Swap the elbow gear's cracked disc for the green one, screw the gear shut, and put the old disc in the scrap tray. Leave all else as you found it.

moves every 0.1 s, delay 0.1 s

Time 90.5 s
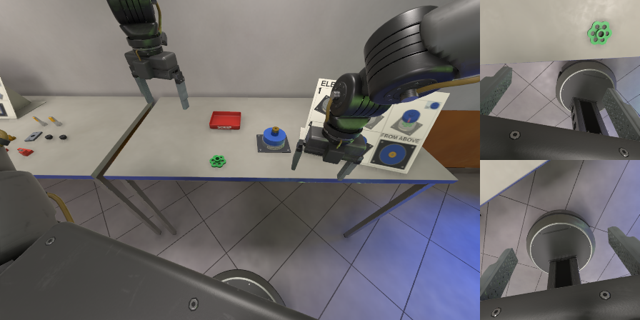C548 R552586319500600500596500471110e586480277 L446559360500600500596500471110e403487315

hold
B502500504
B508500514
B516500528
L499501502 B524501542
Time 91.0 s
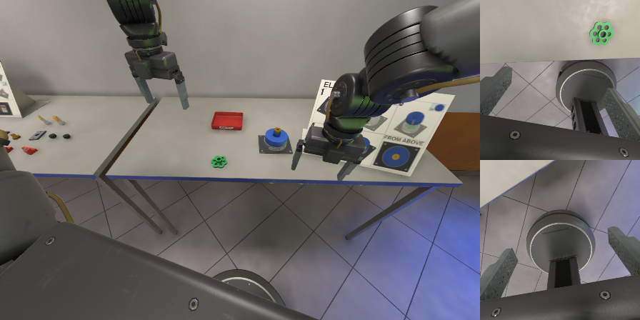C548 R552586319500600500596500471110e586480278 L446558360500600500596500471110e403487316

R499501503 L498502503 B531501554
R498501502 B537502564
R498500501 L498500500 B542503572
B545503577
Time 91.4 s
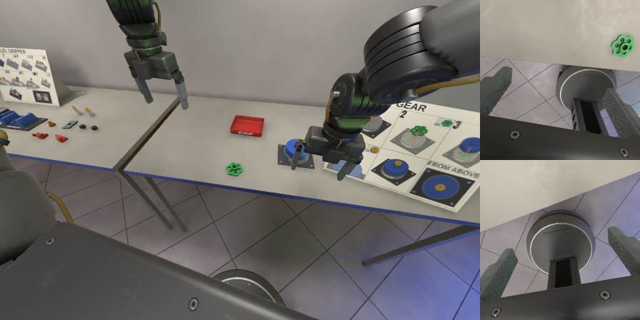C548 R552587319500600500596500471110e586480277 L446559360500600500596500471110e402487315

B546503578
B546503579
B544503576
B541503570
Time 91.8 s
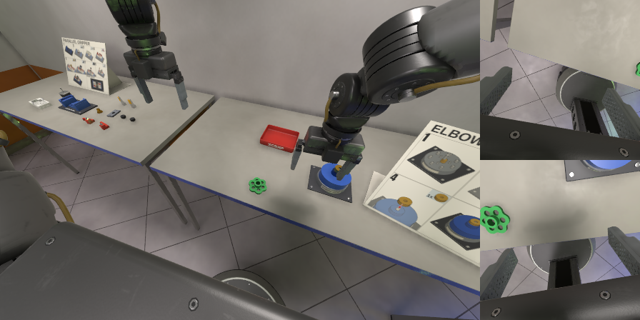C548 R552587319500600500596500471110e586480277 L446559360500600500596500471110e402487314

B535502560
B529502550
R501499498 L501499498 B522501537
B514501523
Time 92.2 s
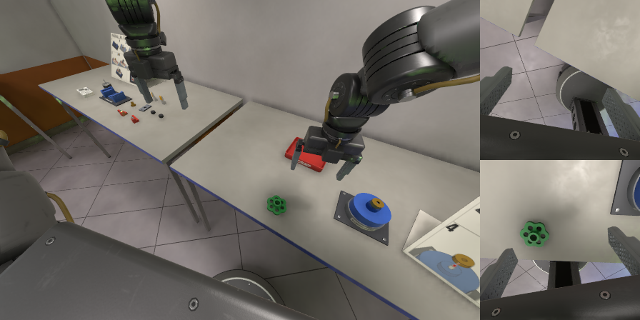C548 R552587319500600500596500471110e586480276 L446559360500600500596500471110e403487314

L502499498 B506501509
R502499497
hold
hold
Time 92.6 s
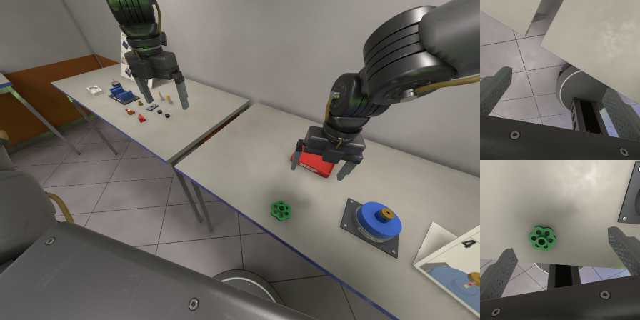C548 R552586319500600500596500471110e586480277 L446559360500600500596500471110e403487315

L500500501
hold
hold
hold
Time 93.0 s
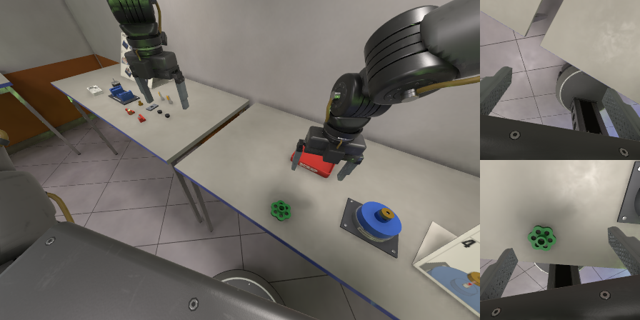C548 R552586319500600500596500471110e586480276 L446559360500600500596500471110e403487314

R504500498500521500500e512506502 B500500500
R508501497500543500500e522511504
R512502495500557500500e525511502
R516501494500558500500e522508498
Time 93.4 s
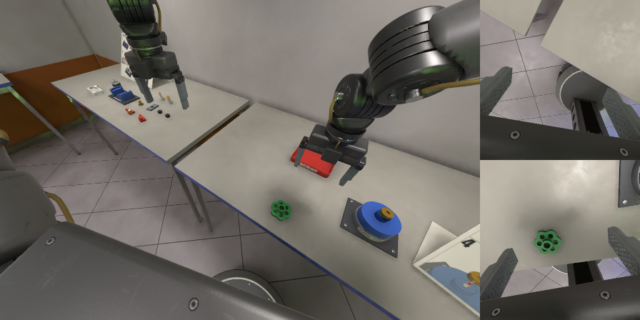C548 R555587318500600500574500433110e592483277 L446559360500600500596500471110e403487315

R518501492500558500500e521506495
R520501491500557500500e522505493
R521502491500558500500e524507493
R522502492500558500500e530514495
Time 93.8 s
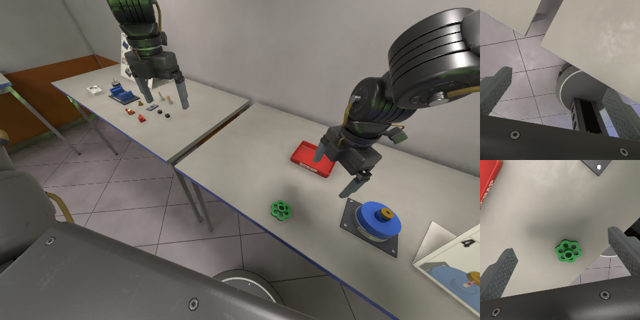C548 R562587315500600500506500400110e601486275 L446559360500600500596500471110e403487315

R522502492500558500500
R523502491500559500500
R522502490500558500500
R521502491500558500500e519505489
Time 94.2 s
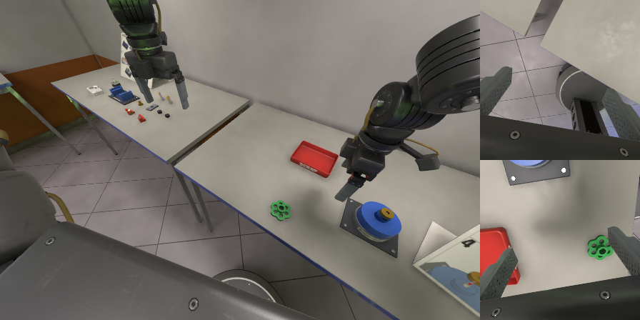C548 R571588312500600500434500425110e612490272 L446558360500600500596500471110e403487315

R521502491500558500500e517504488
R522502491500558500500e517504487
R523502491500558500500e518506487
R523501491499558500500e518506487
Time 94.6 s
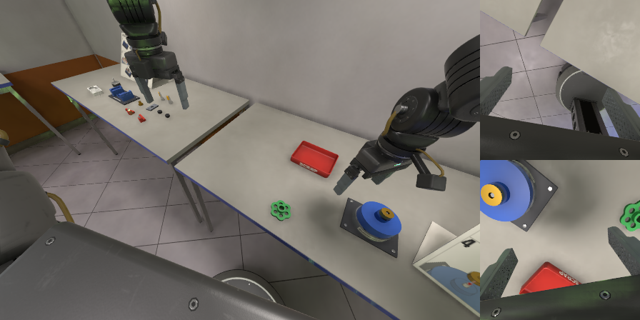C548 R578589309500600501402500483110e617492269 L446559360500600500596500471110e403487315

R522502491499558500500e517506488
R521502491500558500500e520513489
R522502491500558499500e523517488
R522502491500558500500e522516487
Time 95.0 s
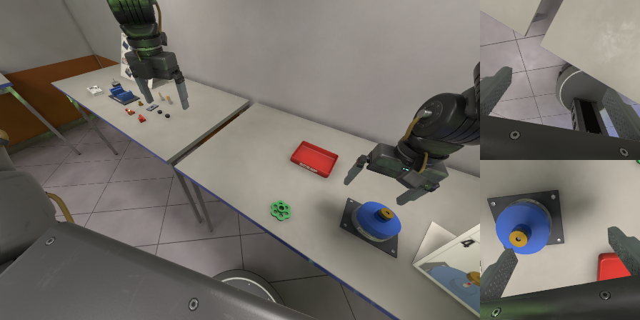C548 R587590305500600500423500564110e627497262 L446559360500600500596500471110e403487315

R523502491500558500500e517510486
R522502491500558500500e515507485
R522502491499559500500e514507485
R521501492500558500500e513507485
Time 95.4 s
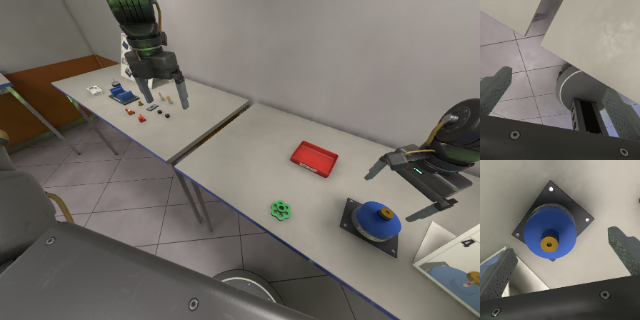C548 R596590302500600500490500599110e634500257 L446559360500600500596500471110e403487315

R519501493500558500500e511506486
R517501493500558500500
R514501494499558500500
R511501495499554500500
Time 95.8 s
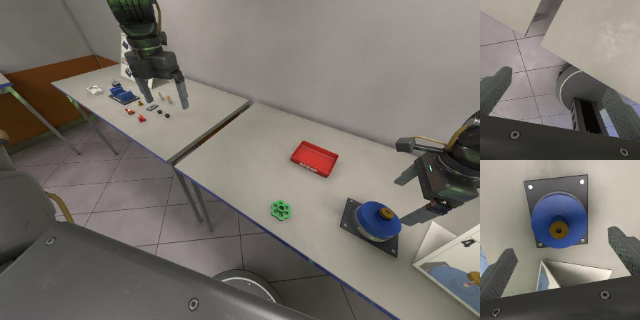C548 R603591299500600500562500578110e638503252 L446558360500600500596500471110e403487315

R506501497500536500500
R502500499500517500500
hold
hold
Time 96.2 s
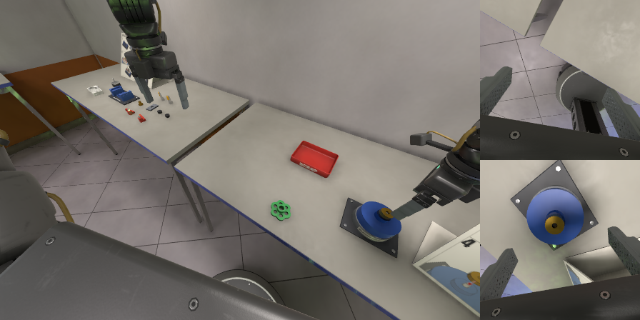C548 R604591298500600500584500554110e639504251 L446558360500600500596500471110e403487315

R500500500
R499504500500508500465e498498502
R496511500500523500500
R494521500500536500460
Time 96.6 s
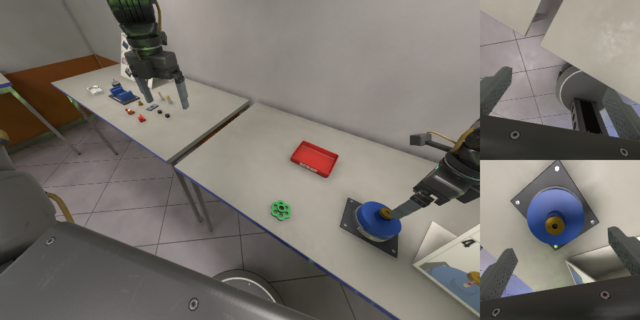C548 R604593299500600500590500544100e639504251 L446559360500600500596500471110e403487315

R494530500500541500460
R496532500500541500462
R498529500500538500500e502515512
R499521500500529500489
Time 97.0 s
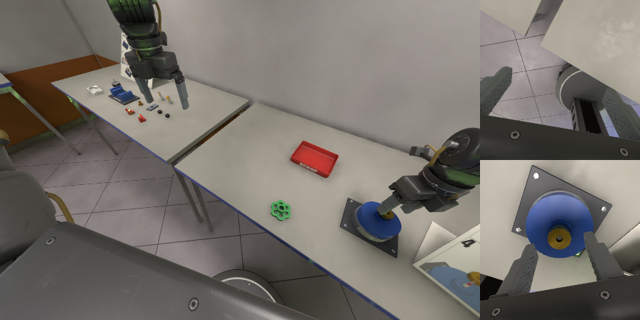C548 R602604298500600500600500492048e640511257 L446559360500600500596500471110e403487315

R500513500
R500507500501505500500
R500504500
R500503500500500500460
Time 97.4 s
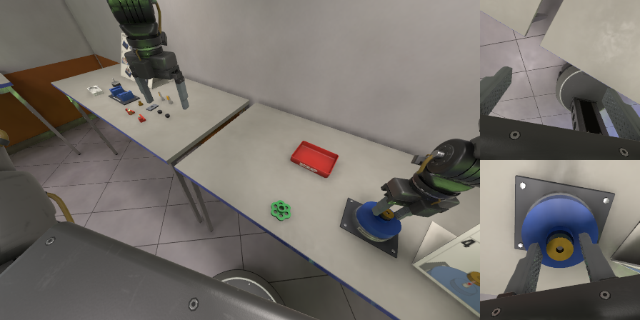C548 R602608299500600500598500478046e641513258 L446559360500600500596500471110e403487315

R500501500500499500460
R500500500500500500468
R500500500500500500500
hold
hold
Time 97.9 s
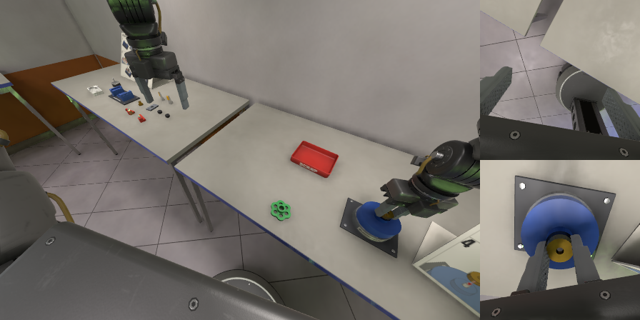C548 R602608299500600500598500478027e641513258 L446559360500600500596500471110e403487315

R500500500500477500500
R500500500500454500500e499498500
R500500500500439500500
R500500500500439500500
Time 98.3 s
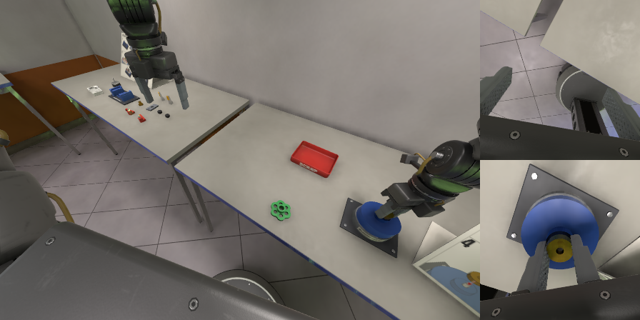C548 R602608299500600500597500525027e640513258 L446559360500600500596500471110e403487315

R500500500500438500500
R500500500500438500500e503506500
R500500500500437500500
R500500500500438500500
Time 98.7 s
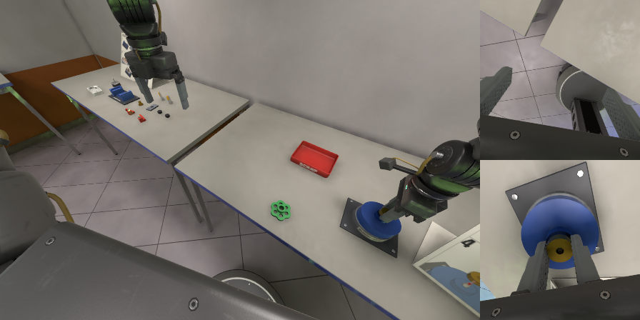C548 R602608299500600500556500583027e641514258 L446559360500600500596500471110e403487315

R500500500500437500500
R500500500500438500500e499498500
R500500500500438500500
R500500500500438500500
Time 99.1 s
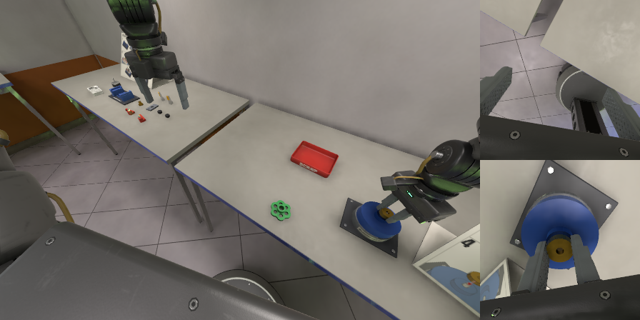C548 R602608299500600500467500595027e641514258 L446559360500600500596500471110e403487315

R500500500500438500500e500498500
R500500500500438500500
R500500500500438500500
R500500500500438500500e499498499
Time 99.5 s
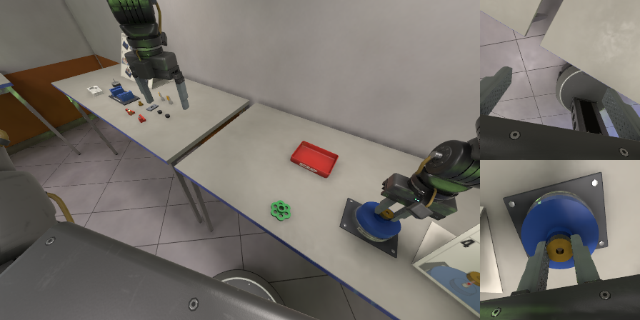C548 R602608299500600500409500540027e641515259 L446559360500600500596500471110e403487315

R500500500500438500500
R500500500500438500500
R500500500500438500500e501498499
R500500500500439500500
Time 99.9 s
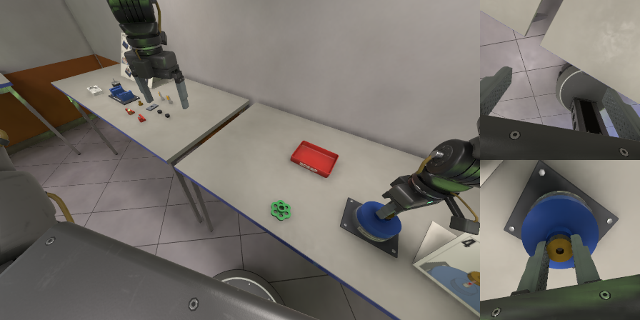C548 R602608299500600500408500460027e641514258 L446558360500600500596500471110e403487315

R500500500500438500500
R500500500500438500500e500498499
R500500500500438500500
R500500500500438500500
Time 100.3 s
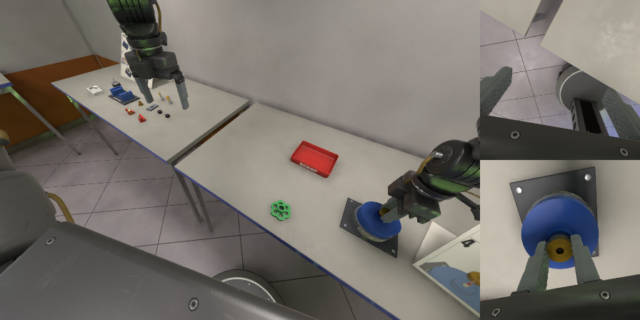C548 R602608299500600500457500410027e641513258 L446559360500600500596500471110e403487315

R500500500500438500500e500498499
R500500500500437500500
R500500500500438500500
R500500500500442500500e500498499
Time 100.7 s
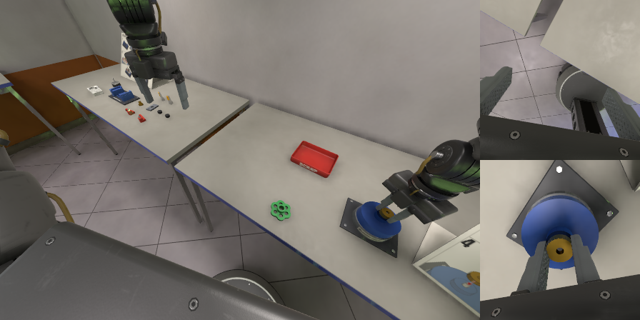C548 R602608299500600500545500411027e640513258 L446559360500600500596500471110e403487315

R500500500500460500500
hold
R500500500500496500500
hold
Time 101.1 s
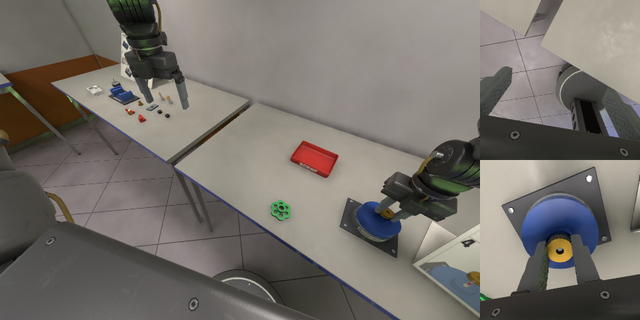C548 R602608299500600500573500432027e640512258 L446559360500600500596500471110e403487315

hold
hold
R500500500500500500512
hold
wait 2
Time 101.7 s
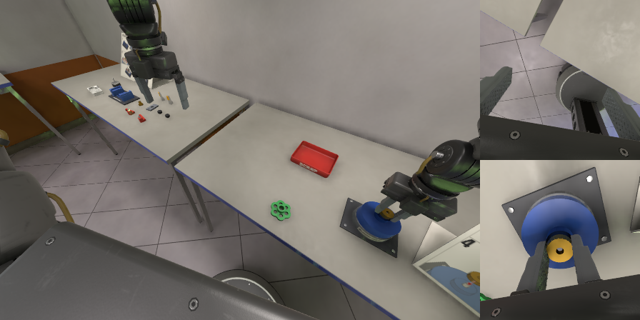C548 R602608299500600500574500433039e640512258 L446559360500600500596500471110e403487315

R500500500500513500500
R500500500500535500500
R500499500500554500500e500500500
R500499500500562500500
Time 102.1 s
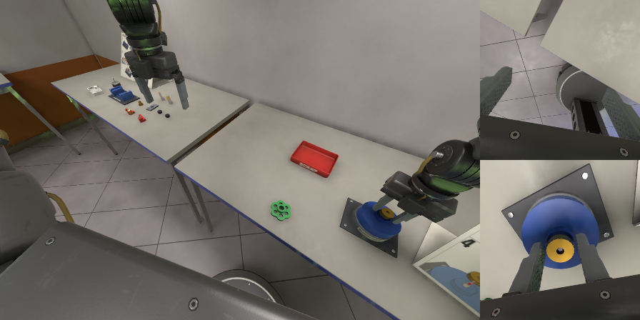C548 R602608299500600500561500420039e640513258 L446559360500600500596500471110e403487315

R500499500500563500500
R500500499500563500500e501501499
R500500500500564500500
R500500500500564500500
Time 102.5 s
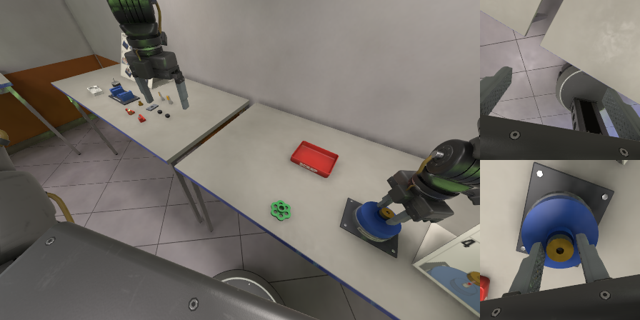C548 R602608299500600500483500402039e641513258 L446559360500600500596500471110e403487315

R500500500500563500500e501501500
R500500500500563500500
R500500500500563500500
R500500500500563500500e500501500
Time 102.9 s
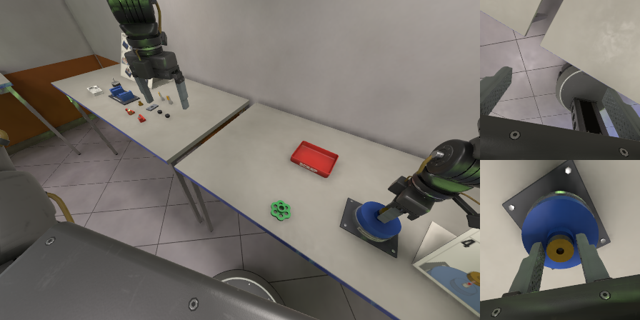C548 R602608299500600500415500448039e641513258 L446559360500600500596500471110e403487315

R500500500500563500500
R500500500500563500500
R500500499500563500500e500501500
R500500499500563500500
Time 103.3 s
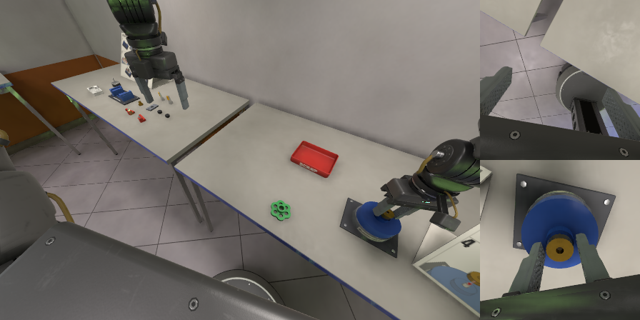C548 R602608299500600500408500538039e641514258 L446559360500600500596500471110e403487315

R500500500500563500500
R500500500500563500500e499501501
R500500500500563500500
R500499500500563500500
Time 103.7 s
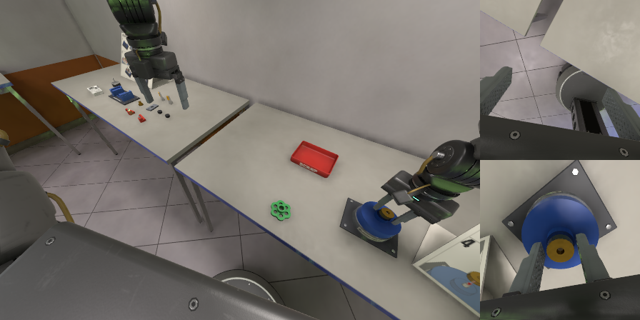C548 R602608299500600500466500594039e641514258 L446559360500600500596500471110e403487315

R499500500500563500500e500501501
R500500500500563500500
R500500500500564500500
R500500500500563500500e501501500
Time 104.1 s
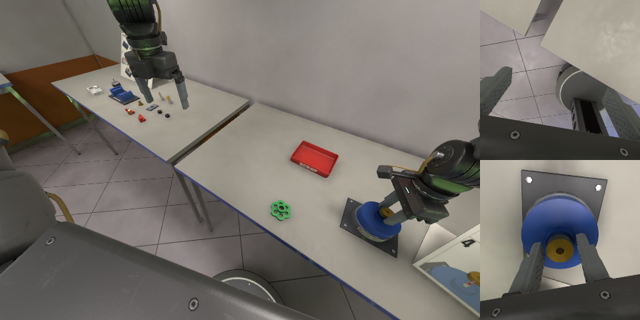C548 R602608299500600500538499593039e641515258 L446558360500600500596500471110e403487315

R500500500500564500500
R500500500500563500500
R500500500500551501500e499500500
R500500499500528501500
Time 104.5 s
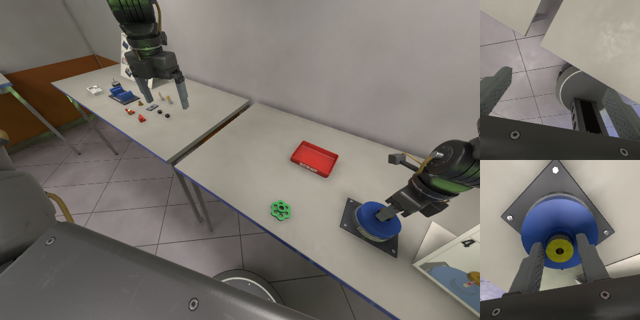C548 R602608299501600500597499524039e642516258 L446558360500600500596500471110e403487315

hold
R500499500500501500500
R500500500500500500461
hold
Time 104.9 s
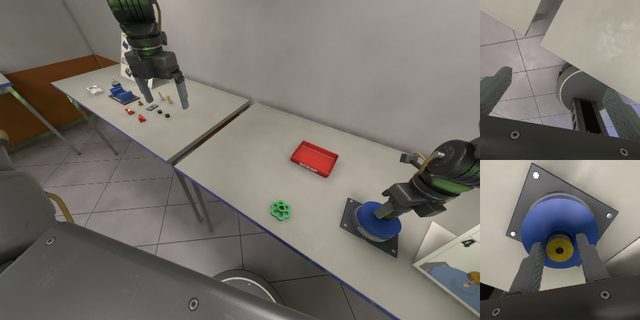C548 R602608299500600500600500509039e642515258 L446558360500600500596500471110e403487315

hold
hold
hold
hold
R500500500500487500500
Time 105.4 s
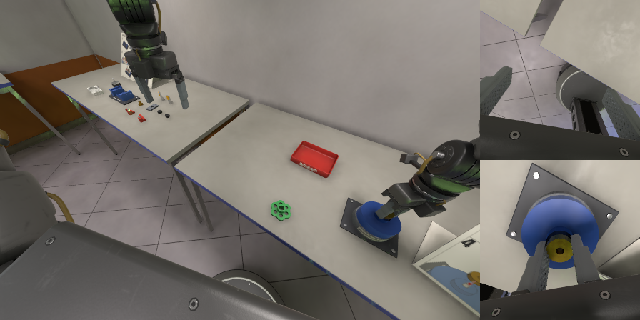C548 R602608299500600500600500509027e642515258 L446558360500600500596500471110e403487315

R500500500500465500500
R500499500500446500500
R500499500500438500500e498498501
R500499500500437500500
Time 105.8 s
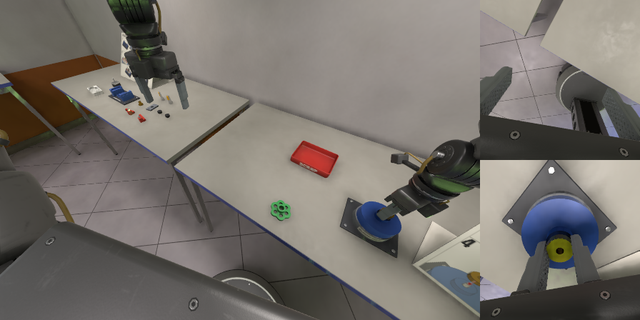C548 R602608299500600500584500554027e642516258 L446558360500600500596500471110e403487315

R500499500500437500500
R500499500500437500500e498498501
R500499500500437500500
R500499500500437500500
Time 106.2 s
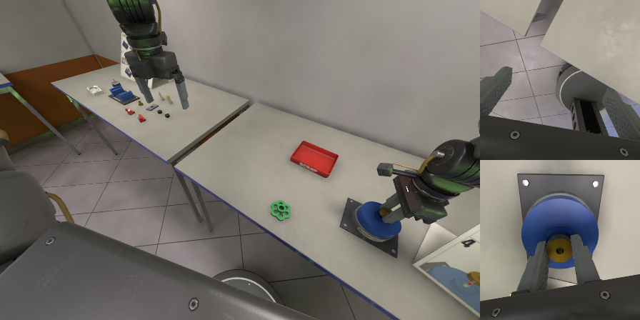C548 R602608299500600500516500599027e641515258 L446558360500600500596500471110e403487315

R500499500500437500500e499497500
R500499500500437500500
R500499500500437500500
R500499500500436500500e500498499
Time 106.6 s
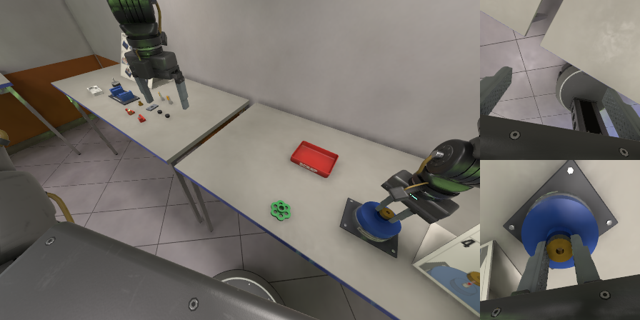C548 R602608299500600500437500578027e641515258 L446559360500600500596500471110e403487315

R500499500501437500500
R500499500501437500500e498496499
R500499500500437500500
R500499500500436500500
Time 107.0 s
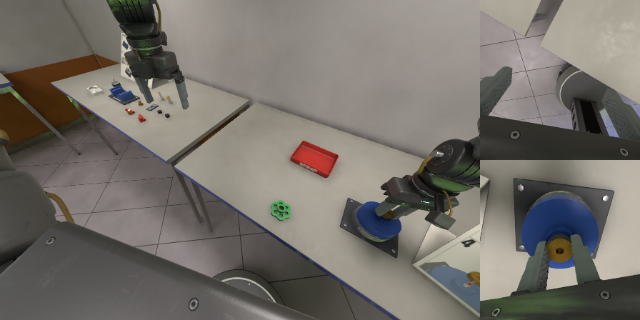C548 R602608299500600500400500505027e641513258 L446559360500600500596500471110e403487315

R500499500500437500500e500498499
R500499500500438500500
R500499500500438500500
R500499500500437500500e500498499
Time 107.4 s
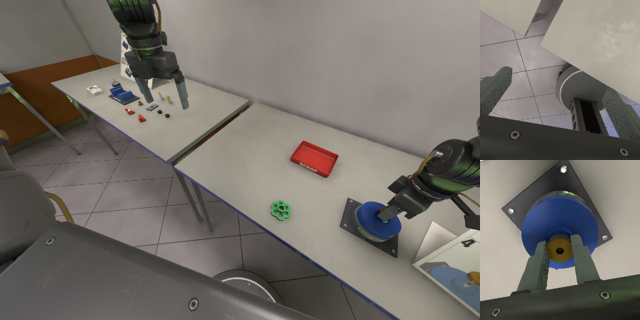C548 R602608299500600500429500430027e641513258 L446559360500600500596500471110e403487315

R500499500500437500500
R500499500500436500500e499496499
R500499500500436500500
R500499500500436500500
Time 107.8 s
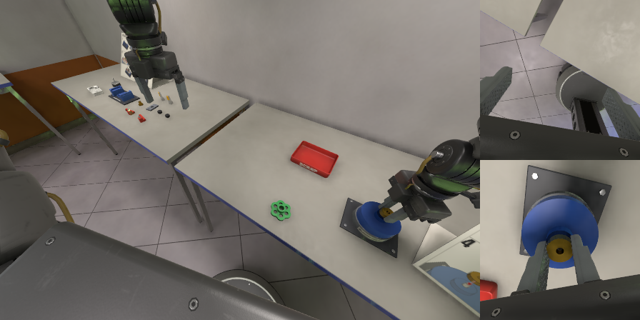C548 R602608299500600500505500400027e640512258 L446559360500600500596500471110e403487315

R500499500500437500500e499498499
R500499500500450500500
R500499500500472500500
hold
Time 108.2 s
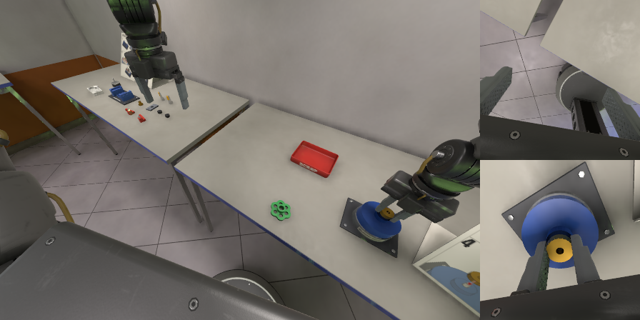C548 R602607299500600500571500429027e640512258 L446558360500600500596500471110e403487315

hold
hold
R500499500500500500512
hold
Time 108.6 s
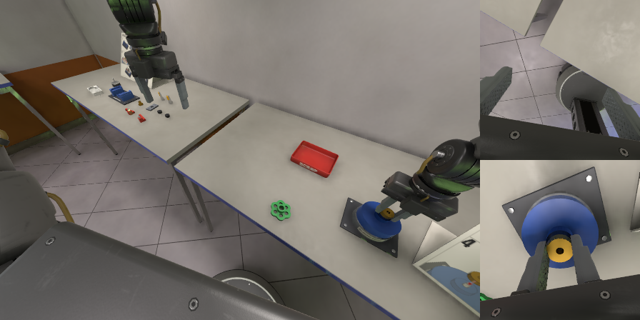C548 R602608299500600500573500432027e640512258 L446558360500600500596500471110e403487315

hold
hold
R500500499500512500500
R500501500500535500500
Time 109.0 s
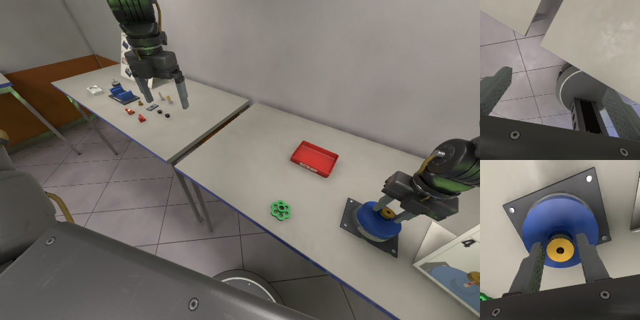C548 R602607299500600500570500429039e640512258 L446558360500600500596500471110e403487315

R500501500500554500500e501500500
R500500500500562500500
R500499500500562500500
R500500499500563500500e501501499
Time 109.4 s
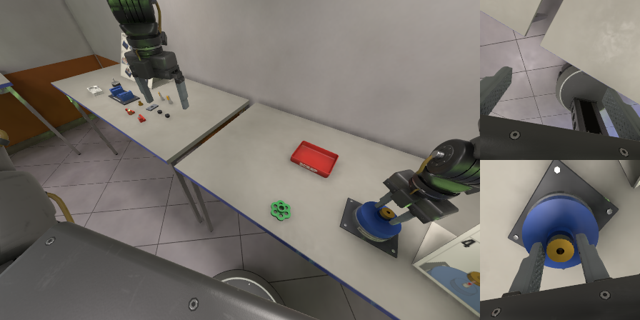C548 R602608299500600500503500400039e640513258 L446559360500600500596500471110e403487315

R500500500500564500500
R500500500500563500500
R500499500500563500500e501501500
R500500500500563500500
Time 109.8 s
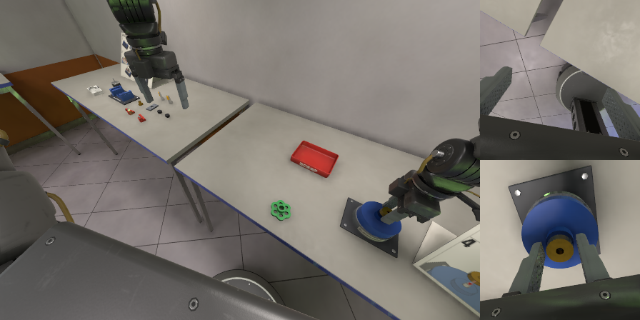C548 R602607299500600500435500424039e640513258 L446558360500600500596500471110e403487315

R500500500500563500500e500499500
R500500500500563500500
R500500500500563500500
R500500500500563500500e500501500
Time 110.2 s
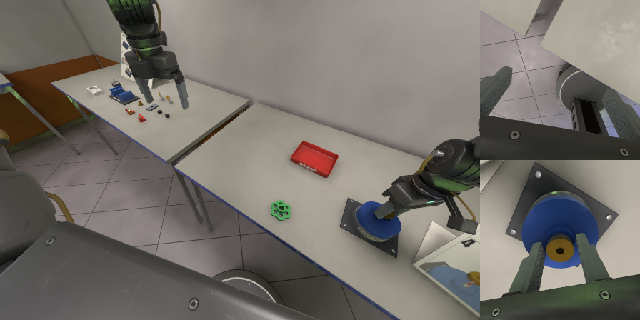C548 R602608299500600500400500498039e641513258 L446559360500600500596500471110e403487315

R500500500500563500500
R500499500500563499500
R500500499500563500500e500501500
R500500500500563500500
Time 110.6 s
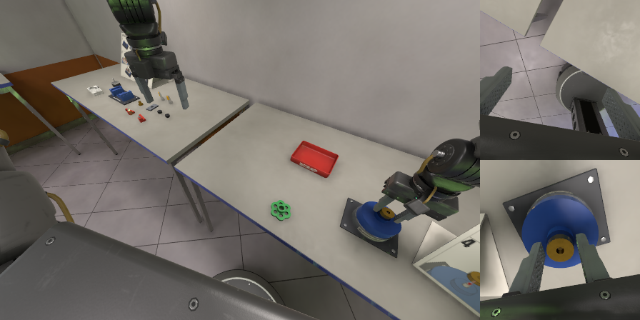C548 R602607299500600500439500579039e641514258 L446558360500600500596500471110e403487315

R500500500500563500500
R500500500500563500500
R500500500500564500500e500500500
R500500500500564500500
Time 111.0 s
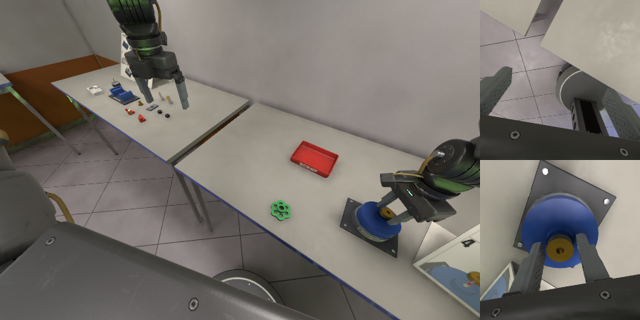C548 R602608299500600500518500598039e642515258 L446559360500600500596500471110e403487315

R499499500500563500500
R499500500500563500500e501501500
R500500500500563500500
R501500499500563500500
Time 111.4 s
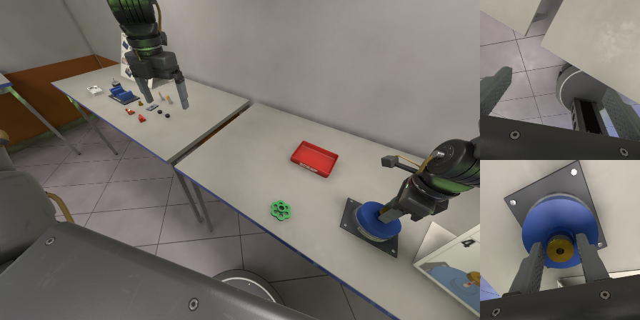C548 R602608299500600500585500552039e642515258 L446559360500600500596500471110e403487315

R500500500500551500500e500500500
R500500499500528500500
hold
R500499500500501500500
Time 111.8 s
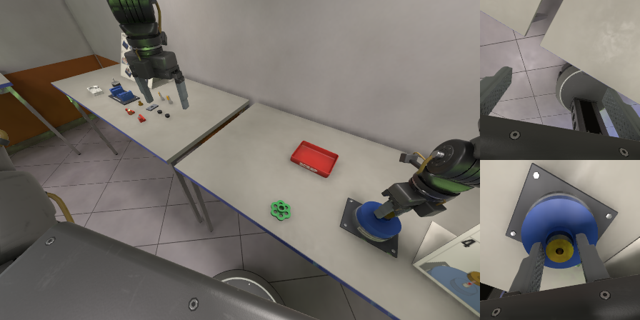C548 R602608299500600500600500509039e642515258 L446558360500600500596500471110e403487315

R500500500500500500461
hold
hold
R500500500
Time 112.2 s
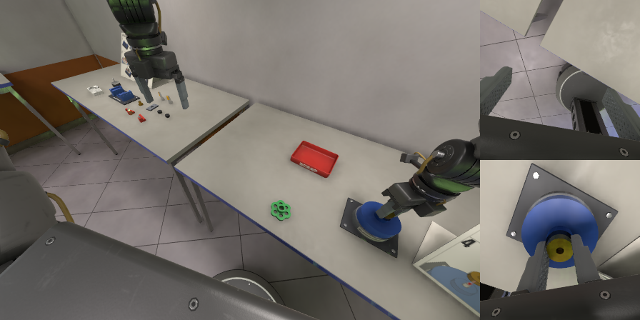C548 R602607299500600500600500509027e642515258 L446558360500600500596500471110e403487315

R500500500500488500500
R500500500500468500500
R500500500500450500500
R500500500500443500500e499498500
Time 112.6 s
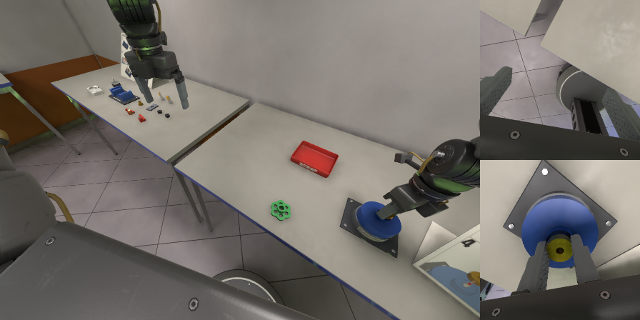C548 R602607299500600500590500543027e642516258 L446558360500600500596500471110e403487315

R500500500500441500500
R500500500500441500500
R500500500500441500500e499498500
R500500500500441500500
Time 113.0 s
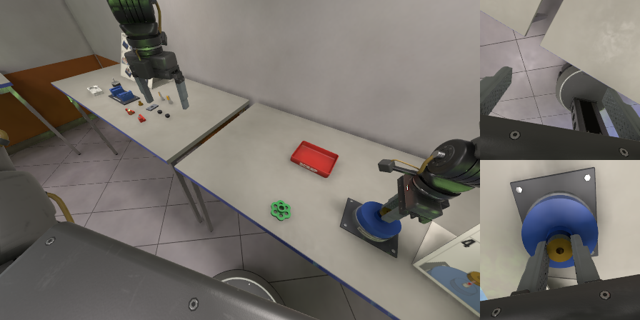C548 R602608299500600500535500594027e642515258 L446559360500600500596500471110e403487315

R500500500500441500500
R500500500500441500500e499498500
R500500500500442500500
R500500500500441500500
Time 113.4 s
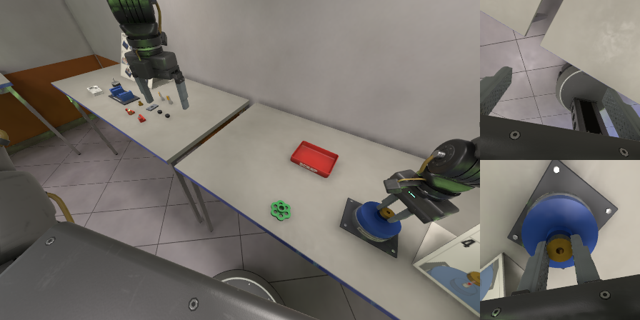C548 R602608299500600500458500591027e641514258 L446559360500600500596500471110e403487315

R500500500500441500500
R500500500500441500500e498498501
R500500500500441500500
R500500500500441500500
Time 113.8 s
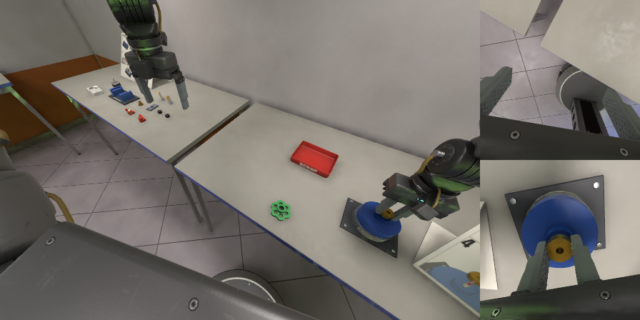C548 R602607299500600500410500544027e641514258 L446559360500600500596500471110e403487315

R500500500500442500500e499497500
R500500499500442500500
R500500499501441500500
R500499499500441500500e499498499
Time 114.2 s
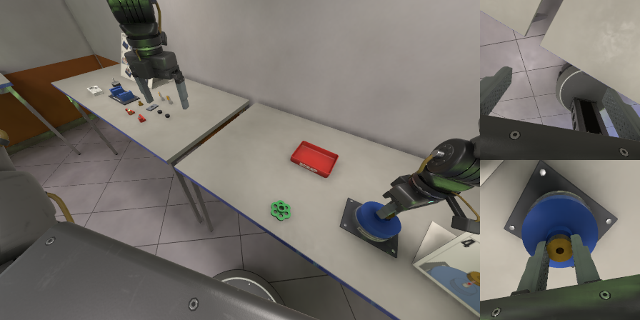C548 R602607299500600500408500460027e641513258 L446559360500600500596500471110e403487315

R500499500500441500500
R500499500500441500500
R500499500500441500500e500498500
R500499500500441500500
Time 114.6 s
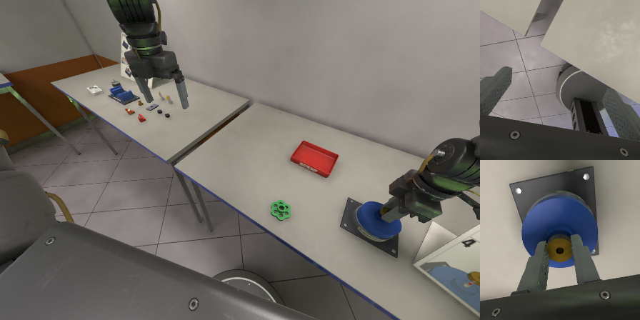C548 R602607299500600500463500407027e640513258 L446558360500600500596500471110e403487315

R500499500500442500500
R500499500500441500500e499497499
R500499500500442500500
R500499500500441500500
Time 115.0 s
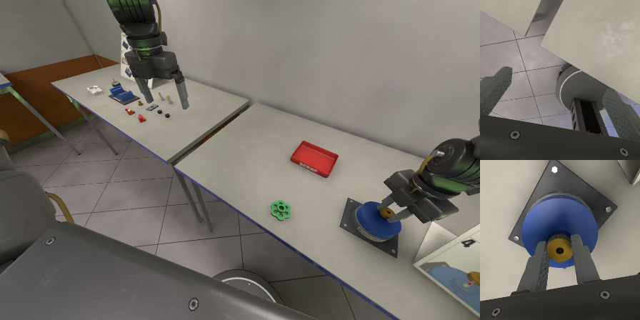C548 R602607299500600500530500405027e640512258 L446558360500600500596500471110e403487315

R500499500500453500500e500498499
R500499500500473500500
hold
hold
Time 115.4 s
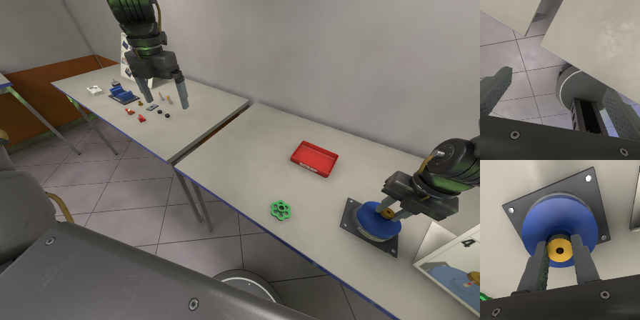C548 R602607299500600500574500433027e640512258 L446558360500600500596500471110e403487315

hold
R500500500500500500512
hold
hold
hold
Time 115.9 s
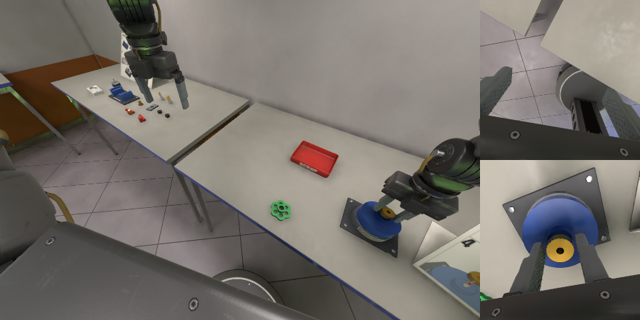C548 R602607299500600500574500433039e640512258 L446558360500600500596500471110e403487315

R500500499500513500500
R500500500500535500500
R500500500500554500500e501500499
R500500500500562500500
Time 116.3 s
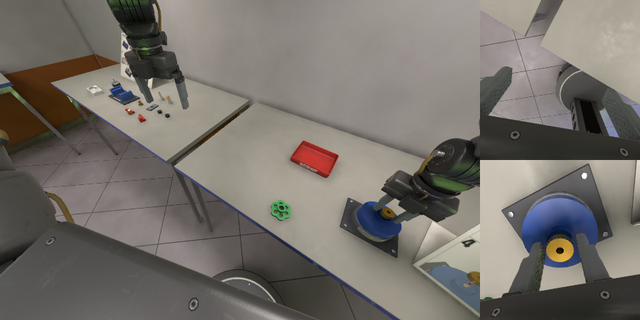C548 R602607299500600500553500415039e640512258 L446558360500600500596500471110e403487315

R500499500501563500500
R500499500500564500500e502501499
R500500500500563500500
R500500500500563500500
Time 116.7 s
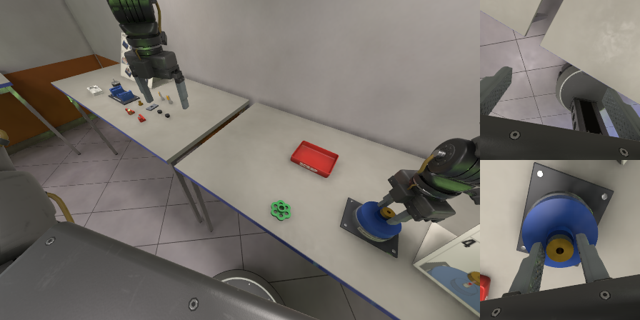C548 R602607299500600500472500404039e640512258 L446558360500600500596500471110e403487315

R500500500500563500500e501501499
R500500500500563500500
R500500500500564500500
R500500500500563500500e500500500
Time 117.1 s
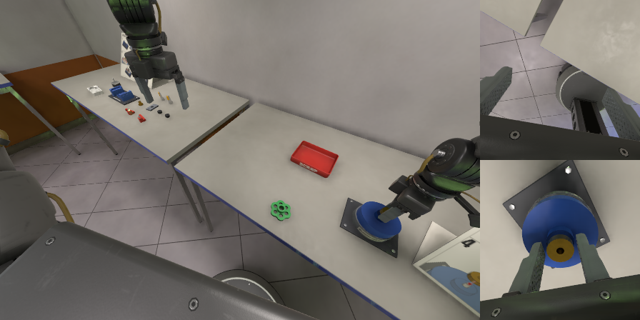C548 R602607299500600500410500456039e641513258 L446558360500600500596500471110e403487315

R500500500500563500500
R500499500500562500500
R500500499500563500500
R500500499500563500500e500500500
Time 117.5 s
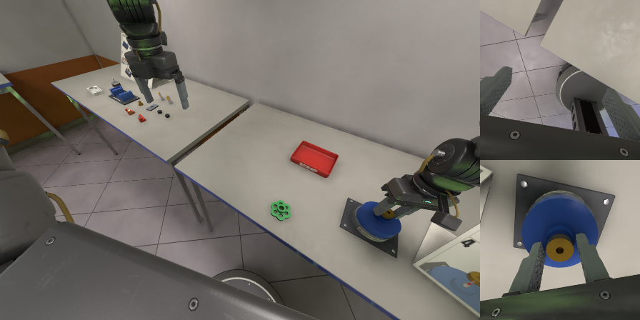C548 R602607299500600500407500538039e641514258 L446559360500600500596500471110e403487315

R500500500500563500500
R500499500500563500500
R500500500500563500500e500501500
R500500500500563500500
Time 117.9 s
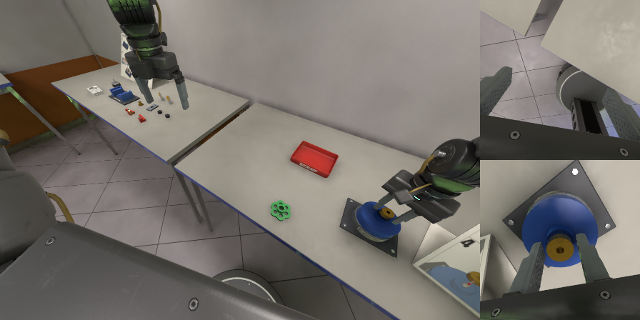C548 R602607299500600500456500590039e642515258 L446559360500600500596500471110e403487315

R500500500500563500500
R499500500499564500500e500502502
R500500500499563500500
R500500500500563500500e499500501
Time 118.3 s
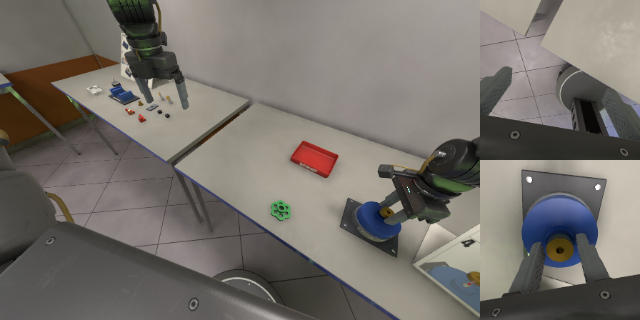C548 R602607299500600500547500588039e641515258 L446559360500600500596500471110e403487315

R500500500500563500500
R500500499500563500500
R500499500500550500500e500500500
R500500500500528500500
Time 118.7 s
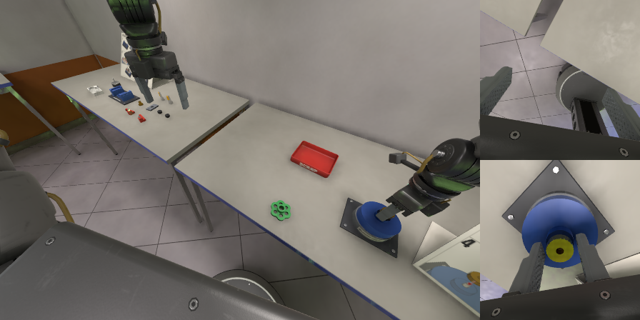C548 R602607299500600500594500534039e642516258 L446558360500600500596500471110e403487315

hold
hold
R500500500500500500461
hold
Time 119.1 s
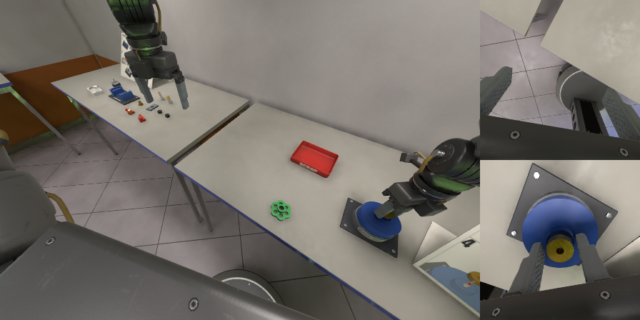C548 R602607299500600500600500509039e642515258 L446558360500600500596500471110e403487315

hold
hold
hold
hold
R500499500500487500500
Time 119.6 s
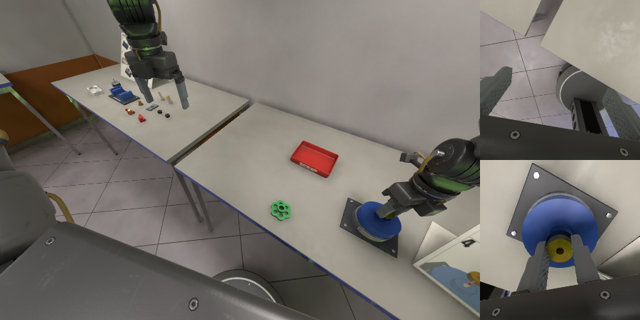C548 R602607299500600500600500509027e642515258 L446558360500600500596500471110e403487315

R500499500500465500500
R500499500500446500500e500498499
R500499500500438500500
R500499500500437500500e499496499
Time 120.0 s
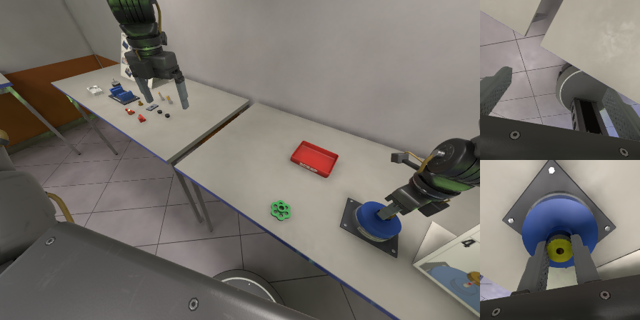C548 R602607299500600500589500546027e642515258 L446558360500600500596500471110e403487315

R500499500500437500500
R500499500500437500500
R500499500500437500500e500498499
R500499500500437500500
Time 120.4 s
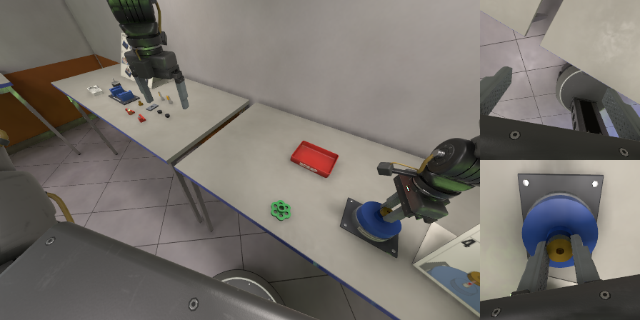C548 R602607299500600500516500599027e641515258 L446558360500600500596500471110e403487315

R500499500500436500500e499496499
R500499500500436500500
R500499500500437500500
R500499500500437500500e499497500
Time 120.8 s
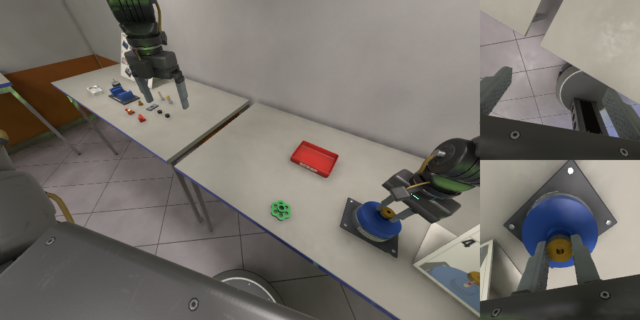C548 R602607299500600500445500584027e641514258 L446558360500600500596500471110e403487315

R500499500500437500500
R500499500500436500500
R500499500500437500500e499498499
R500499500500437500500
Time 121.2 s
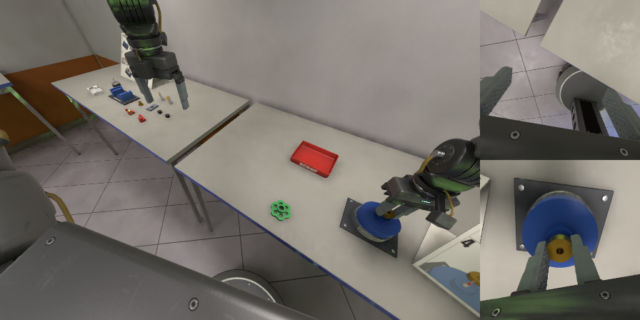C548 R602607299500600500401500516027e641514258 L446559360500600500596500471110e403487315

R500499500500437500500
R500499500500437500500e499498500
R500499500500437500500
R500499500500437500500
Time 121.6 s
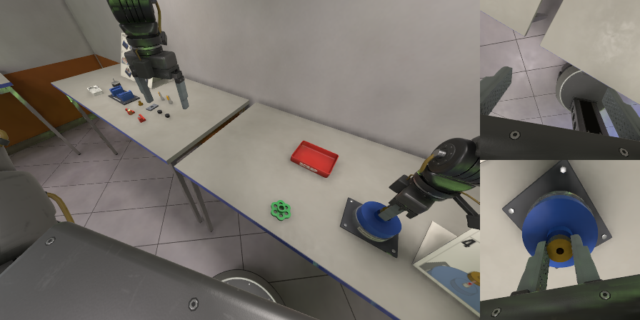C548 R602607299500600500429500429027e640513258 L446558360500600500596500471110e403487315

R500499500500437500500e499497500
R500499500500437500500
R500499500500436500500
R500499500500437500500e499498499
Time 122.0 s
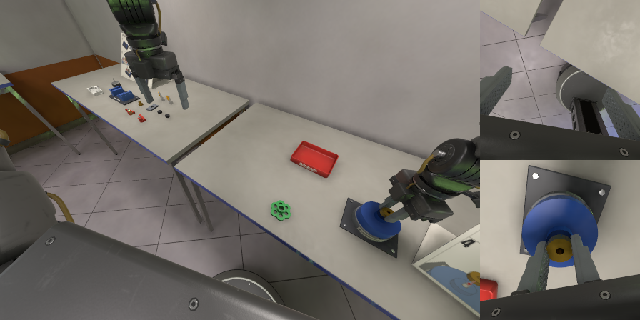C548 R602607299500600500505500400027e640513258 L446559360500600500596500471110e403487315

R500499500500436500500
R500499500500450500500
R500499500500471500500
hold
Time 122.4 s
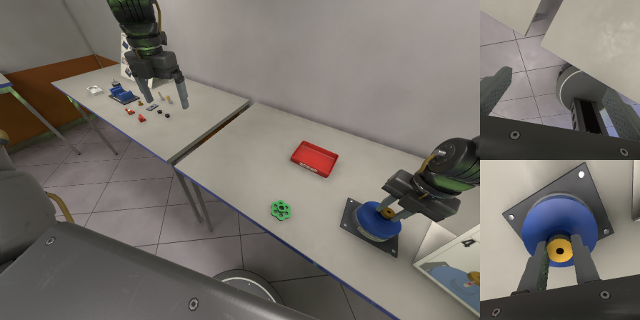C548 R602607299500600500571500429027e640512258 L446558360500600500596500471110e403487315

hold
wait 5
R500498500500500500512
hold
hold
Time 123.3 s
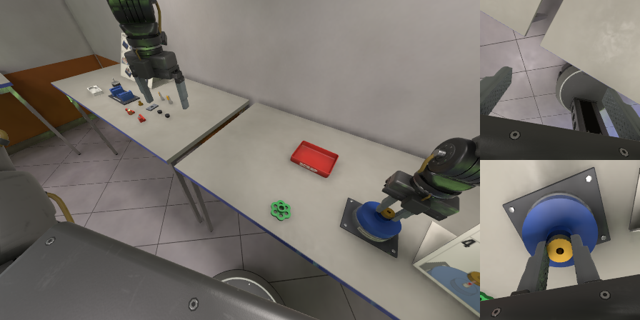C548 R602607299500600500574500432027e640512258 L446558360500600500596500471110e403487315

hold
R500500499
hold
R500501499500513500500
R500500500500535500500e499498500
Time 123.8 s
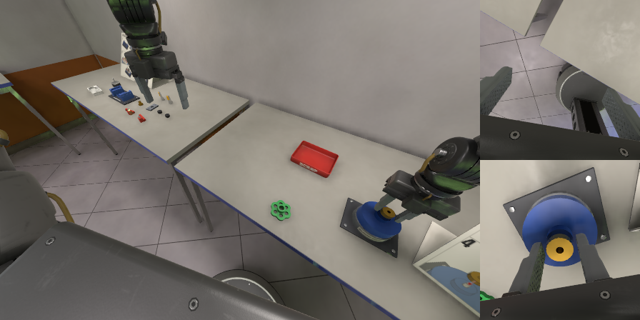C548 R602606299500600500573500432039e640512258 L446558360500600500596500471110e403487315

R500500500500554500500
R500499500500561500500
R500500499500563500500e501501500
R500500500500563500500
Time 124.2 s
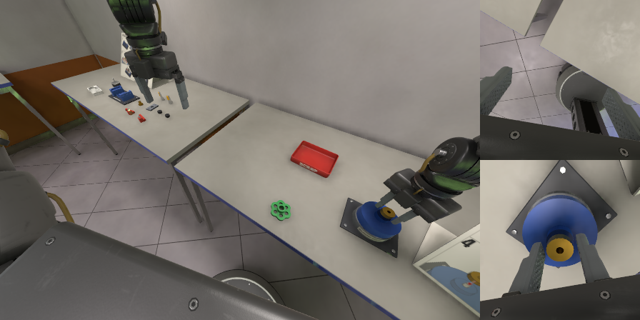C548 R602606299500600500513500401039e641512258 L446558360500600500596500471110e403487315

R500500500500564500500
R499500500500563500500e500501500
R500500500500563500500
R500500500500563500500
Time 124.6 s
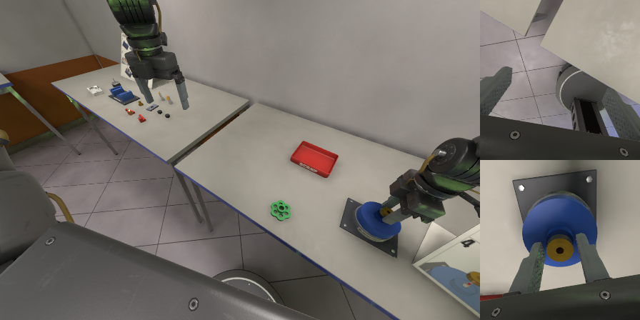C548 R602607299500600500435500424039e640512258 L446559360500600500596500471110e403487315

R500500500500564500500e501501500
R500500500500564500500
R500499500500563500500
R500500500500563500500e500501500
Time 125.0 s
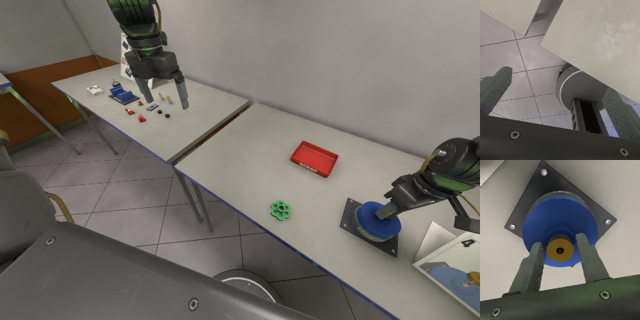C548 R602607299500600500400500498039e641514258 L446559360500600500596500471110e403487315

R500500500500563500500
R500500500500563500500
R500499500500563500500e500501500
R500500500500563500500
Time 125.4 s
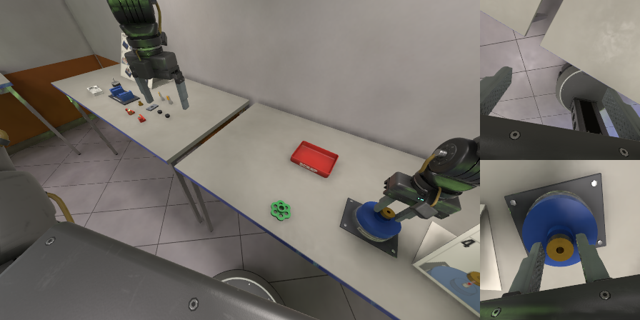C548 R602607299500600500424500565039e641514257 L446559360500600500596500471110e403487315

R500500500500551500500
R500500499500529500500
R500500499
hold
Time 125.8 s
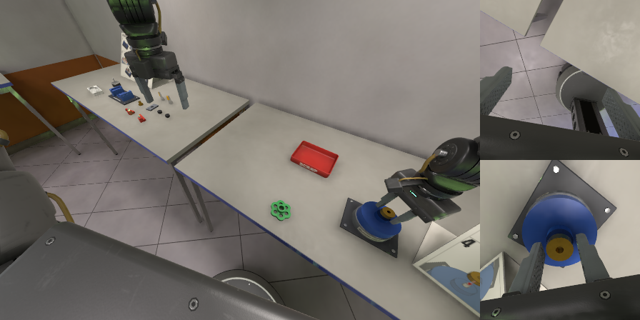C548 R602607299500600501481499598039e642514257 L446558360500600500596500471110e403487315

R500500500499500500461
hold
hold
hold
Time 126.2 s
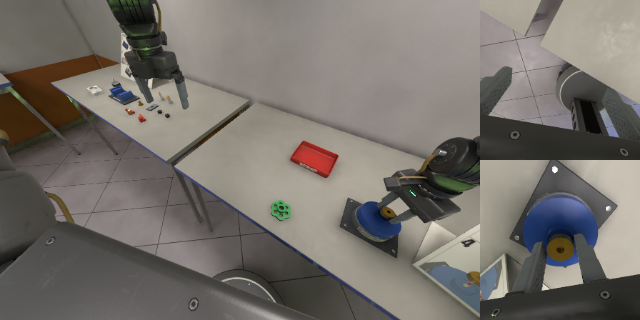C548 R602607299500600500481500598029e641514258 L446558360500600500596500471110e403487315

hold
hold
R500500500500487500500
R500500500500465500500e499497500
R500500500500446500500
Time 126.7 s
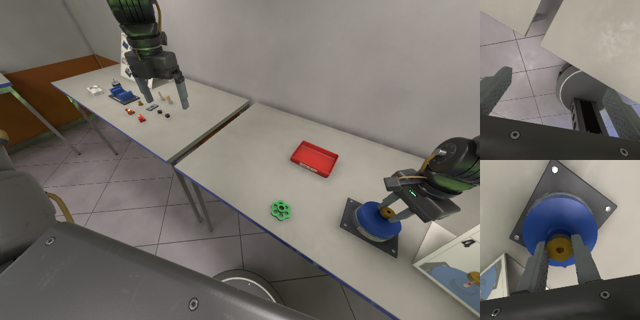C548 R602607299500600500471500596028e641514258 L446559360500600500596500471110e403487315

R500500500500438500500
R500500500500437500500e499498500
R500499499500437500500
R500499499500436500500
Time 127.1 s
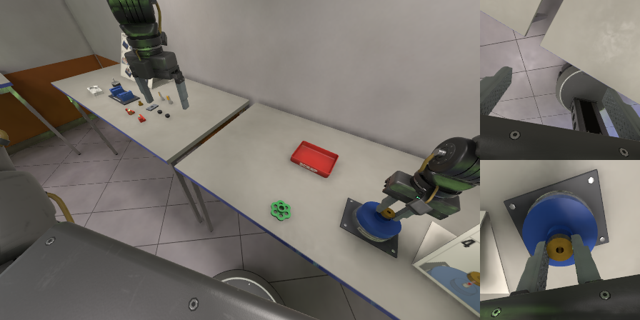C548 R602607299500600500411500546028e641513258 L446559360500600500596500471110e403487315

R500499499500437500500e500498499
R500499499500437500500
R500499499500437500500e499496499
R500499499500436500500
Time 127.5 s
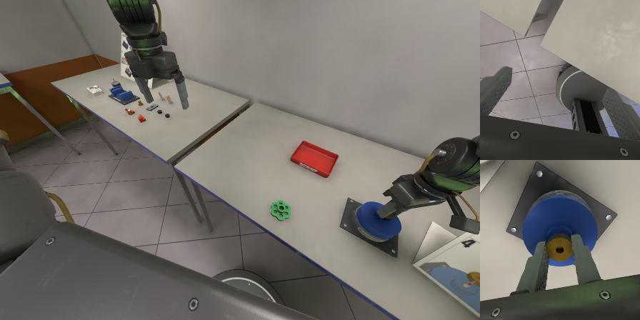C548 R602607299500600500406500465028e641513258 L446559360500600500596500471110e403487315

R500499499500436500500e499497499
R500499499500437500500
R500499500500438500500e499497499
R500499500500437500500
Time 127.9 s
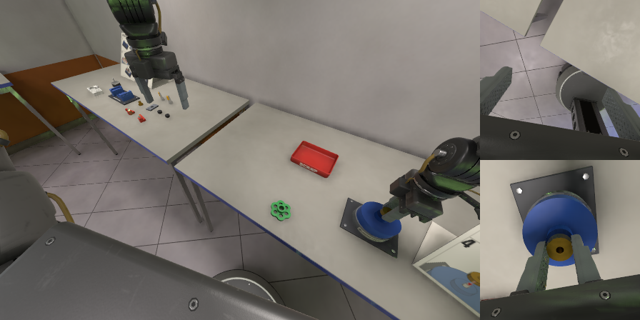C548 R602607299500600500463500407028e640512258 L446559360500600500596500471110e403487315

R500499500500436500500
R500499500500437500500e500497499
R500499500500436500500
R500499500500449500500
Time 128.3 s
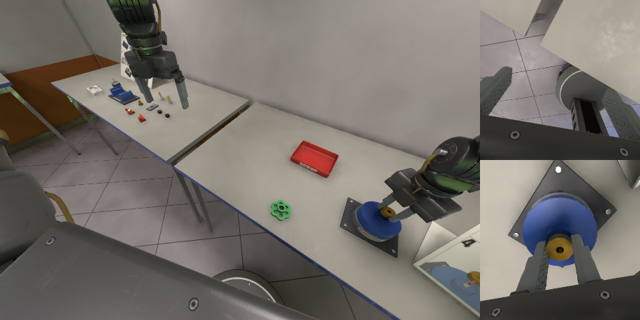C548 R602606299500600500535500406028e640512258 L446558360500600500596500471110e403487315

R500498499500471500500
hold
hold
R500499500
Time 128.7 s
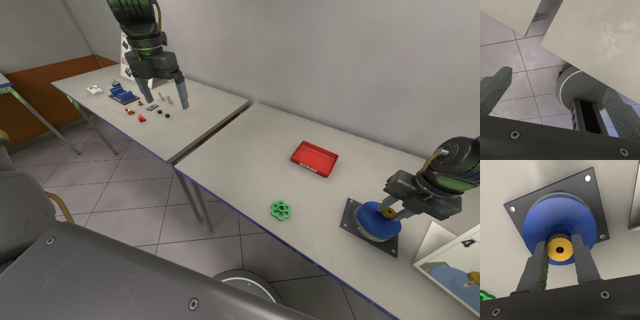C548 R602606299500600500573500432028e640511257 L446559360500600500596500471110e403487315

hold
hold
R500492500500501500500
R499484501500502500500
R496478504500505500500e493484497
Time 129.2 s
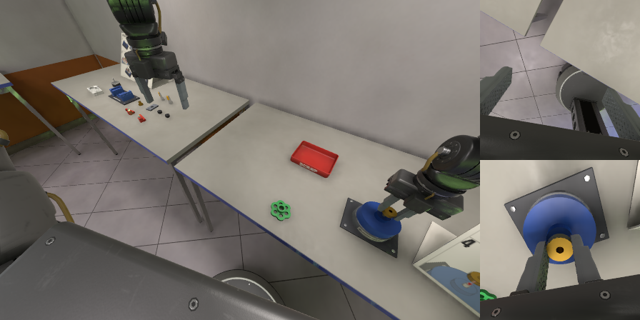C548 R602603299500600500572500431029e640510256 L446559360500600500596500471110e403487315

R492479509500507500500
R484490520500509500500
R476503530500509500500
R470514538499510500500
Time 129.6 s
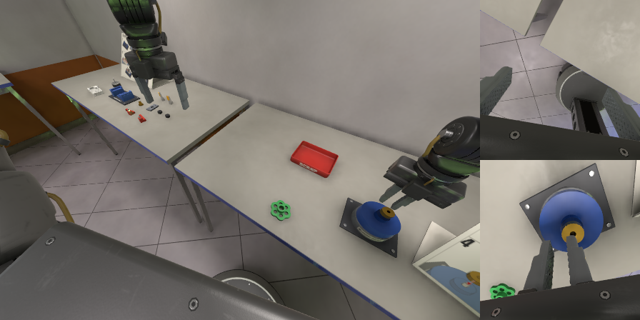C548 R598598304500600500566500425010e637506258 L446559360500600500596500471110e403487315

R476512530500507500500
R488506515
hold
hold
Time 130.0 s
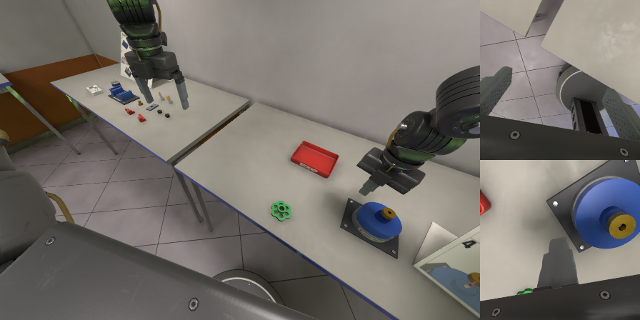C548 R591602313500600500560500420000e629508271 L446559360500600500596500471110e403487315

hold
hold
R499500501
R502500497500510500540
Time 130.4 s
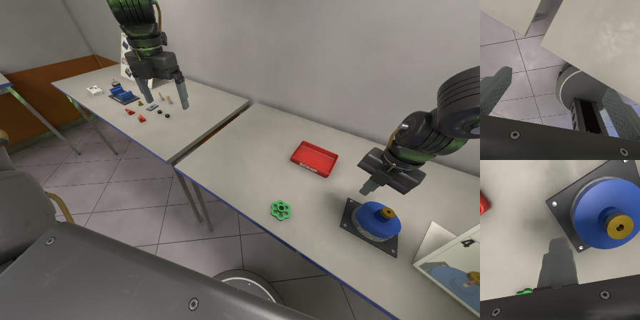C548 R591602313500600500560500420000e629508271 L446559360500600500596500471110e403487315

R506499492500528500540
R512499486500543500540
R516499481500550500540
R518499478500551500532e518503477
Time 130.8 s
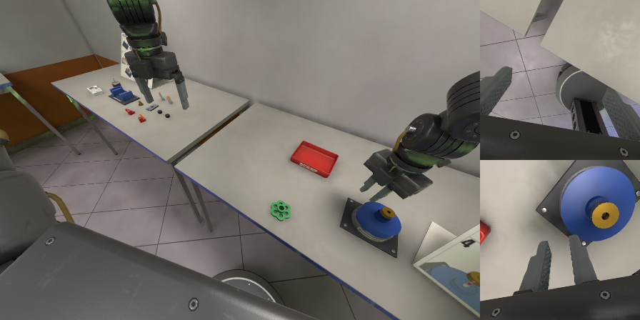C548 R594602308500600500517500401038e633509266 L446559360500600500596500471110e403487315

R518499477500551500500e517502475
R517499479500551500500e515502477
R514499482500550500500e513504480
R510499488500541500500e509503487
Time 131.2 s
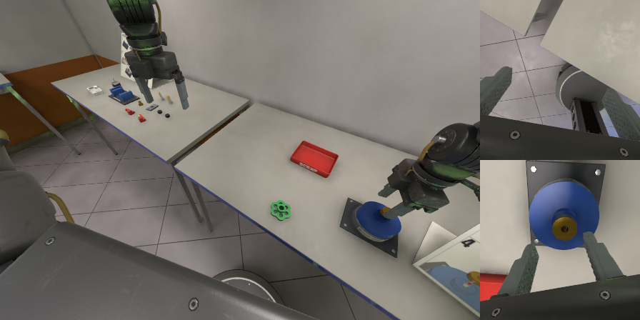C548 R601601301500600501452501412056e640510258 L446559360500600500596500471110e403487315

R505500494499523500500e504501494
hold
hold
hold
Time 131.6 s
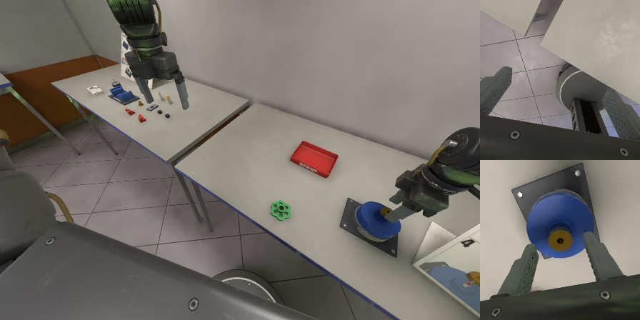C548 R602601299500600500435500424056e641511256 L446559360500600500596500471110e403487315

R500507500501500500494
R500515499501500500490
R500516499500500500500
R500511500
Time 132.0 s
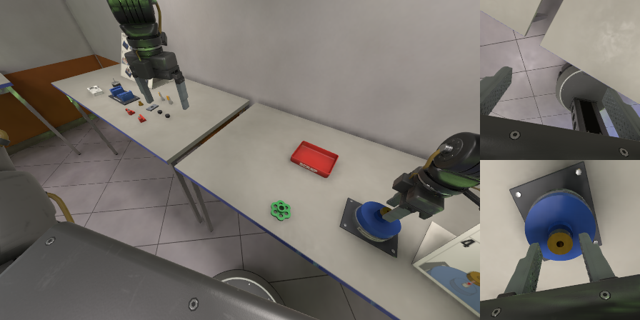C548 R602605299500600500435500424046e641513257 L446559360500600500596500471110e403487315

R500506500
R500504499
R500502499
hold
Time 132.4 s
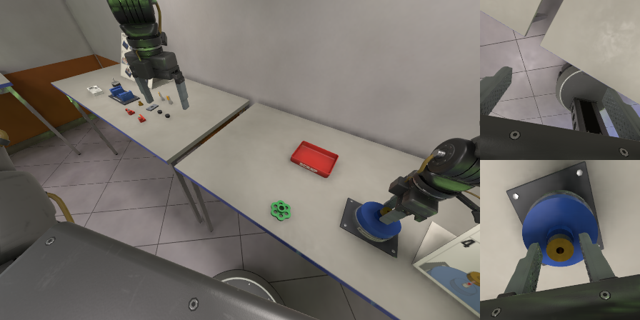C548 R602607299500600500435500424046e641515258 L446559360500600500596500471110e403487315

hold
R500500500500500500460
R500500500500500500460
R500500500500500500460
R500500500500500500470
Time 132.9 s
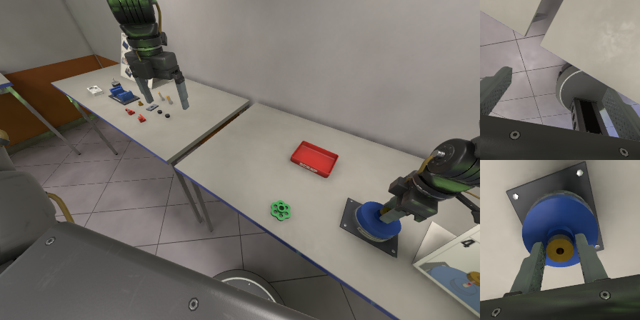C548 R602607299500600500435500424030e641515258 L446559360500600500596500471110e403487315

hold
hold
R500499500500488500500
R500499500500468500500
R500499500500451500500e499497500
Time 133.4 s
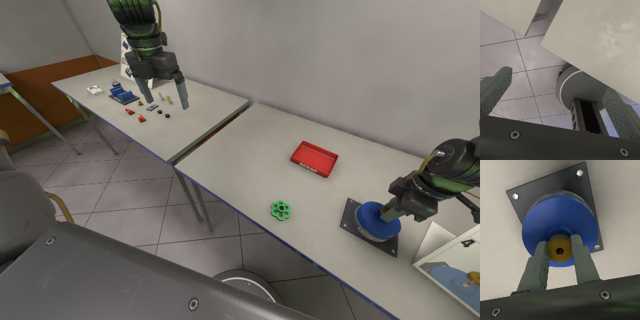C548 R602607299500600500441500419028e641515258 L446559360500600500596500471110e403487315

R500499500500442500500
R500499500500441500500
R500499500500440500500e499498499
R500499501500441500500
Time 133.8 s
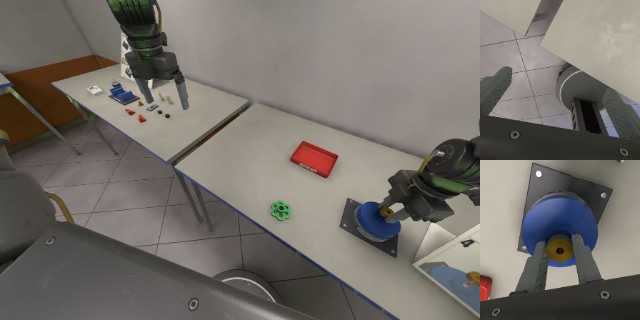C548 R602607299500600500510500401027e641514258 L446559360500600500596500471110e403487315

R500499501500441500500
R499498500501452500500
R499497500501472500500e499495498
R499497500500490500500
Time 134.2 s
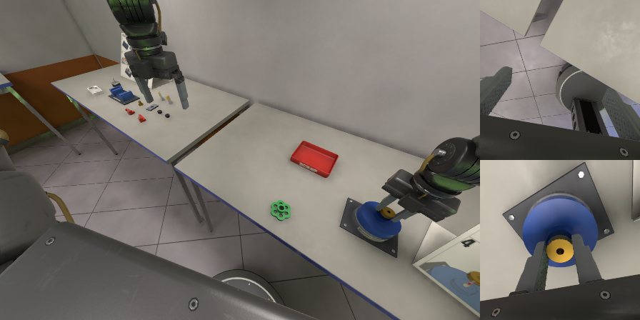C548 R602607299500600500571500429028e641513258 L446558360500600500596500471110e403487315

hold
hold
R500499501
R500501500500500500512
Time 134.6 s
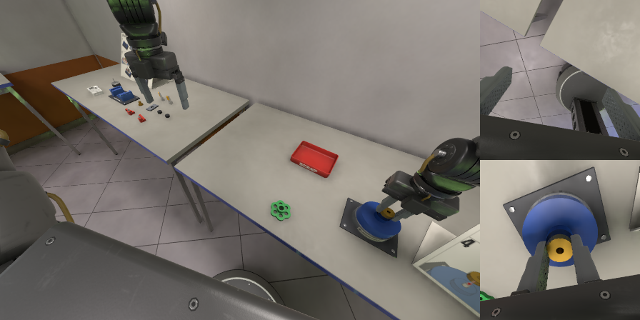C548 R602607299500600500573500432027e640513258 L446559360500600500596500471110e403487315

hold
hold
hold
R500500500500504500500
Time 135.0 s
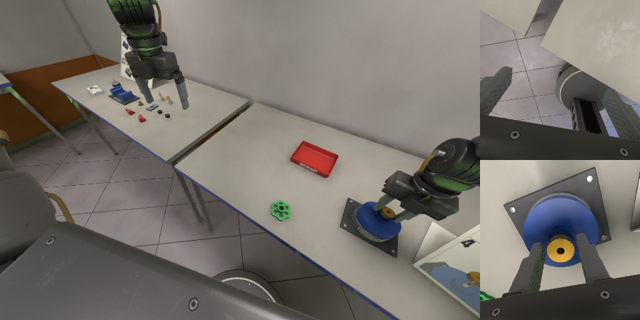C548 R602607299500600500573500432039e641513258 L446559360500600500596500471110e403487315

R500500500500522500500
R500500500500541500500
R500500500500554500500
R500500500500557500500e500500500
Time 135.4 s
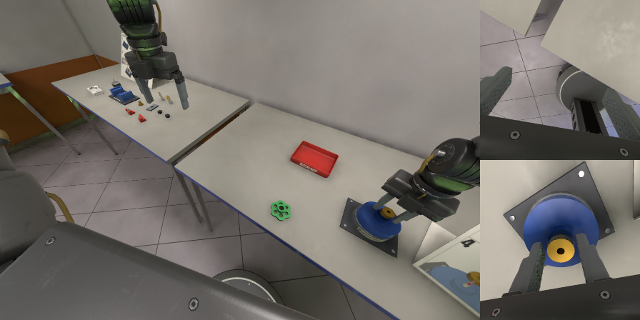C548 R602607299500600500554500416039e641514258 L446559360500600500596500471110e403487315

R500500499500558500500
R500500499500558500500
R500500500500558500500e501501500
R500500500500558500500
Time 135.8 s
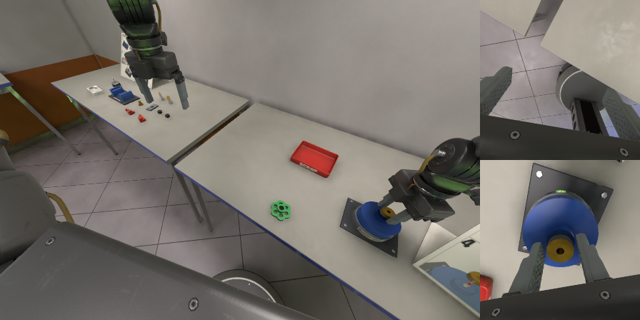C548 R602607299500600500481500402039e641514258 L446559360500600500596500471110e403487315

R500500500500558500500
R499500500500558500500e501501500
R500500500500558500500
R500499500500558500500
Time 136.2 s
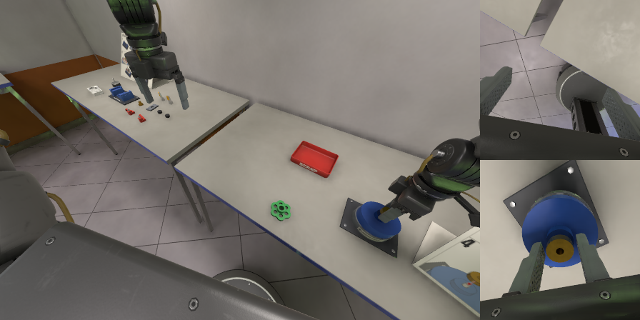C548 R602607299500600500413500451039e641515258 L446559360500600500596500471110e403487315

R500499500500558500500e501500499
R500500500500558500500
R500500500500558500500
R500500500500555500500e501500499
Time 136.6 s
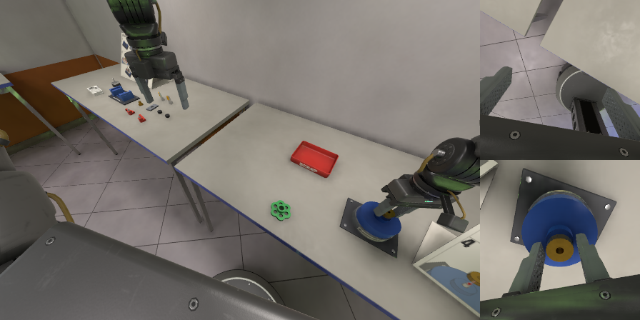C548 R602607299500600500403500526039e642516258 L446559360500600500596500471110e403487315

R500500500500536500500
R500500500500516500500
hold
R500500500500500500461
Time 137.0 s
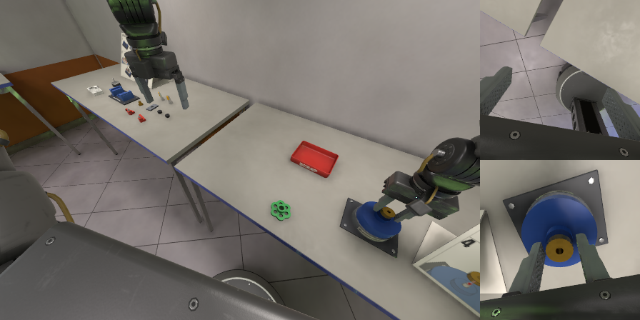C548 R602607299500600500422500563039e642515258 L446559360500600500596500471110e403487315

hold
hold
hold
hold
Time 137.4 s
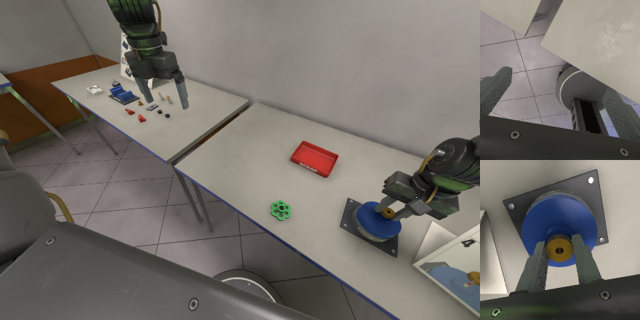C548 R602607299500600500422500563027e642515258 L446558360500600500596500471110e403487315

hold
R499499500500496500500
R499499500500479500500
R500499500500459500500
R500500500500446500500e500498499
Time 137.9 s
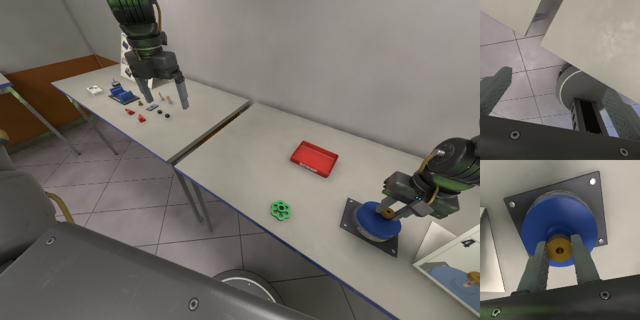C548 R602607299500600500413500549027e641515258 L446558360500600500596500471110e403487315

R500500500500442500500
R500499500500442500500
R500499500500442500500e500498499
R500499500500443500500
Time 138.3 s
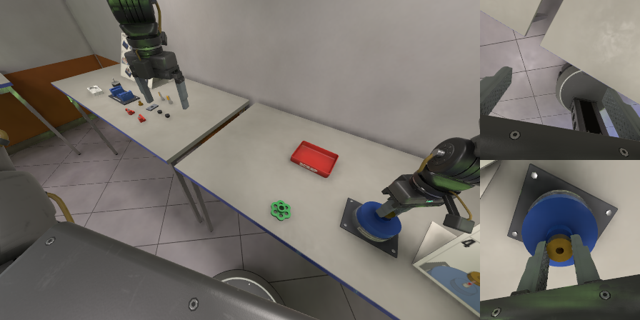C548 R602607299500600500401500485027e641515258 L446558360500600500596500471110e403487315

R500500500500443500500
R500499500500442500500e500498499
R500500500500442500500
R500499500500442500500
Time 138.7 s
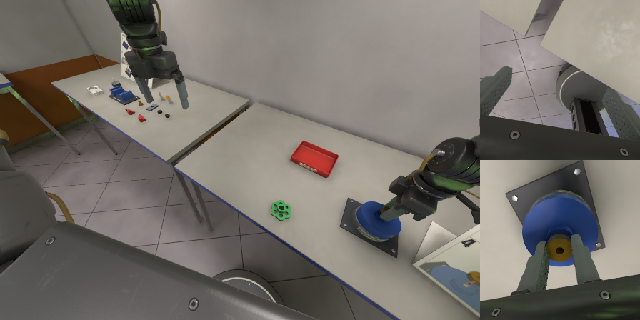C548 R602607299500600500447500415027e641514258 L446558360500600500596500471110e403487315

R500500500500442500500e499497500
R500499500500442500500
R500499500500442500500
R500499500500442500500e500498499
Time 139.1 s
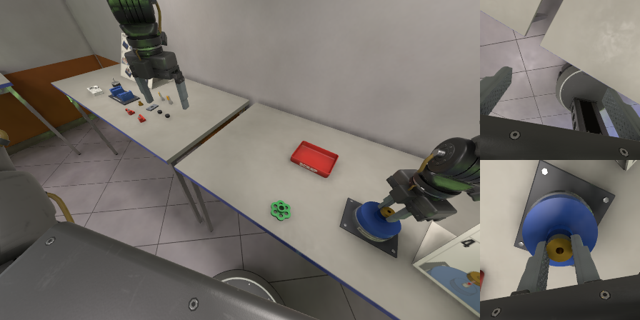C548 R602607299500600500511500401027e641514258 L446559360500600500596500471110e403487315

R500500500500446500500
R500499500500464500500
R500498500501483500500
hold
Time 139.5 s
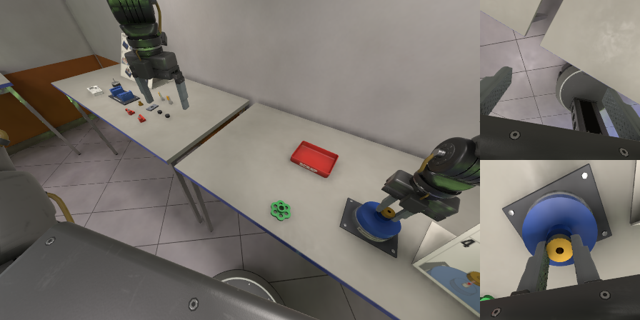C548 R602607299500600500572500431027e641513258 L446559360500600500596500471110e403487315

hold
R500499501
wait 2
R500493500500501500500
R500486501500502500500
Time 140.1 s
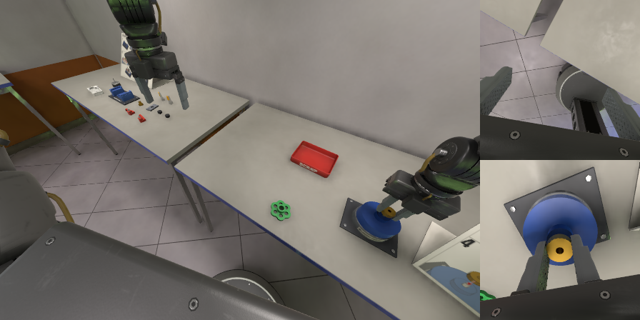C548 R602606299500600500573500432027e641513258 L446559360500600500596500471110e403487315

R497479504500505500500
R492479509500507500500
R484489519500509500500e482488519
R476502530500510500500
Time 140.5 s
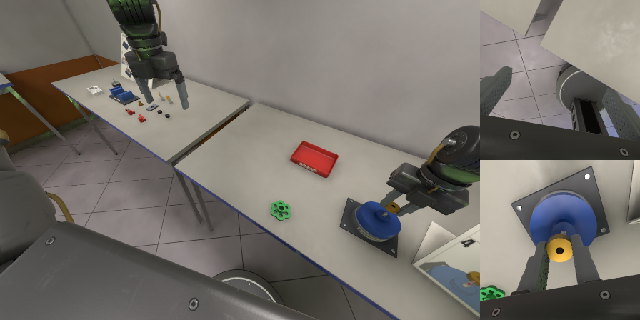C548 R600599301500600501569501427027e638508259 L446559360500600500596500471110e403487315

R470513538499510500500
R466517542500510500500
R466522541500509500500
R469527537501509500500
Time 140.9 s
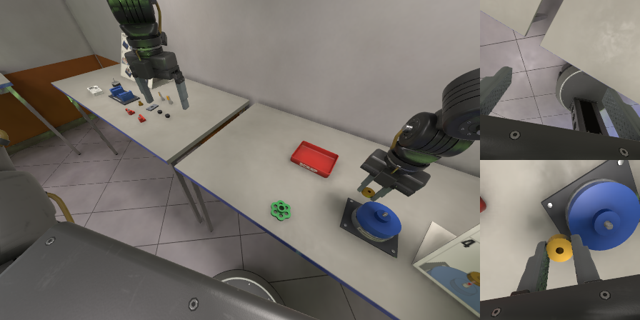C548 R590603313500600499559499420027e629509272 L446559360500600500596500471110e403487315

R476536529501510500500
R485544519501510500500
R493542509501509501500e493527518
R498534503501508500500e499521510
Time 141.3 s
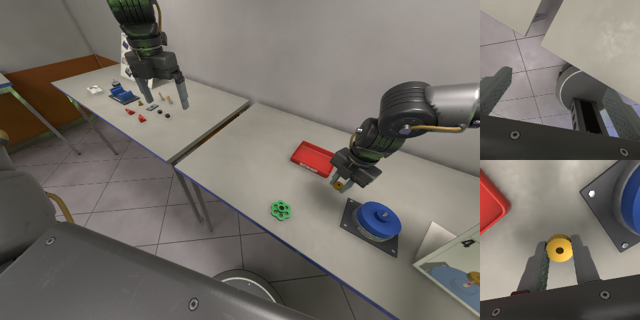C548 R580618325500600499547499412027e619521288 L446559360500600500596500471110e403487315

R500520500501506500500
R500511499
R500504500500502500500
R500503500500501500521
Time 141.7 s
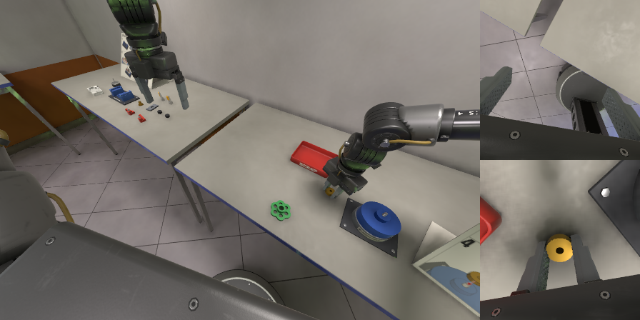C548 R580625326500600500541500409027e619525290 L446559360500600500596500471110e403487315

hold
hold
hold
hold
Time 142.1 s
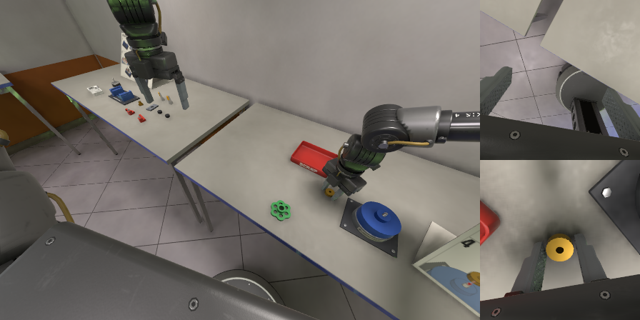C548 R580626326500600500541500409048e619526290 L446559360500600500596500471110e403487315

hold
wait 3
R501486500
R501472499
R505458494500501500500
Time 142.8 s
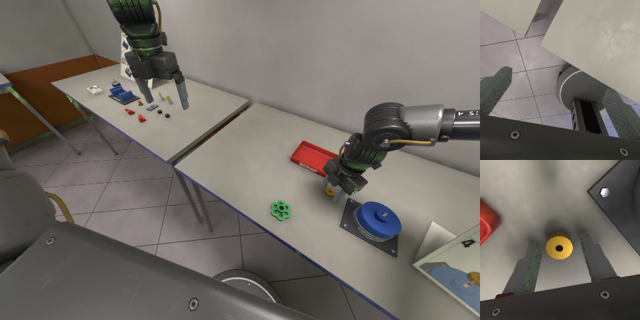C548 R580621326500600500541500409048e619522288 L446559360500600500596500471110e403487315

R509456486
R519461477500502500500
R526470468
R532479461e531485457
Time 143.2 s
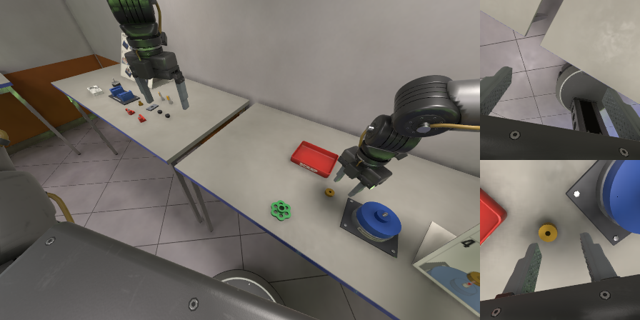C548 R586607318500600501539501408048e626513278 L446559360500600500596500471110e403487315

R534483458499501500500e532489454
R532487460e529494456
R528492464499502500503e525498460
R521504474
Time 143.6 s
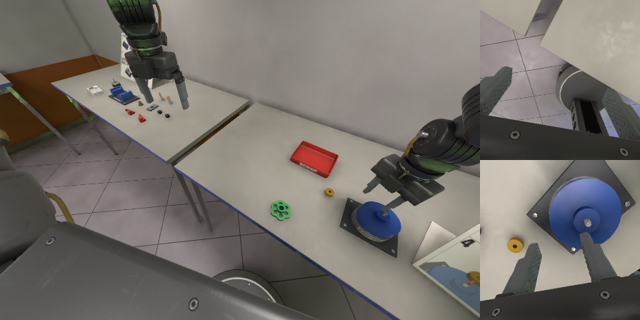C548 R598601303500600500538501407048e638510261 L446559360500600500596500471110e403487315

R514516483
R507524492500501500500
R502524498500501500500
R500517500
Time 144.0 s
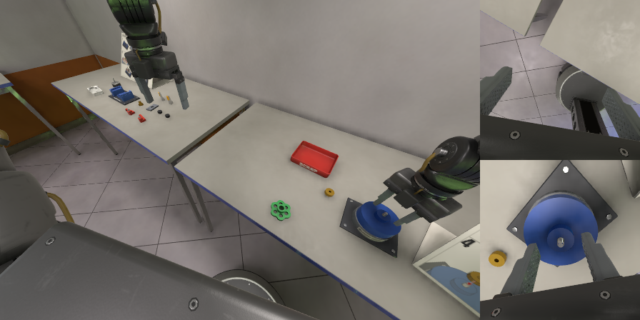C548 R602608299500600500536501407051e642515258 L446559360500600500596500471110e403487315

R499510500
R500505500
R500503500
hold
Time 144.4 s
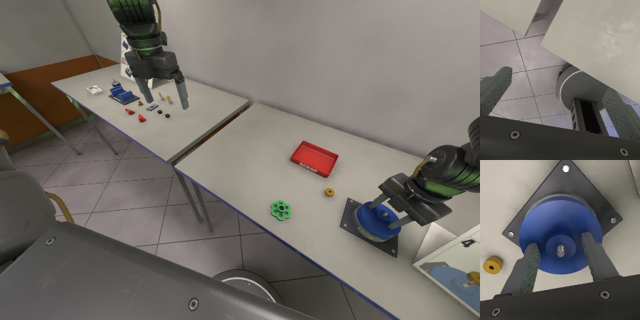C548 R602611299500600500536500407051e642517260 L446559360500600500596500471110e403487315

hold
R500500500500500500460
R500500500500500500460
R500500500500500500460
hold
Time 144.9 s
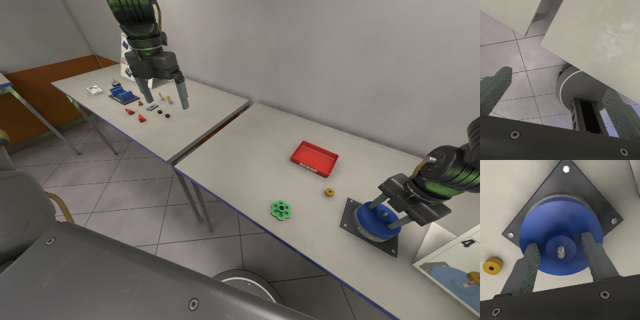C548 R602612299500600500536500407037e642517260 L446559360500600500596500471110e403487315

R500500500500500500463
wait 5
R500494500500501500500
R500487500500503500500
R500472500500506500500
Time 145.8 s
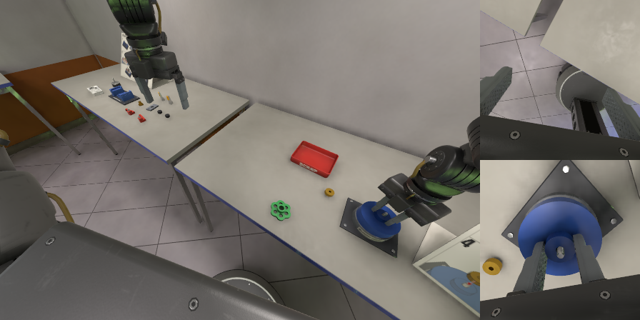C548 R602611299500600500535500406033e642516259 L446559360500600500596500471110e403487315

R500461501500508500500
R502457506500509500500e493474488
R506465514500510500500
R514482528500511500500
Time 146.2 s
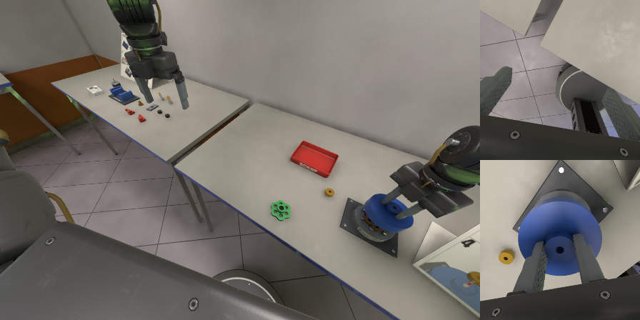C548 R603597300499600500526500403033e640508255 L446559360500600500596500471110e403487315

R521498541500511500500
R526510551500510500500
R528513555500510499500
R528517555501510499500e482512537
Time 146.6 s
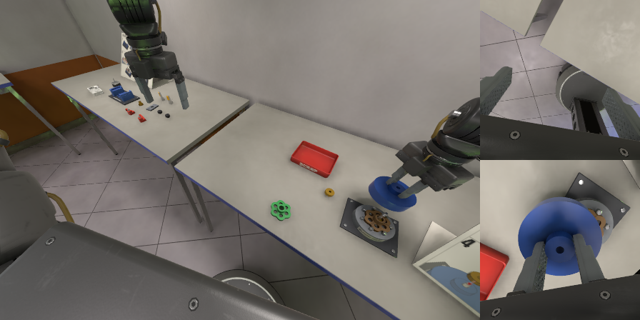C548 R609595313499600500513500401033e637509261 L446559360500600500596500471110e403487315

R526522551501510499500
R520534540501510499500
R514543527501510499500
R507543513501509499500
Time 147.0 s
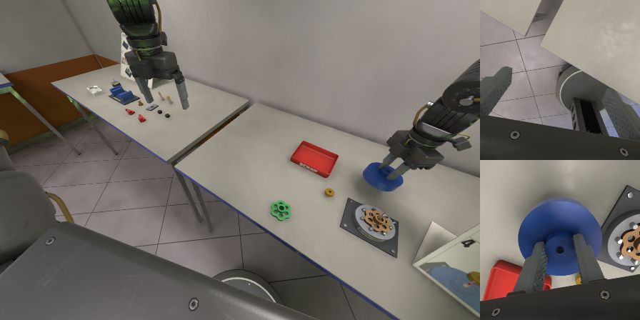C548 R619604332499600500500500400033e631516275 L446559360500600500596500471110e403487315

R503534504501508500500
R500521500501506500500
R499511499500504500500
R499505500
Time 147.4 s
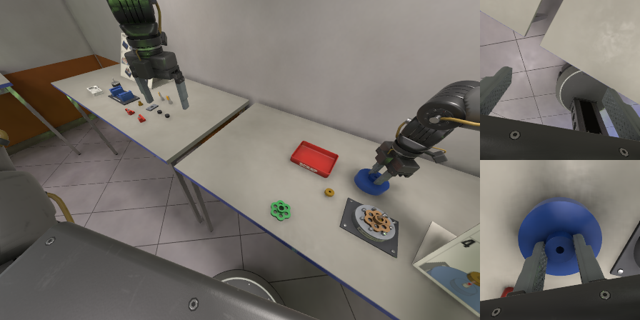C548 R620618336500600500488500401033e631525279 L446559360500600500596500471110e403487315

R500503500500500500519
hold
R500500499
hold
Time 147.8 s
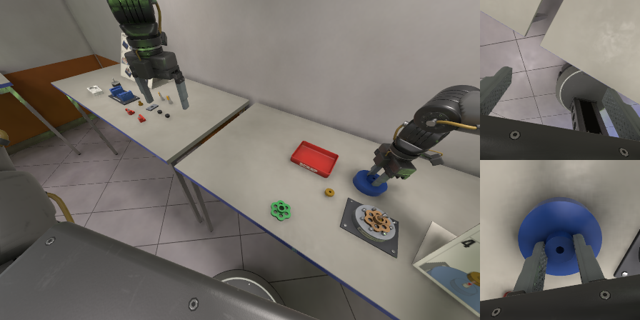C548 R620619336500600500488500401040e631526279 L446559360500600500596500471110e403487315

hold
hold
hold
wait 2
R499485498
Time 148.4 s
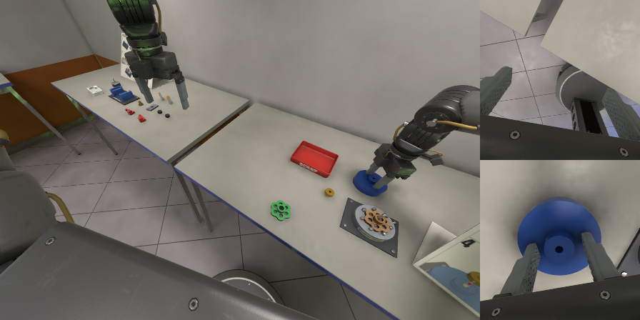C548 R620619336500600500488500401052e631526279 L446559360500600500596500471110e403487315

R497471494
R491462483
R485466469500500500503
R479474457
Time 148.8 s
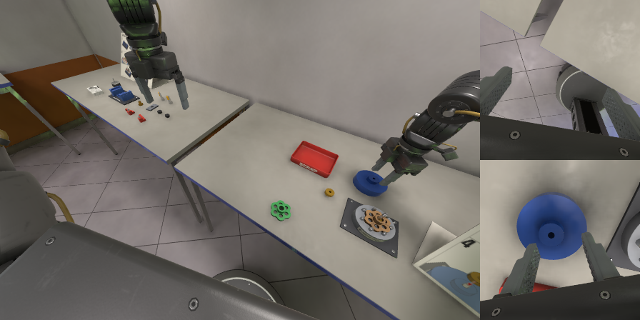C548 R618609332500600501488501401052e632520276 L446559360500600500596500471110e403487315

R476482449e516484467
R473488446
R473490446
R475494452
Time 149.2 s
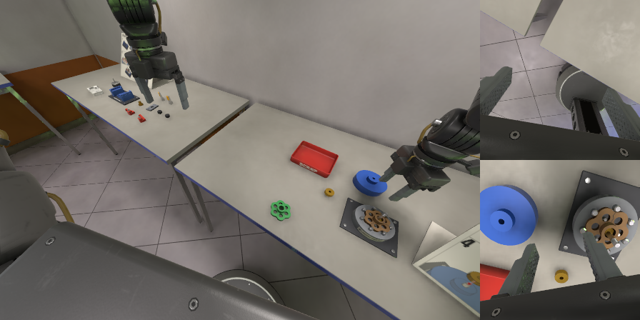C548 R608601310500600501488501401055e639513261 L446559360500600500596500471110e403487315

R480500461
R487512475
R493521487
R497519495
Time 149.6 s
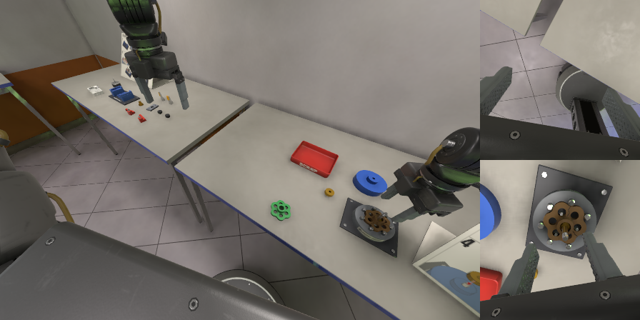C548 R602605299500600501488501401055e642515258 L446559360500600500596500471110e403487315

hold
R500501499
hold
hold
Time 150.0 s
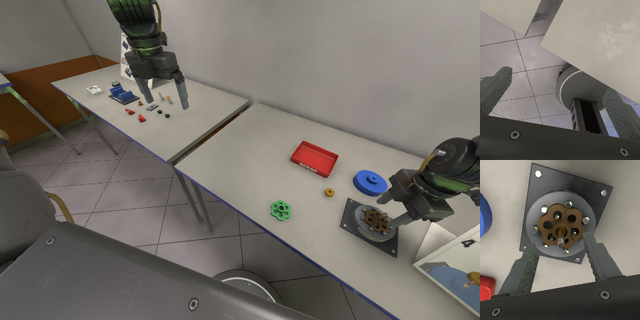C548 R602607299500600500488500401055e642517258 L446559360500600500596500471110e403487315

R501514499500500500487e500506504
R502526498e502512506
R502527497
R501518499
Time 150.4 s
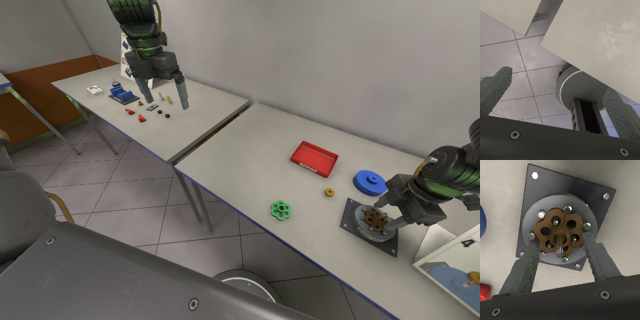C548 R602614298500600500488500401042e643520260 L446559360500600500596500471110e403487315

R500509500
R500505500
hold
hold
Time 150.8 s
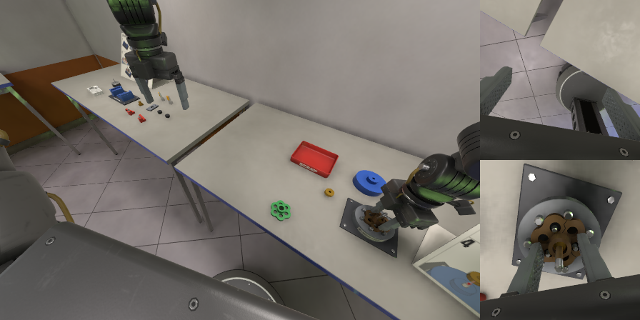C548 R603617298500600500488500401042e643522260 L446559360500600500596500471110e403487315

hold
R500500500500500500460
R500500500500500500460
R500500500500500500460
R500500500500500500460
hold
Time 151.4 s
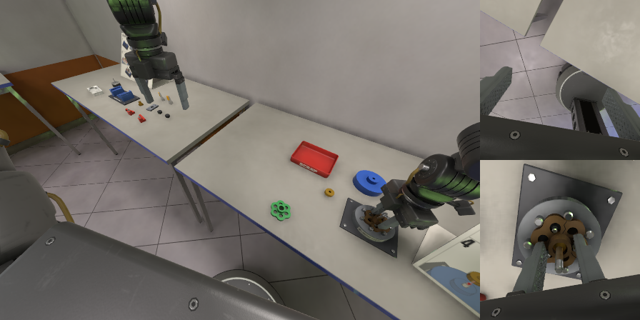C548 R603617298500600500488500401026e643522260 L446559360500600500596500471110e403487315

hold
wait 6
R500493499
R500483499
R500464500
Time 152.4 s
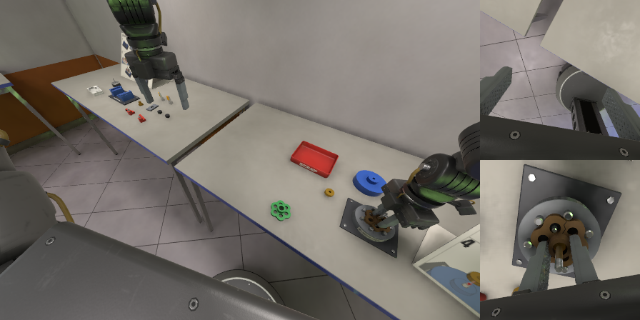C548 R603614298500600500488500401025e643521259 L446559360500600500596500471110e403487315

R499450501
R497451506
R495464514
R490484530e481485521
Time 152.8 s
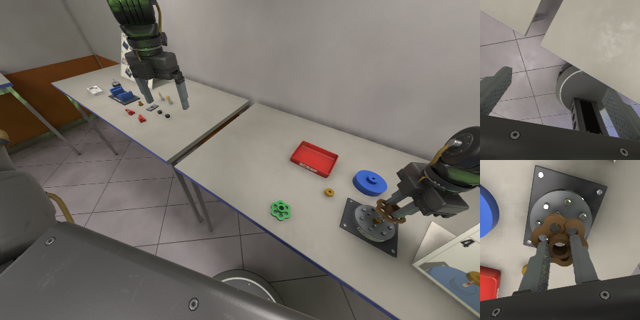C548 R602599300500600501488501401025e642513256 L446559360500600500596500471110e403487315

R486498544e474492536
R482506554
R481508558
R480509559
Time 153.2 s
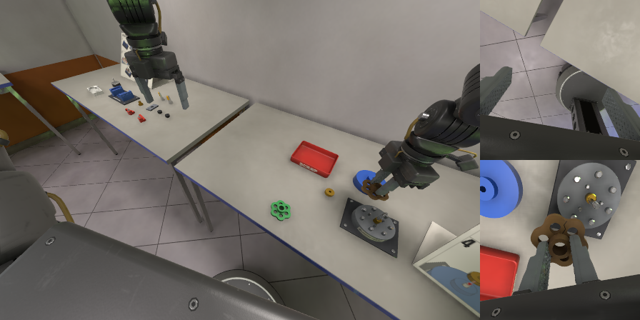C548 R596598319500600500488499401025e630510271 L446559360500600500596500471110e403487315

R480509559
R480509559
R481509559
R480509560
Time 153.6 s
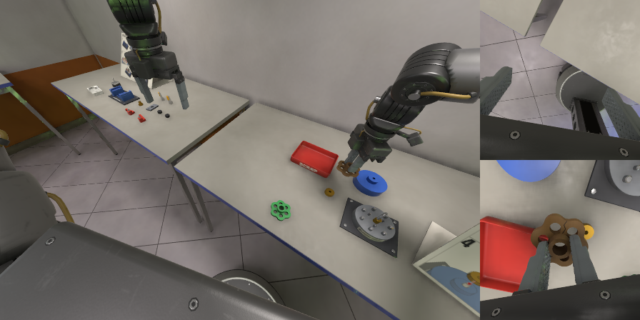C548 R588601341500600500488499401025e614514288 L446559360500600500596500471110e403487315

R480510559
R481512556
R484516550
R489523536
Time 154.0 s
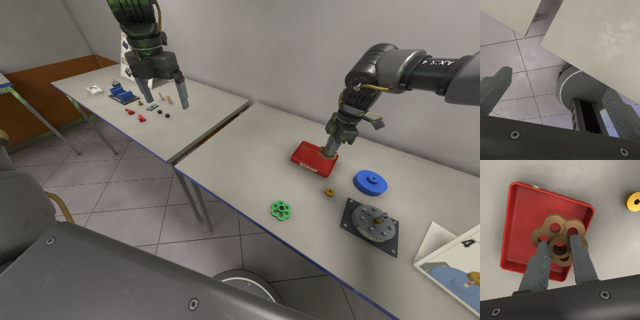C548 R581605362499600500488500401025e593521302 L446559360500600500596500471110e403487315

R494528521
R498522508
R501511503
hold
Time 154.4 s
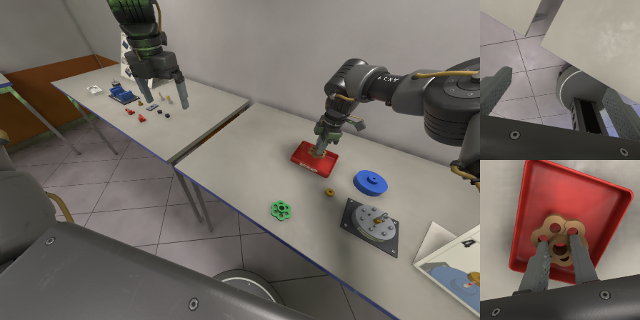C548 R579613368500600500488500401025e587528306 L446559360500600500596500471110e403487315

hold
hold
R500513500
R500524499
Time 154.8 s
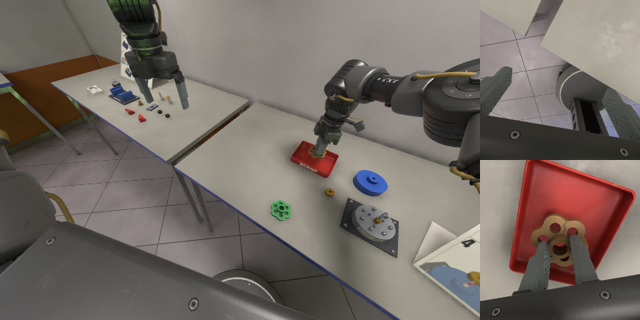C548 R579614368500600501488501401025e587529307 L446559360500600500596500471110e403487315

R500527499
R501517500
R500509500
R500504500500500500519
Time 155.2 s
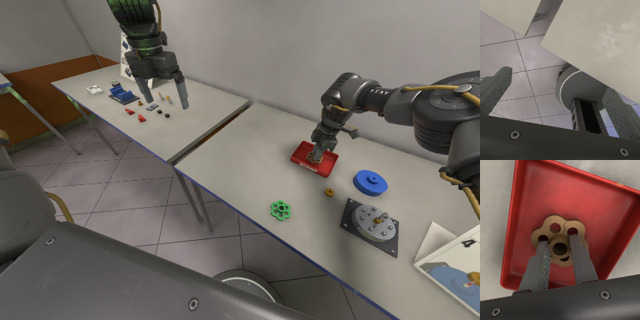C548 R579622368500600500488500401025e587534307 L446559360500600500596500471110e403487315

hold
R500501500
hold
hold
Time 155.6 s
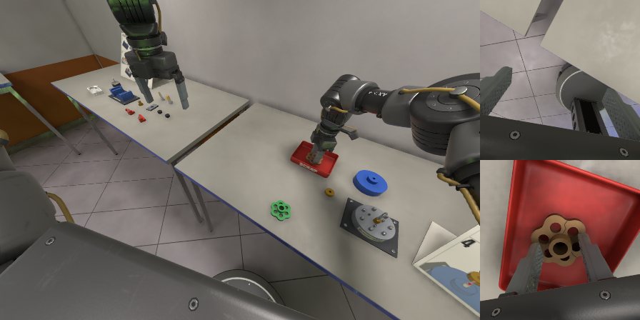C548 R579623368500600500488500401044e587535308 L446559360500600500596500471110e403487315

hold
R500493500
R500486499
R496475495
R490470487500500500503
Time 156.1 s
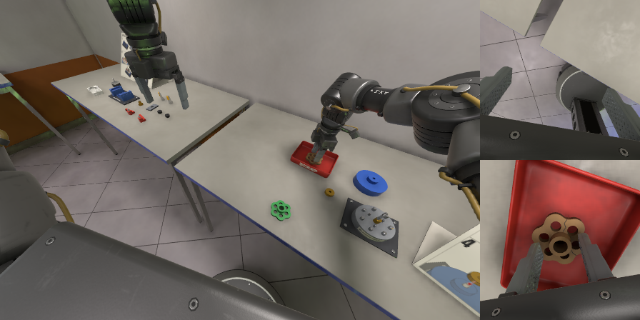C548 R579620368500600500488500401044e588532307 L446559360500600500596500471110e403487315

R480473475
R472484463500500500503
R465493455
R462497452499500500503
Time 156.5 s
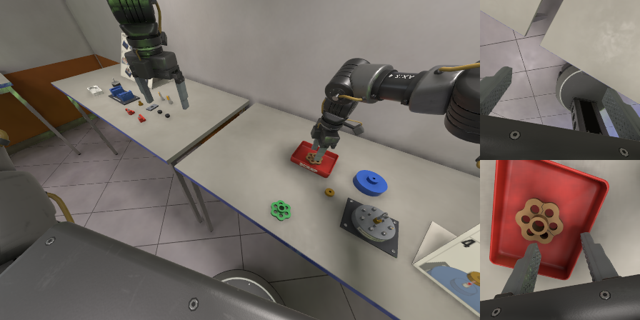C548 R572612360500600501488501401050e593524303 L446559360500600500596500471110e403487315

R461498452e511490492
R461499450e507491494
R460499449
R461498450499500501505
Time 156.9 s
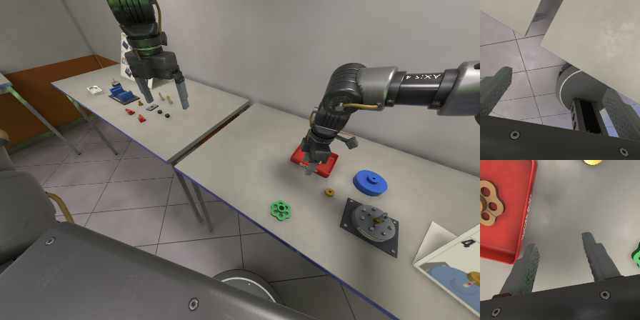C548 R556611339500600501488501401053e599520300 L446559360500600500596500471110e403487315

R461498451
R462499452
R464505455
R469512461
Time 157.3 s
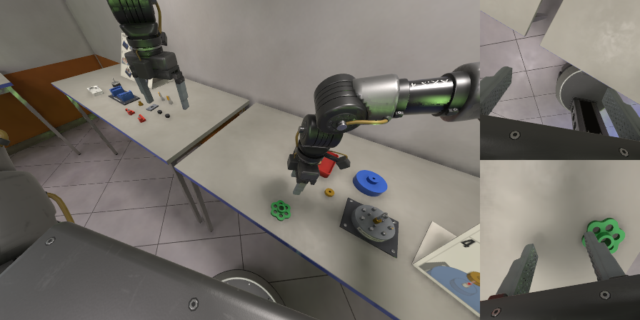C548 R541610320500600501488501401058e594519301 L446559360500600500596500471110e403487315

R478523473
R487529484500501500503
R495523493
R499510497500500500500
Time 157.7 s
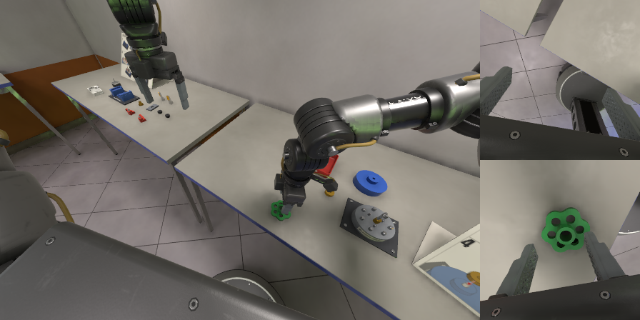C548 R534617311500600500487500401058e590524304 L446559360500600500596500471110e403487315

hold
hold
hold
hold
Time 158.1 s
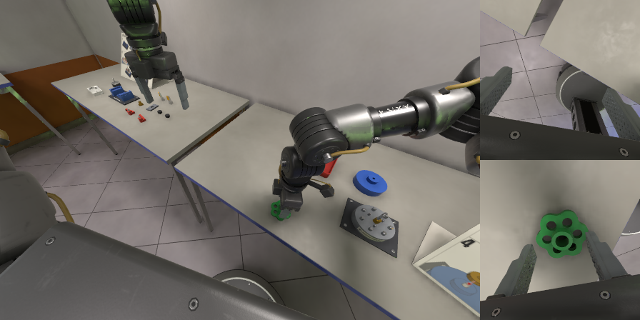C548 R534620311500600501487501401061e589526305 L446559360500600500596500471110e403487315

hold
R500507499500500500483e498502501
R500514497
R500514497
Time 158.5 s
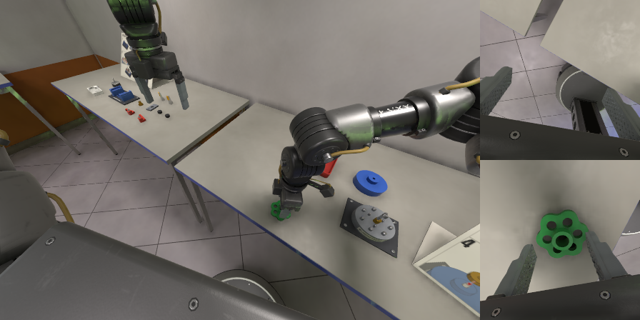C548 R534621310500600500487500401057e589527305 L446559360500600500596500471110e403487315

R499508499
hold
R500501500
hold
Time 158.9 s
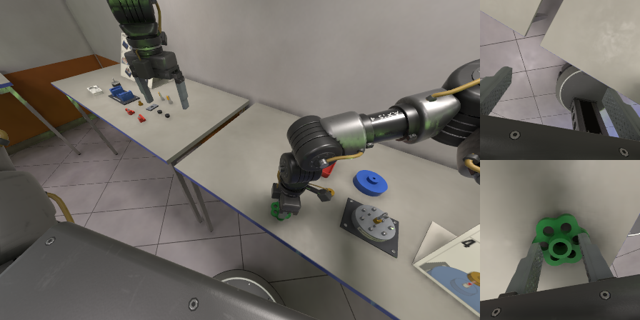C548 R534624310500600500487500401044e588528306 L446558360500600500596500471110e403487315

R501500500500500500460
R500500500500500500460
R500500500500500500460
R500500500500500500460
hold
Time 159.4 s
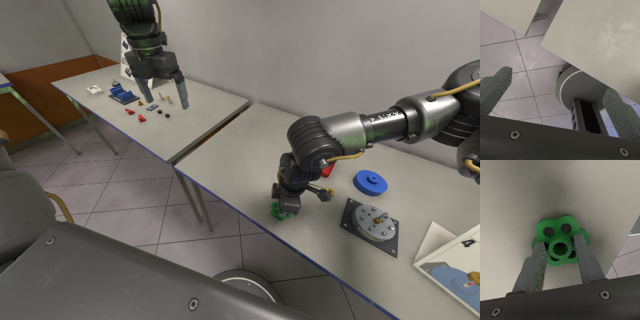C548 R534624310500600500487500401025e588528306 L446559360500600500596500471110e403487315

hold
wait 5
R500494499500499500500
R500487499500497500500
R500476500500495500500
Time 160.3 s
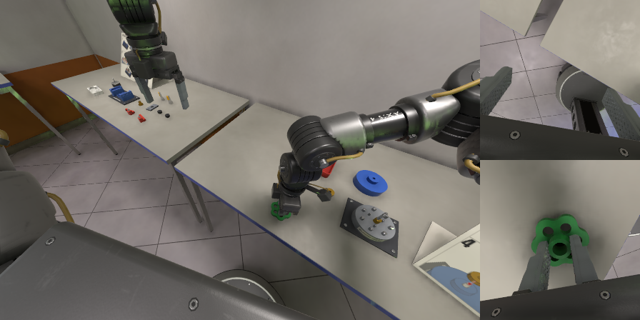C548 R534624310500600500488500401025e589528306 L446559360500600500596500471110e403487315

R501467500500493500500
R505457499500492500500
R512452497500491500500
R525458495499491500500
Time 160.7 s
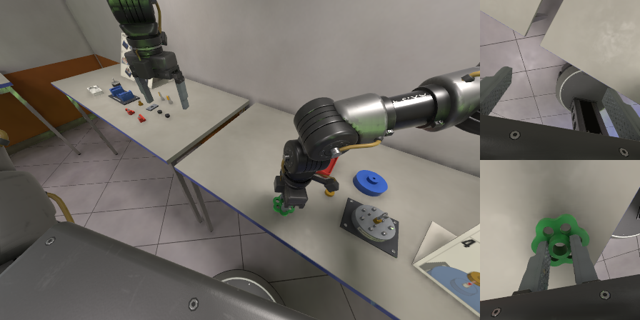C548 R535609310500600501498501400025e592515300 L446559360500600500596500471110e403487315

R538469494499491500500
R549483492499490500500e545487472
R556492491500490500500e548493469
R558498490500490499500e546492466
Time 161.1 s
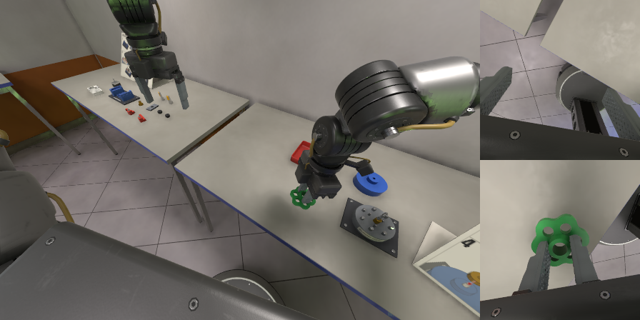C548 R550599307500600500510500401025e609509290 L446559360500600500596500471110e403487315

R558499490500491499500e544491462
R557498490500491500500e542495460
R557498490500491500500e542502460
R557499490500490500500e541507460
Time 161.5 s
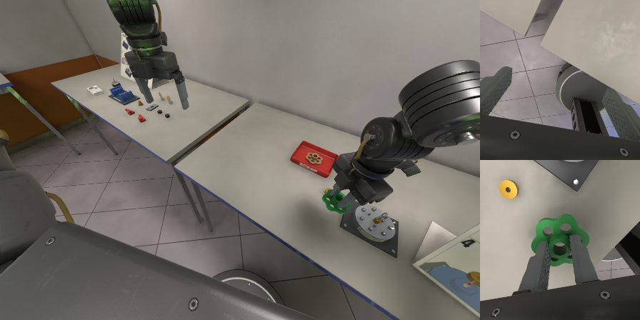C548 R569598304500600500521500402025e621507279 L446559360500600500596500471110e403487315

R557499491500490499500e536507460
R556499491500490499500e529500458
R551500491500491499500e522499462
R538504493500491499500
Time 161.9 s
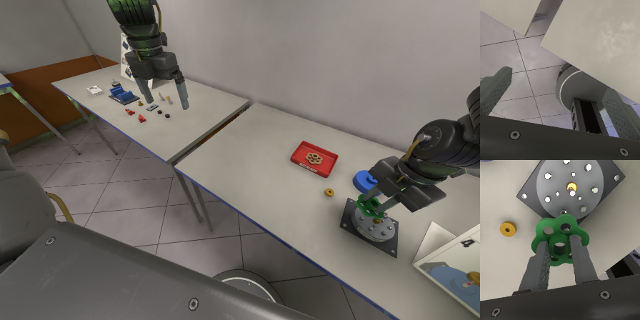C548 R591598301499600500534501406025e636510263 L446559360500600500596500471110e403487315

R523508496500491499500
R511508499
R503504500500497500500
hold
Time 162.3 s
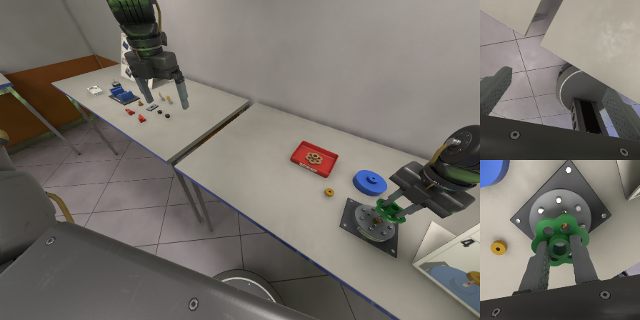C548 R602600299500600500544500410025e641512255 L446559360500600500596500471110e403487315

hold
hold
R501509500
R501518499
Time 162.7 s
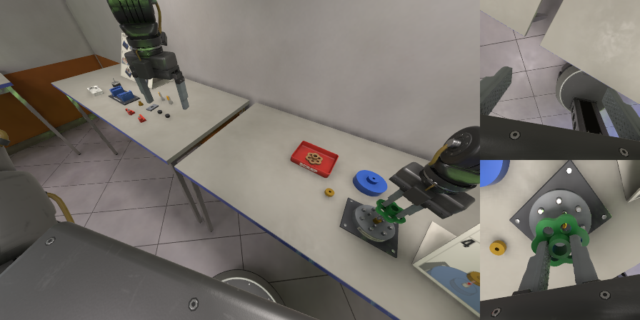C548 R602601299500600501545501411025e641512256 L446559360500600500596500471110e403487315

R501526498
R501526498
R501522498
R501517499
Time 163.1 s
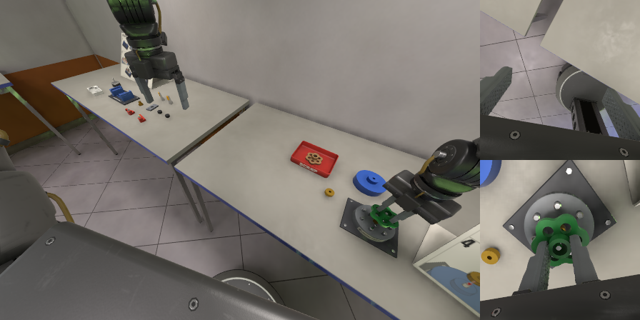C548 R602610298500600500545500411025e643518258 L446559360500600500596500471110e403487315

R500513500
R500511500
R500510500
R500509500e498502504
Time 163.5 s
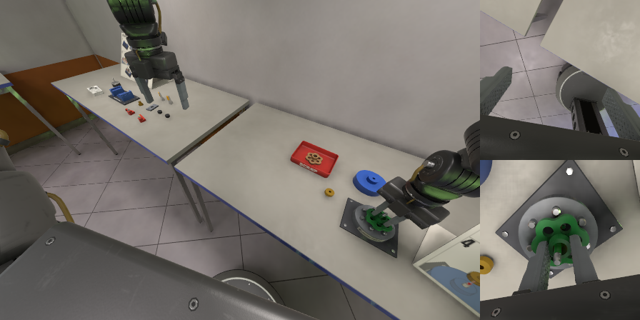C548 R603615298500600500545500411025e643521259 L446559360500600500596500471110e403487315

Re498500503
hold
R500501500
hold
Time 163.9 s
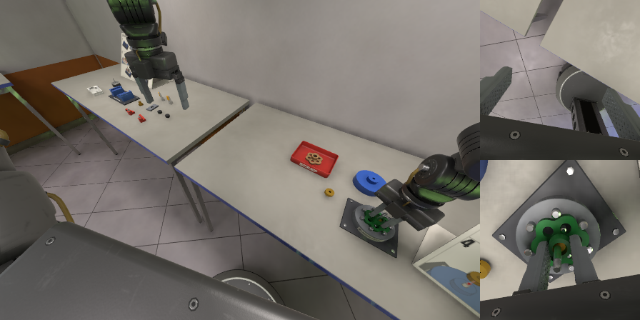C548 R603617298500600500545500411025e643521260 L446559360500600500596500471110e403487315

hold
R500501500500500500518
hold
hold
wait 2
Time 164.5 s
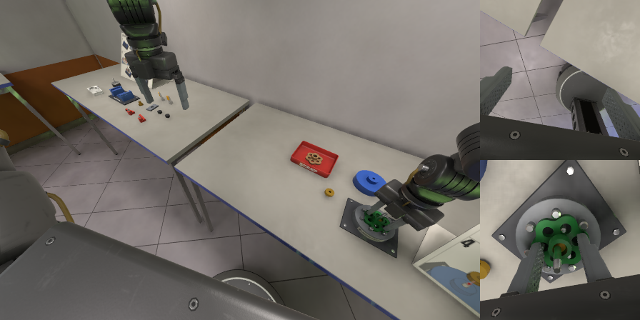C548 R602617298500600500545500411043e643522260 L446559360500600500596500471110e403487315

hold
R500495500
R500487500
R500476500500501500500
R500468499500504500500
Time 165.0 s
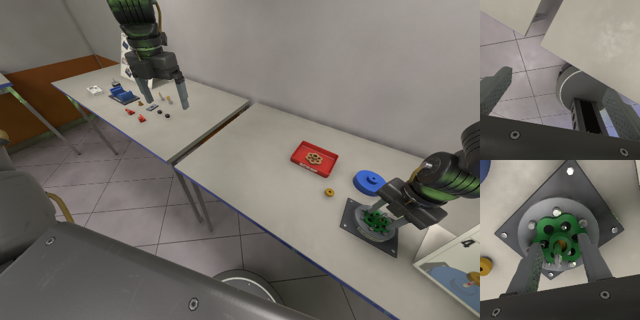C548 R602614298500600500545500411043e643520260 L446559360500600500596500471110e403487315

R501465502500507500500
R503469506500510500500
R507479516500511500507
R513492526499512500500e492494510
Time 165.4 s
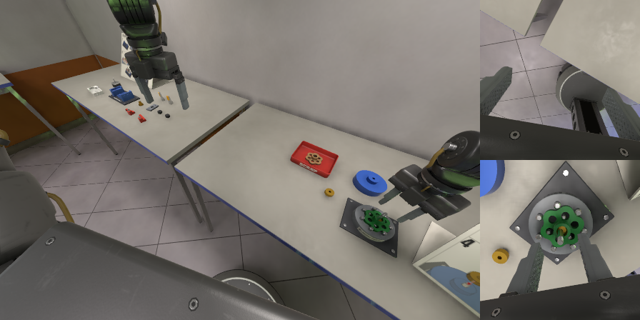C548 R604601301500600501534501406043e642513256 L446559360500600500596500471110e403487315

R517503537499512500513
R520509543500511500500
R522511546500511500506
R523511547501511499500
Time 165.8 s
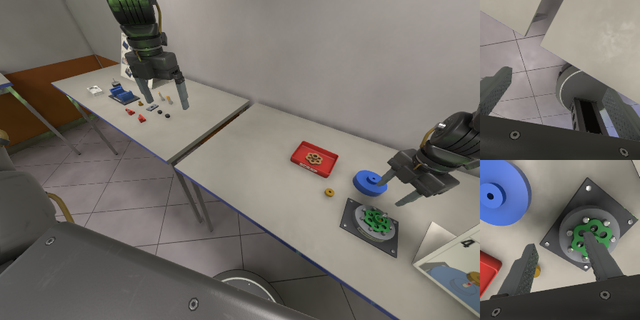C548 R610603314499600500521500402061e639514262 L446559360500600500596500471110e403487315

R523513547501512499505
R521517545501512499500
R518521537500512500500
R512525525500511500500
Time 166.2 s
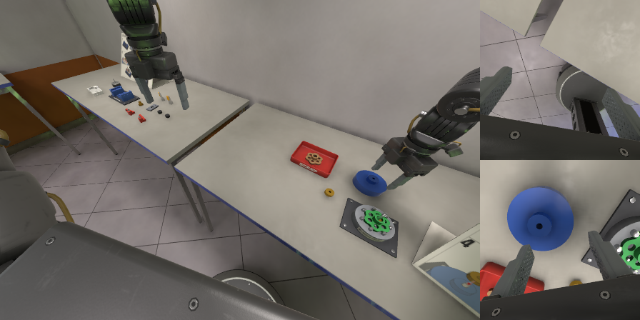C548 R619609333499600500503500400067e632520276 L446559360500600500596500471110e403487315

R507522513501509500500
R503513505501505499500
hold
hold
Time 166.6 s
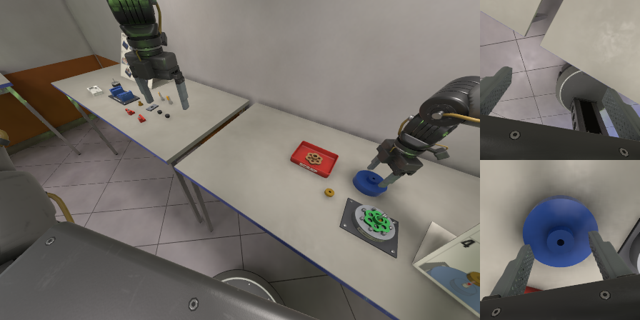C548 R620615336500600500495500400067e631524279 L446559360500600500596500471110e403487315

hold
R499506500500500500495
R499512499500500500485
R499513499
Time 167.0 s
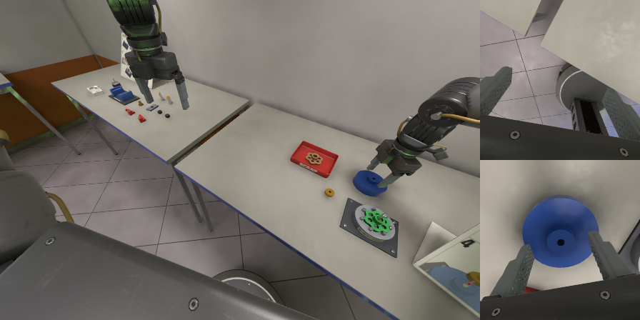C548 R620617336500600500495500400055e631526279 L446559360500600500596500471110e403487315

R500508500
R500504500
R500503500
hold
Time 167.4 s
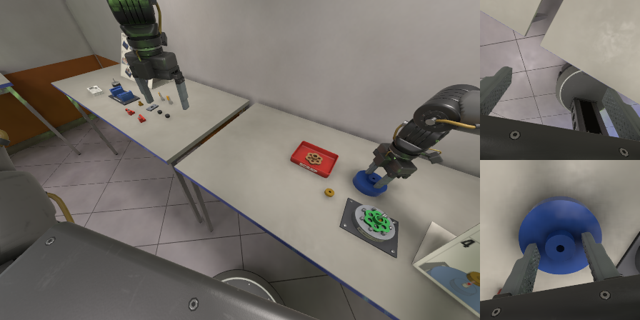C548 R620619336500600500495500400052e631527280 L446559360500600500596500471110e403487315

hold
hold
R500500499500500500460
R500500499500500500460
R500500500500500500460
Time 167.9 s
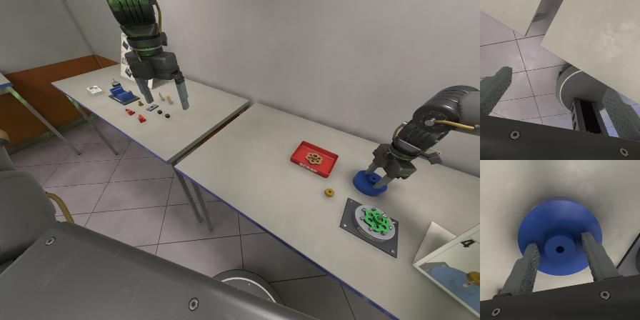C548 R620620336500600500495500400051e631527280 L446559360500600500596500471110e403487315

R500500500500500500460
R500500500500500500464
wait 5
R500495500500499500500
R500488500500497500500
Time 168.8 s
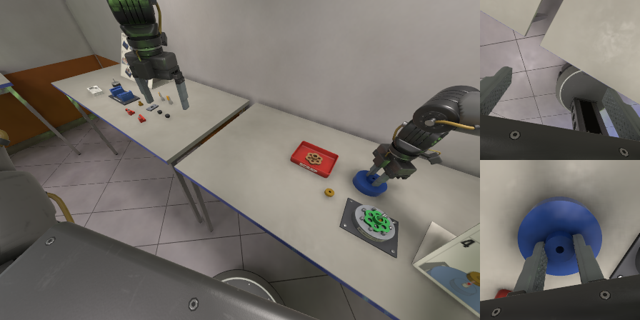C548 R620619336500600500495500400032e631527280 L446559360500600500596500471110e403487315

R500476500500494500500e497483496
R499466499500492500500e495476494
R498456496500491500500e496470489
R495453490500491500500e498469485
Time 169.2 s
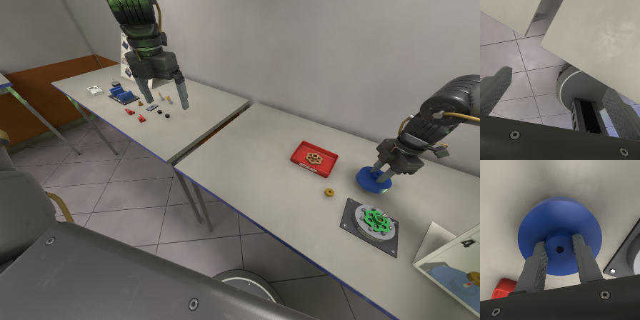C548 R620610336500600500503500400031e630519277 L446559360500600500596500471110e403487315

R490458480500490500500
R485468470500490500500
R481480460500490500500
R478489455499490500500
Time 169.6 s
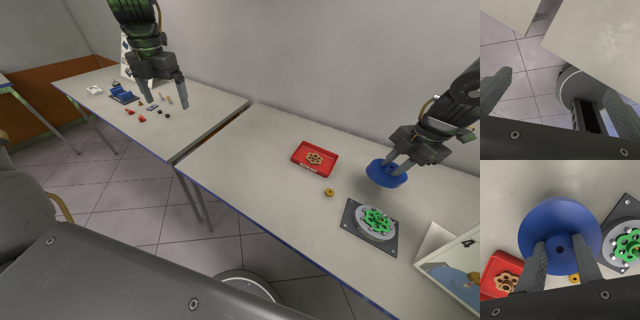C548 R616595327500600501516501401031e633510268 L446559360500600500596500471110e403487315

R476495452499489500500
R476498452499490501500
R476498454500490501500e511495475
R479499459499490501500
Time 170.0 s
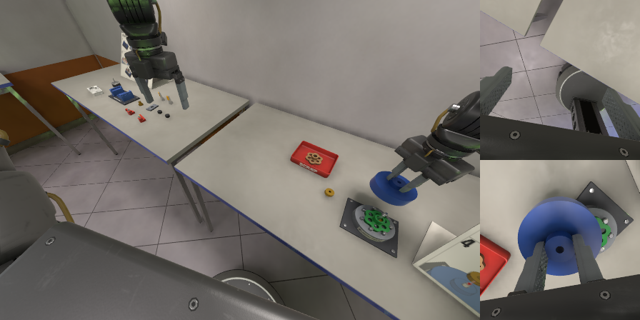C548 R608593312500600501528500404031e637509260 L446559360500600500596500471110e403487315

R484504470499489500500
R490509481499490500500
R495509492
hold
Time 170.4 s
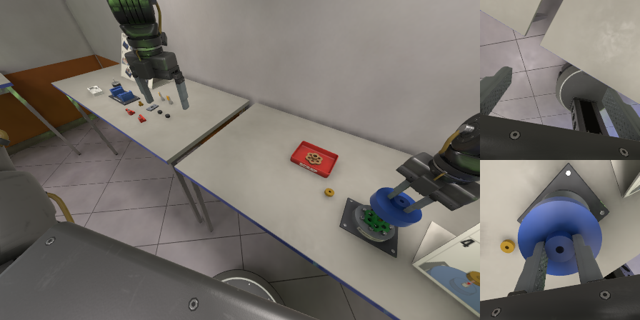C548 R602595300500600500541500409031e640508254 L446559360500600500596500471110e403487315

R500500500
hold
hold
R500507500
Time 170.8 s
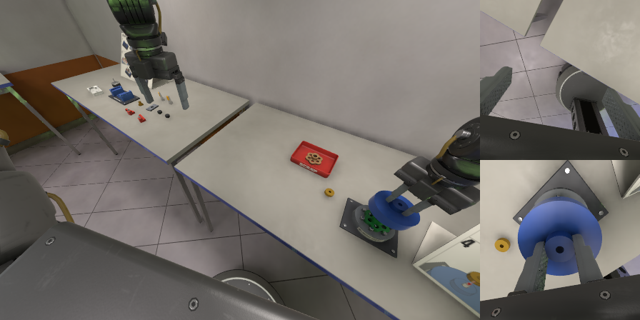C548 R602596299500600500542500409031e640509254 L446559360500600500596500471110e403487315

R500516500
R500522499500499500500
R500522499
R500519499
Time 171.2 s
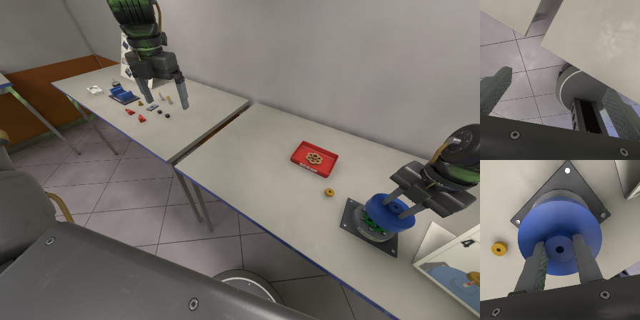C548 R602602299500600500543500410031e641513257 L446559360500600500596500471110e403487315

R500515499
R499513500
R499513500
R500513500
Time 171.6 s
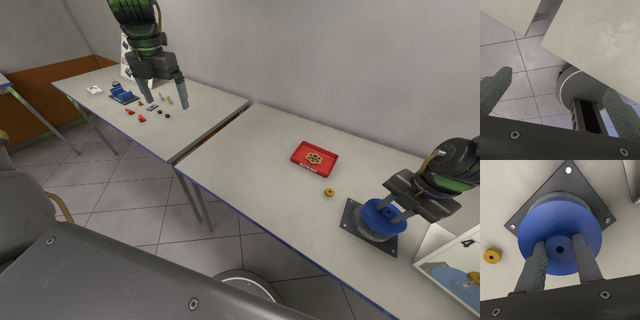C548 R602608299500600500543500410031e642517259 L446559360500600500596500471110e403487315

R500512500
R500508500e500502502
hold
hold
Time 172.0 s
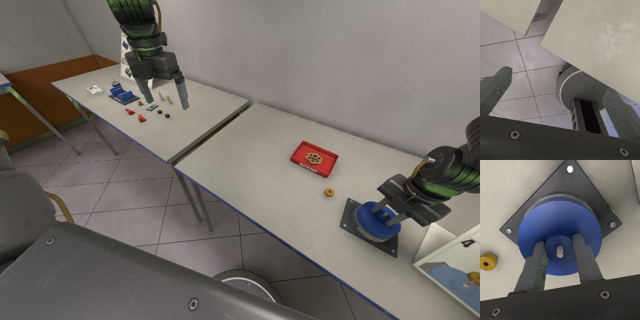C548 R602612299500600500543500410031e642518260 L446559360500600500596500471110e403487315

hold
hold
R500501500500500500520
hold
hold
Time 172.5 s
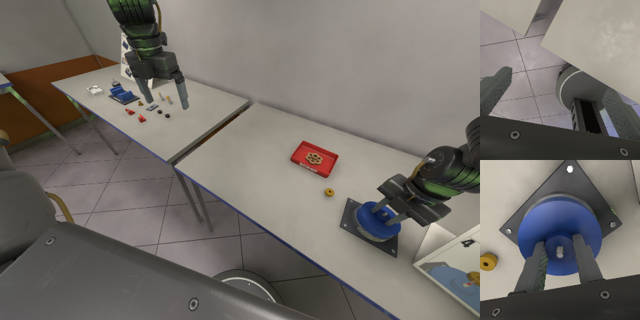C548 R602612299500600500543500410031e642518260 L446559360500600500596500471110e403487315

hold
hold
hold
R500492500
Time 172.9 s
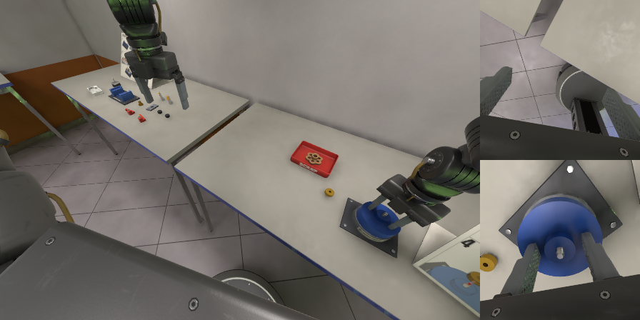C548 R602612299500600500543500410051e642518260 L446559360500600500596500471110e403487315

R500479500
R498470502
R495470505
R489480513500499500504
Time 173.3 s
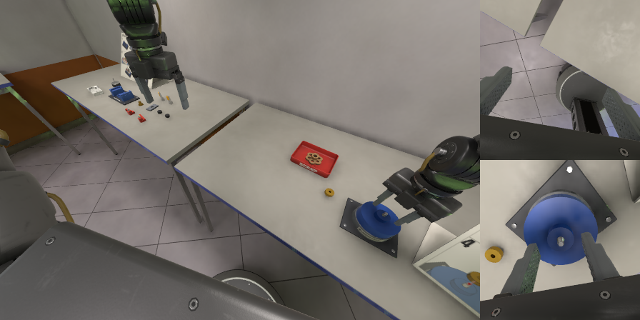C548 R601603299500600500543500410051e641513258 L446559360500600500596500471110e403487315

R483493523500498500500
R476504532500498500508e477496534
R471510538e472500541
R468513540500499500503e469504543
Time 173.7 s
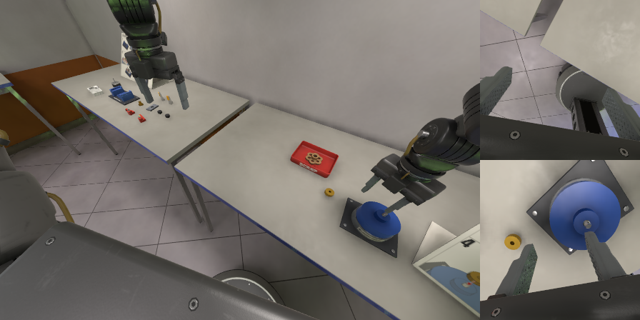C548 R593603310500600500545500411059e633511269 L446559360500600500596500471110e403487315

R468515540500498500500e469509542
R471521535e471513538
R478529528501498500500e477518532
R486535518
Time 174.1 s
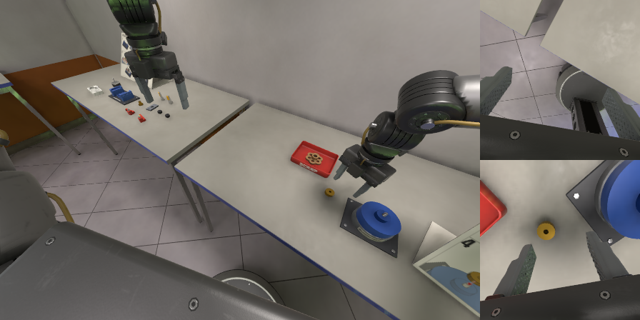C548 R582610324500600499547499412062e621516284 L446559360500600500596500471110e403487315

R493535509
R498527503501499501503
hold
R501504500
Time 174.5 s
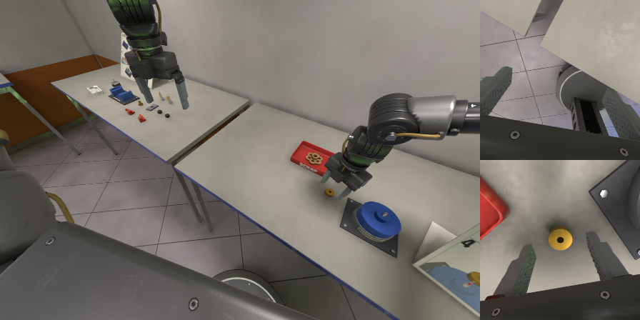C548 R580621326500600500548500412065e620523288 L446559360500600500596500471110e403487315

hold
hold
hold
hold
R500507499500500500492
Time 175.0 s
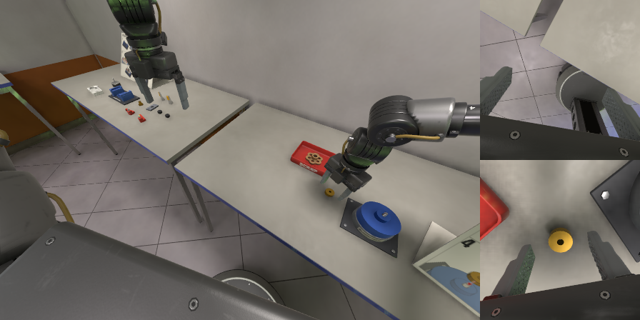C548 R580621326499600500548501412065e620523288 L446559360500600500596500471110e403487315

R500513499500500499483
R500514499
R500509500500500500500
R500505501
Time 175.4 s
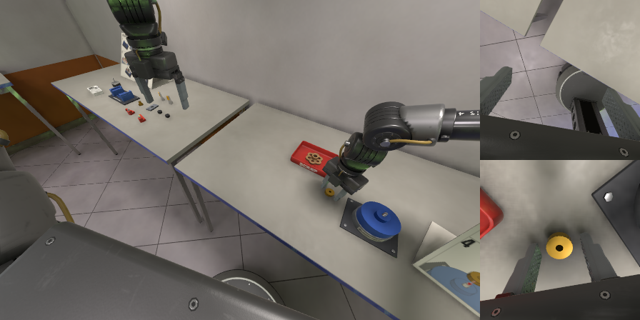C548 R580625326500600500548500412048e620526290 L446559360500600500596500471110e403487315

R500504500
hold
hold
hold
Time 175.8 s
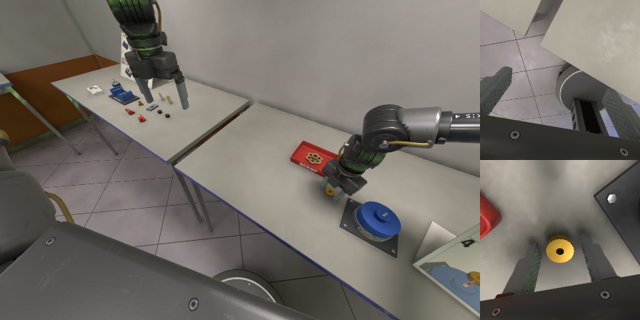C548 R580626326500600500548500412048e620527290 L446559360500600500596500471110e403487315

R500500500500500500460
R500500500500500500460
R500500500500500500460
R500499500500500500460
R500499500500500500471
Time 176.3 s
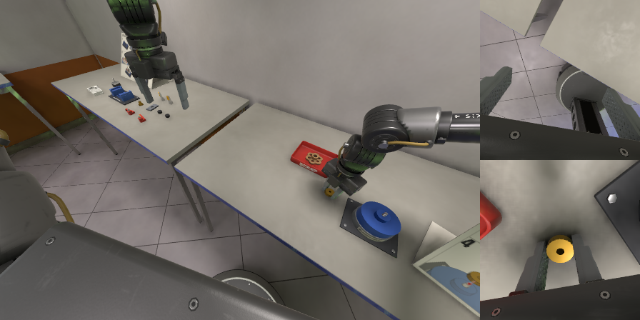C548 R580626326500600500548500412027e620527290 L446559360500600500596500471110e403487315

hold
R500500499
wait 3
R500495500
R500488500500499500500
R500477500500498500500
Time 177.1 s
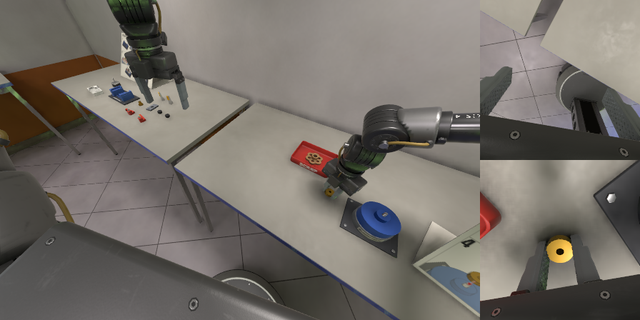C548 R580625326500600500548500412027e620526289 L446559360500600500596500471110e403487315

R500467499500497500500
R503456496500496500500
R508451490500495500500
R516457480500496500500
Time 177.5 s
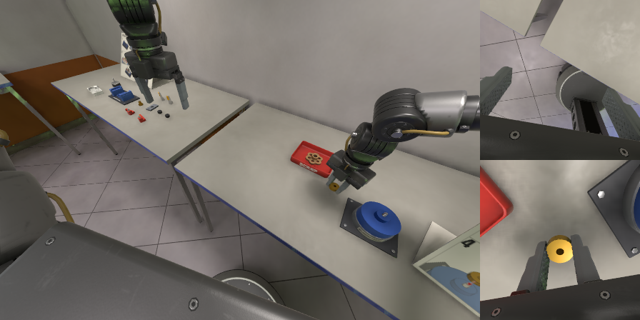C548 R581612325500600501552501415027e621516284 L446559360500600500596500471110e403487315

R524468470499496500500e521476465
R531481462499496500500
R534491458499496500500
R535497457500496500500
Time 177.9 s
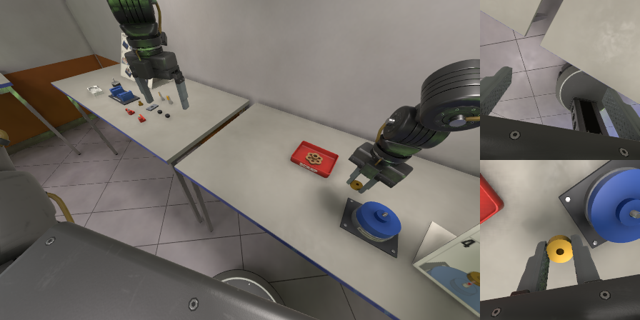C548 R590601314500600500557501418027e632509269 L446559360500600500596500471110e403487315

R532499460500496500500
R524504470499495500500
R515508481499496499500
R506508492
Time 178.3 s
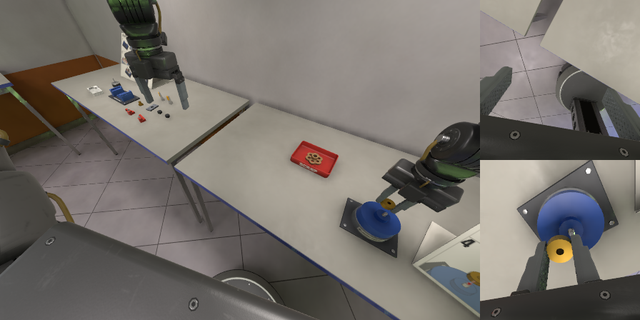C548 R601601300499600500562501421027e641512257 L446558360500600500596500471110e403487315

hold
hold
hold
hold
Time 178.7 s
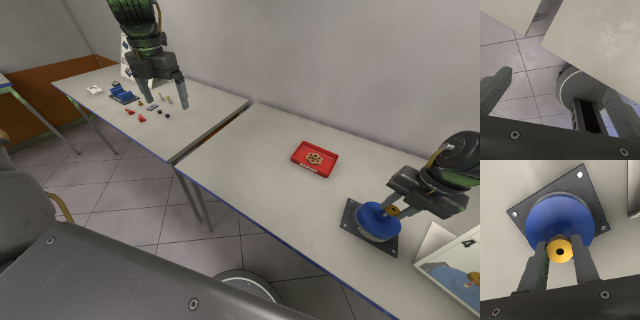C548 R602603299500600500562500422027e641513256 L446559360500600500596500471110e403487315

R500504500500496500500
R500508500500493500500
R500509500500492500500
R500508500500494500500
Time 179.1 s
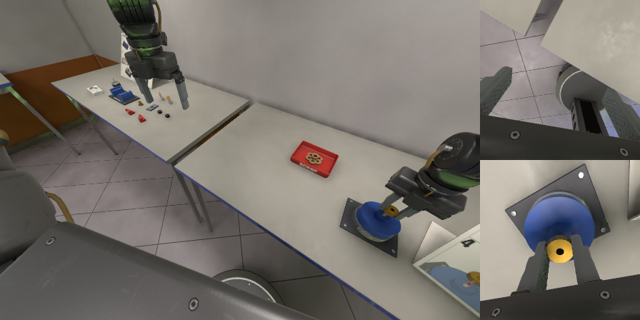C548 R602605299500600500567500426027e642514257 L446559360500600500596500471110e403487315

R500507500
R500507500
Re500499500
hold
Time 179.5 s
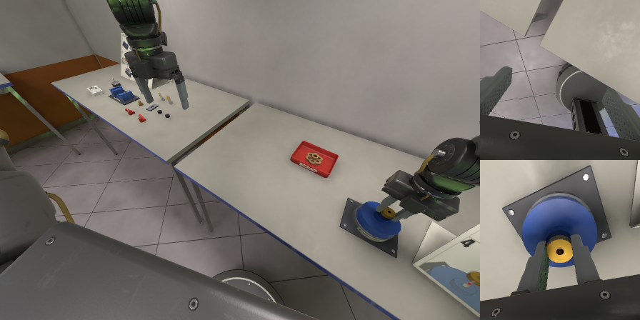C548 R602607299500600500570500428027e642515258 L446559360500600500596500471110e403487315

hold
hold
R500501500500522500500
R500501500500545500500
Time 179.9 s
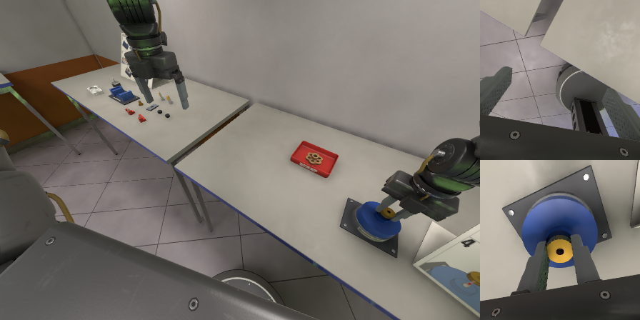C548 R602607299500600500570500428027e641515258 L446559360500600500596500471110e403487315

R500501500501561500500e501502500
R500501500501563500500
R500501500500563500500
R500501500500563500500e501502500
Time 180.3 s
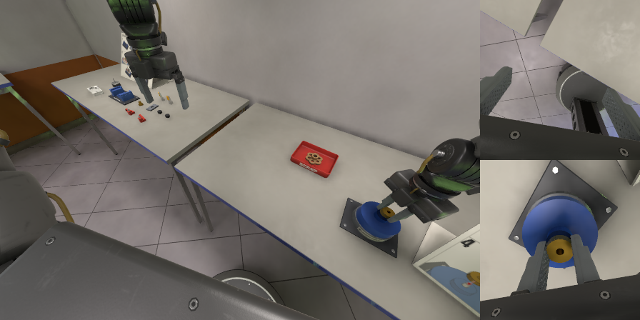C548 R602607299500600500500500400027e642516258 L446559360500600500596500471110e403487315

R500501500500563500500
R500501500500563500500e500500500
R500501500500562500500
R500501500500562500500
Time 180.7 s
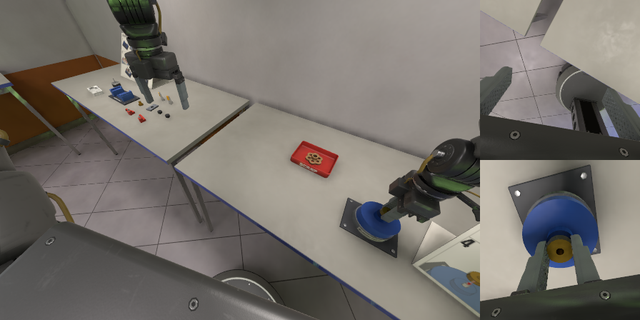C548 R602607299500600500427500432027e642516258 L446559360500600500596500471110e403487315

R500501500500562500500e500501500
R500501500500562500500
R500501500500562500500
R500501500500562500500e501502500
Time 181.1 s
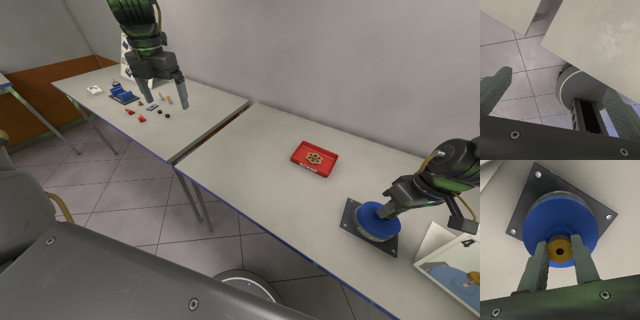C548 R602607299500600500400500507027e642517258 L446558360500600500596500471110e403487315

R500501500500562500500
R500501500500562500500
R500501500500562500500e501501500
R500501500500562500500
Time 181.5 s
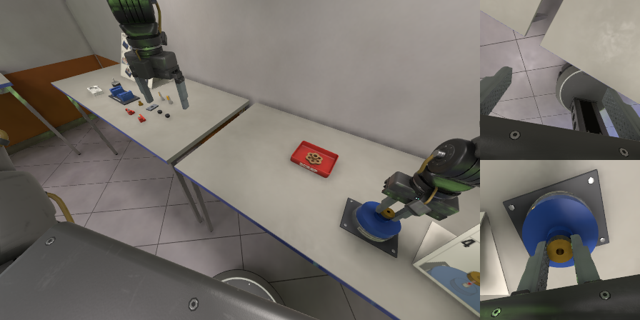C548 R602607299500600500438500578027e643517258 L446558360500600500596500471110e403487315

R500501500500562500500
R500501500500562500500e501501500
R500501500500562500500
R500501500500562500500
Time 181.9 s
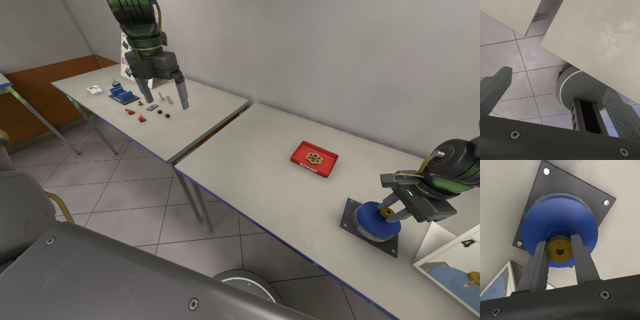C548 R602607299500600500515500599027e643517258 L446559360500600500596500471110e403487315

R500501500500562501500e501501499
R500501500500561501500
R500501500500562500500
R500501500500562500500
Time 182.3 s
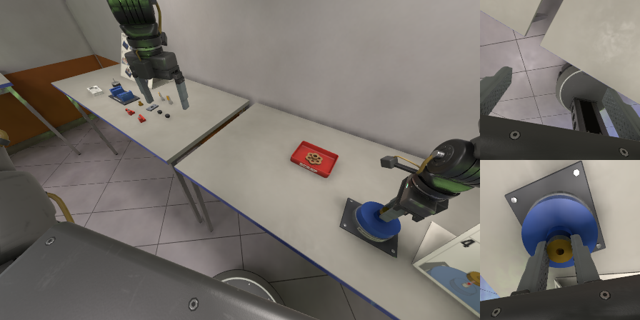C548 R602608299500600500576500565027e643518258 L446559360500600500596500471110e403487315

R500500500500562500500e502502499
R500500500500558500500
R500500500500539500500
R500500500500518500500e501499499
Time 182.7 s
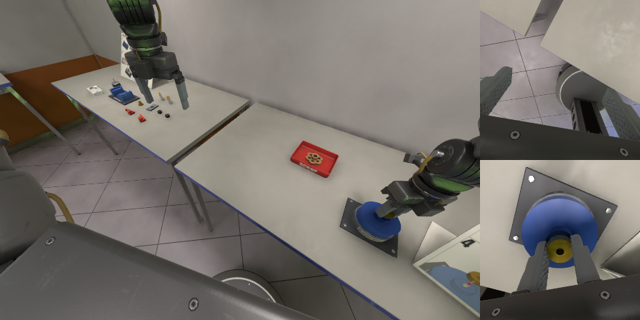C548 R602607299500600500599500490027e643519258 L446559360500600500596500471110e403487315

hold
hold
hold
R500501500500500500512
hold
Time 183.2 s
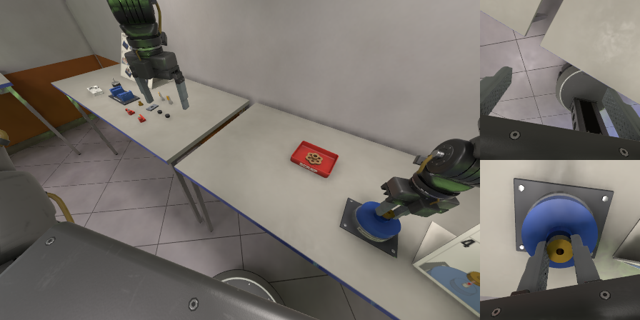C548 R602608299500600500597500474027e643519258 L446559360500600500596500471110e403487315

hold
R500500500
R500499500500487500500
R500499500500465500500
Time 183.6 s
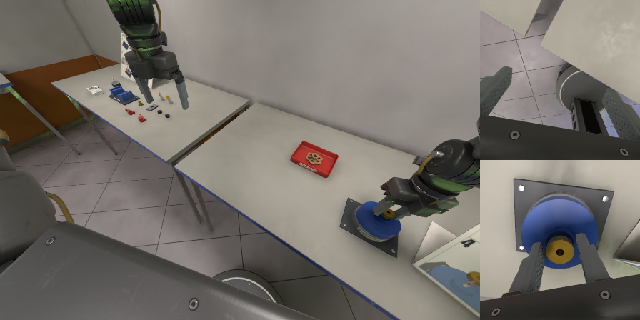C548 R602608299500600500597500475039e643519258 L446559360500600500596500471110e403487315

R500500500500446500500e500498499
R500500500500438500500
R500500500500437500500e499496499
R500500499500436500500
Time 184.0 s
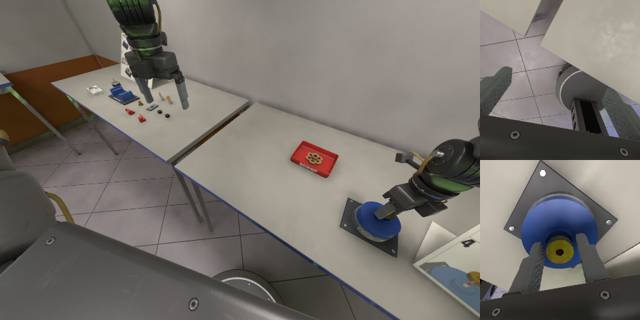C548 R602607299500600500591500542039e643518258 L446559360500600500596500471110e403487315

R500500499500437500500
R500500500500437500500e500498500
R500500500500437500500
R500500500500436500500
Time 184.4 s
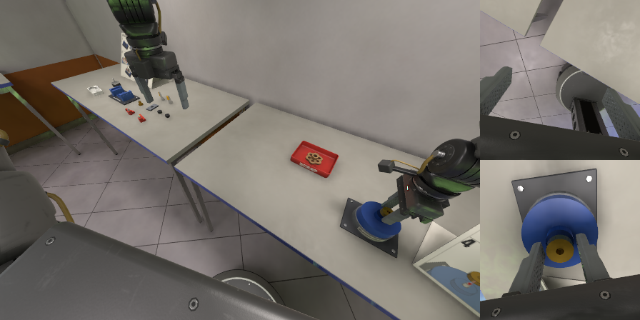C548 R602608299500600500530500595039e643518258 L446559360500600500596500471110e403487315

R500500500500437500500e499498500
R500500500500437500500
R500500500501437500500
R500500500501436500500e500497498
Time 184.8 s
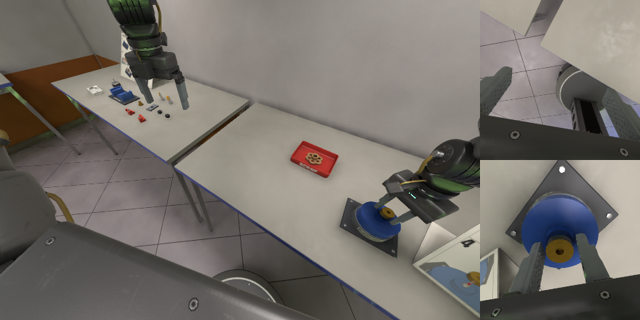C548 R602608299500600500458500591039e642517258 L446559360500600500596500471110e403487315

R500500500500437500500
R500499500500437499500
R500499500500437500500
R500500500500437500500e500500500
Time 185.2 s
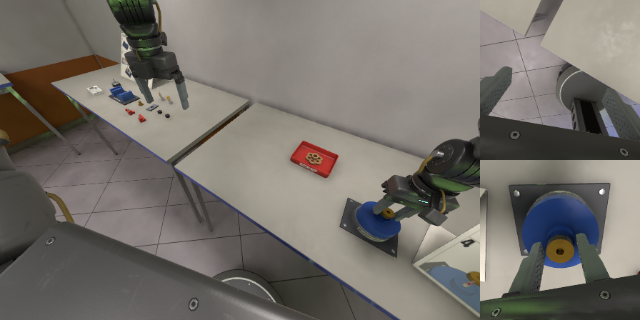C548 R602608299500600500402500519039e642517258 L446559360500600500596500471110e403487315

R500500500500437500500
R500500500501437500500e499497499
R500500500500437500500
R500500500500437500500
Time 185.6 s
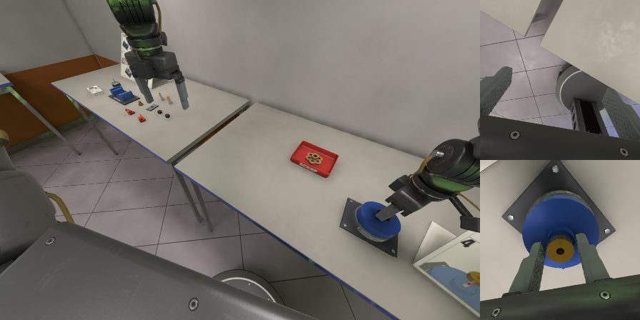C548 R602608299500600500414500449039e642516258 L446559360500600500596500471110e403487315

R500500499500437500500e499498500
R500500500500437500500
R500500500500436500500
R500500500500437500500
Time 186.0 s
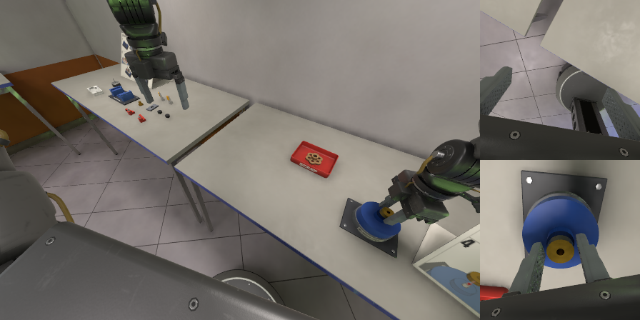C548 R602608299500600500481500402039e642516258 L446559360500600500596500471110e403487315

R500500500500450500500e499498499
R500500500500472500500
R500500499500491500500
hold
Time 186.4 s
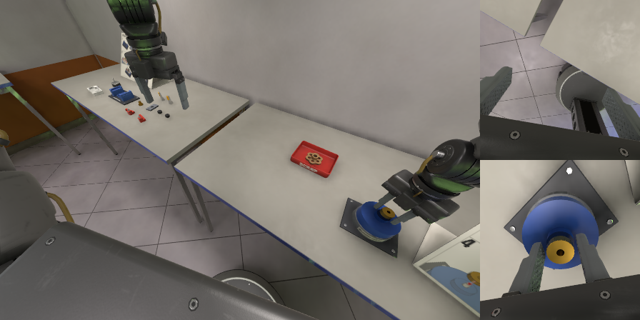C548 R602608299500600500545500411039e642515258 L446558360500600500596500471110e403487315

R500499500500500500461
hold
hold
R500500500
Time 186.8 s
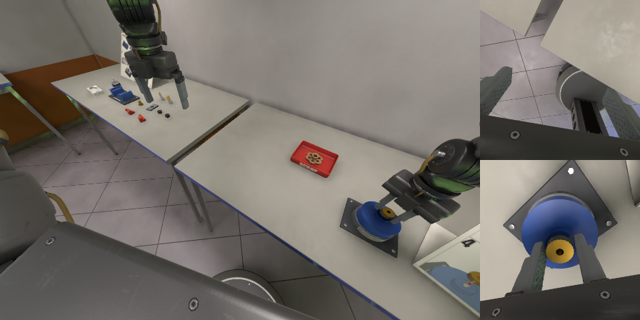C548 R602607299500600500546500411027e642515258 L446558360500600500596500471110e403487315

hold
hold
R500500500500513500500
R500500500500535500500
R500500500500554500500
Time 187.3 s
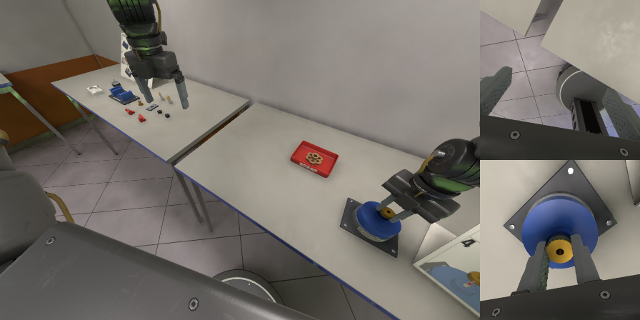C548 R602607299500600500537500407027e642515258 L446558360500600500596500471110e403487315

R500500500500562500500e500500500
R500500500500563500500
R500500500500563500500
R500500500500563500500e501501500
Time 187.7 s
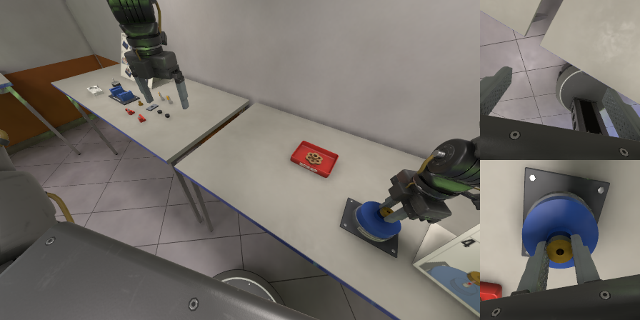C548 R602607299500600500459500409027e642516258 L446558360500600500596500471110e403487315

R500500500500564500500
R500500500500564500500
R500500500500563500500e500501500
R500500500500563500500
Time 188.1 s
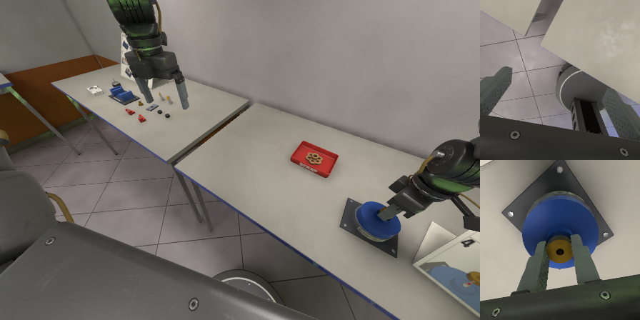C548 R602608299500600500408500460027e642517258 L446559360500600500596500471110e403487315

R500500501500563500500
R500500501500563500500e501500500
R500500501500563500500
R500500500500562500500
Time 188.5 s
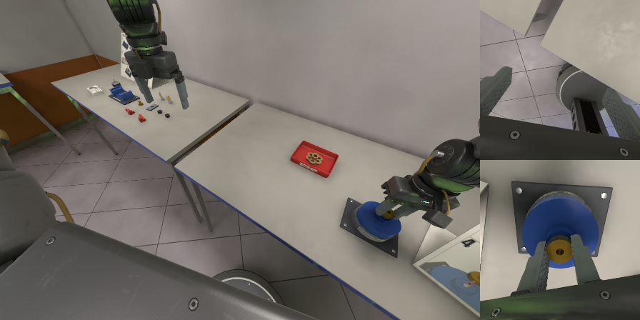C548 R602608299500600500414500551027e642517259 L446558360500600500596500471110e403487315

R500500500500563500500e501502500
R500500500500563500500
R501499500500563500500e500499499
R501499500500563500500
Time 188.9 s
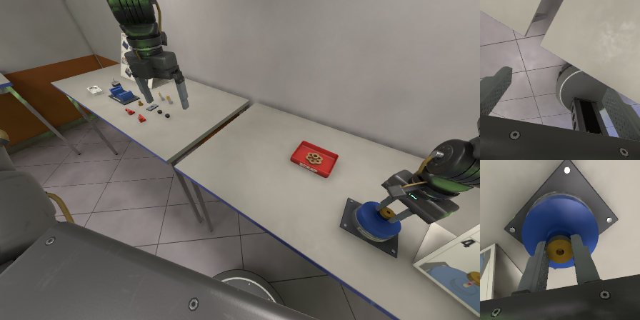C548 R602608299500600500470500595027e642518258 L446559360500600500596500471110e403487315

R501499500500563500500
R501499500500564500500e501500499
R500499500500563500500
R500499500500563500500
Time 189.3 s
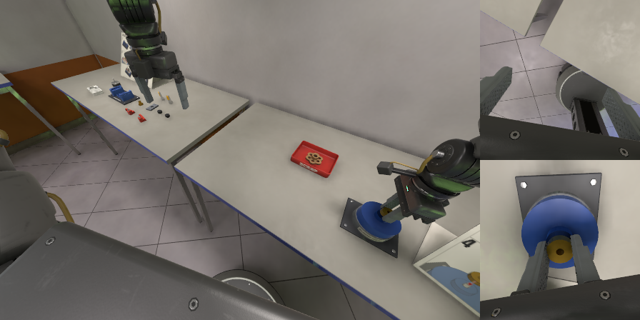C548 R602608299500600500550500586027e643518258 L446558360500600500596500471110e403487315

R500499500500564500500e501501499
R500499500500564500500
R500499500500564500500e501500499
R500499500500551500500
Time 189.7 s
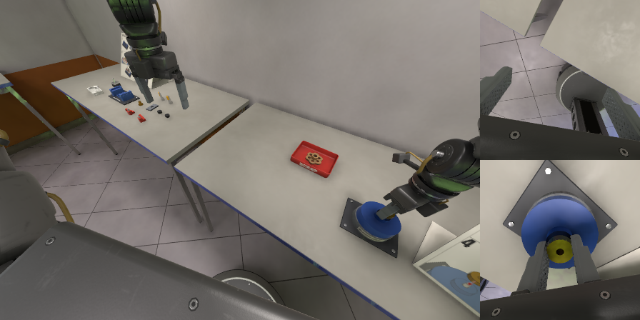C548 R602608299500600500600500510027e643519258 L446558360500600500596500471110e403487315

R500499500500528500500
hold
hold
hold
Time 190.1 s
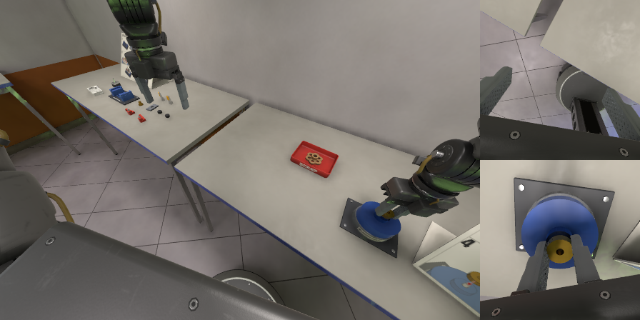C548 R602608299500600500597500475027e643519258 L446559360500600500596500471110e403487315

hold
hold
R500498500
hold
hold
R500498500500500500512
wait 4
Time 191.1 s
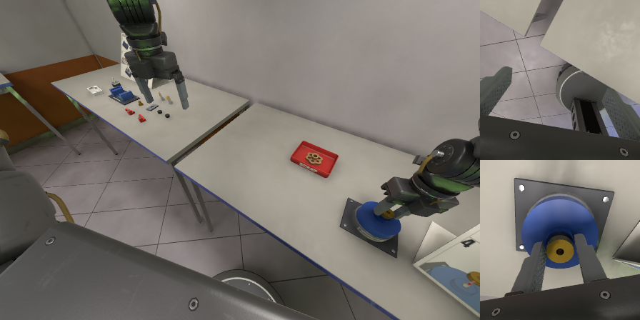C548 R602607299500600500597500475039e643519258 L446559360500600500596500471110e403487315

hold
R500500500500488500500
R500500499500465500500e499498500
R500500499501446500500
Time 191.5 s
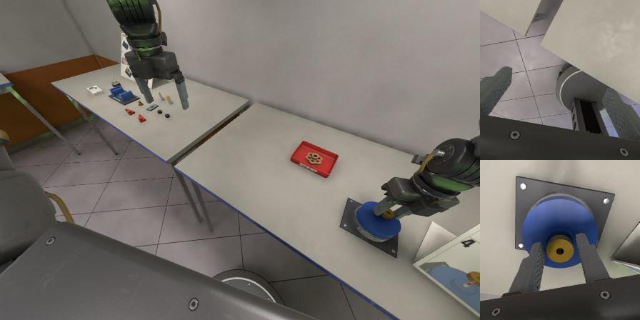C548 R602607299500600500600500492039e643519258 L446559360500600500596500471110e403487315

R500500500501438500500
R500500500500437500500e499498500
R500500500500437499500
R500500500500437499500
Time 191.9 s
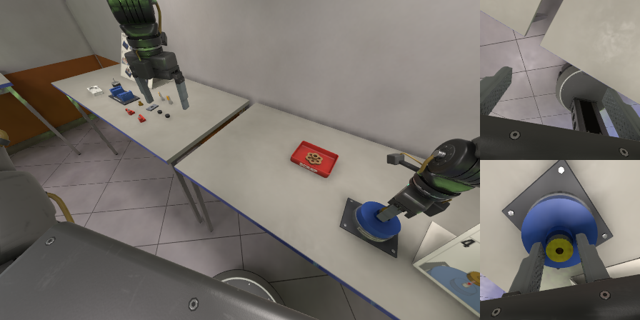C548 R602607299500600500580500560039e643518258 L446559360500600500596500471110e403487315

R499500500500437500500e500498500
R500500499500437500500
R500500500500436500500
R500500500500436500500e499498500
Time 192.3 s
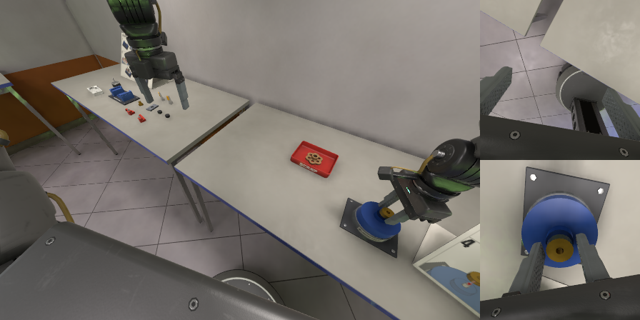C548 R602607299500600500510500600039e643518258 L446559360500600500596500471110e403487315

R500500500500436500500
R500499500501437500500
R500499500501437500500e499498499
R500500500500437500500
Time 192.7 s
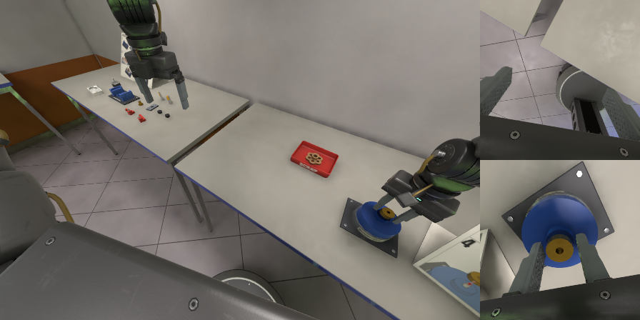C548 R602607299499600500425499566039e643517258 L446559360500600500596500471110e403487315

R500500500500437499500
R500500500500437500500e499499501
R500500500500437500500
R500500499500437500500
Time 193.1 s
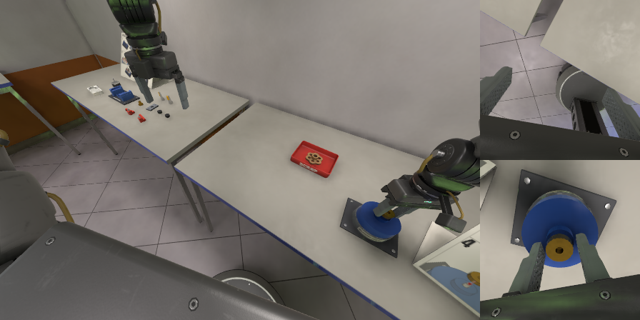C548 R602607299500600500401500488039e642516258 L446559360500600500596500471110e403487315

R500500500501437500500e499497499
R500500500501436500500
R500499500500437500500
R500500499500437500500
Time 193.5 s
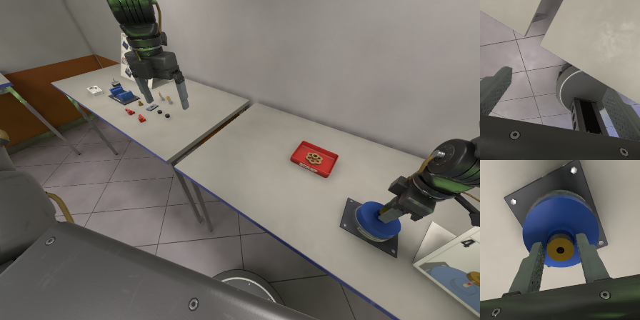C548 R602607299500600500443500418039e642516258 L446559360500600500596500471110e403487315

R500500500500437500500e499498500
R500500500500437500500
R500500500500436500500
R500500500500450500500
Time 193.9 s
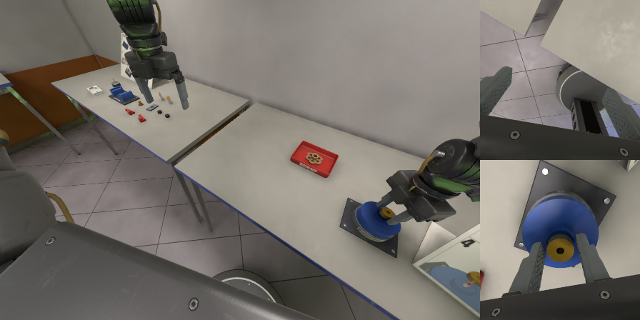C548 R602607299500600500523500403039e642516258 L446559360500600500596500471110e403487315

R500500500500472500500e499497500
hold
hold
R500499500500500500461
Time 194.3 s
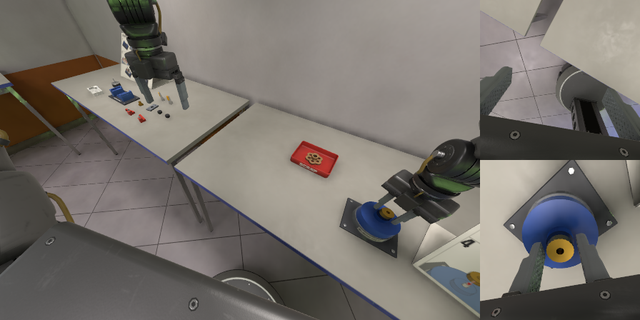C548 R602608299500600500546500411039e642515258 L446559360500600500596500471110e403487315

hold
R500500500
hold
hold
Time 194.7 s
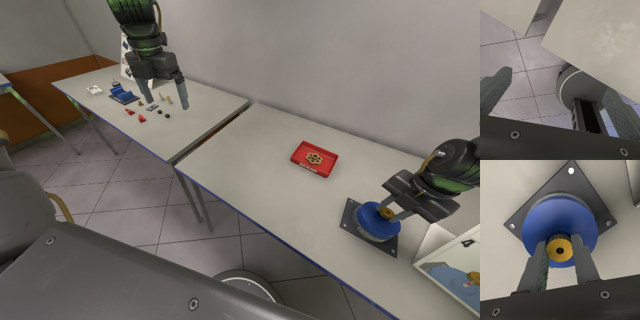C548 R602607299500600500546500411027e642515258 L446559360500600500596500471110e403487315

hold
R500500500500512500500
R500500500500533500500
R500500500500550500500
R500500500500558500500e500501500
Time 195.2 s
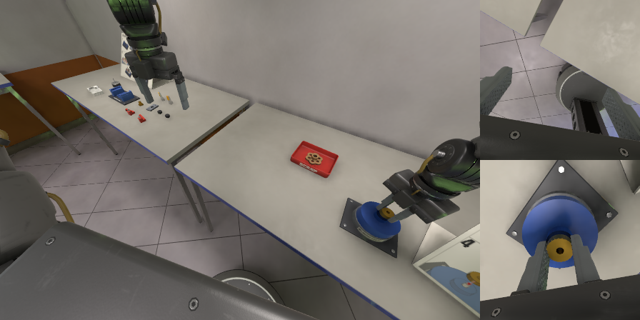C548 R602607299500600500512500401027e642516258 L446559360500600500596500471110e403487315

R500500500500558500500
R500500500500558500500
R500500500500558500500e500501500
R500500500500559500500
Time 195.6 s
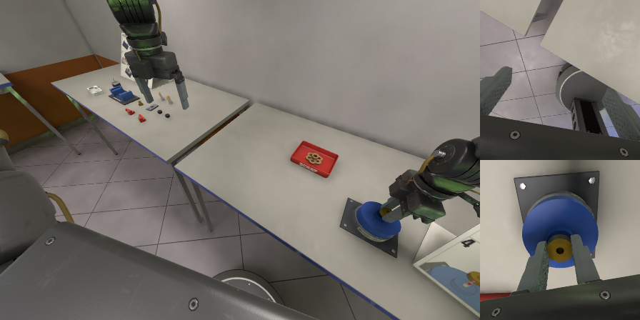C548 R602607299500600500440500420027e642516258 L446559360500600500596500471110e403487315

R500500500500559500500
R500500500500559500500e500501501
R500500500500559500500
R500501500500560500500
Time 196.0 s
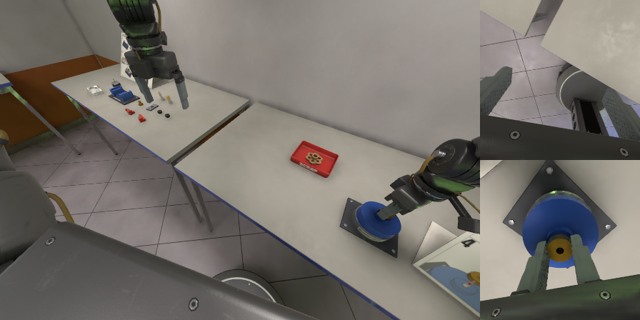C548 R602607299500600500403500476027e642517258 L446558360500600500596500471110e403487315

R500501500500559500500e500500500
R500501500500559501500
R500501500500559501500
R500501500500559501500
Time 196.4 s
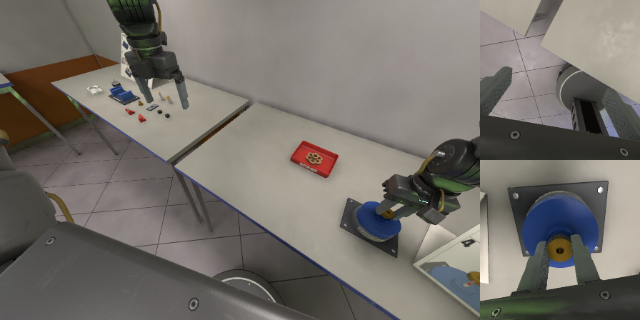C548 R602607299500600500414500552027e642516258 L446558360500600500596500471110e403487315

R500501500500559501500e500500500
R500501500500559500500
R500501500500559500500
R500501500500559501500
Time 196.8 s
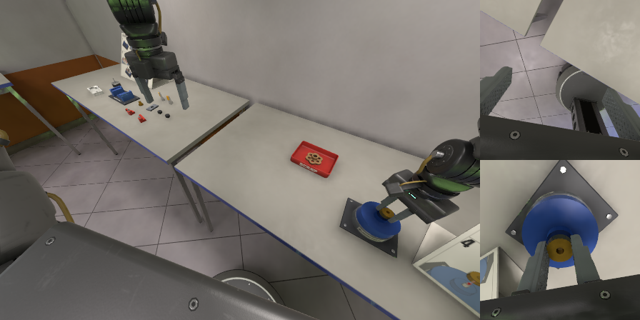C548 R602608299500600500485500599027e642517258 L446559360500600500596500471110e403487315

R500501500500558501500e501501499
R500501500500558500500
R500501500500559500500
R500501500500559500500
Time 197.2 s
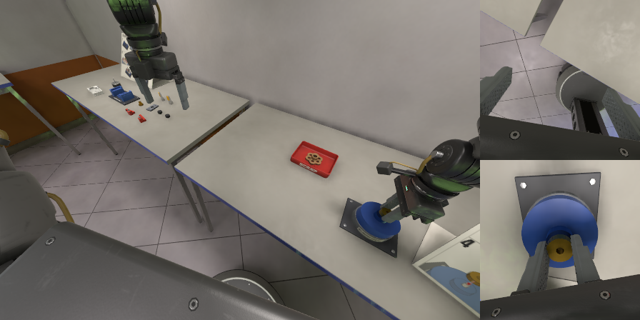C548 R602608299500600500550500586027e643518259 L446559360500600500596500471110e403487315

R500501500500559500500e501501499
R500501500500559500500
R500501500500558500500
R500501500500559500500e502501499
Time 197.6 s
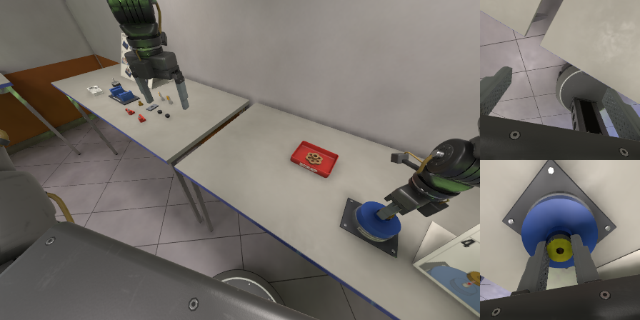C548 R602607299500600500599500516027e643518258 L446559360500600500596500471110e403487315

R500501500500547500500
R500501500500527500500
hold
hold
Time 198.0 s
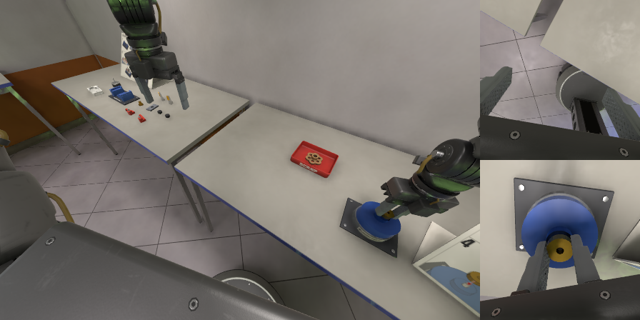C548 R602608299500600500596500473027e643519258 L446559360500600500596500471110e403487315

hold
R500501500500499500512
hold
hold
hold
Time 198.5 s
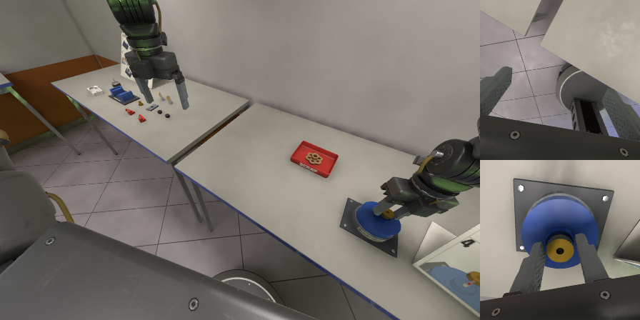C548 R602608299500600500596500474039e643519258 L446559360500600500596500471110e403487315

R500499500500488500500
R500499500500466500500
R500500500500446500500e500498499
R500500500501438500500
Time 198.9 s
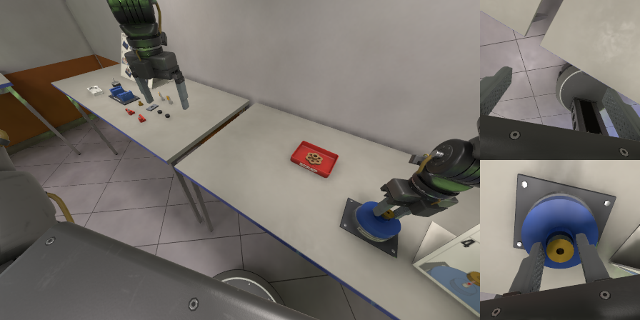C548 R602608299500600500600500501039e643519258 L446559360500600500596500471110e403487315

R500500500501437500500
R500499499500437500500e499498500
R500500499500437500500
R500500500500437500500
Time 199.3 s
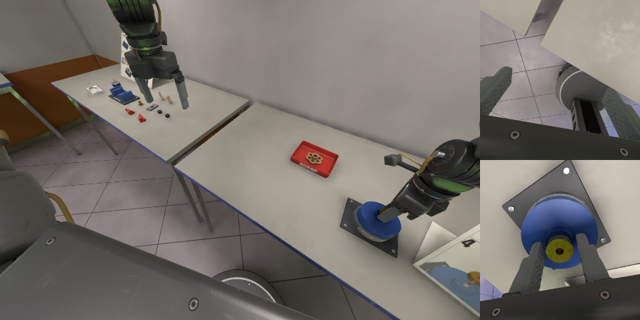C548 R602608299500600500567500575039e643518258 L446558360500600500596500471110e403487315

R499500500500437500500e499498501
R500500500500437499500
R500500500501437499500
R500500500500437500500e500498499
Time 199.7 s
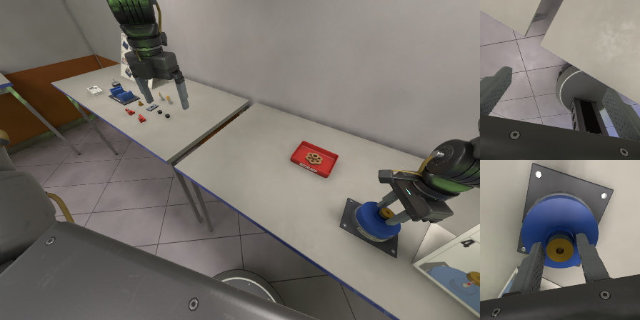C548 R602608299500600500499500600039e643518258 L446559360500600500596500471110e403487315

R500500500500436500500
R500499500500437500500
R500500500500437500500e499498500
R500500500500437500500
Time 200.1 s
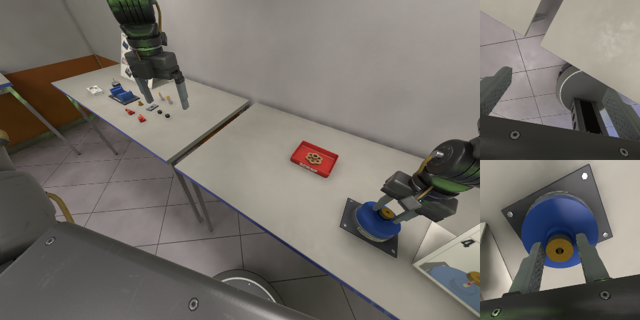C548 R602608299500600500419500558039e642517258 L446559360500600500596500471110e403487315

R500500500500437500500
R500499500501436500500e500497498
R500500500501437500500
R500500500500436500500
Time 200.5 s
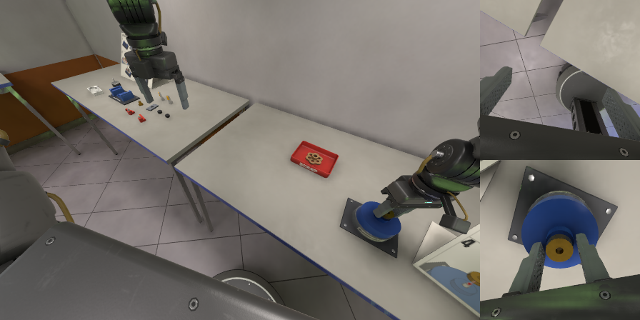C548 R602608299500600500401500489039e642517258 L446559360500600500596500471110e403487315

R500500499500437500500
R500500500500437500500e499498500
R500500500500437500500
R500500500500436500500
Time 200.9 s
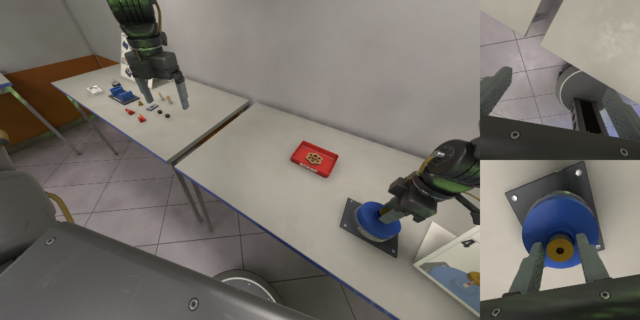C548 R602608299500600500441500419039e642516258 L446559360500600500596500471110e403487315

R500500499500437500500e499498500
R500500500500437500500
R500500500500450500500
R500500500500472500500
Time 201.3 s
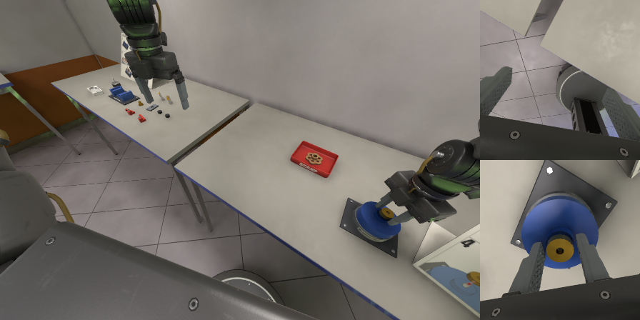C548 R602608299500600500531500405039e642516258 L446559360500600500596500471110e403487315

R500500500500490500500
hold
R500500500500500500461
hold
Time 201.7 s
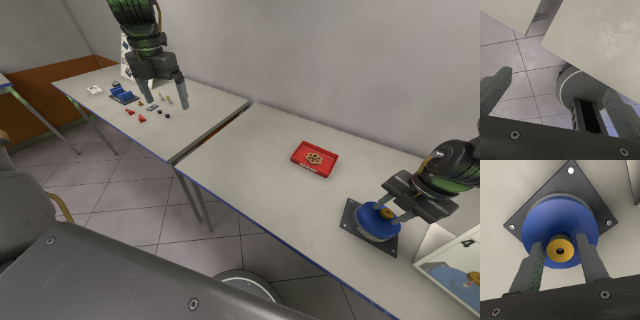C548 R602608299500600500545500411039e642516258 L446559360500600500596500471110e403487315

hold
hold
hold
hold
R500499500500513500500
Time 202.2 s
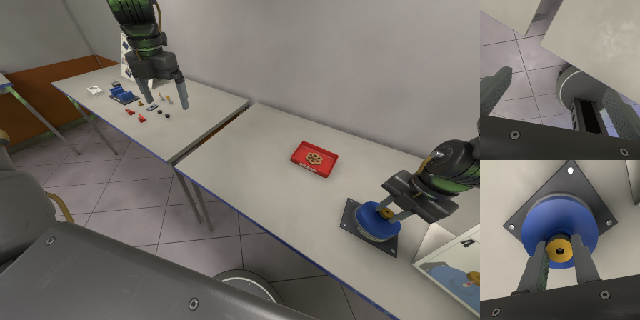C548 R602608299500600500545500411027e642516258 L446559360500600500596500471110e403487315

R500499500500535500500e500499499
R500500500500554500500
R500500500500562500500
R500500500500563500500e500500500
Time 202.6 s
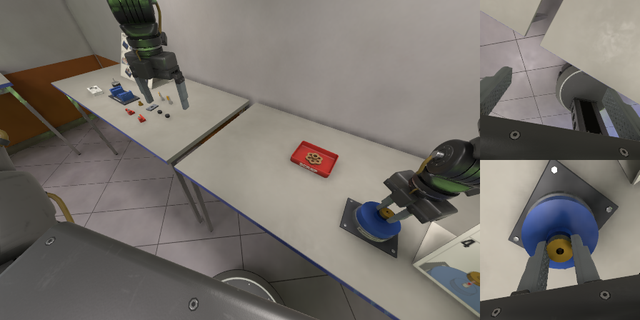C548 R602608299500600500498500400027e642516258 L446559360500600500596500471110e403487315

R500500500500563500500
R500500500500563500500
R500500500500563500500e501501500
R500500500500563500500
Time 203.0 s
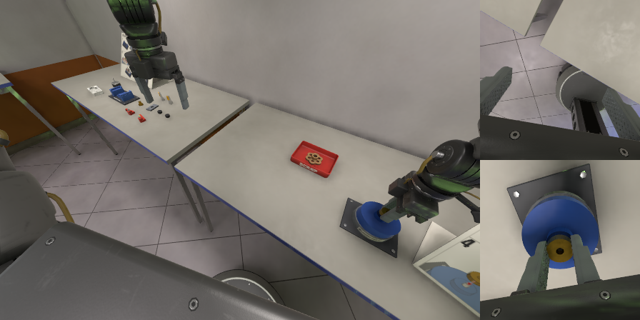C548 R602608299500600500432500427027e642516258 L446559360500600500596500471110e403487315

R500500500500563500500
R500500500500563500500e500501500
R500500500500563500500
R500500500500563500500
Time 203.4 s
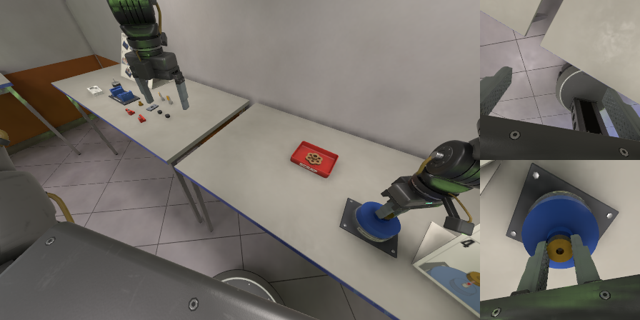C548 R602608299500600500401500512027e642517258 L446559360500600500596500471110e403487315

R500500500500563500500e501501500
R500500500500564500500
R500500500500563500500
R500500500500563501500e500501499
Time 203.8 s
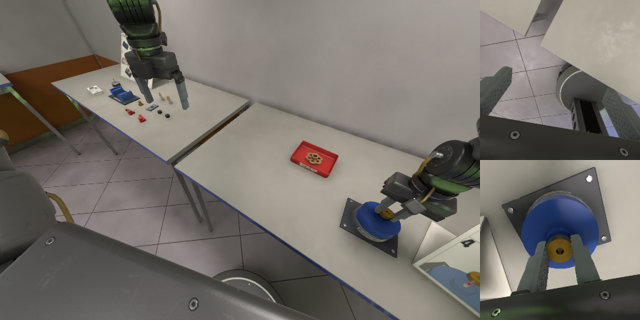C548 R602608299500600500434500575027e642517258 L446559360500600500596500471110e403487315

R500500500500563501500
R500500500500564500500
R500500500500564500500e502501499
R500500500500564500500
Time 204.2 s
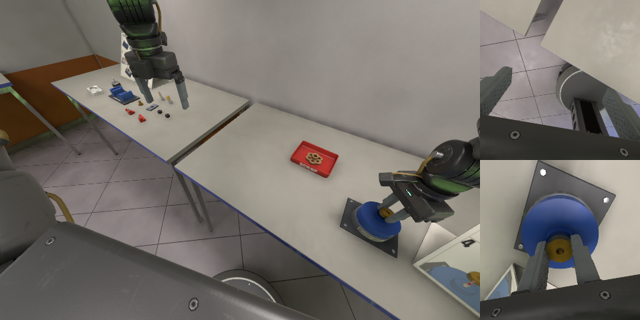C548 R602608299500600500522500598027e643518258 L446559360500600500596500471110e403487315

R500500500500563500500
R500500500500563500500e501502500
R500500500500563500500
R500500500500563500500e500500500
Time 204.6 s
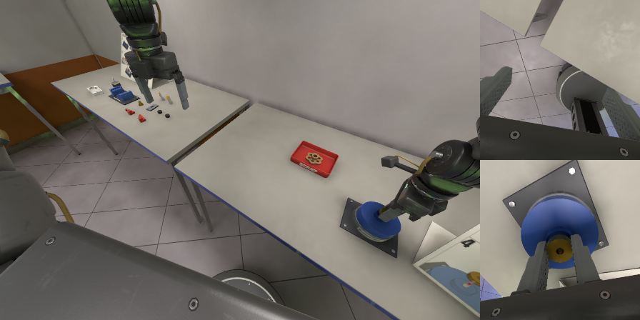C548 R602608299500600500587500549027e643519259 L446559360500600500596500471110e403487315

R500500500500563500500
R500500500500551500500
R500500500500529500500
hold
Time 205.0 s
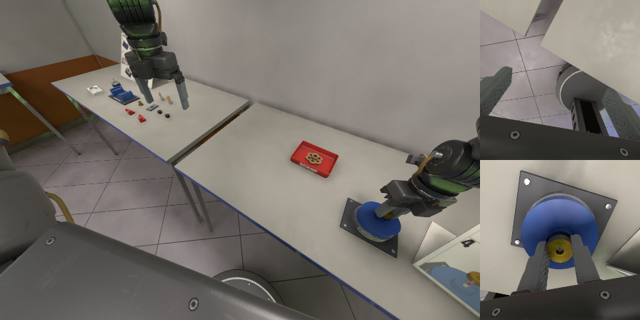C548 R602608299500600500599500483027e643519259 L446559360500600500596500471110e403487315

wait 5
R500501500
hold
hold
R500501500500500500512
hold
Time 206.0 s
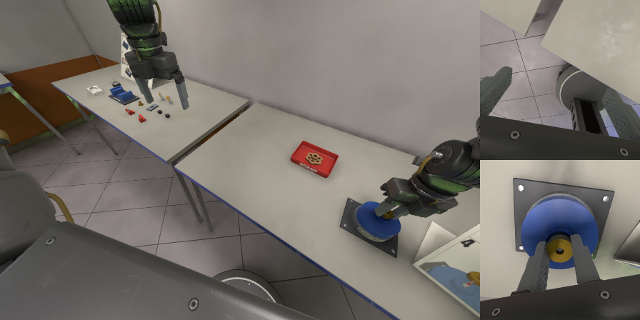C548 R602608299500600500597500474027e643520259 L446559360500600500596500471110e403487315

hold
hold
R500500500500487500500e499496499
R500499500501465500500
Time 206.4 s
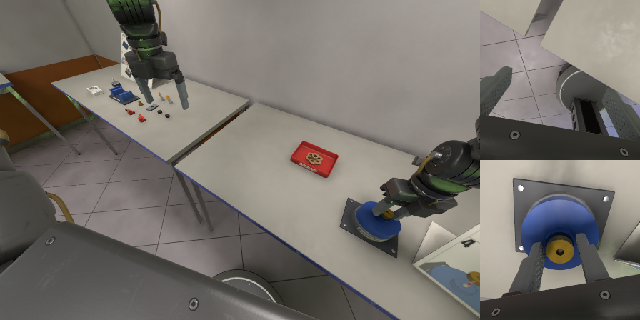C548 R602608299500600500598500478039e643519259 L446559360500600500596500471110e403487315

R500499500501446500500
R500499500500438500500e500499500
R500500500500437500500
R500500500500437500500e498497501
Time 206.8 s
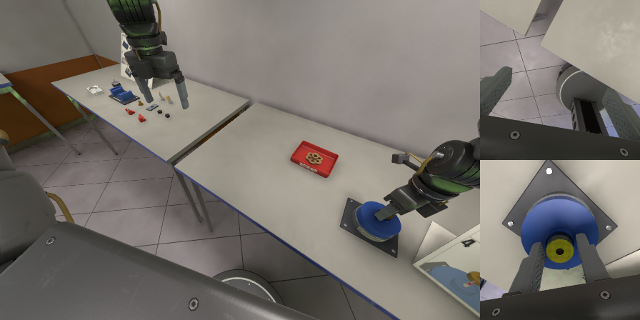C548 R602608299500600500591500542039e643519258 L446558360500600500596500471110e403487315

R500500500500437500500
R500500500500436499500
R500500500500437500500e499498500
R500500499500437500500
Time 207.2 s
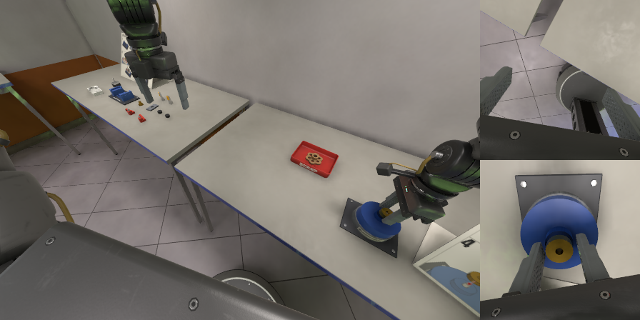C548 R602608299500600500529500596039e643518258 L446559360500600500596500471110e403487315

R500499500500437500500
R500500499501437500500e499499500
R500500500501437500500
R500500500500437500500
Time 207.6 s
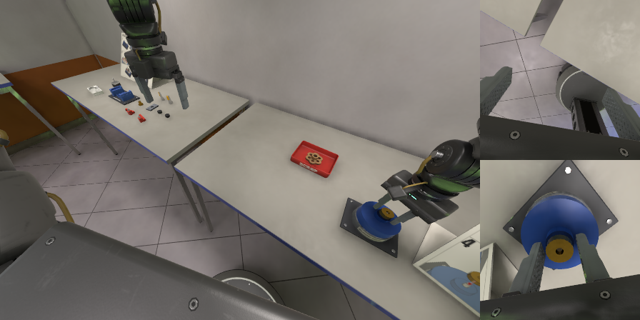C548 R602608299500600500441500580039e643518258 L446559360500600500596500471110e403487315

R500500500500436500500e499498500
R500500500500437500500
R500500500501437500500
R500499500501437500500e499498500
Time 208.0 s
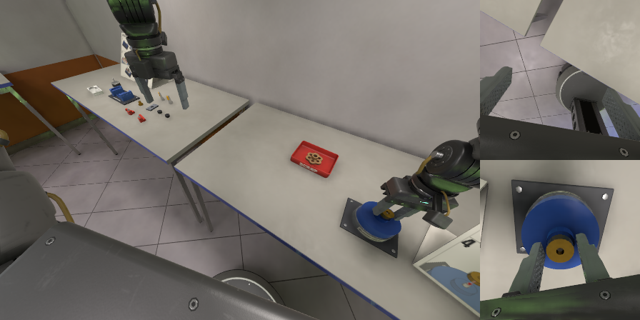C548 R602608299500600500400500510039e642517258 L446559360500600500596500471110e403487315

R500500500500436500500
R500500500500437500500
R500500500500437500500e499499500
R500500500501437500500
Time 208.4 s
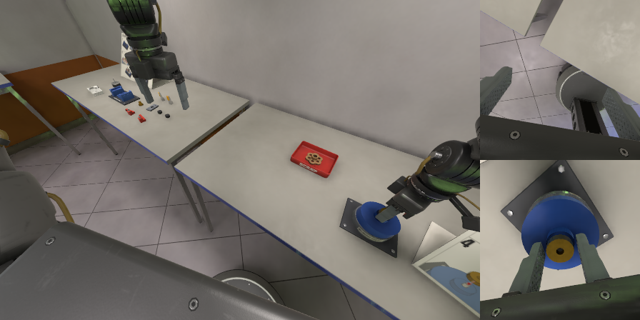C548 R602609299500600500420500440039e642517258 L446559360500600500596500471110e403487315

R500500500500449500500
R500500499500471500500
hold
hold
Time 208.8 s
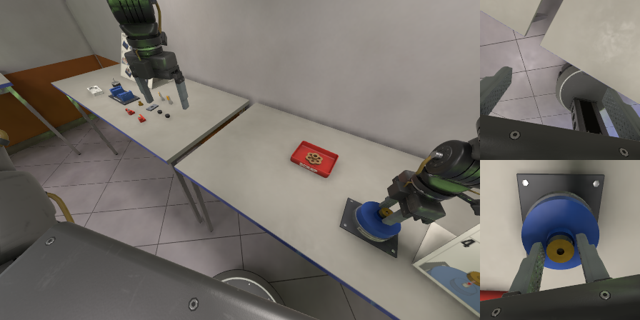C548 R602608299500600500464500407039e642517258 L446559360500600500596500471110e403487315

R500500500500500500461
hold
hold
hold
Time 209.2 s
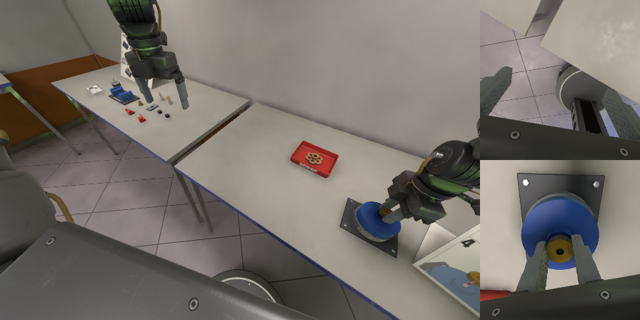C548 R602608299500600500465500406028e642517258 L446559360500600500596500471110e403487315

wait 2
R500500500500512500500
R500500500500532500500e499498500
R500500500500550500500
R500500500500557500500
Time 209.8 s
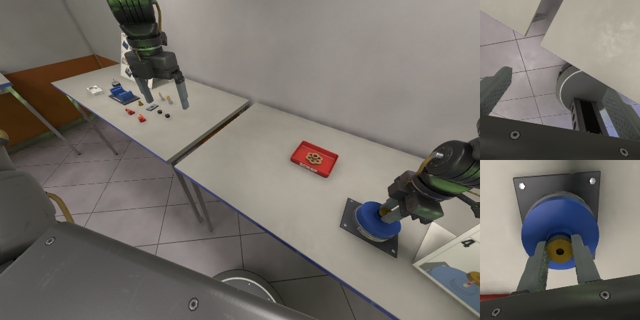C548 R602608299500600500450500414028e642517258 L446559360500600500596500471110e403487315

R500500500500558500500e500501500
R500500500500558500500
R500500500500557500500
R500500500500558500500e500501501
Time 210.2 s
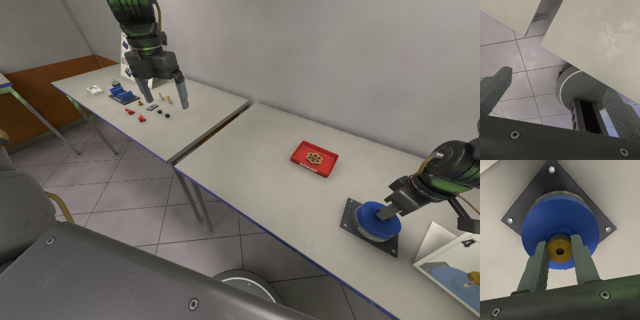C548 R602608299500600500402500481027e642517258 L446558360500600500596500471110e403487315

R500500500500558500500
R500500500500558500500
R500500500500558500500e501501500
R500500500500558500500
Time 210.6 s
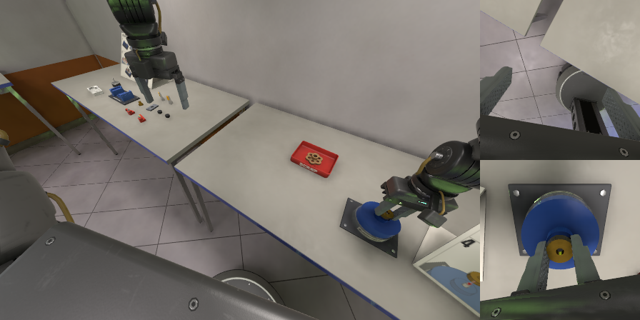C548 R602608299500600500411500546027e643518258 L446559360500600500596500471110e403487315

R500500500500558501500
R500500500500558501500e500500499
R500500500500552501500
R500500500500544500500
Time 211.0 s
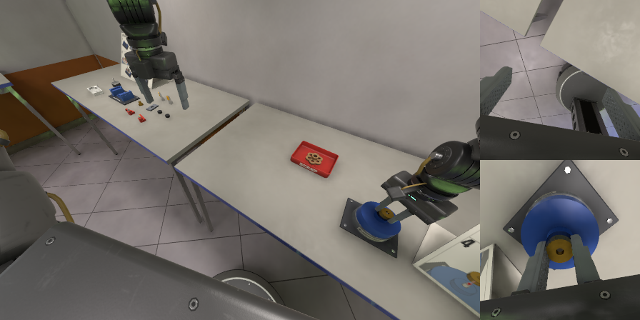C548 R602609299500600500477500597027e643518259 L446559360500600500596500471110e403487315

R500500500500536500500
R500500500500532501500
R500500500500531501500
R500500500500532500500
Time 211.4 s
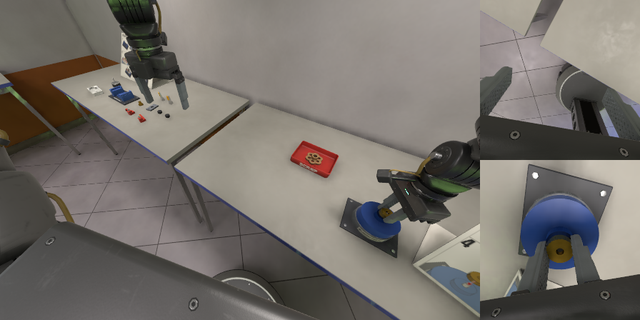C548 R602609299500600500524500597027e643519258 L446559360500600500596500471110e403487315

R500500500500533500500e499498500
R500500500500533500500
R500500500500533500500
R500500500500534500500
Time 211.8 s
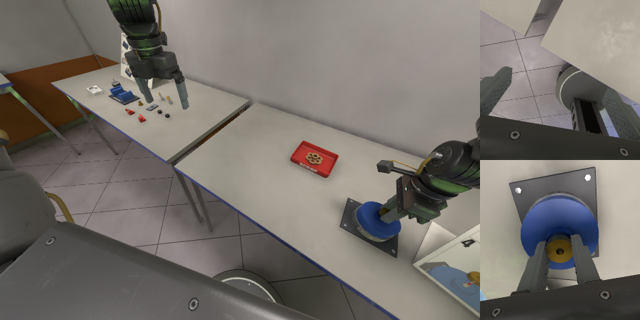C548 R602608299500600500560500580028e643518259 L446558360500600500596500471110e403487315

R500500500500528500500
R500500500500516500500
hold
hold
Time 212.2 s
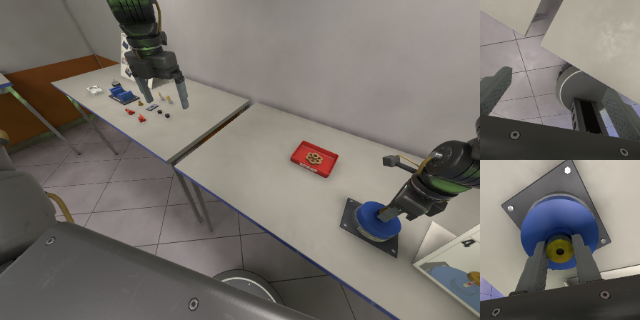C548 R602608299500600500581500559029e643519259 L446558360500600500596500471110e403487315

R500500500500501500521
hold
hold
hold
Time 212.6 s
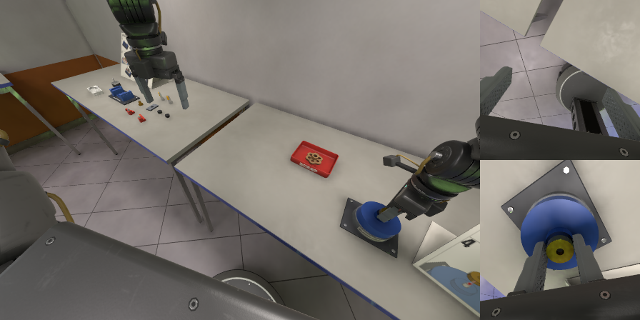C548 R602608299500600500581500558046e643519259 L446558360500600500596500471110e403487315

R500497500500500500509
R500486500
R500471500500500500512e497479490
R500457499e491464484
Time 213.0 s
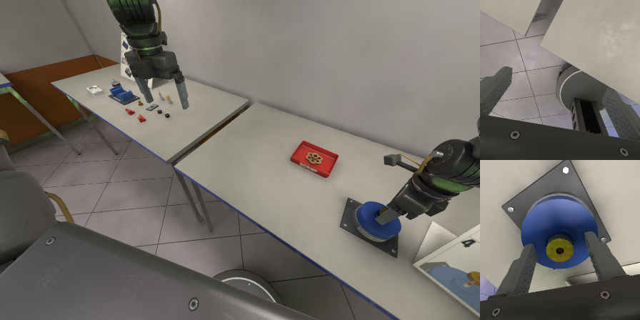C548 R602607299500600500581500558059e643518258 L446558360500600500596500471110e403487315

R500449499500500500509e489460481
R500451500e490467482
R500459500e490473486
R500476500e492482492
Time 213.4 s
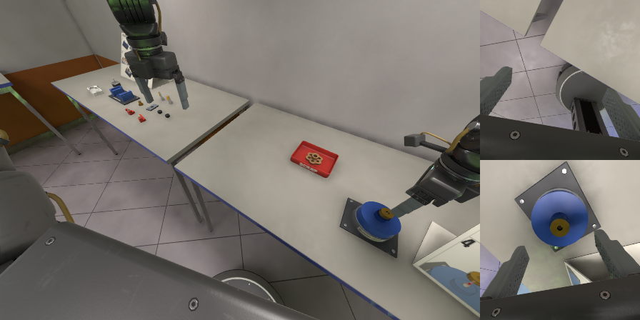C548 R602587299500600501581500558080e639503250 L446559360500600500596500471110e403487315

hold
hold
hold
hold
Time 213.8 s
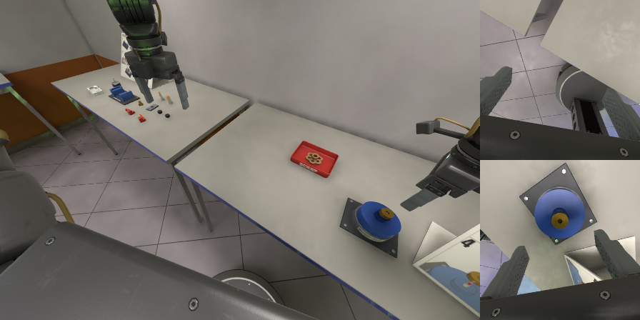C548 R602583299500600500581500558080e637500249 L446559360500600500596500471110e403487315

hold
hold
hold
hold
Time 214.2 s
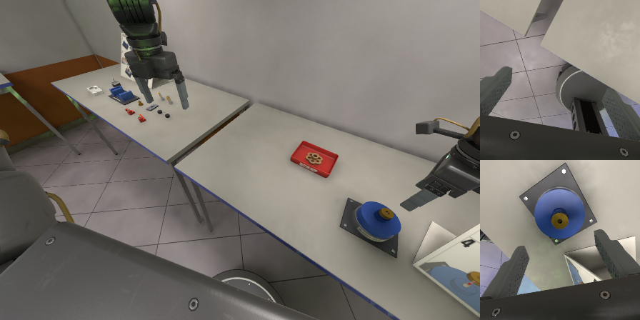C548 R602583299500600500581500558080e637500250 L446559360500600500596500471110e403487315

hold
hold
hold
hold
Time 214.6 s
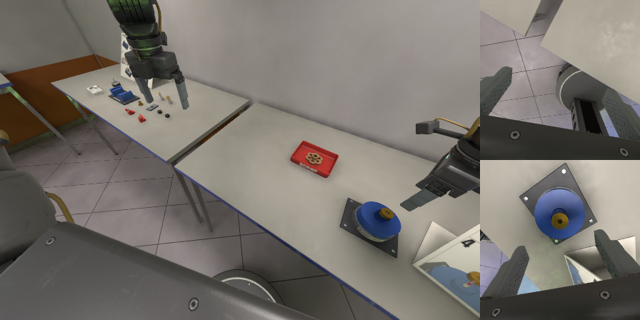C548 R602583299500600500581500558080e637500250 L446559360500600500596500471110e403487315

done
